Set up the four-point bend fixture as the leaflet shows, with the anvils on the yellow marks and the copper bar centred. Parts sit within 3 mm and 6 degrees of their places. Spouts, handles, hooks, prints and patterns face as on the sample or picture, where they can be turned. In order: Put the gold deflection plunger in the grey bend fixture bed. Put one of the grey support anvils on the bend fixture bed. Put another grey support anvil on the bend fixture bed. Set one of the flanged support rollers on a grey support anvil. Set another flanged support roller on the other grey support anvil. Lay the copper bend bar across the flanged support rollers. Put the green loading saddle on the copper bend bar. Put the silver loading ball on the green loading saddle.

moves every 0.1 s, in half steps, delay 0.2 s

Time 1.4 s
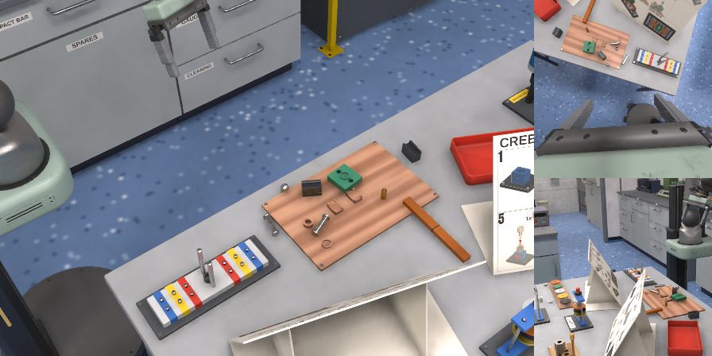C548 R463688496526592471446489417110e365607488

hold
R500504500
R500516500e500516500
R500530500e500534500
R500542500e500542500
R500550500e502542501
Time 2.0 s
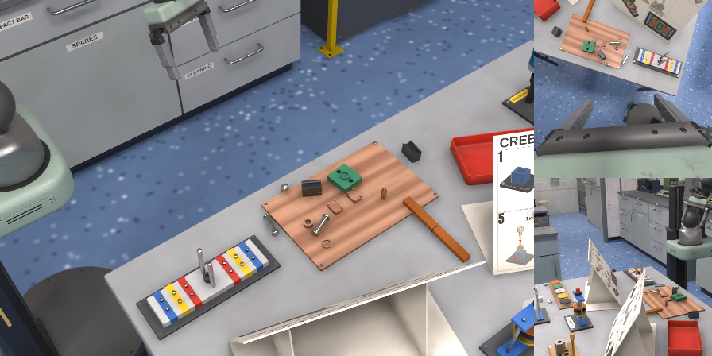C548 R463692496526592471446489417110e365611488

R500550500e502542501
R500546500e500542500
R500540500e500542500
R500540500e500540500
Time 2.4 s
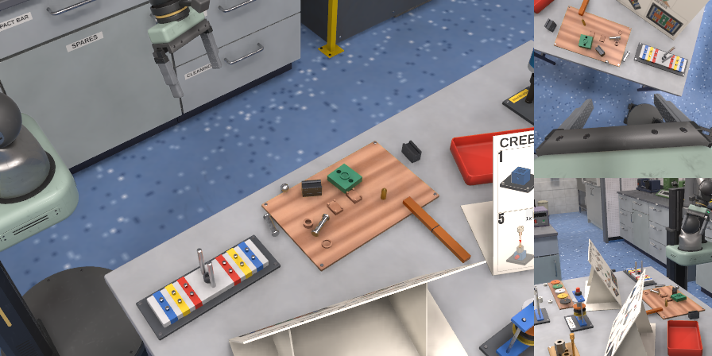C548 R463703496526592471446489417110e366620488

R500538500e500540500
R500540500e500540500
R500538500e498540499
R500528500e497540498
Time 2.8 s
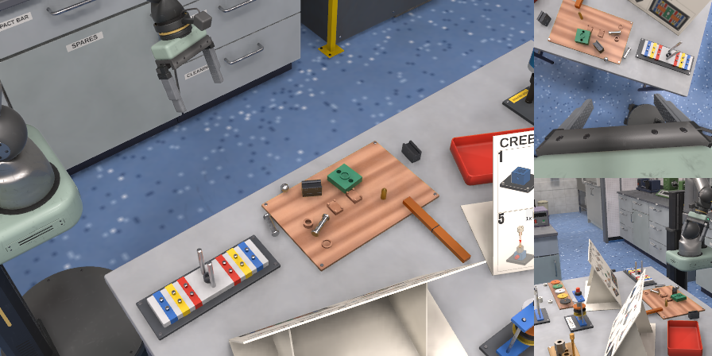C548 R463712496526592471446489417110e366629488

R500514500e496526499
hold
hold
hold
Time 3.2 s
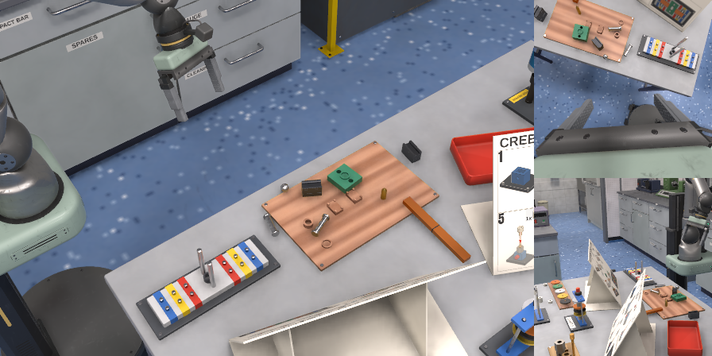C548 R463715495526592471446489417110e365635488

hold
R523506494500500497500
R550512488498502496500
R575516484499504494500
R589516482499502494500
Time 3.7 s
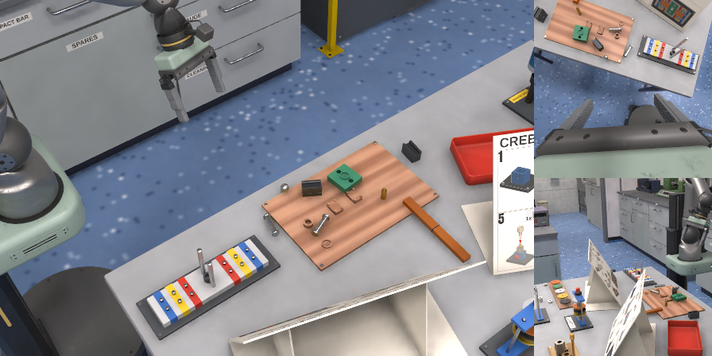C548 R467716495527591470446489417110e370635489

R597518477497502493500
R598518478497502490500
R598516478499504492500
R599516477499504492460
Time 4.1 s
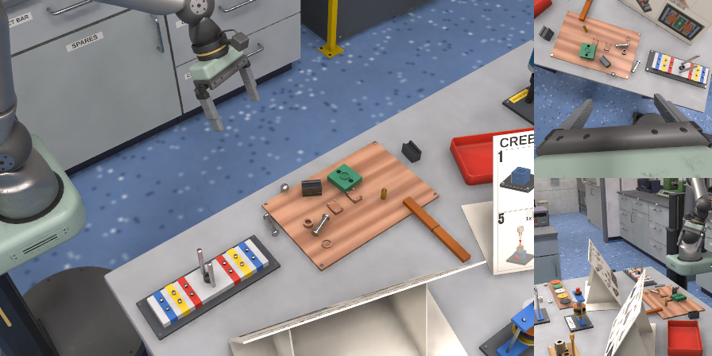C548 R486720490530590468443490418110e387639492

R599518477499502492460
R598518478497502490460
R598520478497502490460
R598522478499502492467
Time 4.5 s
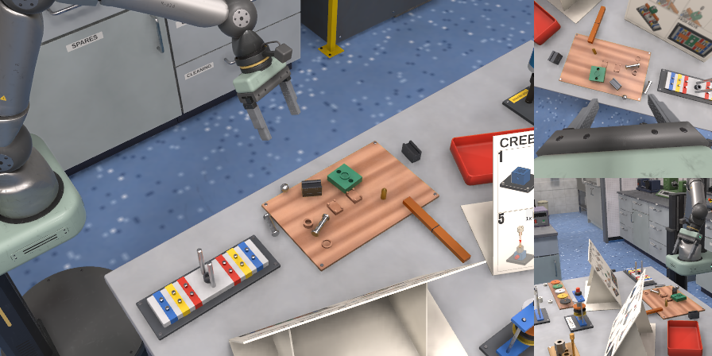C548 R508724485535588466441493420070e405646494

R597526477499502492500
R595530479497502490500
R594534478497504490500
R591540478499504492500
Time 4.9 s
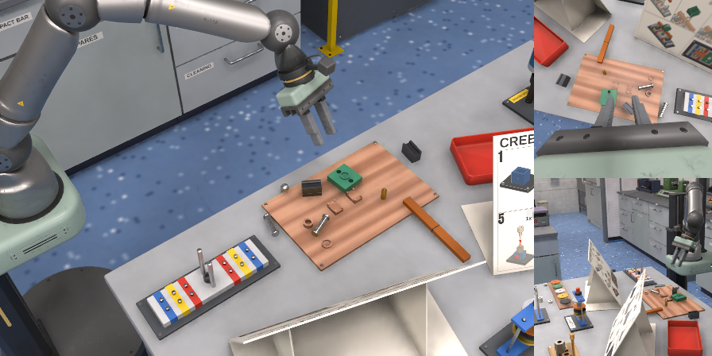C548 R530729481539585464439495421031e422658495

R586552482499502492500
R576562485499502492500
R558568487497502490500
R540568492497502490500
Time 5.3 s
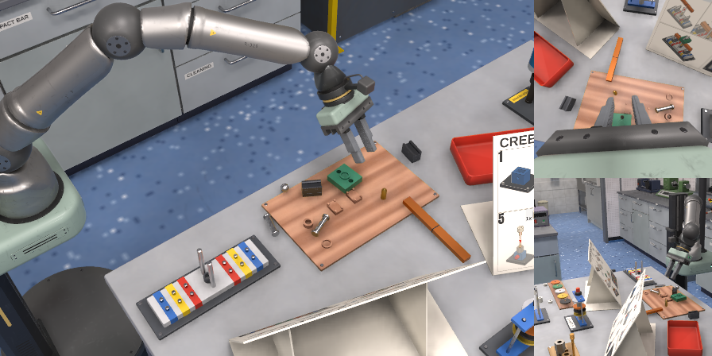C548 R549739476542582462436497423031e437676494

R521558498499502492500
R508544499
R503522500
hold
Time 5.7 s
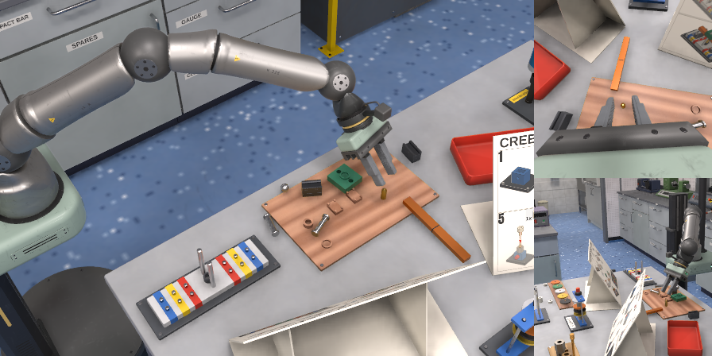C548 R557753475546579460435499424031e442684495

hold
hold
R500518500
R501534498501500498500
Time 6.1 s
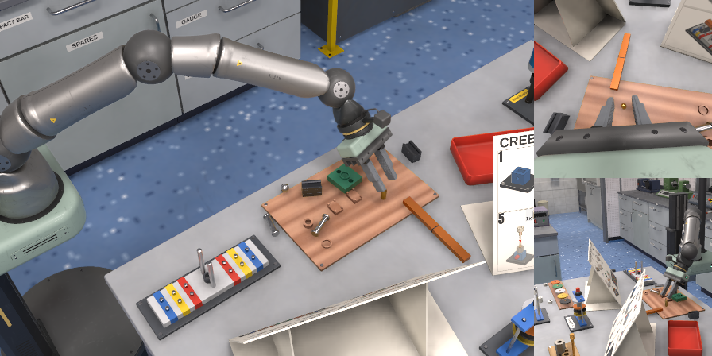C548 R557755475546579460435500424031e443685495

R501532498
R500520500
R500510500
hold
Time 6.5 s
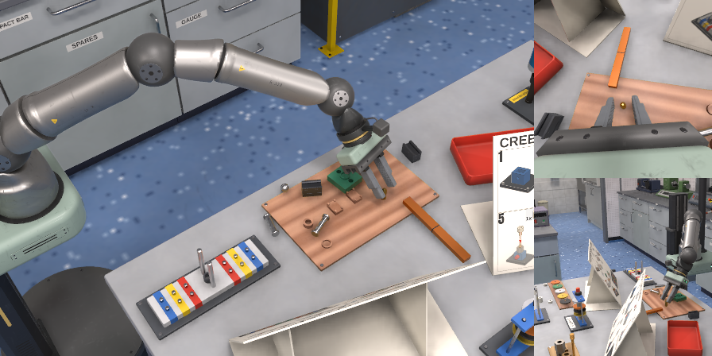C548 R557761474547579460435500424031e444687496

hold
R500500500500500500497
R500500500500500500496
R500500500500500500497
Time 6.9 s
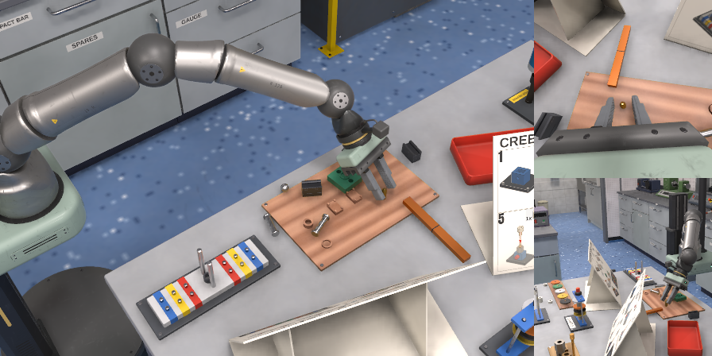C548 R557761474547579460435500424028e444687496

hold
R500500500500500500497
hold
R500500500500500500497
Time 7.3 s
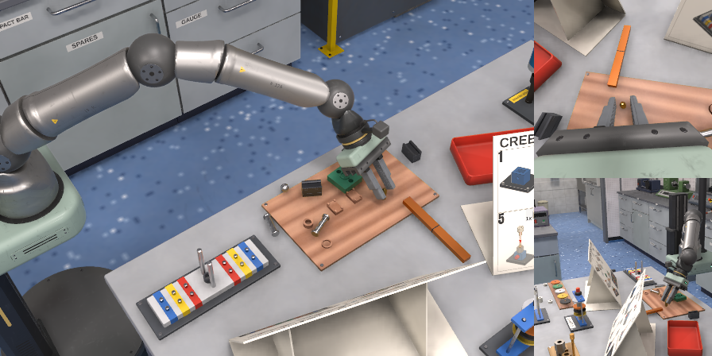C548 R557761474547579460435500424022e444687496

hold
R500500500500500500497
hold
R500500500500500500497
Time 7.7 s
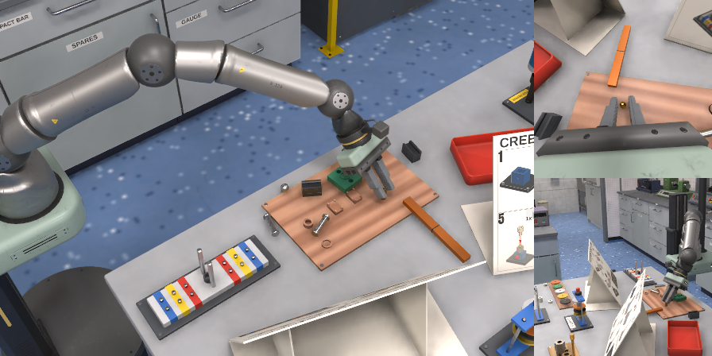C548 R557761474547579460435500424016e444687496

hold
R500500500500500500497
hold
R500500500500500500497
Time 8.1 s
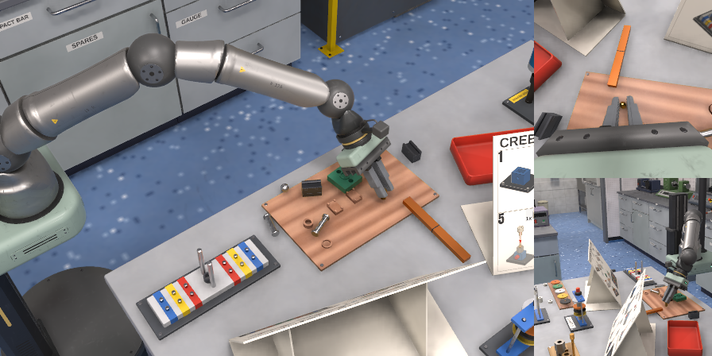C548 R557761474547579460435500424011e444687496

hold
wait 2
R496476499500502500500
R486452492e481468506
R462442478500504500500e466442503
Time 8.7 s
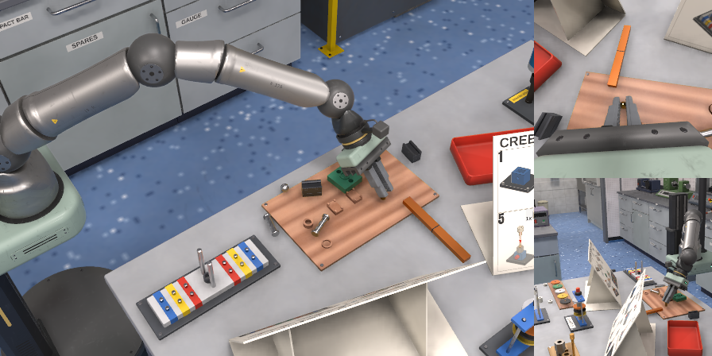C548 R557761474547579460435500424010e443686496

R436446465500506500500
R422452455500506500500
R416462453500506500500
R414472449499508502500
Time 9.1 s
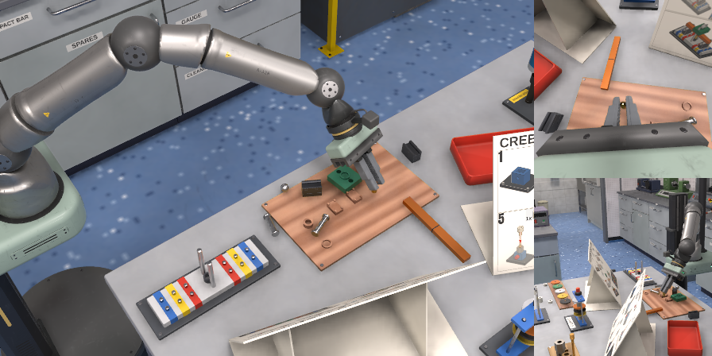C548 R547749468546579459432501426010e433670495

R412474448499508502500
R410480447500508500500
R409482448500506500500
R408486450502506501500
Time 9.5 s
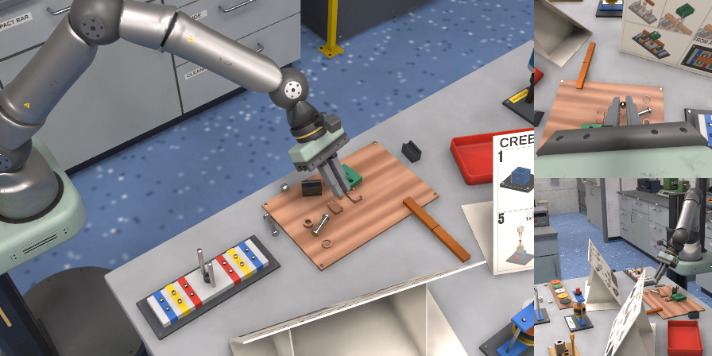C548 R527742457544578456429501430010e419656493

R409488448500508503500
R410490447499508502500
R410492447500506500500
R407496447500506500500
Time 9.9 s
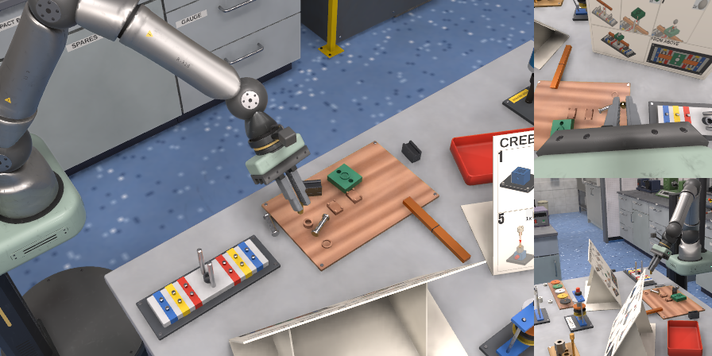C548 R507739446541579454425500434010e405646490

R407498447499508502500
R409500448499508502500
R412504448502508501500
R417510451502508501500
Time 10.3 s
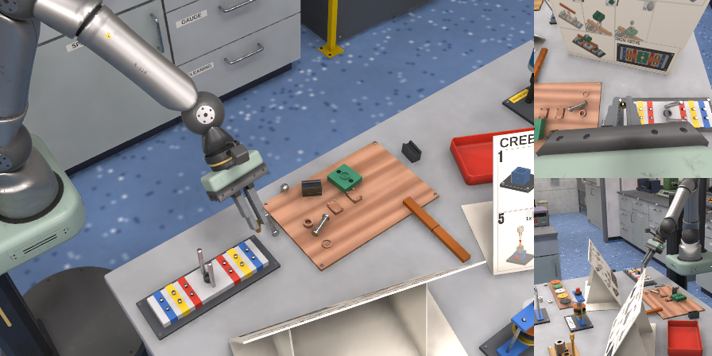C548 R487738434539578452422500438010e392640487

R425516457500506500500
R449524472500504500500
R472528485499504502500
R489518495
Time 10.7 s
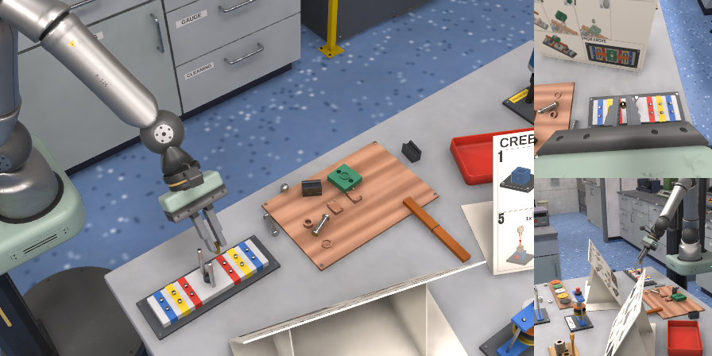C548 R469741424537579450419501441010e385638485

hold
hold
hold
R500504500
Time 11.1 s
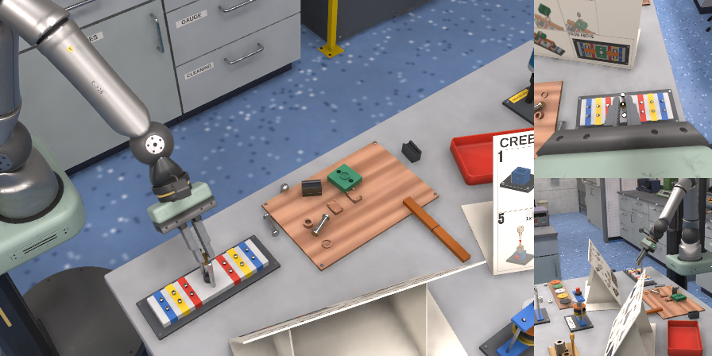C548 R467744423535579449418500443010e387638486

R501510498
R500516500
R500520500
R500524500
R500528500
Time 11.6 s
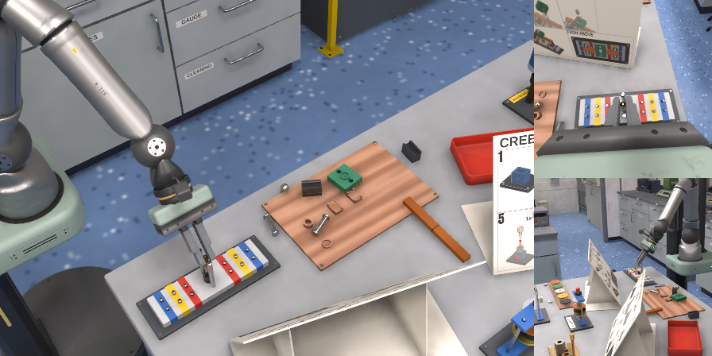C548 R467747423535579449418500443010e390639487

R500530500
R500528500
R500524500
R500520500
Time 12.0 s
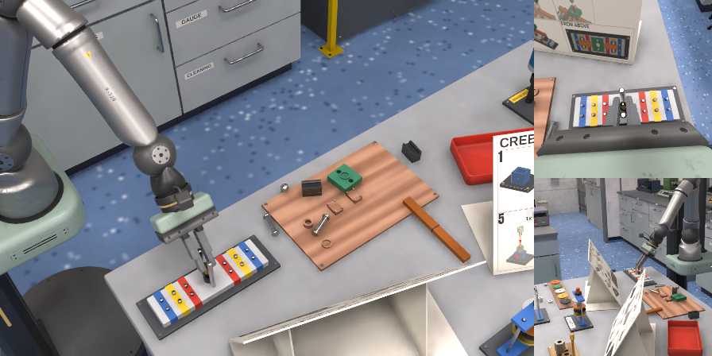C548 R467753422535579450418500443010e397642490

R500516500
R500510500
hold
R500502500
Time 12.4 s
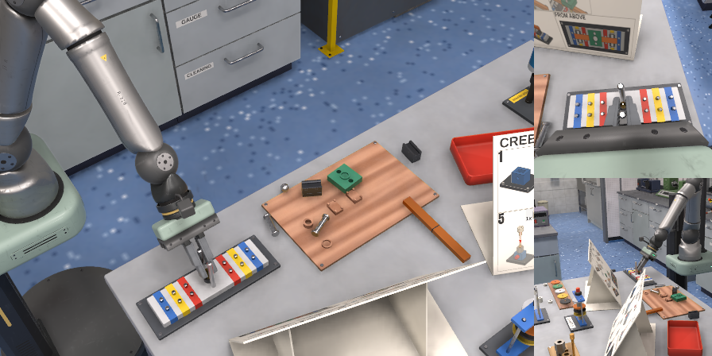C548 R467757422535579450418500443010e401645494

hold
hold
R500500500503500500517
hold
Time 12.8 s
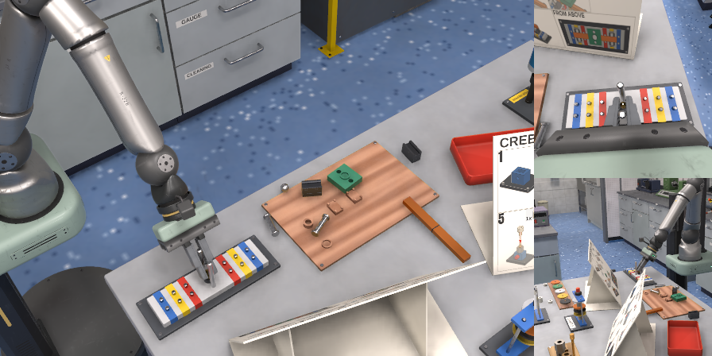C548 R467758422535579449418500443010e402645495

R498500499500500500500
hold
R500496500
R500478500e471486479
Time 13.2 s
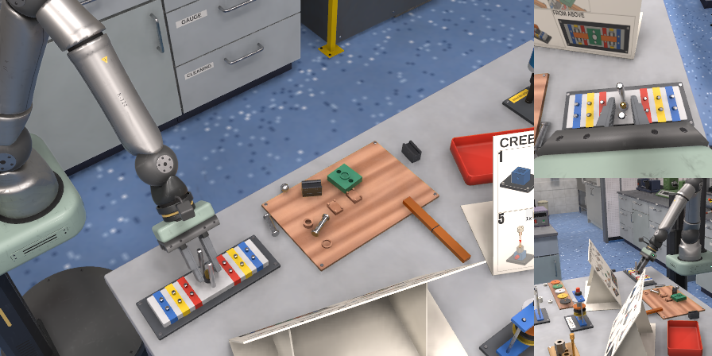C548 R467758422536579450418501443027e401644493

R502454501
R507432507500496500500
R519420518500490500500
R539434542500480500500
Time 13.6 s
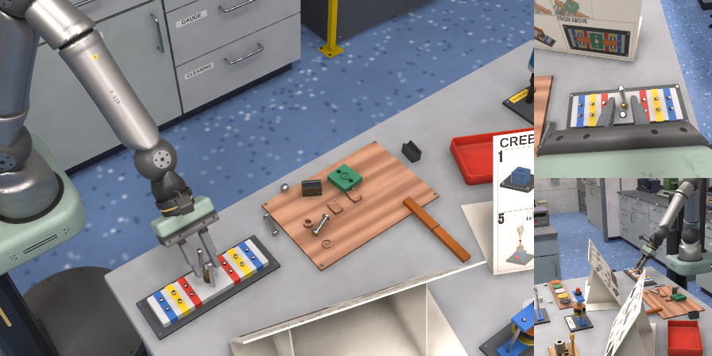C548 R467751423536579450418500442027e390640486

R560458561500472500500
R570478571500468500500
R572488575500466500516
R571496577500464500500
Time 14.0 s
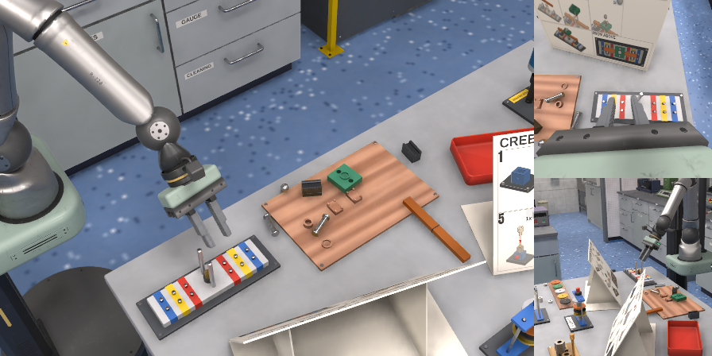C548 R477738433544579457429500429027e384638485

R571502577502464501500
R571508577502464501500
R571512577500466500500
R568518577500466500500
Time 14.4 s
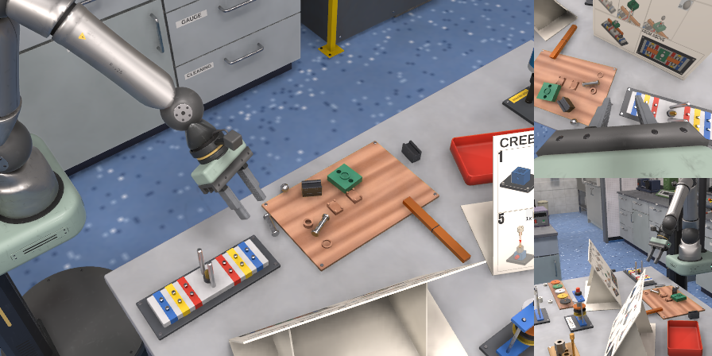C548 R493737450553580470451500413043e390640484

R568522577501464498500
R566530573501464498500
R561538570500466500500
R554548560500466500500
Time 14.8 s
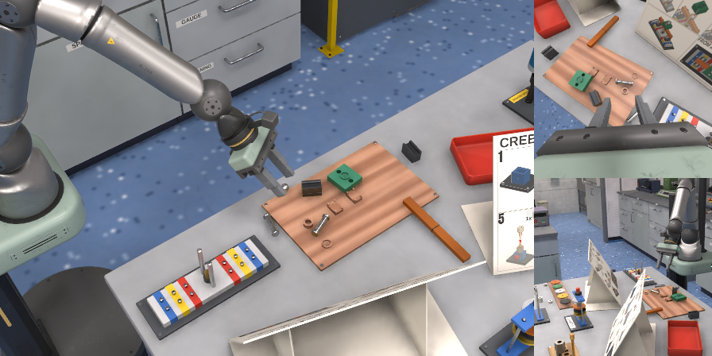C548 R508742467559579485476500403043e401644481

R542552549503466500500e551536445
R524548529503472500500e537532440
R511538512501480498500e523526453
R503520507500488500500e510514472
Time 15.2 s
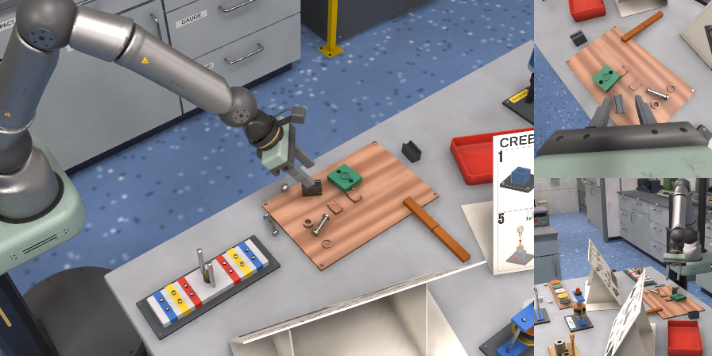C548 R519752480560580501501501400043e412652471

Re502504490
hold
R498502499
hold
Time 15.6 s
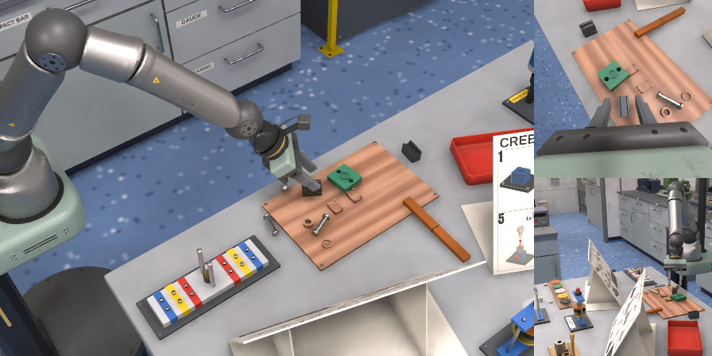C548 R520756481560580505508501400043e413654468

hold
R500518500
R502534501498502499500e519512511
R502532501e516510511
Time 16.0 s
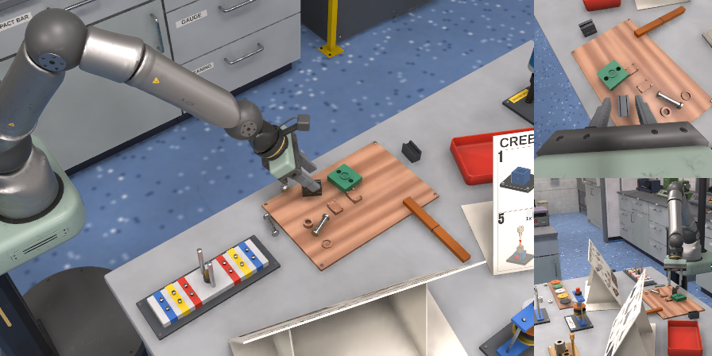C548 R520756481560580505508501400043e414654468

R500520500e510506510
Re507504505
R500504500
hold
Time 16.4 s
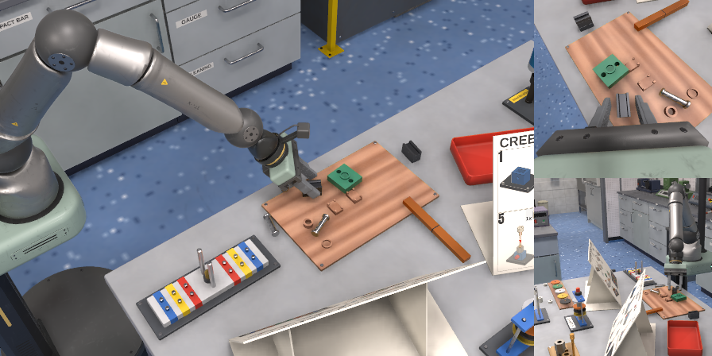C548 R520763481560580504507500400043e417656470

R500500500500500500460
R500500500500500500460
R500500500500500500463
hold
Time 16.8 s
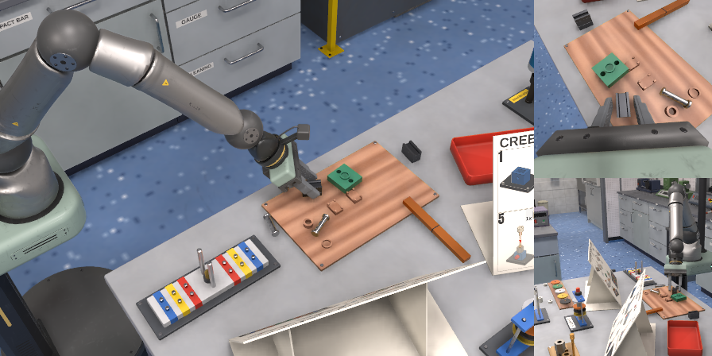C548 R520763481560580504507500400022e417656470

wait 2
R495476494500506500500
R489452485500516500500
R473446466500526500500
R459454447500534500500
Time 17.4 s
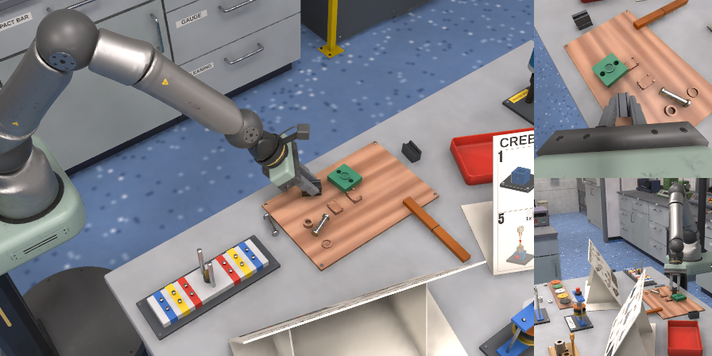C548 R519759480560580502504500400022e414653472

R451462434500538500500
R448472432499538502500
R445482429499538502500
R443488428500540500500
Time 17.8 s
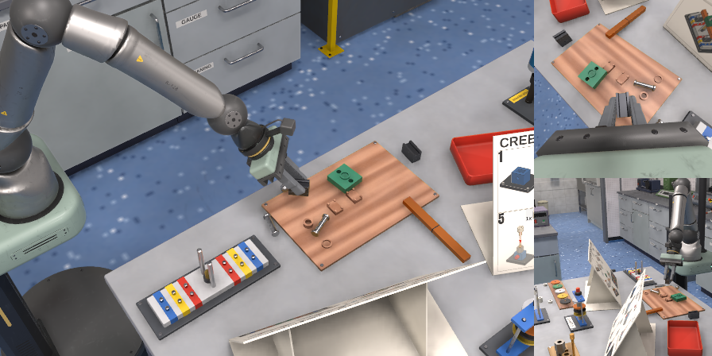C548 R510750468559580487478500402022e404646479

R443492428500540500500e477488533
R443496428500538500500e483492527
R443500428500538500500
R442508430499538502500
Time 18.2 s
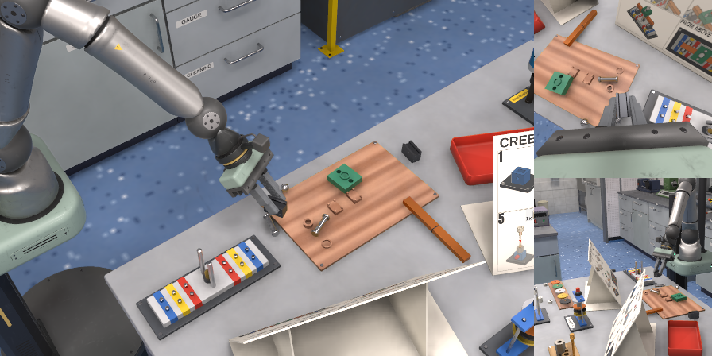C548 R497748452552580470450501413022e398643486

R446514438499538502500
R453520445500538500500
R469526461500532500500
R482530480499522502500
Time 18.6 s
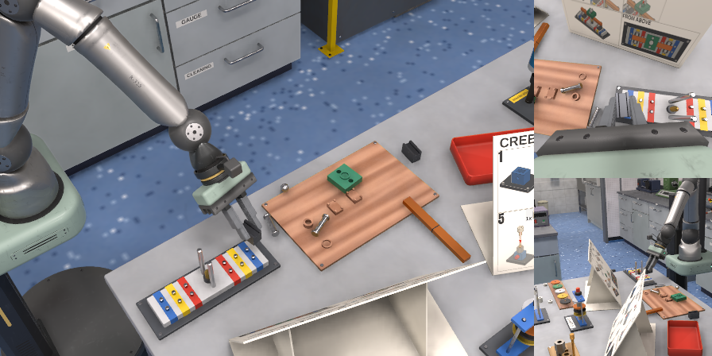C548 R485750437541580457427500431022e399643489

R493520493499512502500
hold
hold
R500500500
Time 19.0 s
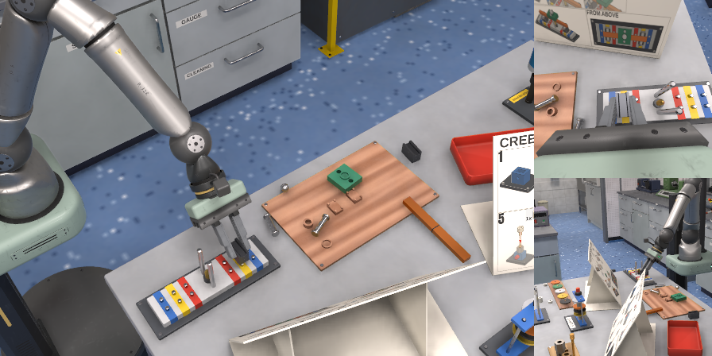C548 R481755433534580451418500443022e403645492

hold
R498504499498500499500
R498510499
R500514500498498499500
R501514498
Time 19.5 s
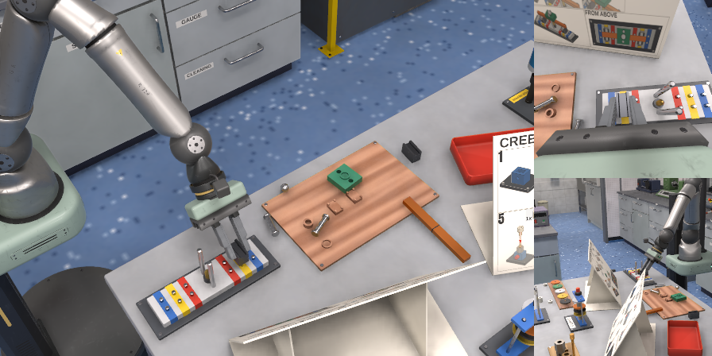C548 R481756433534580450418500443022e404646493

R500512500
R500508500500500500510
R500504500500500500508
hold
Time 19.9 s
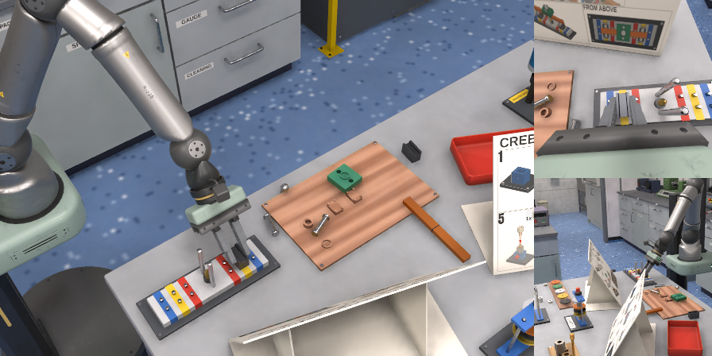C548 R481759432535579450418500442025e406648495

hold
hold
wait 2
R500474500
R505450503501502498500
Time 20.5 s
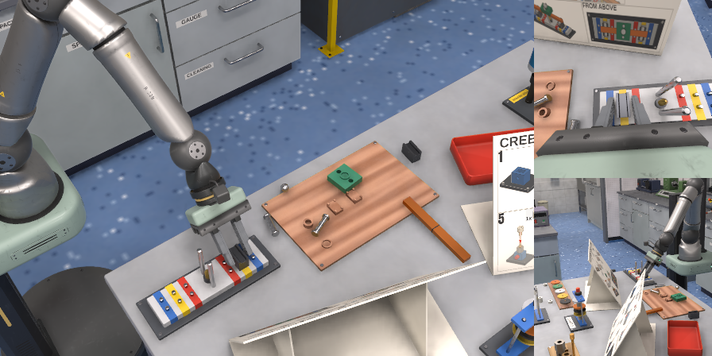C548 R481759432535579450418500442030e407648495

R527446521510508497500
R553456542518516495500
R562472551523522494500
R561488552529522493500
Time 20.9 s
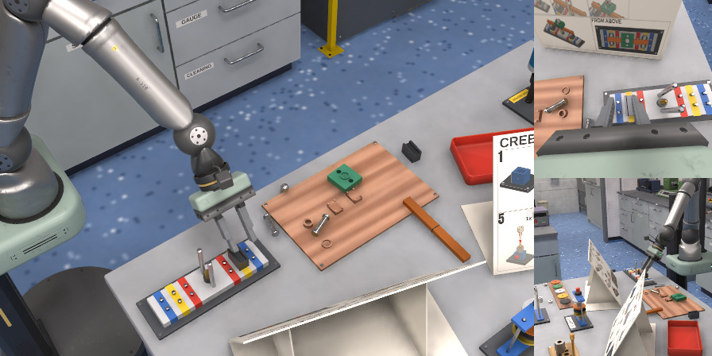C548 R487748437534582454415506448030e401644489

R560496550529524493500
R559496549527524492500
R560498550527524492500
R560498547529524493500
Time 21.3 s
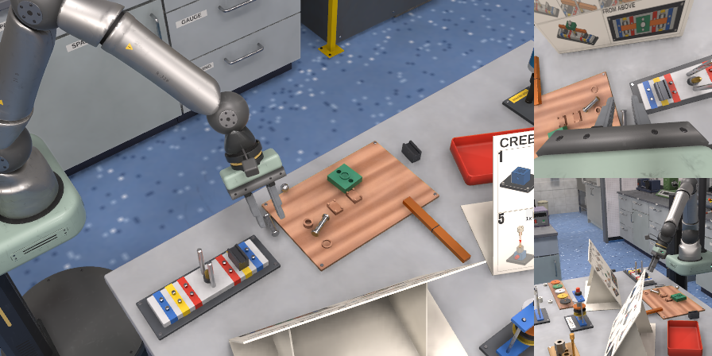C548 R501746449531589466408519467030e407647486

R559500549529524493500
R559500549529524491531
R560502550529524491500
R560502550529524493500
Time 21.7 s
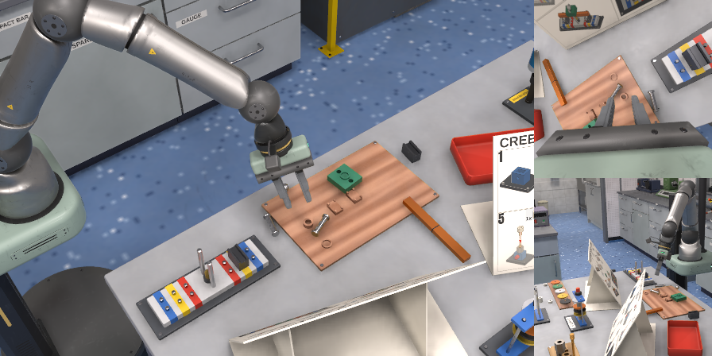C548 R514746459531593480405529490042e415653484

R562502548529524493500
R560502550527524492500
R559504549527524492500
R560504550529524491500
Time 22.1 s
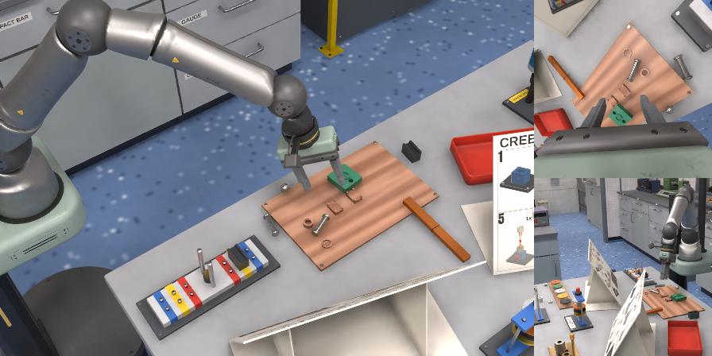C548 R527747470533594495407533515061e424660483

R563504546530524492500
R562504548529524493500
R562506548527524492500
R562504551529524491500
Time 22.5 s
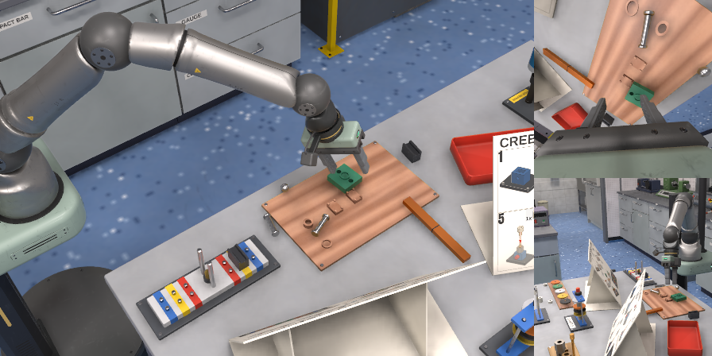C548 R541748481538592509414532539061e432668483

R562506548529524491500
R563508546527524492500
R563508546529524493500
R563510546529524493500
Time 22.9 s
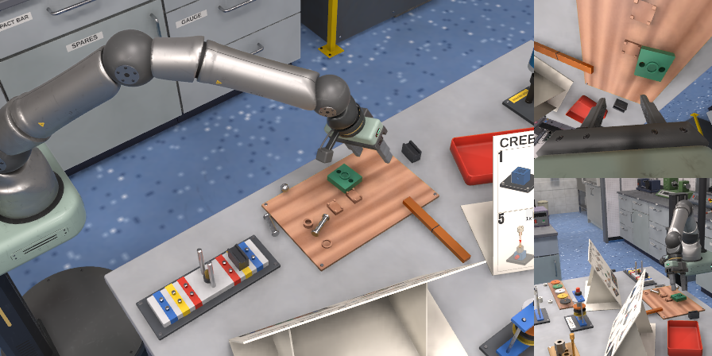C548 R555749492546586520425526561061e439678483

R560512547527524492500
R558516546529524491500
R555516541529524491500
R549520534527524492500
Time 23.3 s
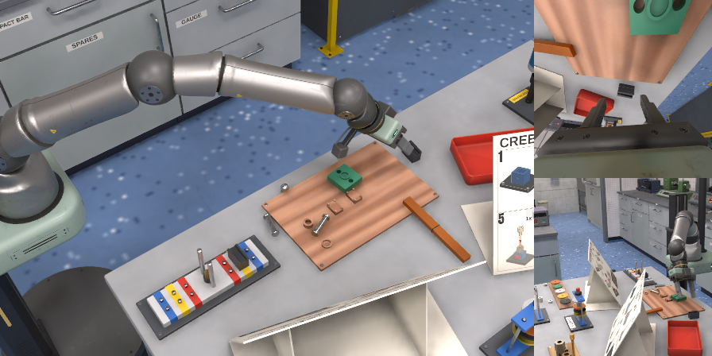C548 R568752502555578529439514578061e446691485

R538526526525522493500
R524528514519518494500
R511516508511510495500
hold
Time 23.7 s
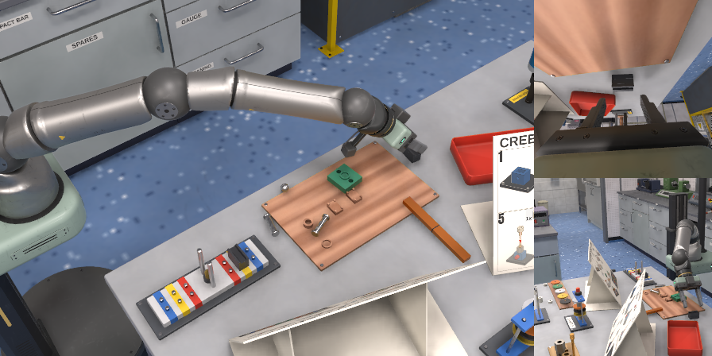C548 R576757508564570532454501589061e450701487

hold
hold
R500518500499498502500
R501534498
R503534500500498503500
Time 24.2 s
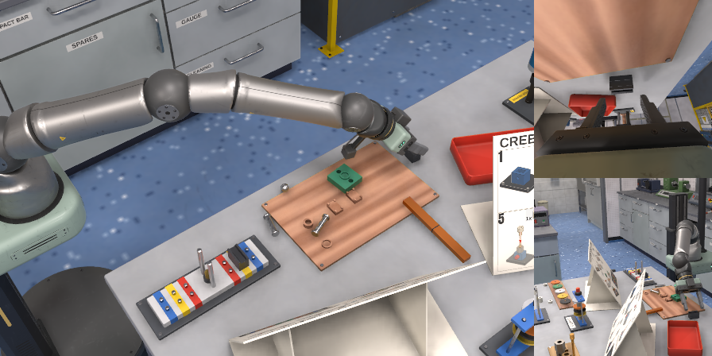C548 R577758509565569533455500589061e450702487

R500520500
R500510500
hold
hold
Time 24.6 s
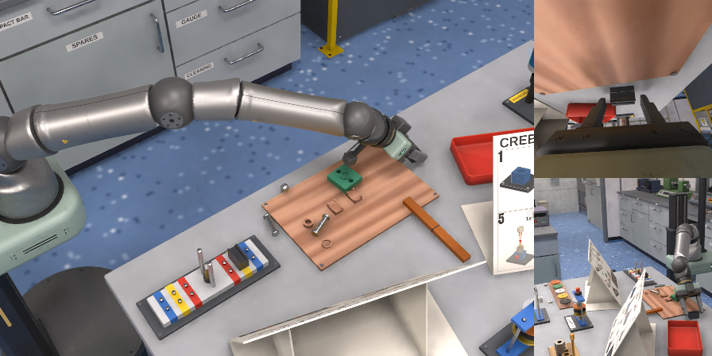C548 R577764509563570533454500589061e451705486

R500500500500500500466
hold
hold
hold
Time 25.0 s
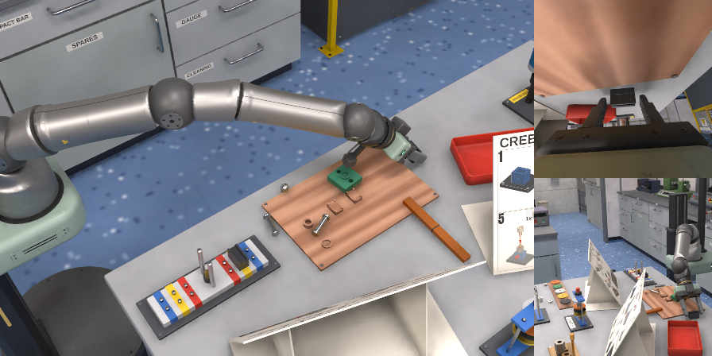C548 R577764509563570534454500589041e451705486

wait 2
R494476498
R487454491
R468438473e472420488
R447442458500498500500
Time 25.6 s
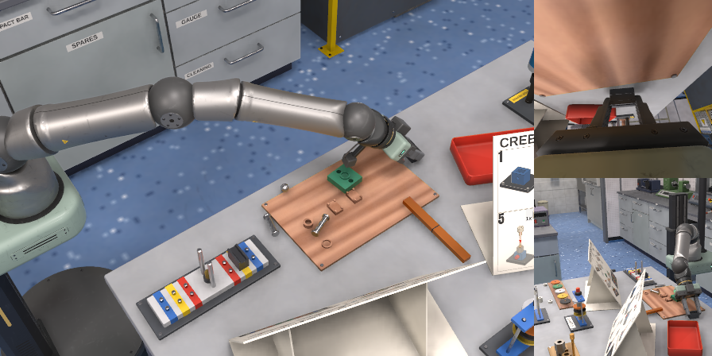C548 R576761508563570533454500589041e450701485

R429446448500496500500
R423458443
R421466442500496500500
R421470442
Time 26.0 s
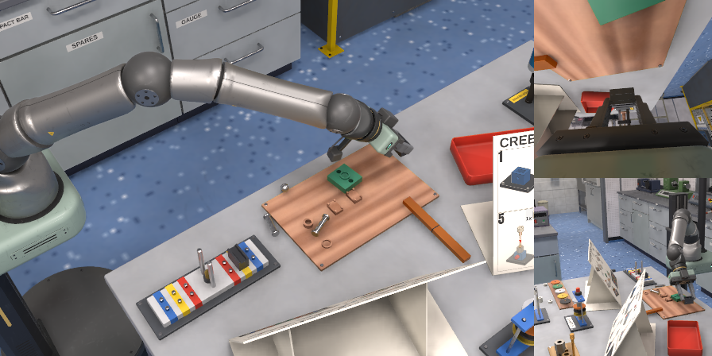C548 R564749498563570534452500588041e439678477

R420474439
R419476438499496502500
R419480438
R419482438500496500500
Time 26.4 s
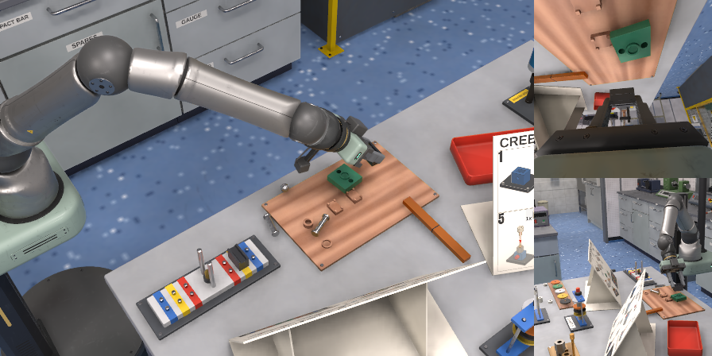C548 R546743485563570535451500587041e425664466

R419482438
R420484437502496501500
R419486438
R418488435
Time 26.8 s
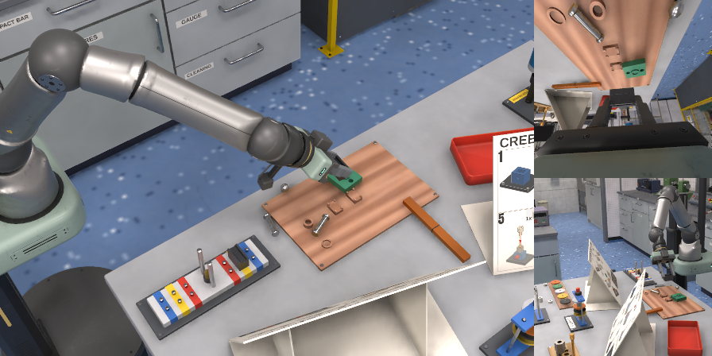C548 R528739472562570536449501586041e410655457

R417488437500496500500
R419490438
R420490437
R420492437500496500500
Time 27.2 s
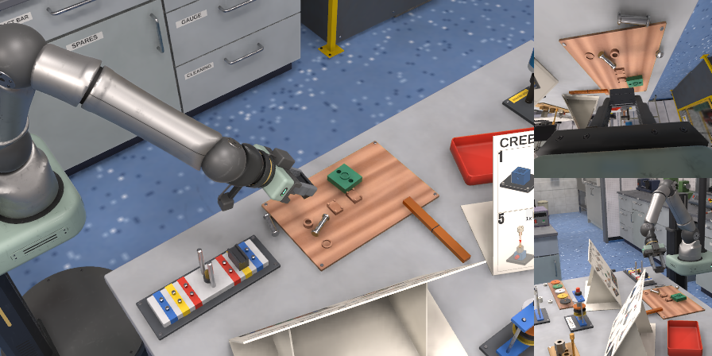C548 R510736458561570538447500585041e396649453

R417494437
R417494437502496501500
R419494438
R420498437499498502500
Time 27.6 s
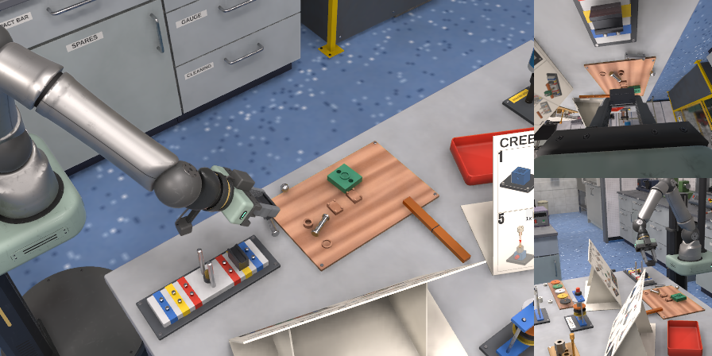C548 R491735444560570539445500584041e385645452

R417498437500496500500
R417500437
R418504435500498500500
R420508439
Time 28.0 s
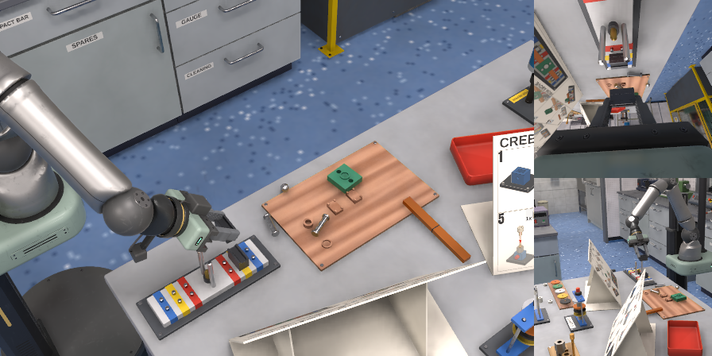C548 R473734430559570541443500582041e378643452

R427524444499498502500
R437542454
R465564473502498501500
R490576490
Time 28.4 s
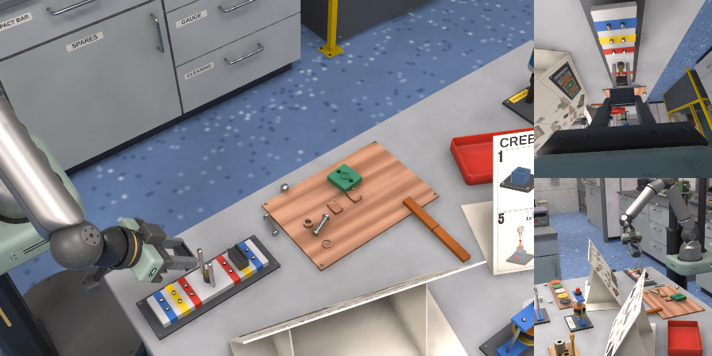C548 R456738417558570541442500582041e374644447

R501568498500500500500
R499548502
R499524502
hold
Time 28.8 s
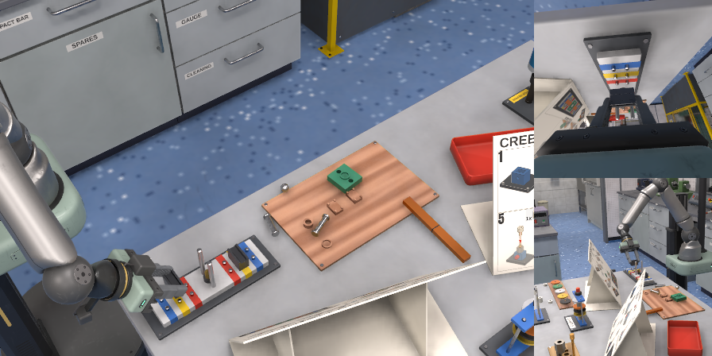C548 R453753415558570542442500581041e376649438

hold
hold
hold
R500506497
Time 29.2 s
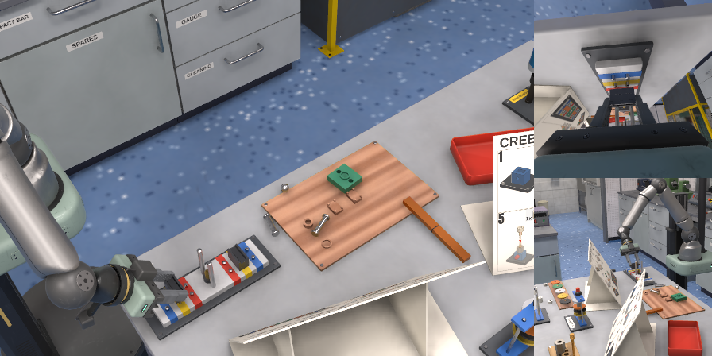C548 R453755415558570542442500581041e376649438

R500512497
R498514499500502500500
R499514502
R500512500
R501508498500500500510
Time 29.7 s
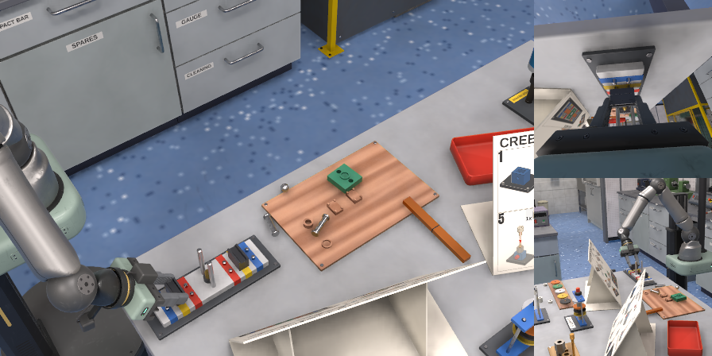C548 R453757415558570541442500582041e377650436

R500502500500500500507
hold
hold
hold
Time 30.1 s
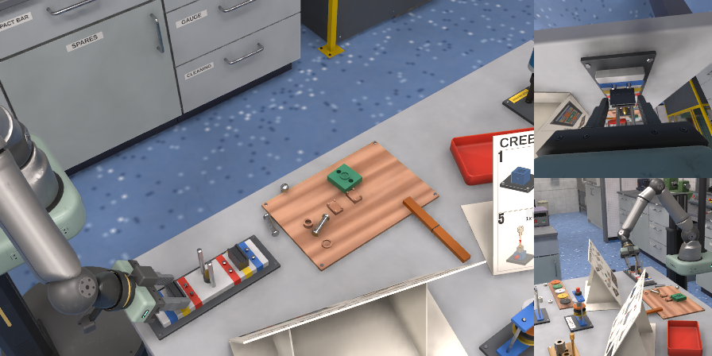C548 R453759415558570541442500582048e377651435

hold
R500474500
R500446500
R502420501
R509410509
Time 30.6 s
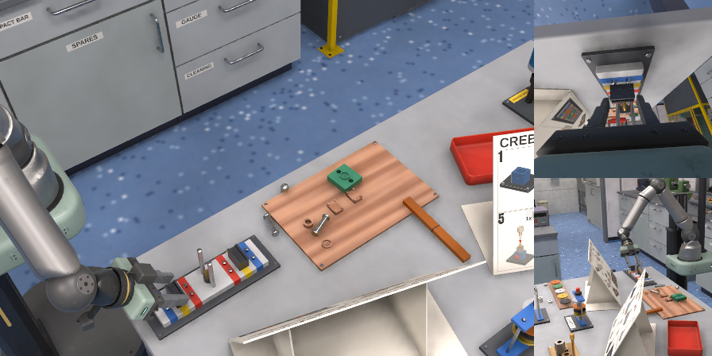C548 R453753415558570541443500582048e376648439

R534432536499504502500
R561462560499508504500
R574486572499510504500
R573500573497510505514
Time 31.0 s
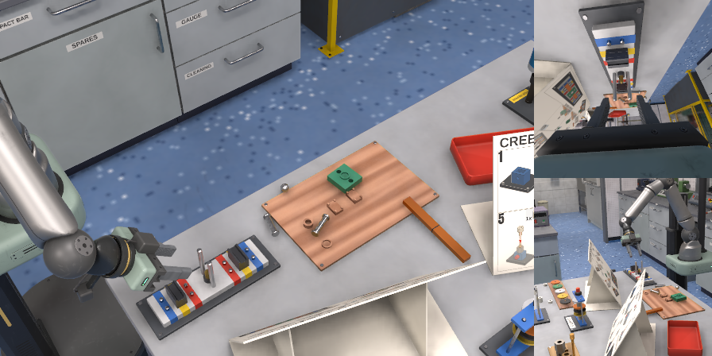C548 R460738422558571539445499584048e376642451

R573508573497510505500
R573514573498510503500
R572522572498510503500
R572528572498510503500
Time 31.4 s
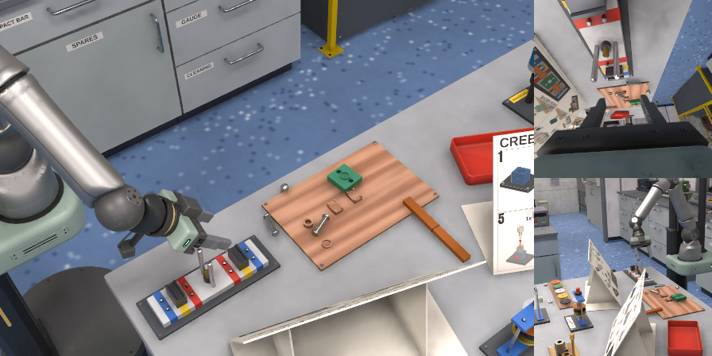C548 R477739438559574533452499588062e381642457

R568534570498512503500
R564542565498512503500
R554554555497510505500
R540562540498508503500
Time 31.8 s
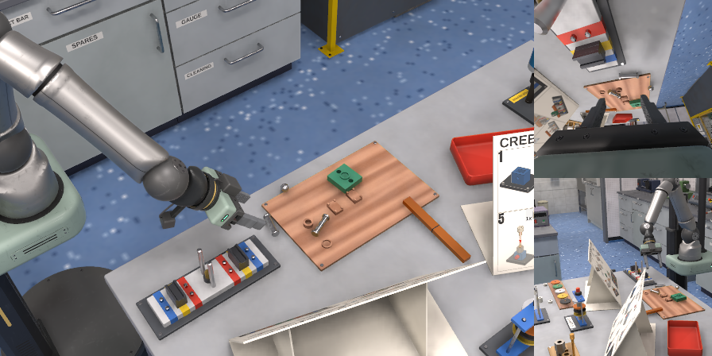C548 R492747454559576527459499591062e391644458

R522556521499506502500
R507544505
R500524500
hold
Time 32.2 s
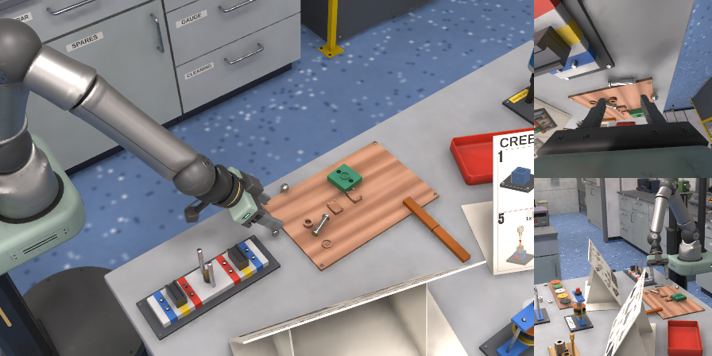C548 R498759460558578523463500593062e400650453

hold
hold
R500514503
R500528503
R501528498
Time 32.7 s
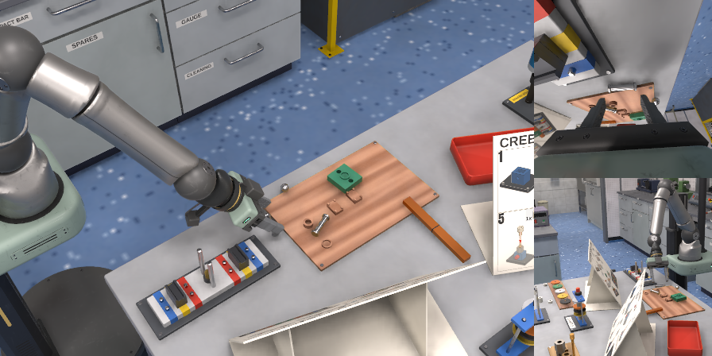C548 R498761459558578523463500593062e400651451

R498516499498500499500
R499508502
hold
hold
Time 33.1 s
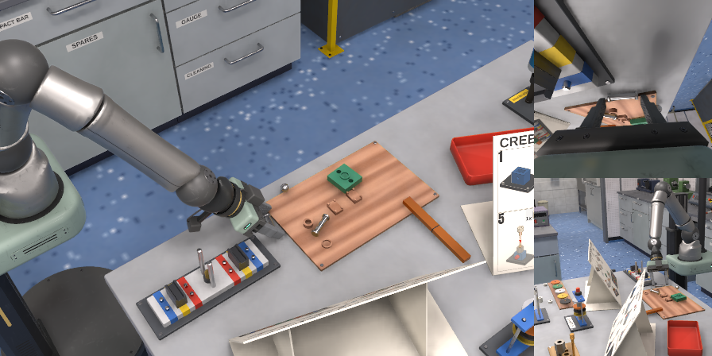C548 R498766460559578523463500593062e401654447

R500498500500500500477
hold
hold
hold
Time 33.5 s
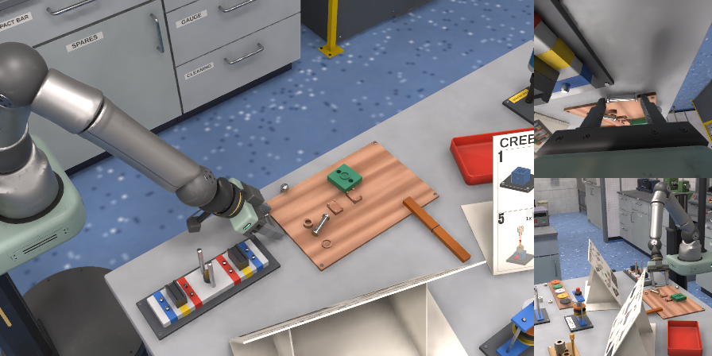C548 R498766460559578523463501593052e401654447

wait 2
R500476500
R500448497
R486426488499498502500
R472416473500494503500
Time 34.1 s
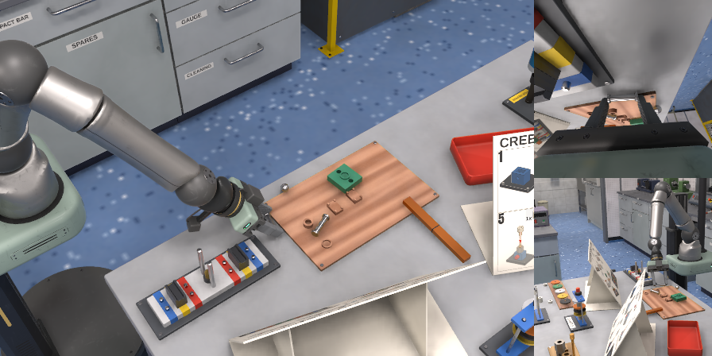C548 R498762459559578523463501593052e400650452

R455422456500490503500
R443440443499490502500
R435454432499490502500
R430464429499488502500
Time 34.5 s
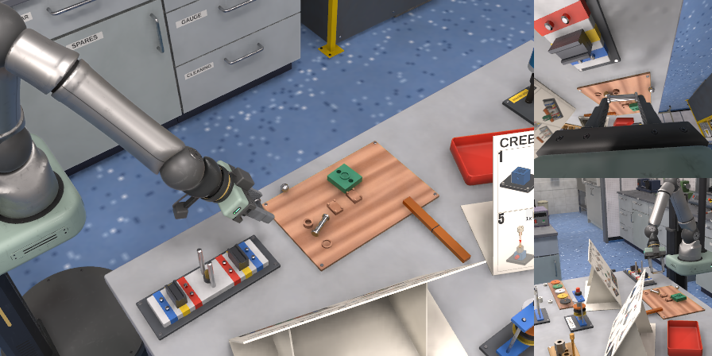C548 R490745452556579525458500591052e388642461

R430474426499488502500
R427480427500490503500
R425486426499490504500
R425492426498488503500
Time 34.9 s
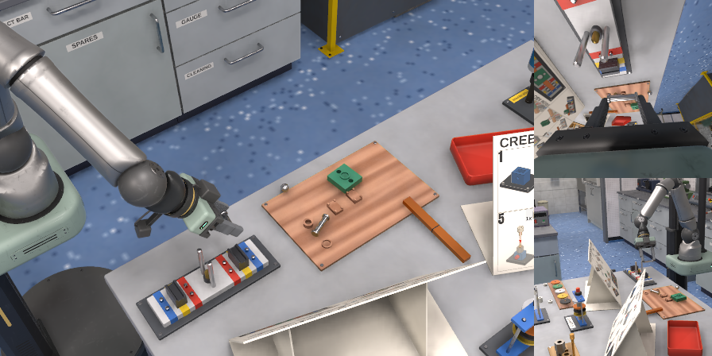C548 R475738436553579529451501587052e380640461

R427504427499490502500
R432520430499492502500e488510462
R453548452499494502500
R476568476499496502500
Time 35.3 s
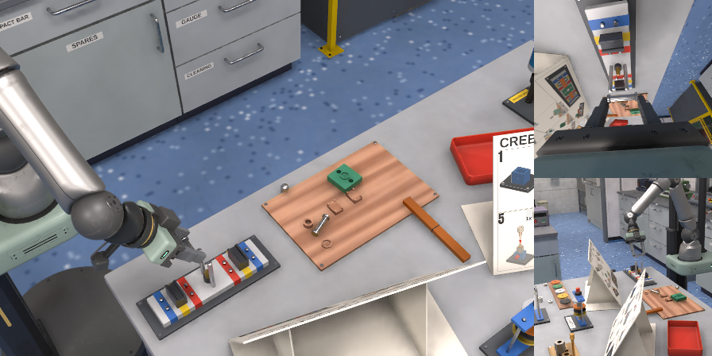C548 R458737420549581532445501583052e377641456

R493566493
R498548499500500500500
R500526500
hold
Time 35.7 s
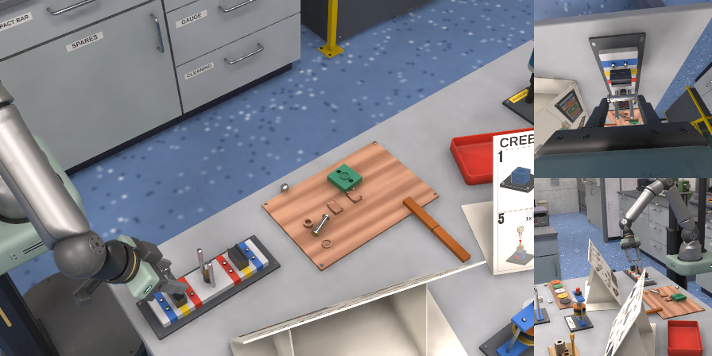C548 R453750415548581534442500582052e379645447

hold
hold
R500506500
R500510500
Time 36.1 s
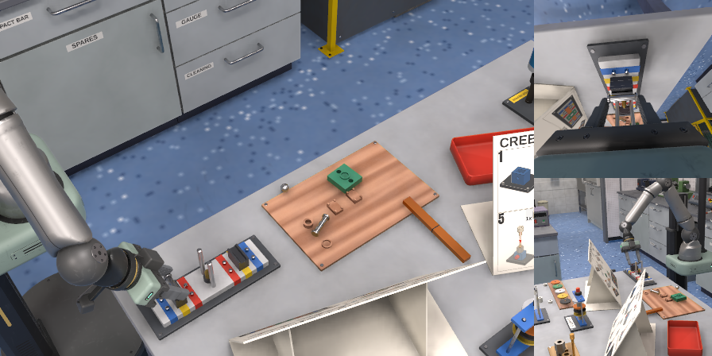C548 R453752415548581533442500582052e380645447

R500512500
R498510499
R498508499
R500506500500500500510
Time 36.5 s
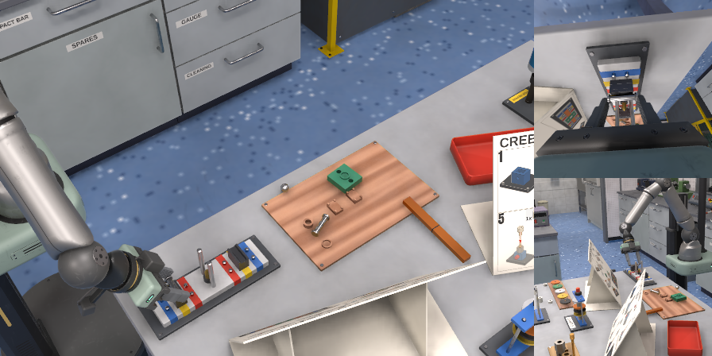C548 R453755415548581534442500582052e380646445

R502502501500500500508
hold
R500500500
hold
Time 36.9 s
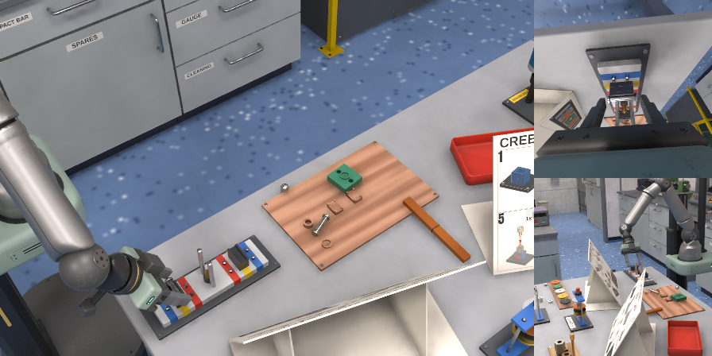C548 R453755415548581534442500582060e380646445

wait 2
R500474500
R508446503500504500500
R530432516501516498500
R554434531501528496500
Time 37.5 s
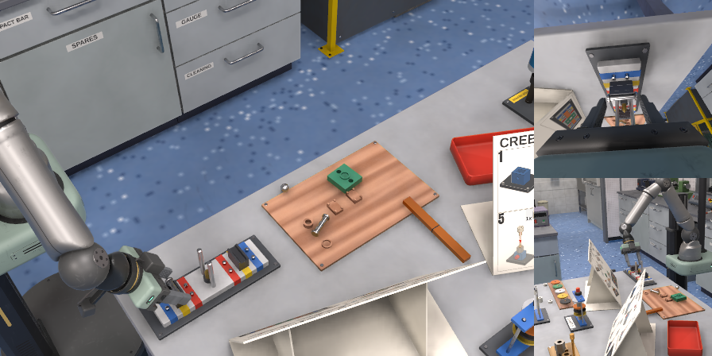C548 R453751415548581533443500582060e379644448

R574446544500534497500
R585462550500536497500
R591476552501538496500
R591484552501538496500
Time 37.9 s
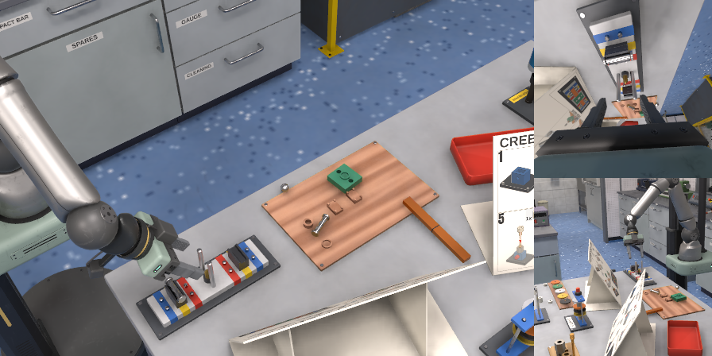C548 R466738422556580522462501592060e379640461

R591492552501538496500
R590498553501538496500
R586506551501538496500
R585512550500536497500e554512528
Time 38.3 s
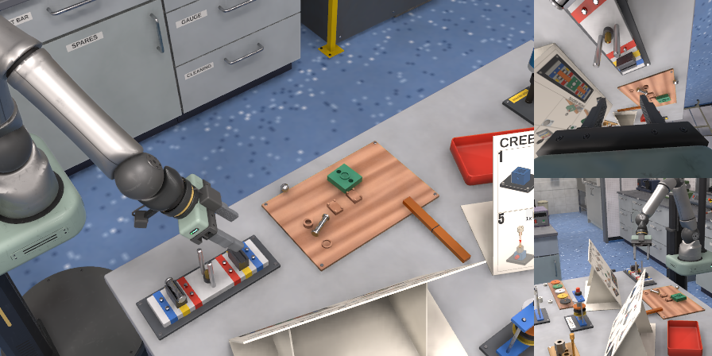C548 R486736434562578505490501599060e384640467

R577514544500532497500e558514536
R566514539501530496500e559516549
R560518537501528496500e561520562
R560528537501528496500e568528577
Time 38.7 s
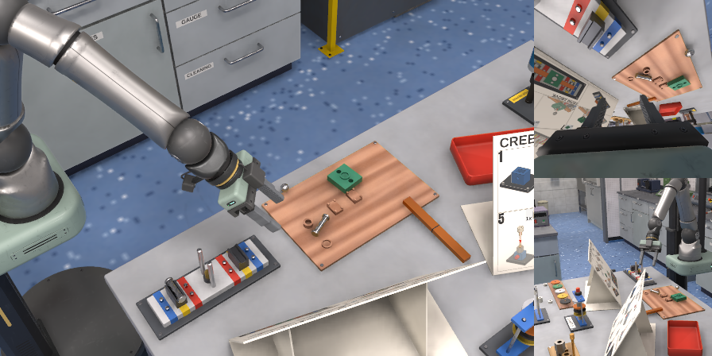C548 R504738444563577489516501599060e397643475

R561536538501530496500e573540591
R556548535500532497500e576550597
R545562529500532497500e575562602
R532564520500526497500
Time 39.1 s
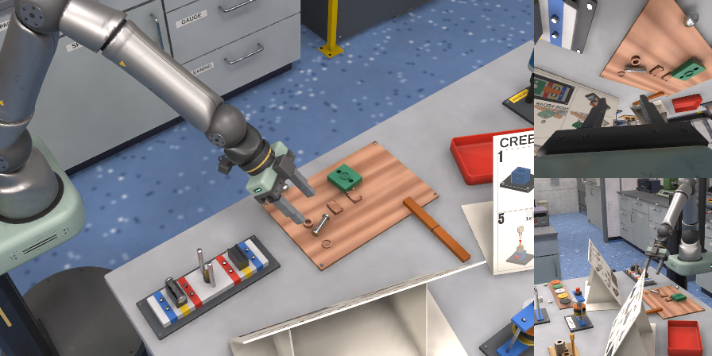C548 R517745452561575476537500593060e413651493

R515554510501514498500
R503536500501506498500
hold
R499504502
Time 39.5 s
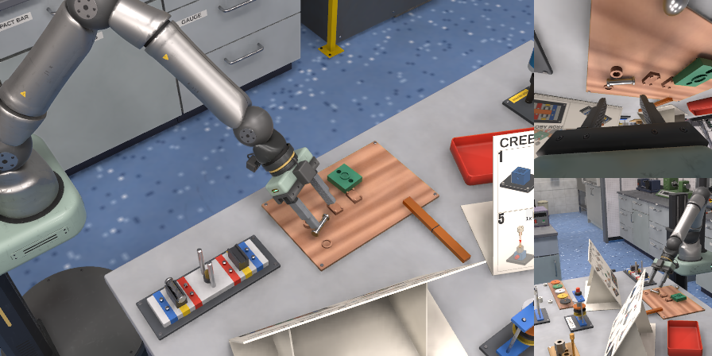C548 R523757456558575466551500586060e422661505

hold
hold
R500516500
R498532499499500502500
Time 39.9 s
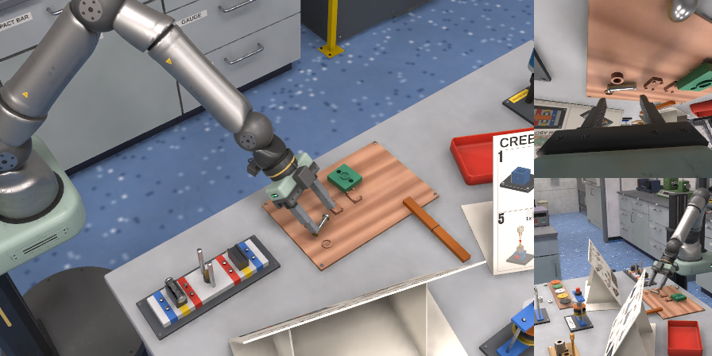C548 R523759456558574466551500586060e423661505

R500530500
R499520502
R500510500
hold
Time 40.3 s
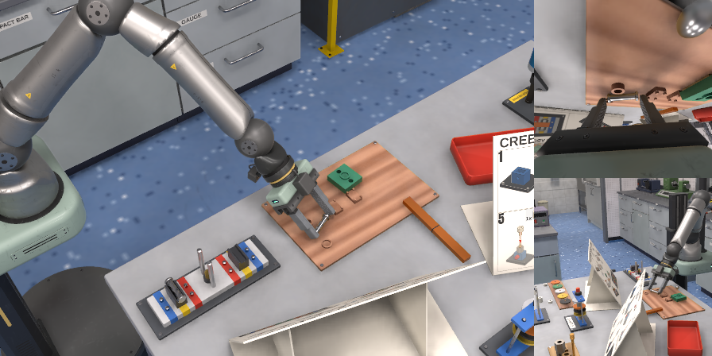C548 R523764455557575466551500586060e425664505

hold
R500500500500500500479
hold
hold
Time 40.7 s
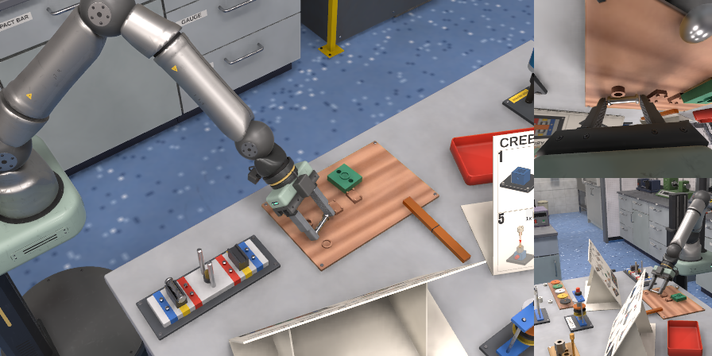C548 R523765455557575466551500586052e426664505

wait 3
R497478500500492500500
R494456498500484503500
R481448489500474503500
R472454485500466503500
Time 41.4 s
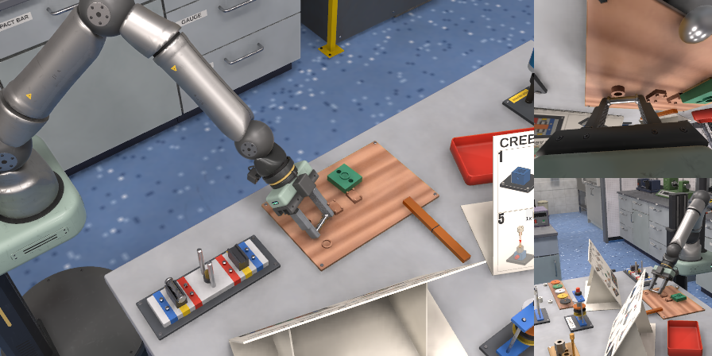C548 R523762456558575468547501588052e422660500

R462460481500466503500
R461468480500468503500
R461476480500470503500
R459480478500472503500e444484412
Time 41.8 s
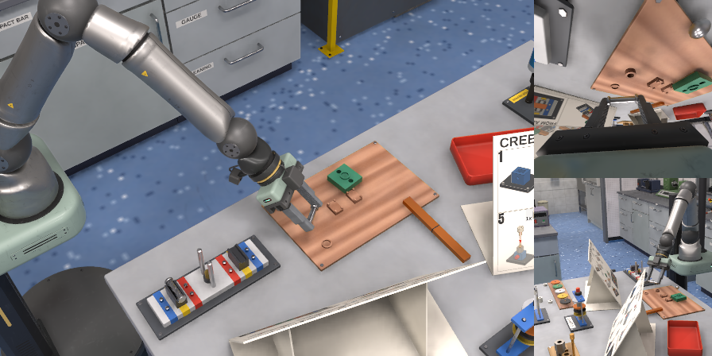C548 R516752452562576482526501597052e410650477

R459484478500472503500e446490420
R454488478502470504500e444496419
R452490474502468504500e445500422
R448492473500466503500e444504427
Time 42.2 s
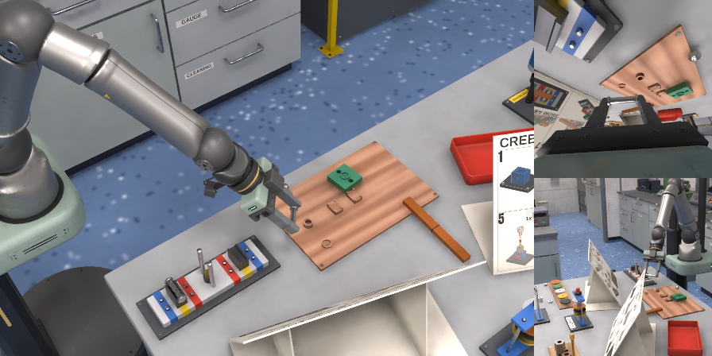C548 R507748447563577496504502600052e397647459

R445496471500464503500
R441498469500462503500
R441504469499462504500
R446510472499462504500
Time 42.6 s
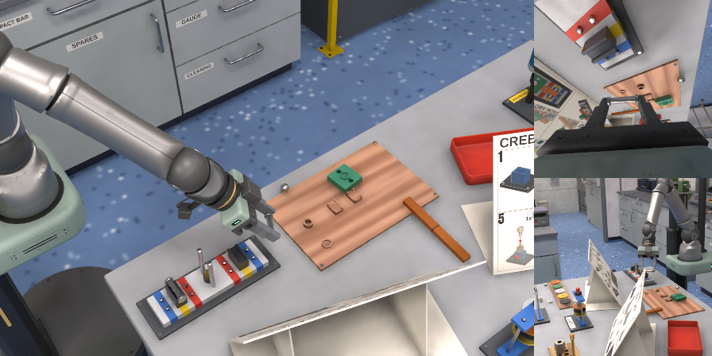C548 R495746441560579512478502597052e385648444

R453518477502464504500
R465524483502468504500
R480530491500472503500
R491524496499482502500
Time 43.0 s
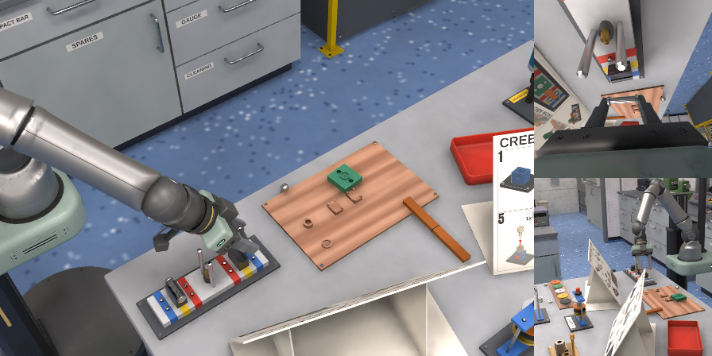C548 R484749436552580529452500587052e378654432

R497510498
hold
hold
R500502500
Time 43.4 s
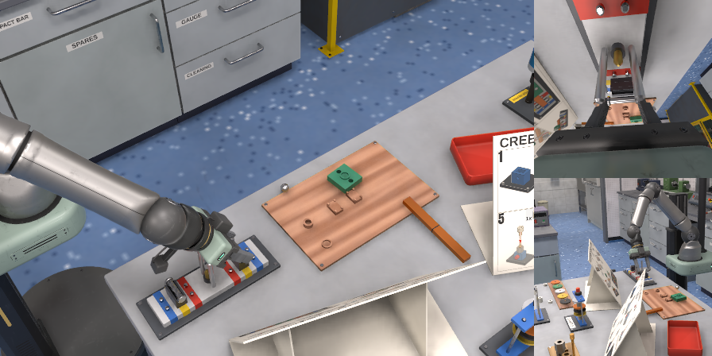C548 R482753435548581534442500582052e379656429

R500506500
R500510500
R500512500
R500512500
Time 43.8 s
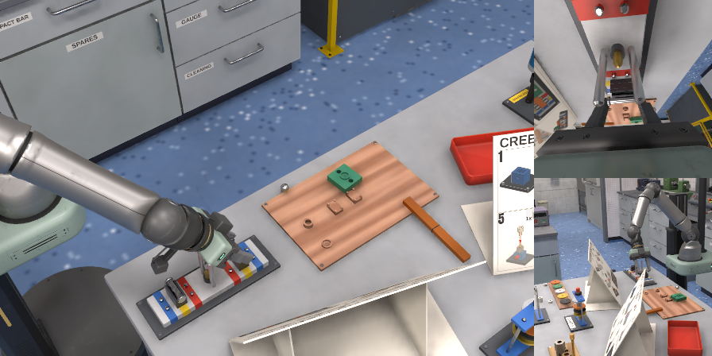C548 R482754435548581534442500582052e379657428

R500510500
R500506500500502500510
R500502500500502500508
R500500500500500500500
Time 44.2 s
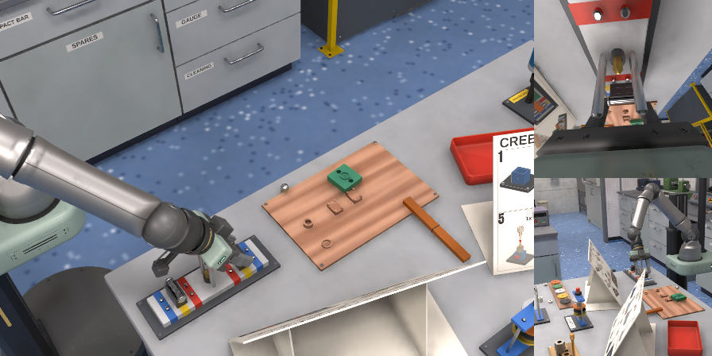C548 R482756435548581534443500582062e380658427

hold
hold
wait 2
R504476501500502500500
R512454504500506500500
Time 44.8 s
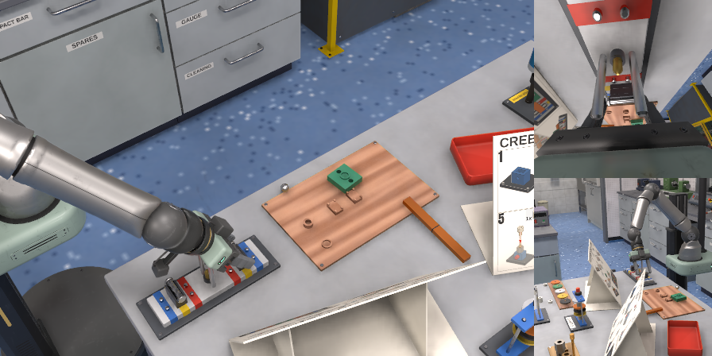C548 R482756435548581534443500582060e380658427

R544454511501516498500
R578468521500526497500
R592480525500534497500
R590488524500538497500
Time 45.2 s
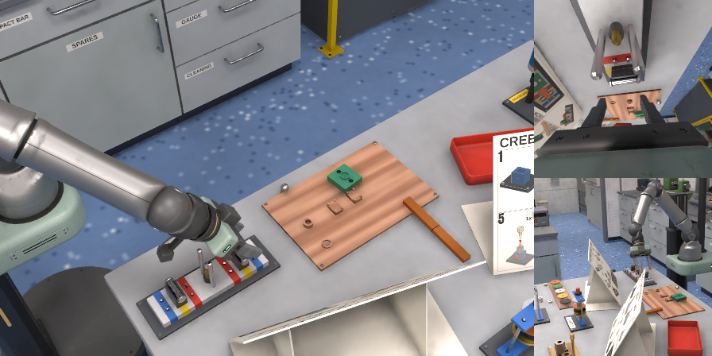C548 R491748437552581528453500588060e384654435

R591494520501538496500
R592496523501538496532
R590500522500538497500
R589502523498538496500
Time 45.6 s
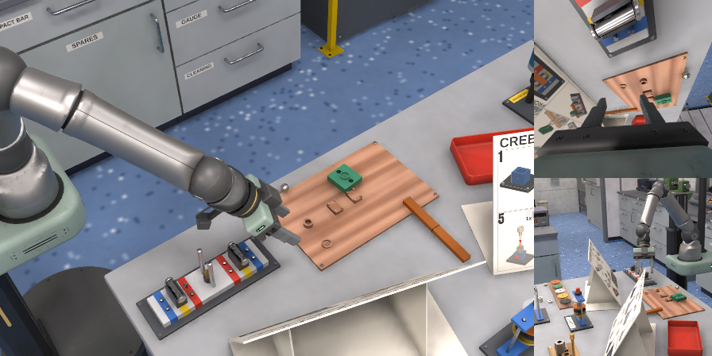C548 R511746442560579512480500598062e399653447

R590506522498538496500
R590506522501538496500
R588508520501538496500
R586510521498538496500
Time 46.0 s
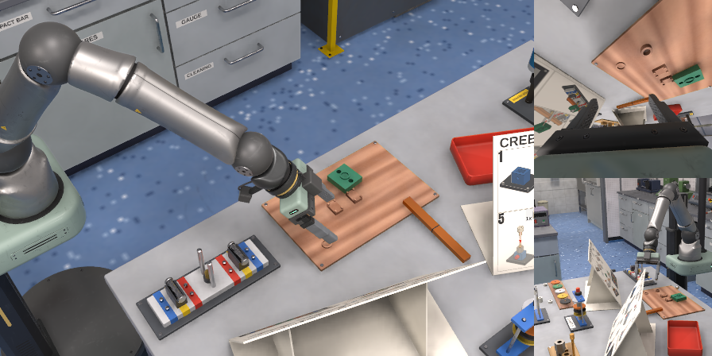C548 R531747447563578495508500600092e417657466

R587514522498538496500
R587516522498538496500
R587518519500540497500
R583522521500538497500
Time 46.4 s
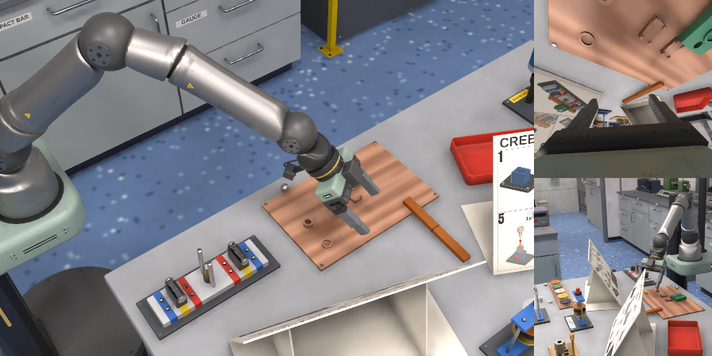C548 R550749452561576477536500593092e434670487

R575530518498538496500
R563534515498536496500
R542538513498530496500
R522534503500524497500
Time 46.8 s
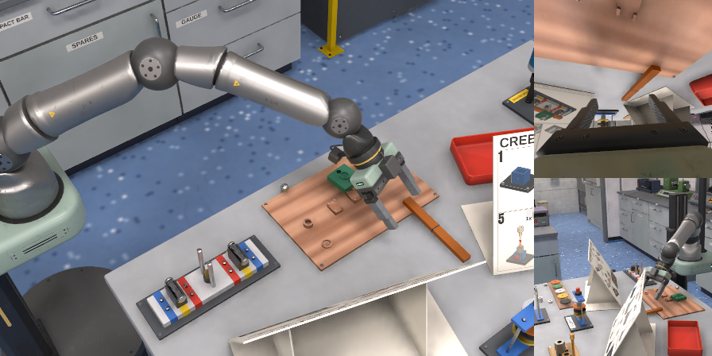C548 R567755457553575460561499579092e448697497

R509520501500512497500
hold
hold
R501500498500500500500
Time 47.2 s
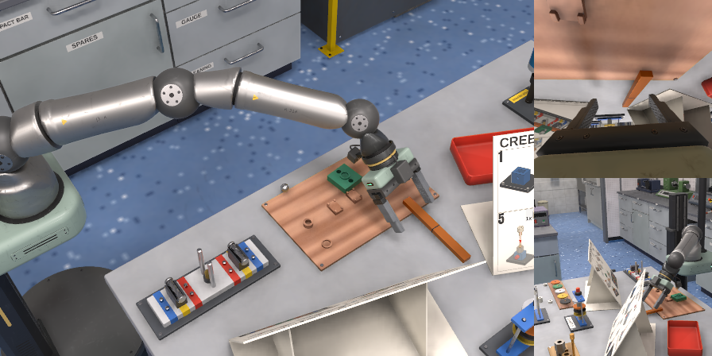C548 R569760457550574454569498572092e451707497

hold
hold
R502514501
R502528501
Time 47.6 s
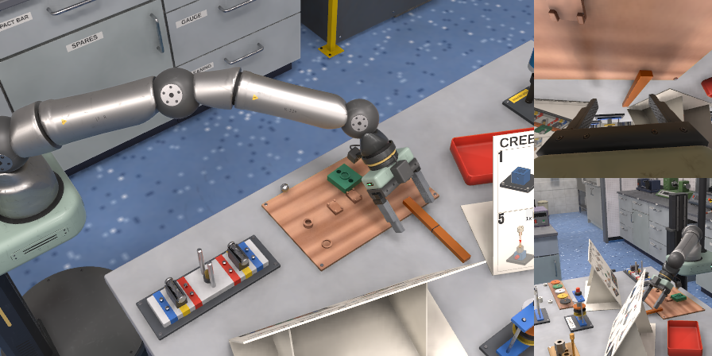C548 R570760457550574454569498572092e451708496

R503528500500500503500
R500516500
R500508500
hold
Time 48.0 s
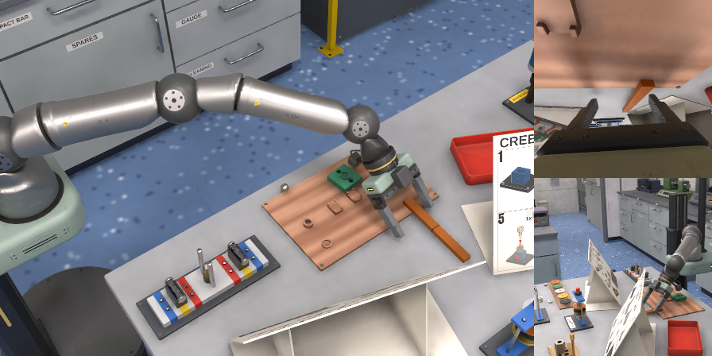C548 R570765457549574454569499572092e452711496

hold
R500500500500500500472
hold
hold
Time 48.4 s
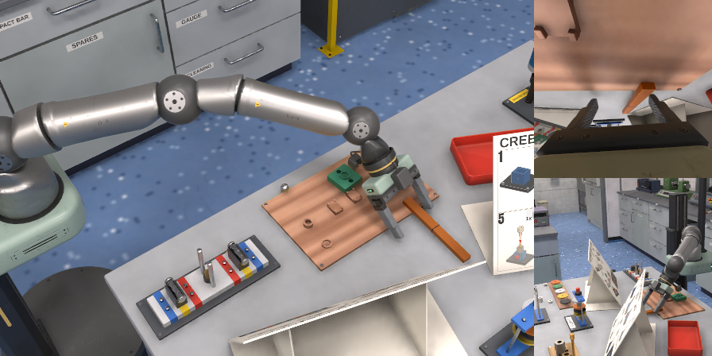C548 R570765457549574454569499572077e452711496

hold
R500500500500500500473
hold
hold
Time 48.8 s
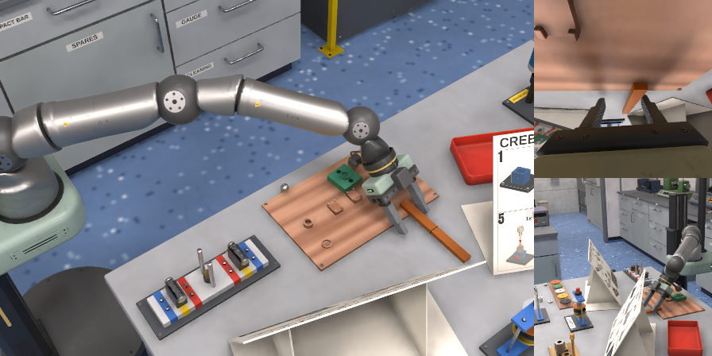C548 R570765457549574454569499572036e452711496

hold
R500500500500500500463
hold
hold
hold
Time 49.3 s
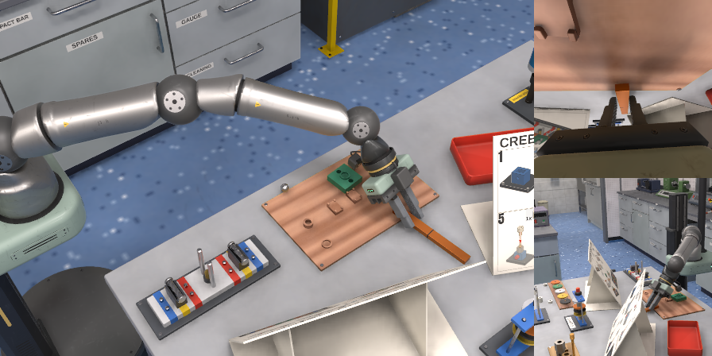C548 R570765457549574454569499572018e452711496

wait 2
R497478498500498500500
R491454496498492499500
R474434489500484497500
R451434483500478497500
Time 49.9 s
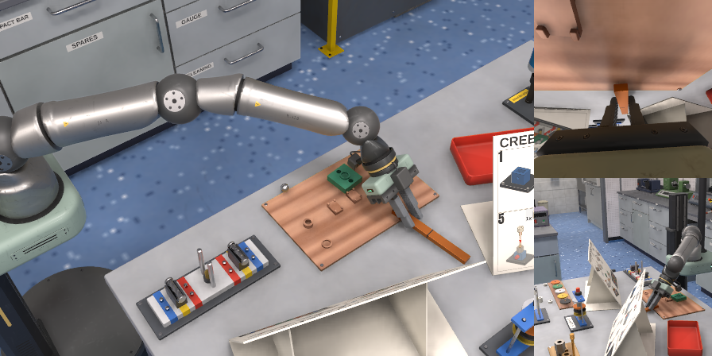C548 R569762457549575455568499573018e451706497

R432440475498474499500
R421450474498470499500
R414462469498468499500
R411466467500468500500
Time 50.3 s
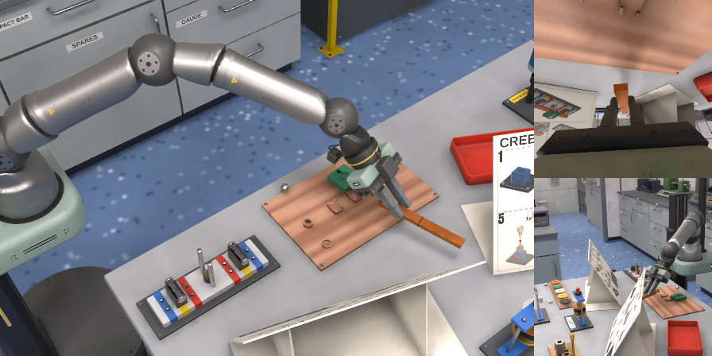C548 R558749453558574465553498585018e438677496

R413470468500468500500
R411472467501470498500
R413476468501470498500
R414480469498470499500e413456408
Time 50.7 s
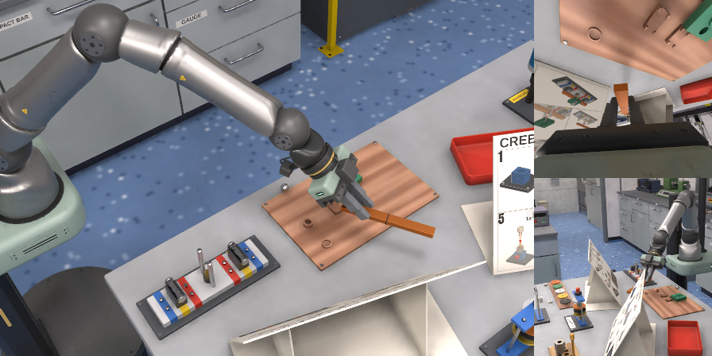C548 R539742446565573480530498595018e420657477

R416482470498470499500e417468417
R417484469501472498500e418476423
R415484465501472498500e419482431
R411486467501468498500e418486440
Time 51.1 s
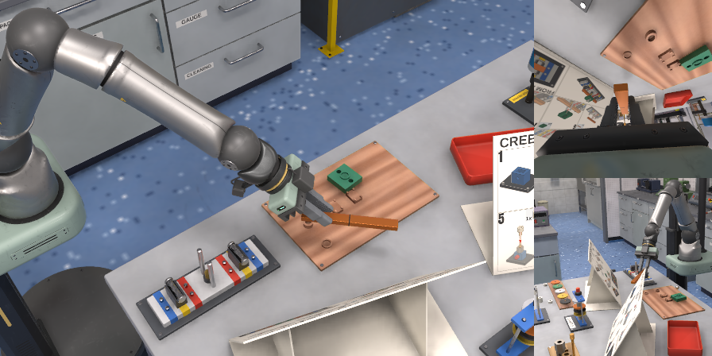C548 R519738440569572495507499600018e401649458

R406486466501468498500
R405488465502468497500
R405492465502468497500
R406492463501468498500
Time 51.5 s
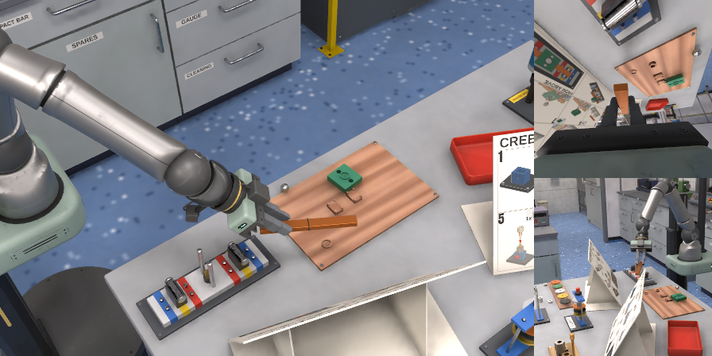C548 R499735433568572512484500599018e383646447

R405494465501468498500
R403498464502468497500
R404502462504470498500
R406508463503474500500
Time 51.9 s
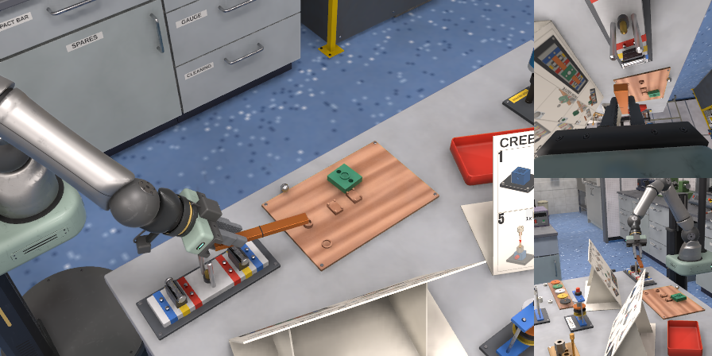C548 R478734426564572528459501591018e369646443

R420526468501480498500
R451552480502488497500
R480564491
R495554497503500500500
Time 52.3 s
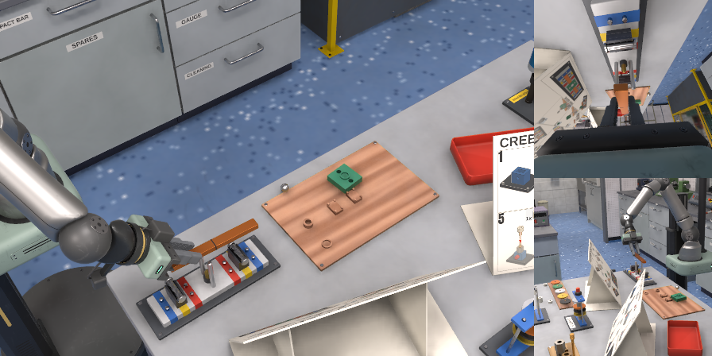C548 R460739419558571539443501582018e363648437

R500534497
R500514497
hold
hold
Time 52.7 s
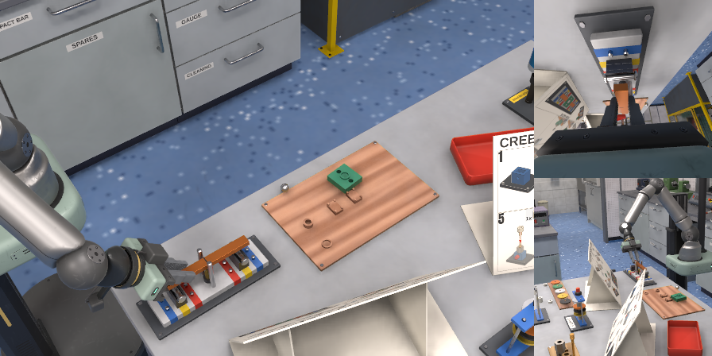C548 R458749418558571540443500582018e363652431

R499504502501498498500
R497510500503496500500
R497510500
R500508500
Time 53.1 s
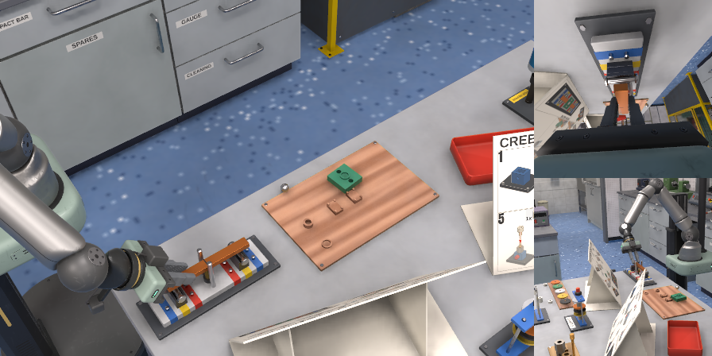C548 R458750419558571541442500581018e363653430

R500506500
R500506500500500500510
R500502500500500500508
hold
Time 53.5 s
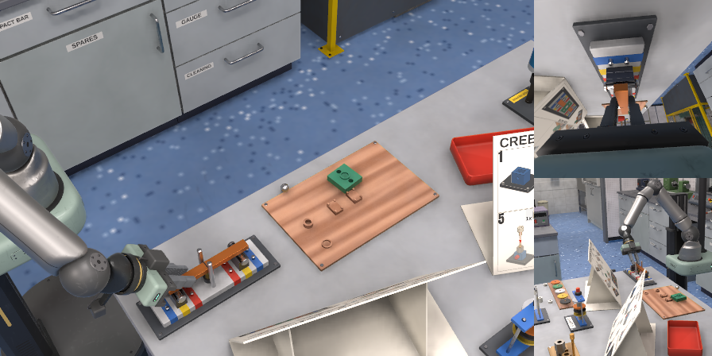C548 R458752418557571542441499581018e364654429

hold
hold
hold
R500474500
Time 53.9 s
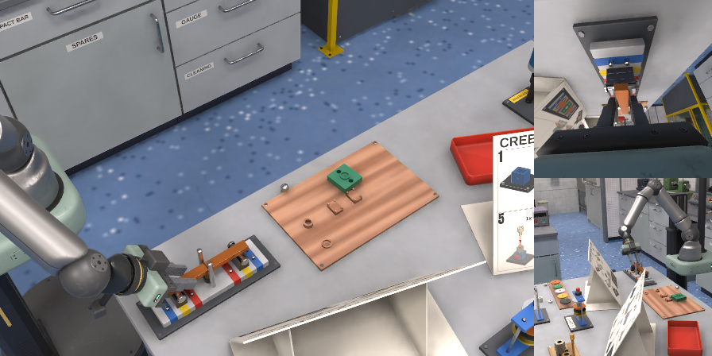C548 R458752418557571542441499581026e364654429

R502446504497498500500
R517432517490492500500
R534432531482486502500
R545448541475480504500
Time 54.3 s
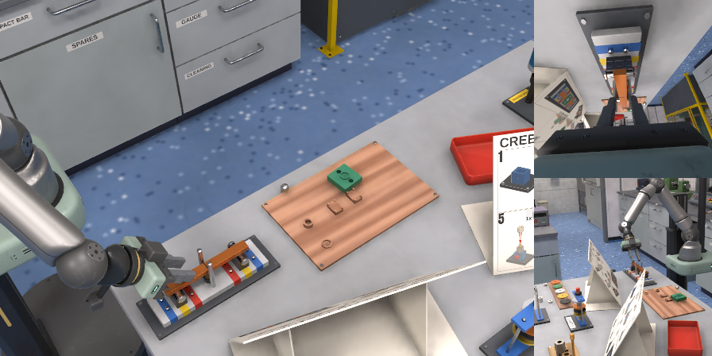C548 R460743420556572541439502579026e364649436

R548468546471476504500
R551482546472476502500
R551486546472476502500
R553490547471478504500
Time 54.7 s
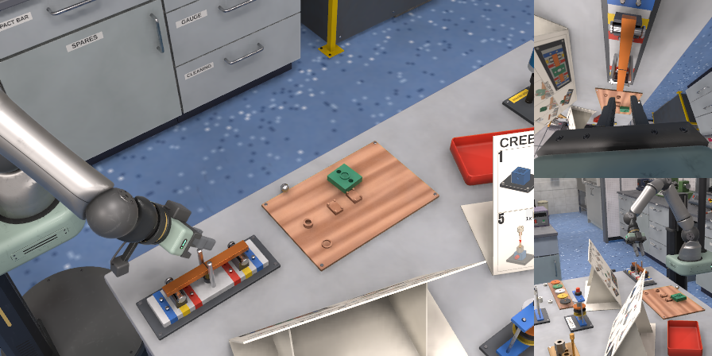C548 R470734430548581534427516566026e371644447

R554494548469478503500
R553496547471476504500
R553500547471476504540
R553500547472476502540
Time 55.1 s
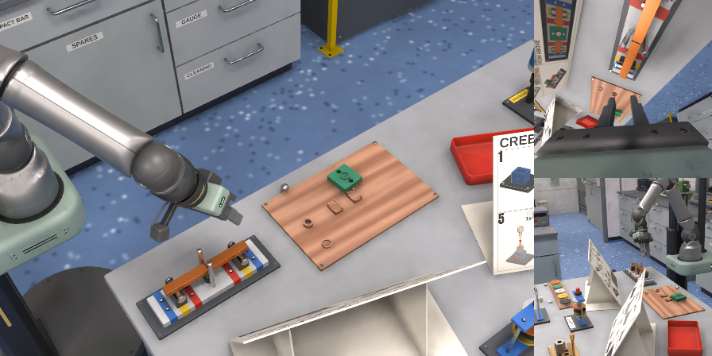C548 R482733440540589522416526547026e380643452

R554502545472476502540
R554504545469478503513
R554506548469478503500
R554506548471476504500
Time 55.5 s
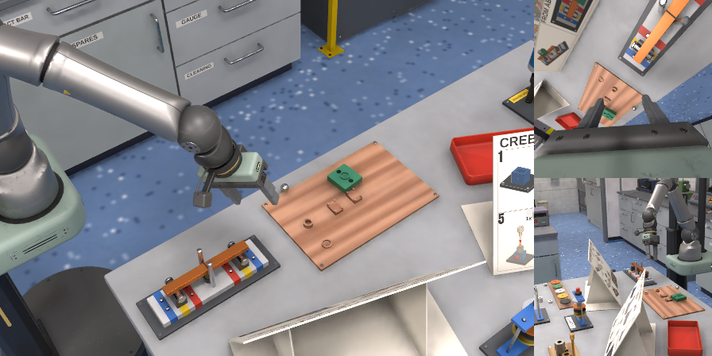C548 R494733450535593508409533524072e390644457

R554508545471476504500
R554508545469478503500e554520521
R554512545470478501500e556522522
R555514543472476502500
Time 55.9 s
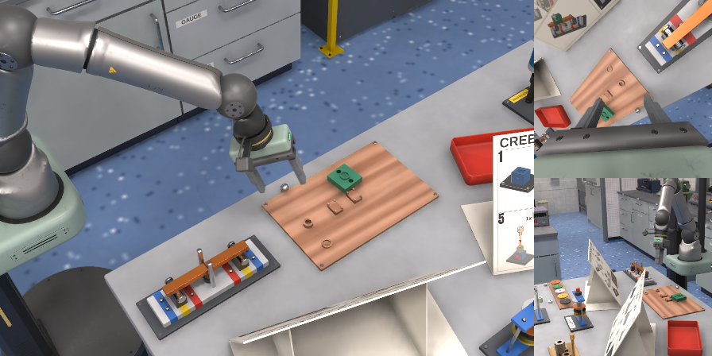C548 R506735461533594492405533499072e402648462

R555514546471476504500
R554518545471476504500
R552520544469476503500
R552522544470476501500
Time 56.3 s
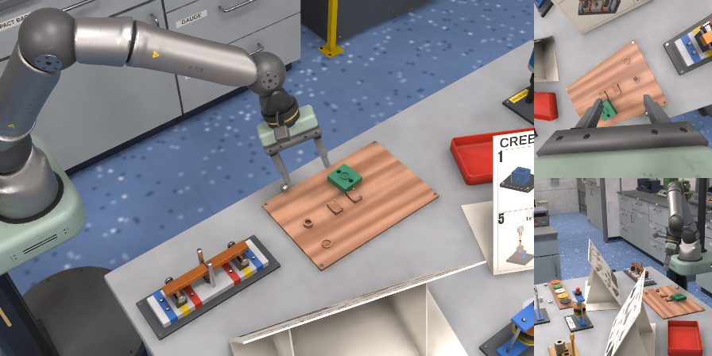C548 R518739471533592478407527475072e415654469

R552526544472476502500
R550532540471478504500
R548536539469478503500
R541542532470476501500
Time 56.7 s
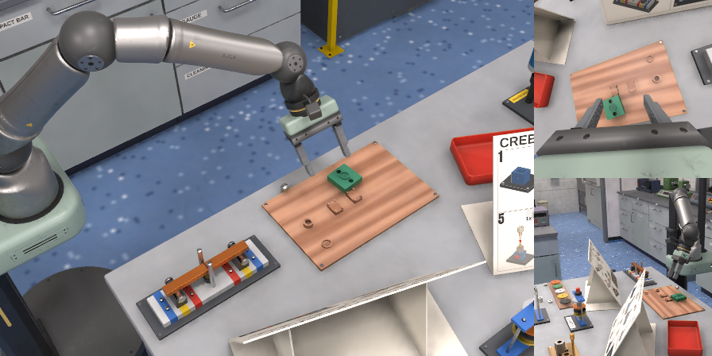C548 R529744480536586464413517453072e427663478

R531544522472476502500
R520542514474480502500
R511538508480484501500
R503524502490492500500
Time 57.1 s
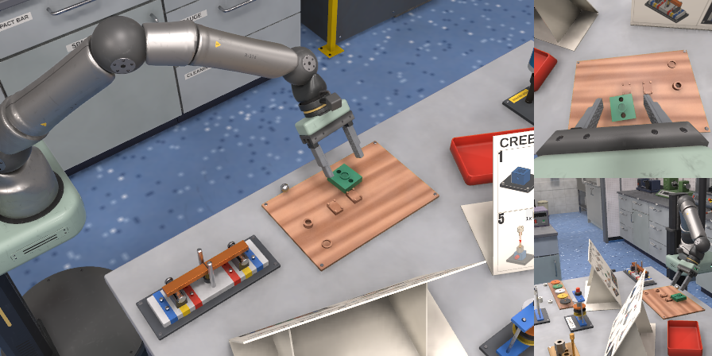C548 R537754486542577452422503437072e434671487

R500506500497498500500
hold
R500500500
R500504500
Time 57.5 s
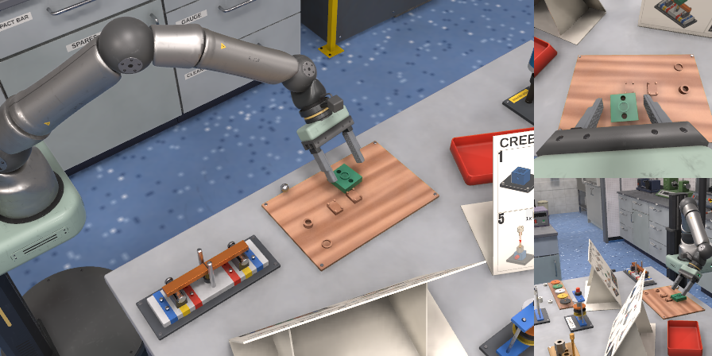C548 R537757486543575450425500434072e435672488

R500512500
R500522500
R500526500502498501500
R500526500e507512493
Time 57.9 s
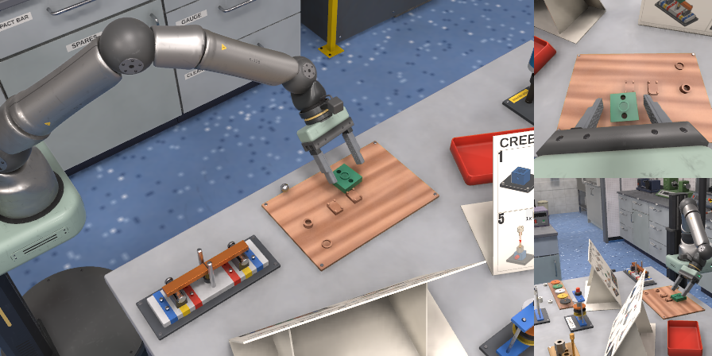C548 R537759486543575450425500434072e436673489

R501518498500500500500e506510495
R500512500e506506499
R499506502
R500504500
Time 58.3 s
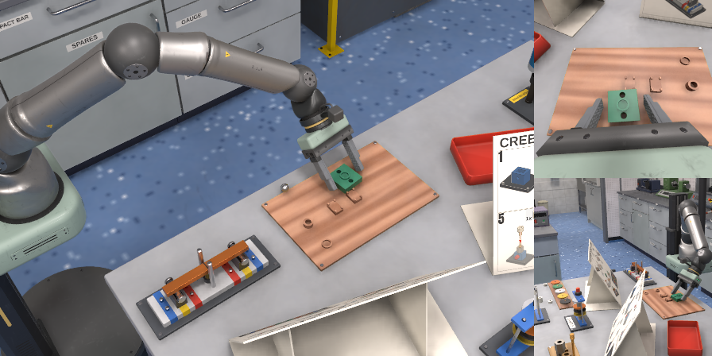C548 R537763486543576451425500434072e437675488

hold
R500498500500500500466
hold
R500500500
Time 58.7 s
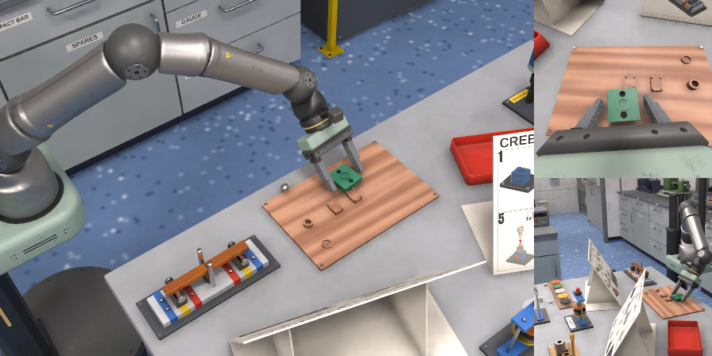C548 R537764486543576451425500434064e437675488

hold
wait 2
R498478499
R493454493
R476436478500502500500
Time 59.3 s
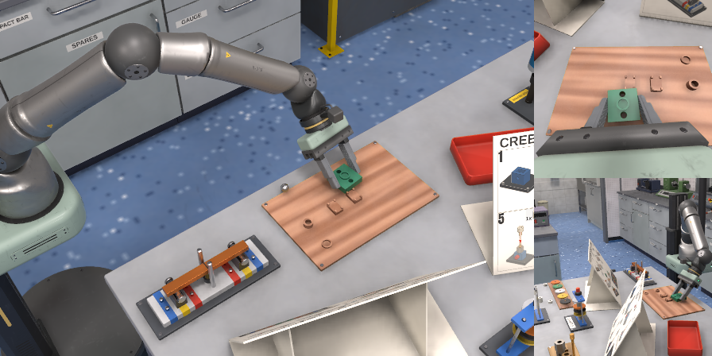C548 R537762486543576451425500434052e437675488

R459430461
R444436448500504500500
R435448442
R432460440500504500500
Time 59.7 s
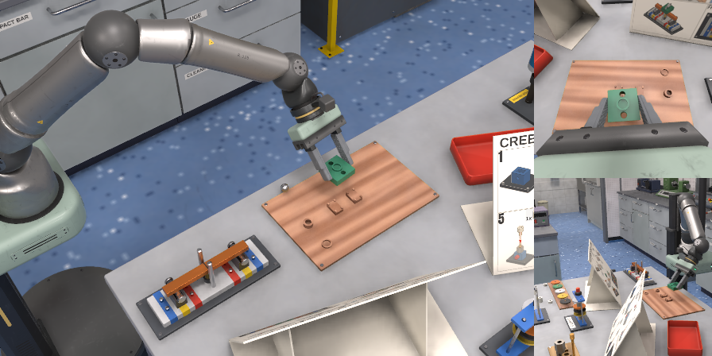C548 R529748478543576451424500435052e427663483

R429464438500504500500
R428470435500504500500e434454476
R428474435500504500500
R428478435
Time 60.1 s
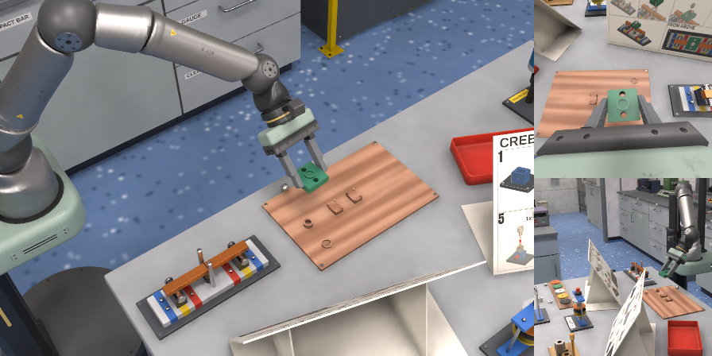C548 R513741464542576450423500437052e412651478

R427480437499504502500
R425482433
R426486431500504500500
R427488434
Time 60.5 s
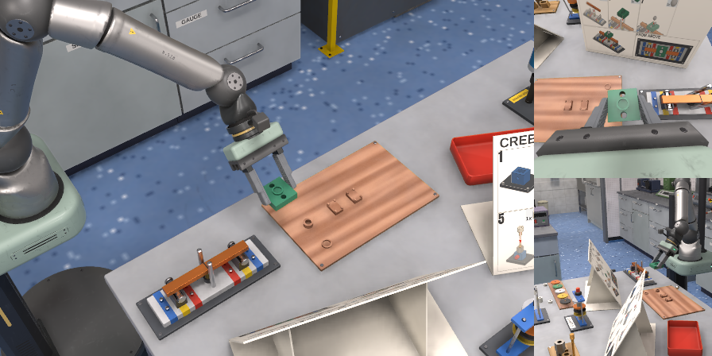C548 R497736450540576448421500438052e397643476

R427492434500504500500
R425494433
R427500434499504502500
R432506440
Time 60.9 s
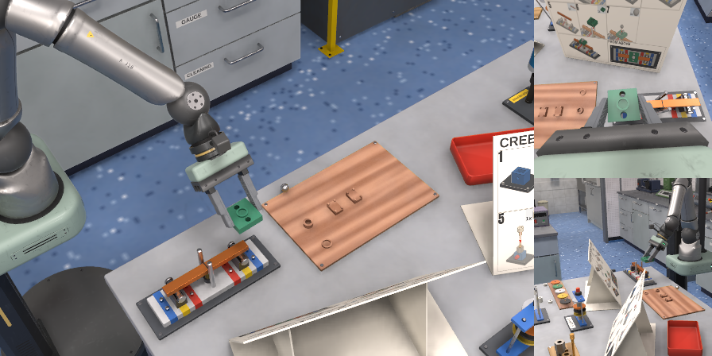C548 R481735435539576448420500440052e384638477

R442514450500502500500
R459520464
R479524481500502500500
R493516493
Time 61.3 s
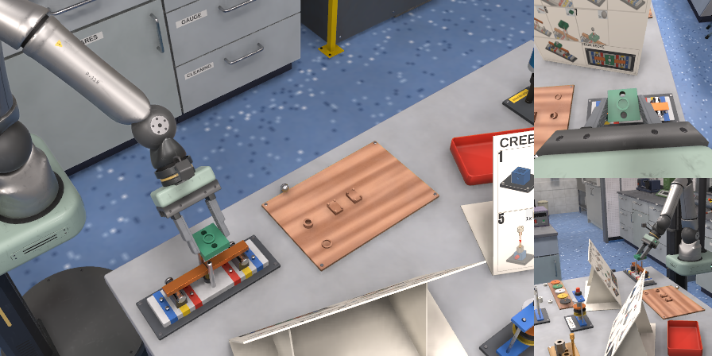C548 R468738424538576447419500442052e379637477

hold
hold
hold
R498504499498500499500
R497512498
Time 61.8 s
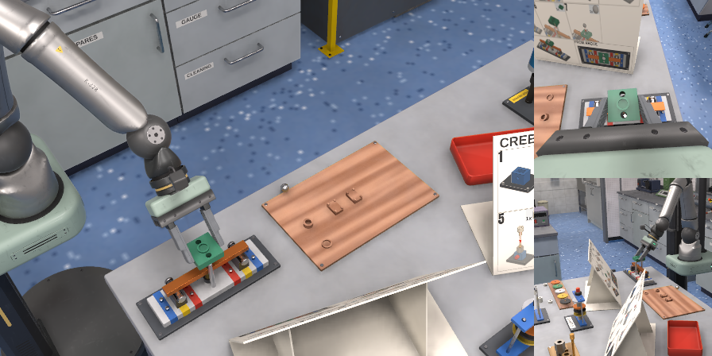C548 R467740423538576447418500442052e380637476

R498524499497500500500
R500532500
R500532500
R500522500
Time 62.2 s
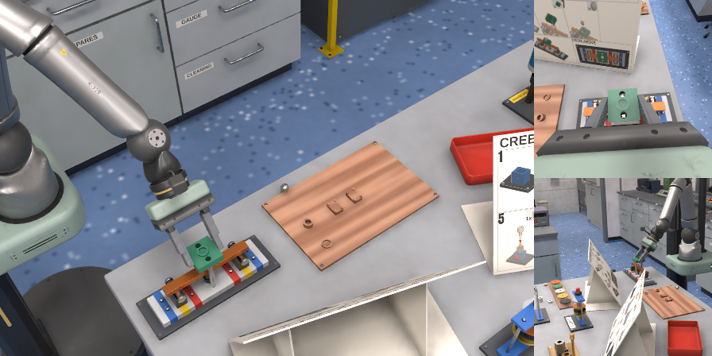C548 R467744422538575446418499442052e383638475

R499512502
R500508500500500500510
R500504500500500500507
hold
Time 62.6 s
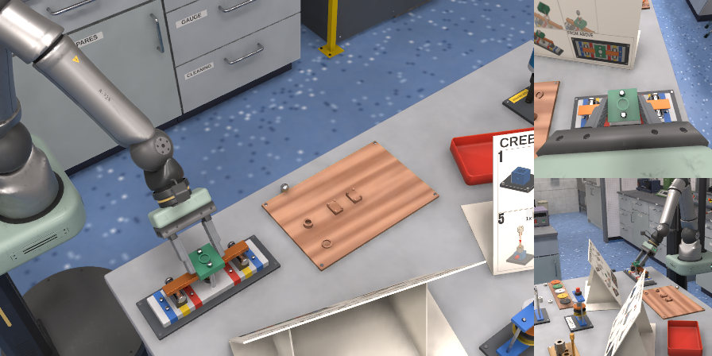C548 R467749422538575446418499442052e386639474

hold
hold
hold
R500476500
R502454504
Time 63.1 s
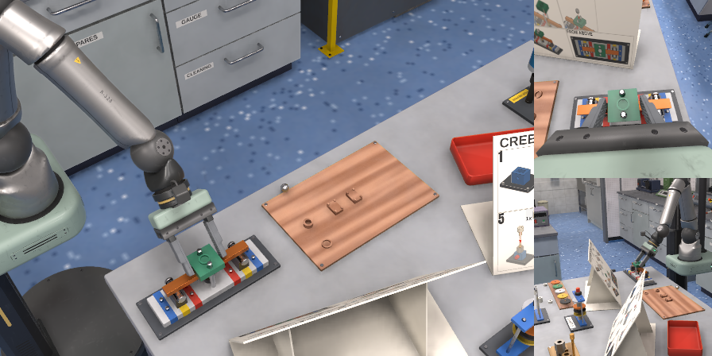C548 R467749422538575446418499442059e386639474

R514446525500496500500
R533452547502490501500
R545468568502486501500
R551488580502482501500
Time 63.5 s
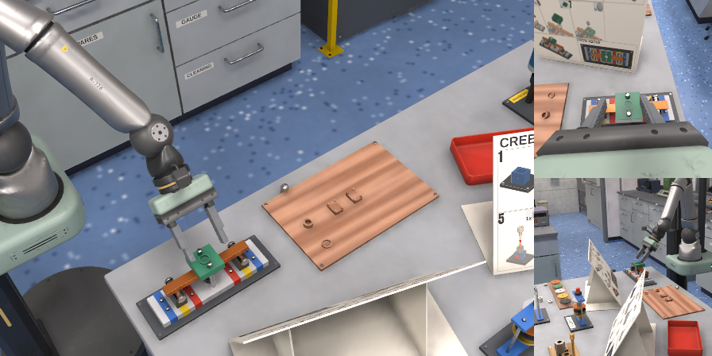C548 R470738428540575447421499439059e380637478

R555502585503480502500
R557510586503480502480e529508493
R558514585502480501500
R555518582502480501500
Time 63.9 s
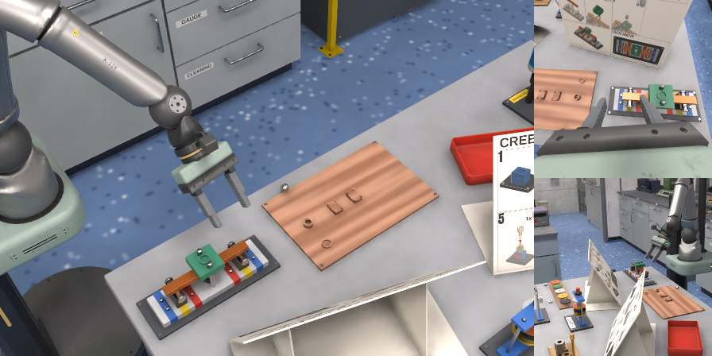C548 R482738446545577455430499428047e384638479

R555522585502480501500
R555526582502480501500
R551534580503480502500
R548542578503480502500
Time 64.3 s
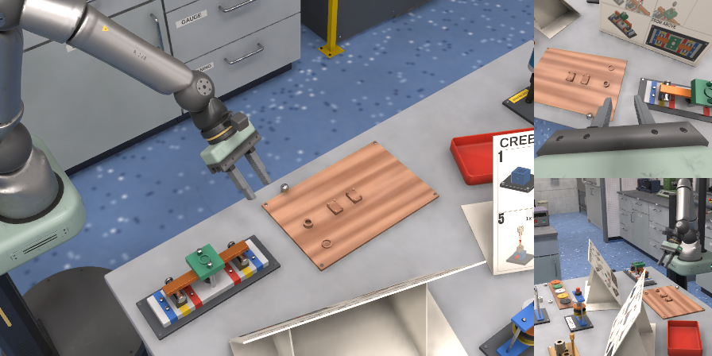C548 R495743465551578463442499419039e394641478

R542548566502480501500
R532552552502480501500
R520548531502484501500
R510538514502488501500
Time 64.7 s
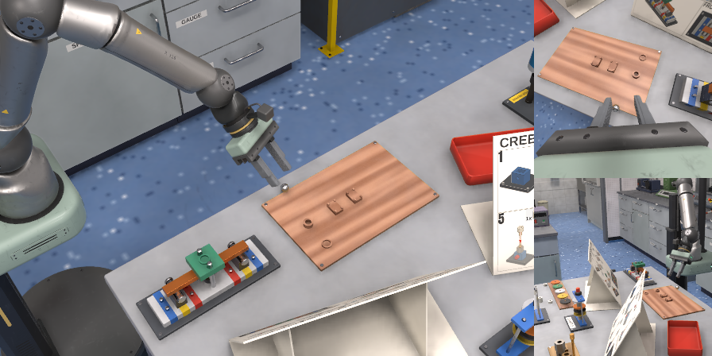C548 R504753480554579472455500411039e406647479

R503520507
hold
hold
hold
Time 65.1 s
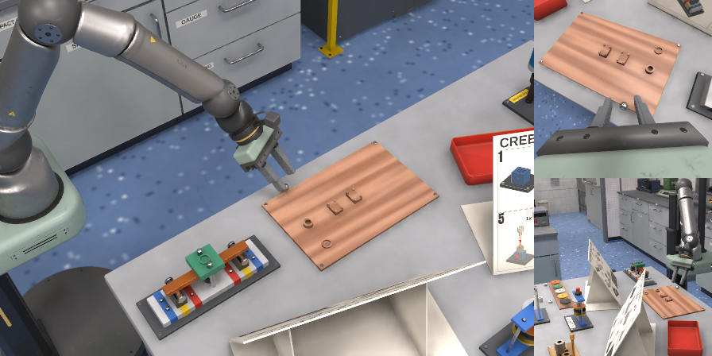C548 R505758482555580476459500409039e409649479

hold
R500516500
R500530500e520512497
R500528500
R500518500
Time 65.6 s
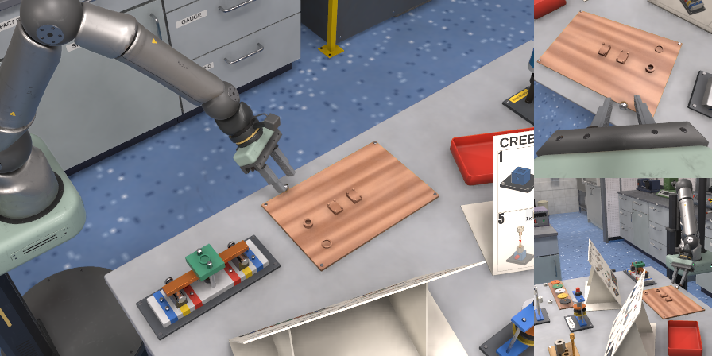C548 R505761482555580476459500409039e411650479

R500510500
hold
hold
R500500500500500500461
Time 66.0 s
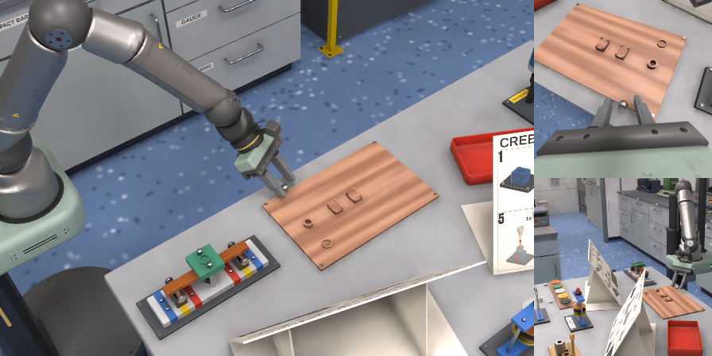C548 R505764481555580475459500409039e413651479

hold
hold
hold
hold
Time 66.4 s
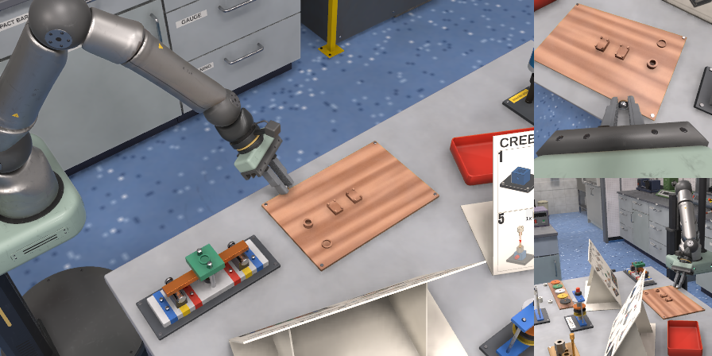C548 R505764481555580475459500409016e413651479

hold
R498478499500502500500
R496454495500504500500
R486436478500510500500
R474430457500516500500
R463434442500518500500
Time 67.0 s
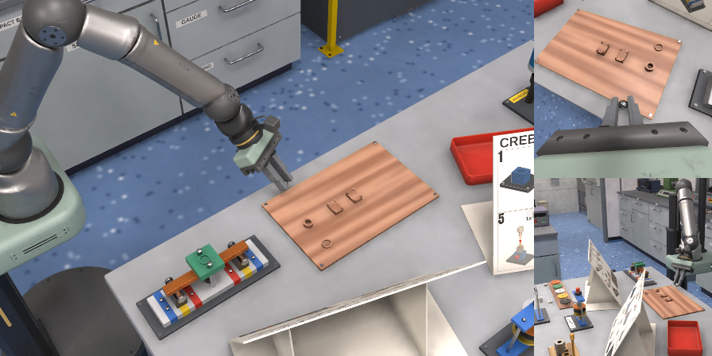C548 R504757480554580474457500410015e407648479

R457444433500518500500
R454454426500518500500
R450462421500518500500
R450470418500520500500
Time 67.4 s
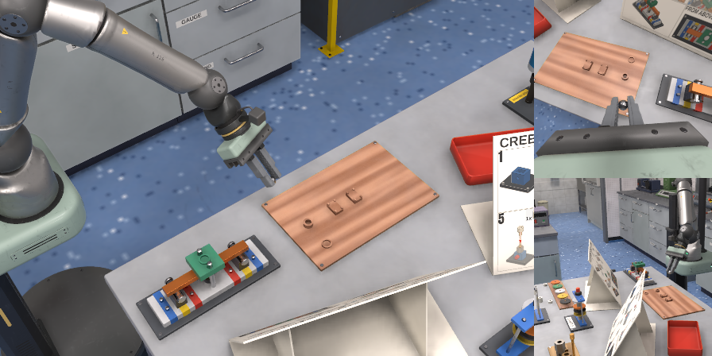C548 R496744467551580467445500416015e393641478

R447474419500520500500
R447478419500518500500
R447484416499518502500
R447490416499518502500
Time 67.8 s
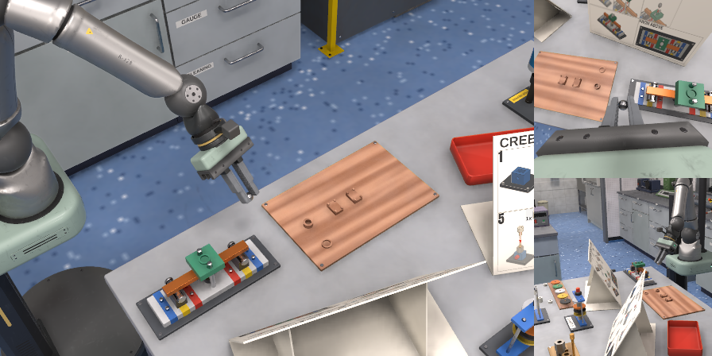C548 R484737449546580460434501425015e383638478

R447496419500520500500
R451504424500520500500
R458512434500518500500
R471522458500512500500
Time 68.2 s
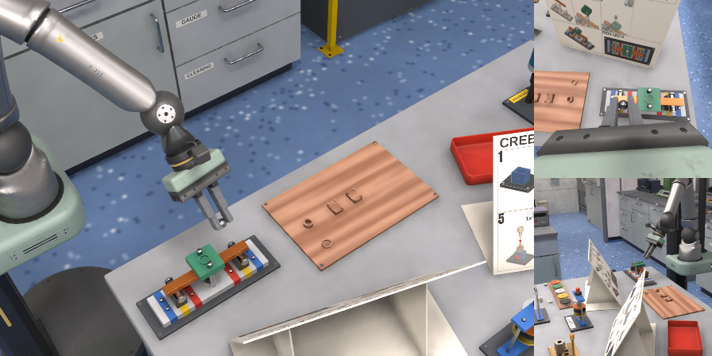C548 R472735431539580454424501435015e378637477

R485528480500508500500
R496518492
hold
hold
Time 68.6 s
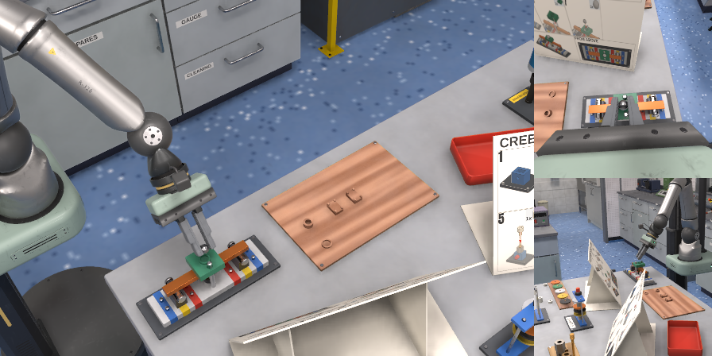C548 R467740423535580451418501442015e380637475

R498506499499500502500
R498512499
R498514499
R500512500
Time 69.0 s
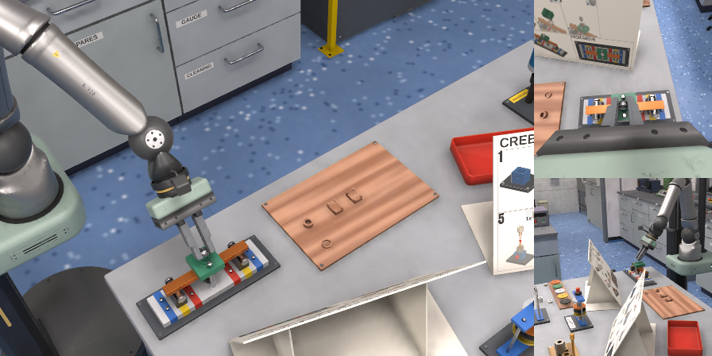C548 R467742422535580451418500442015e381638475

R500508500
R500506500500502500510
hold
hold
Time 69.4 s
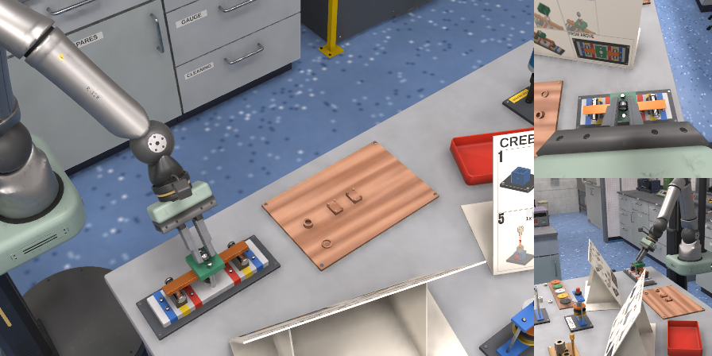C548 R467744422534580451418500443025e382638475

hold
hold
hold
hold
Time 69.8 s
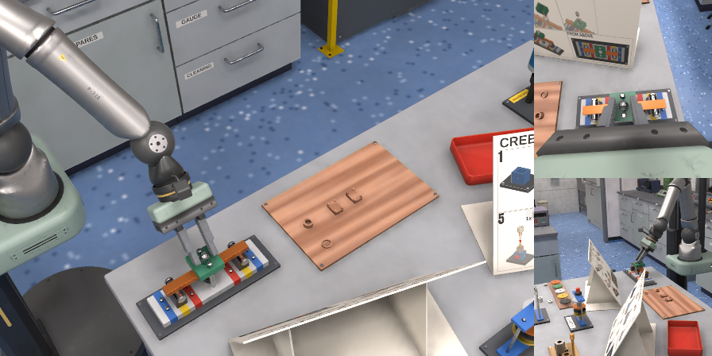C548 R467744422534580450418500443025e382638474

R500482500
R499460502
R497438505
R495424507500500500540
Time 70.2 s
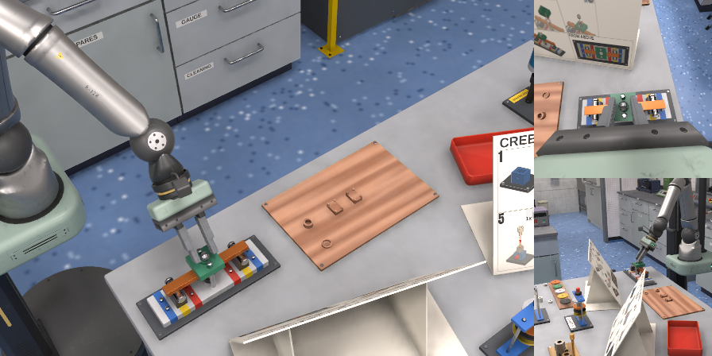C548 R467740423534580450418500443025e379637476

R491416513500498500540
R486418520500500500540
R483428525500500500540
R482444526500500500533
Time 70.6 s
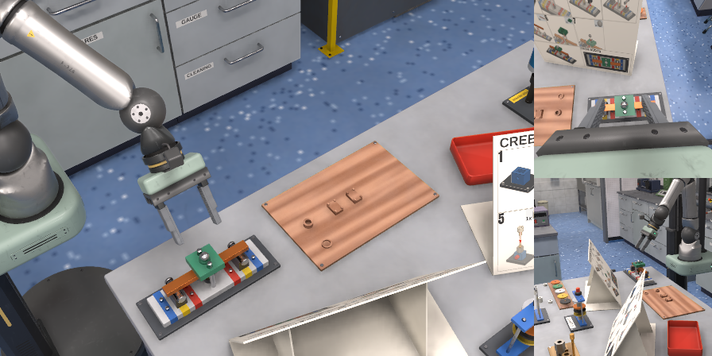C548 R465722425535580451418500443077e368635483

R483462525
R486478520
R493490510
R498498503
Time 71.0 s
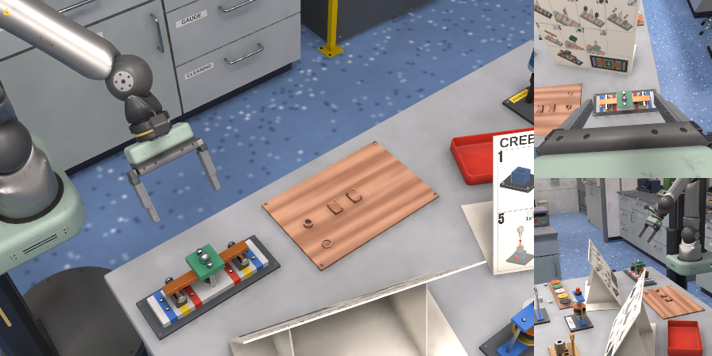C548 R461713431535580450418500443110e360634488

hold
hold
hold
hold
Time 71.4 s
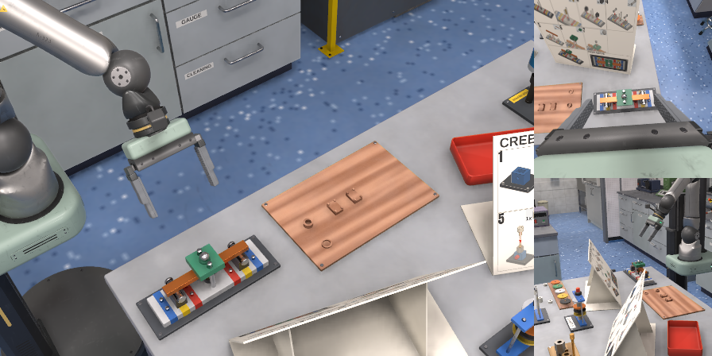C548 R461712431535580451418500443110e360634488

hold
hold
hold
hold
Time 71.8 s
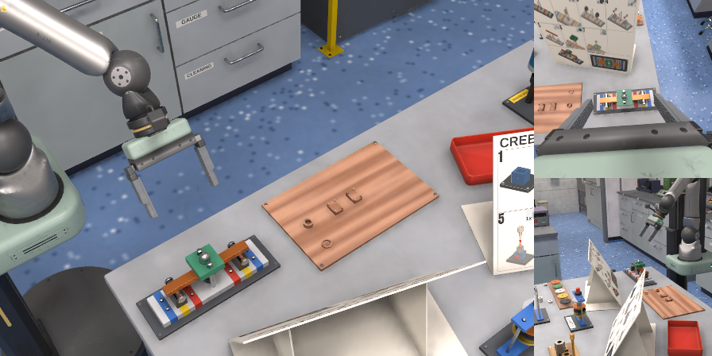C548 R461712431535580451418500443110e360634488

done
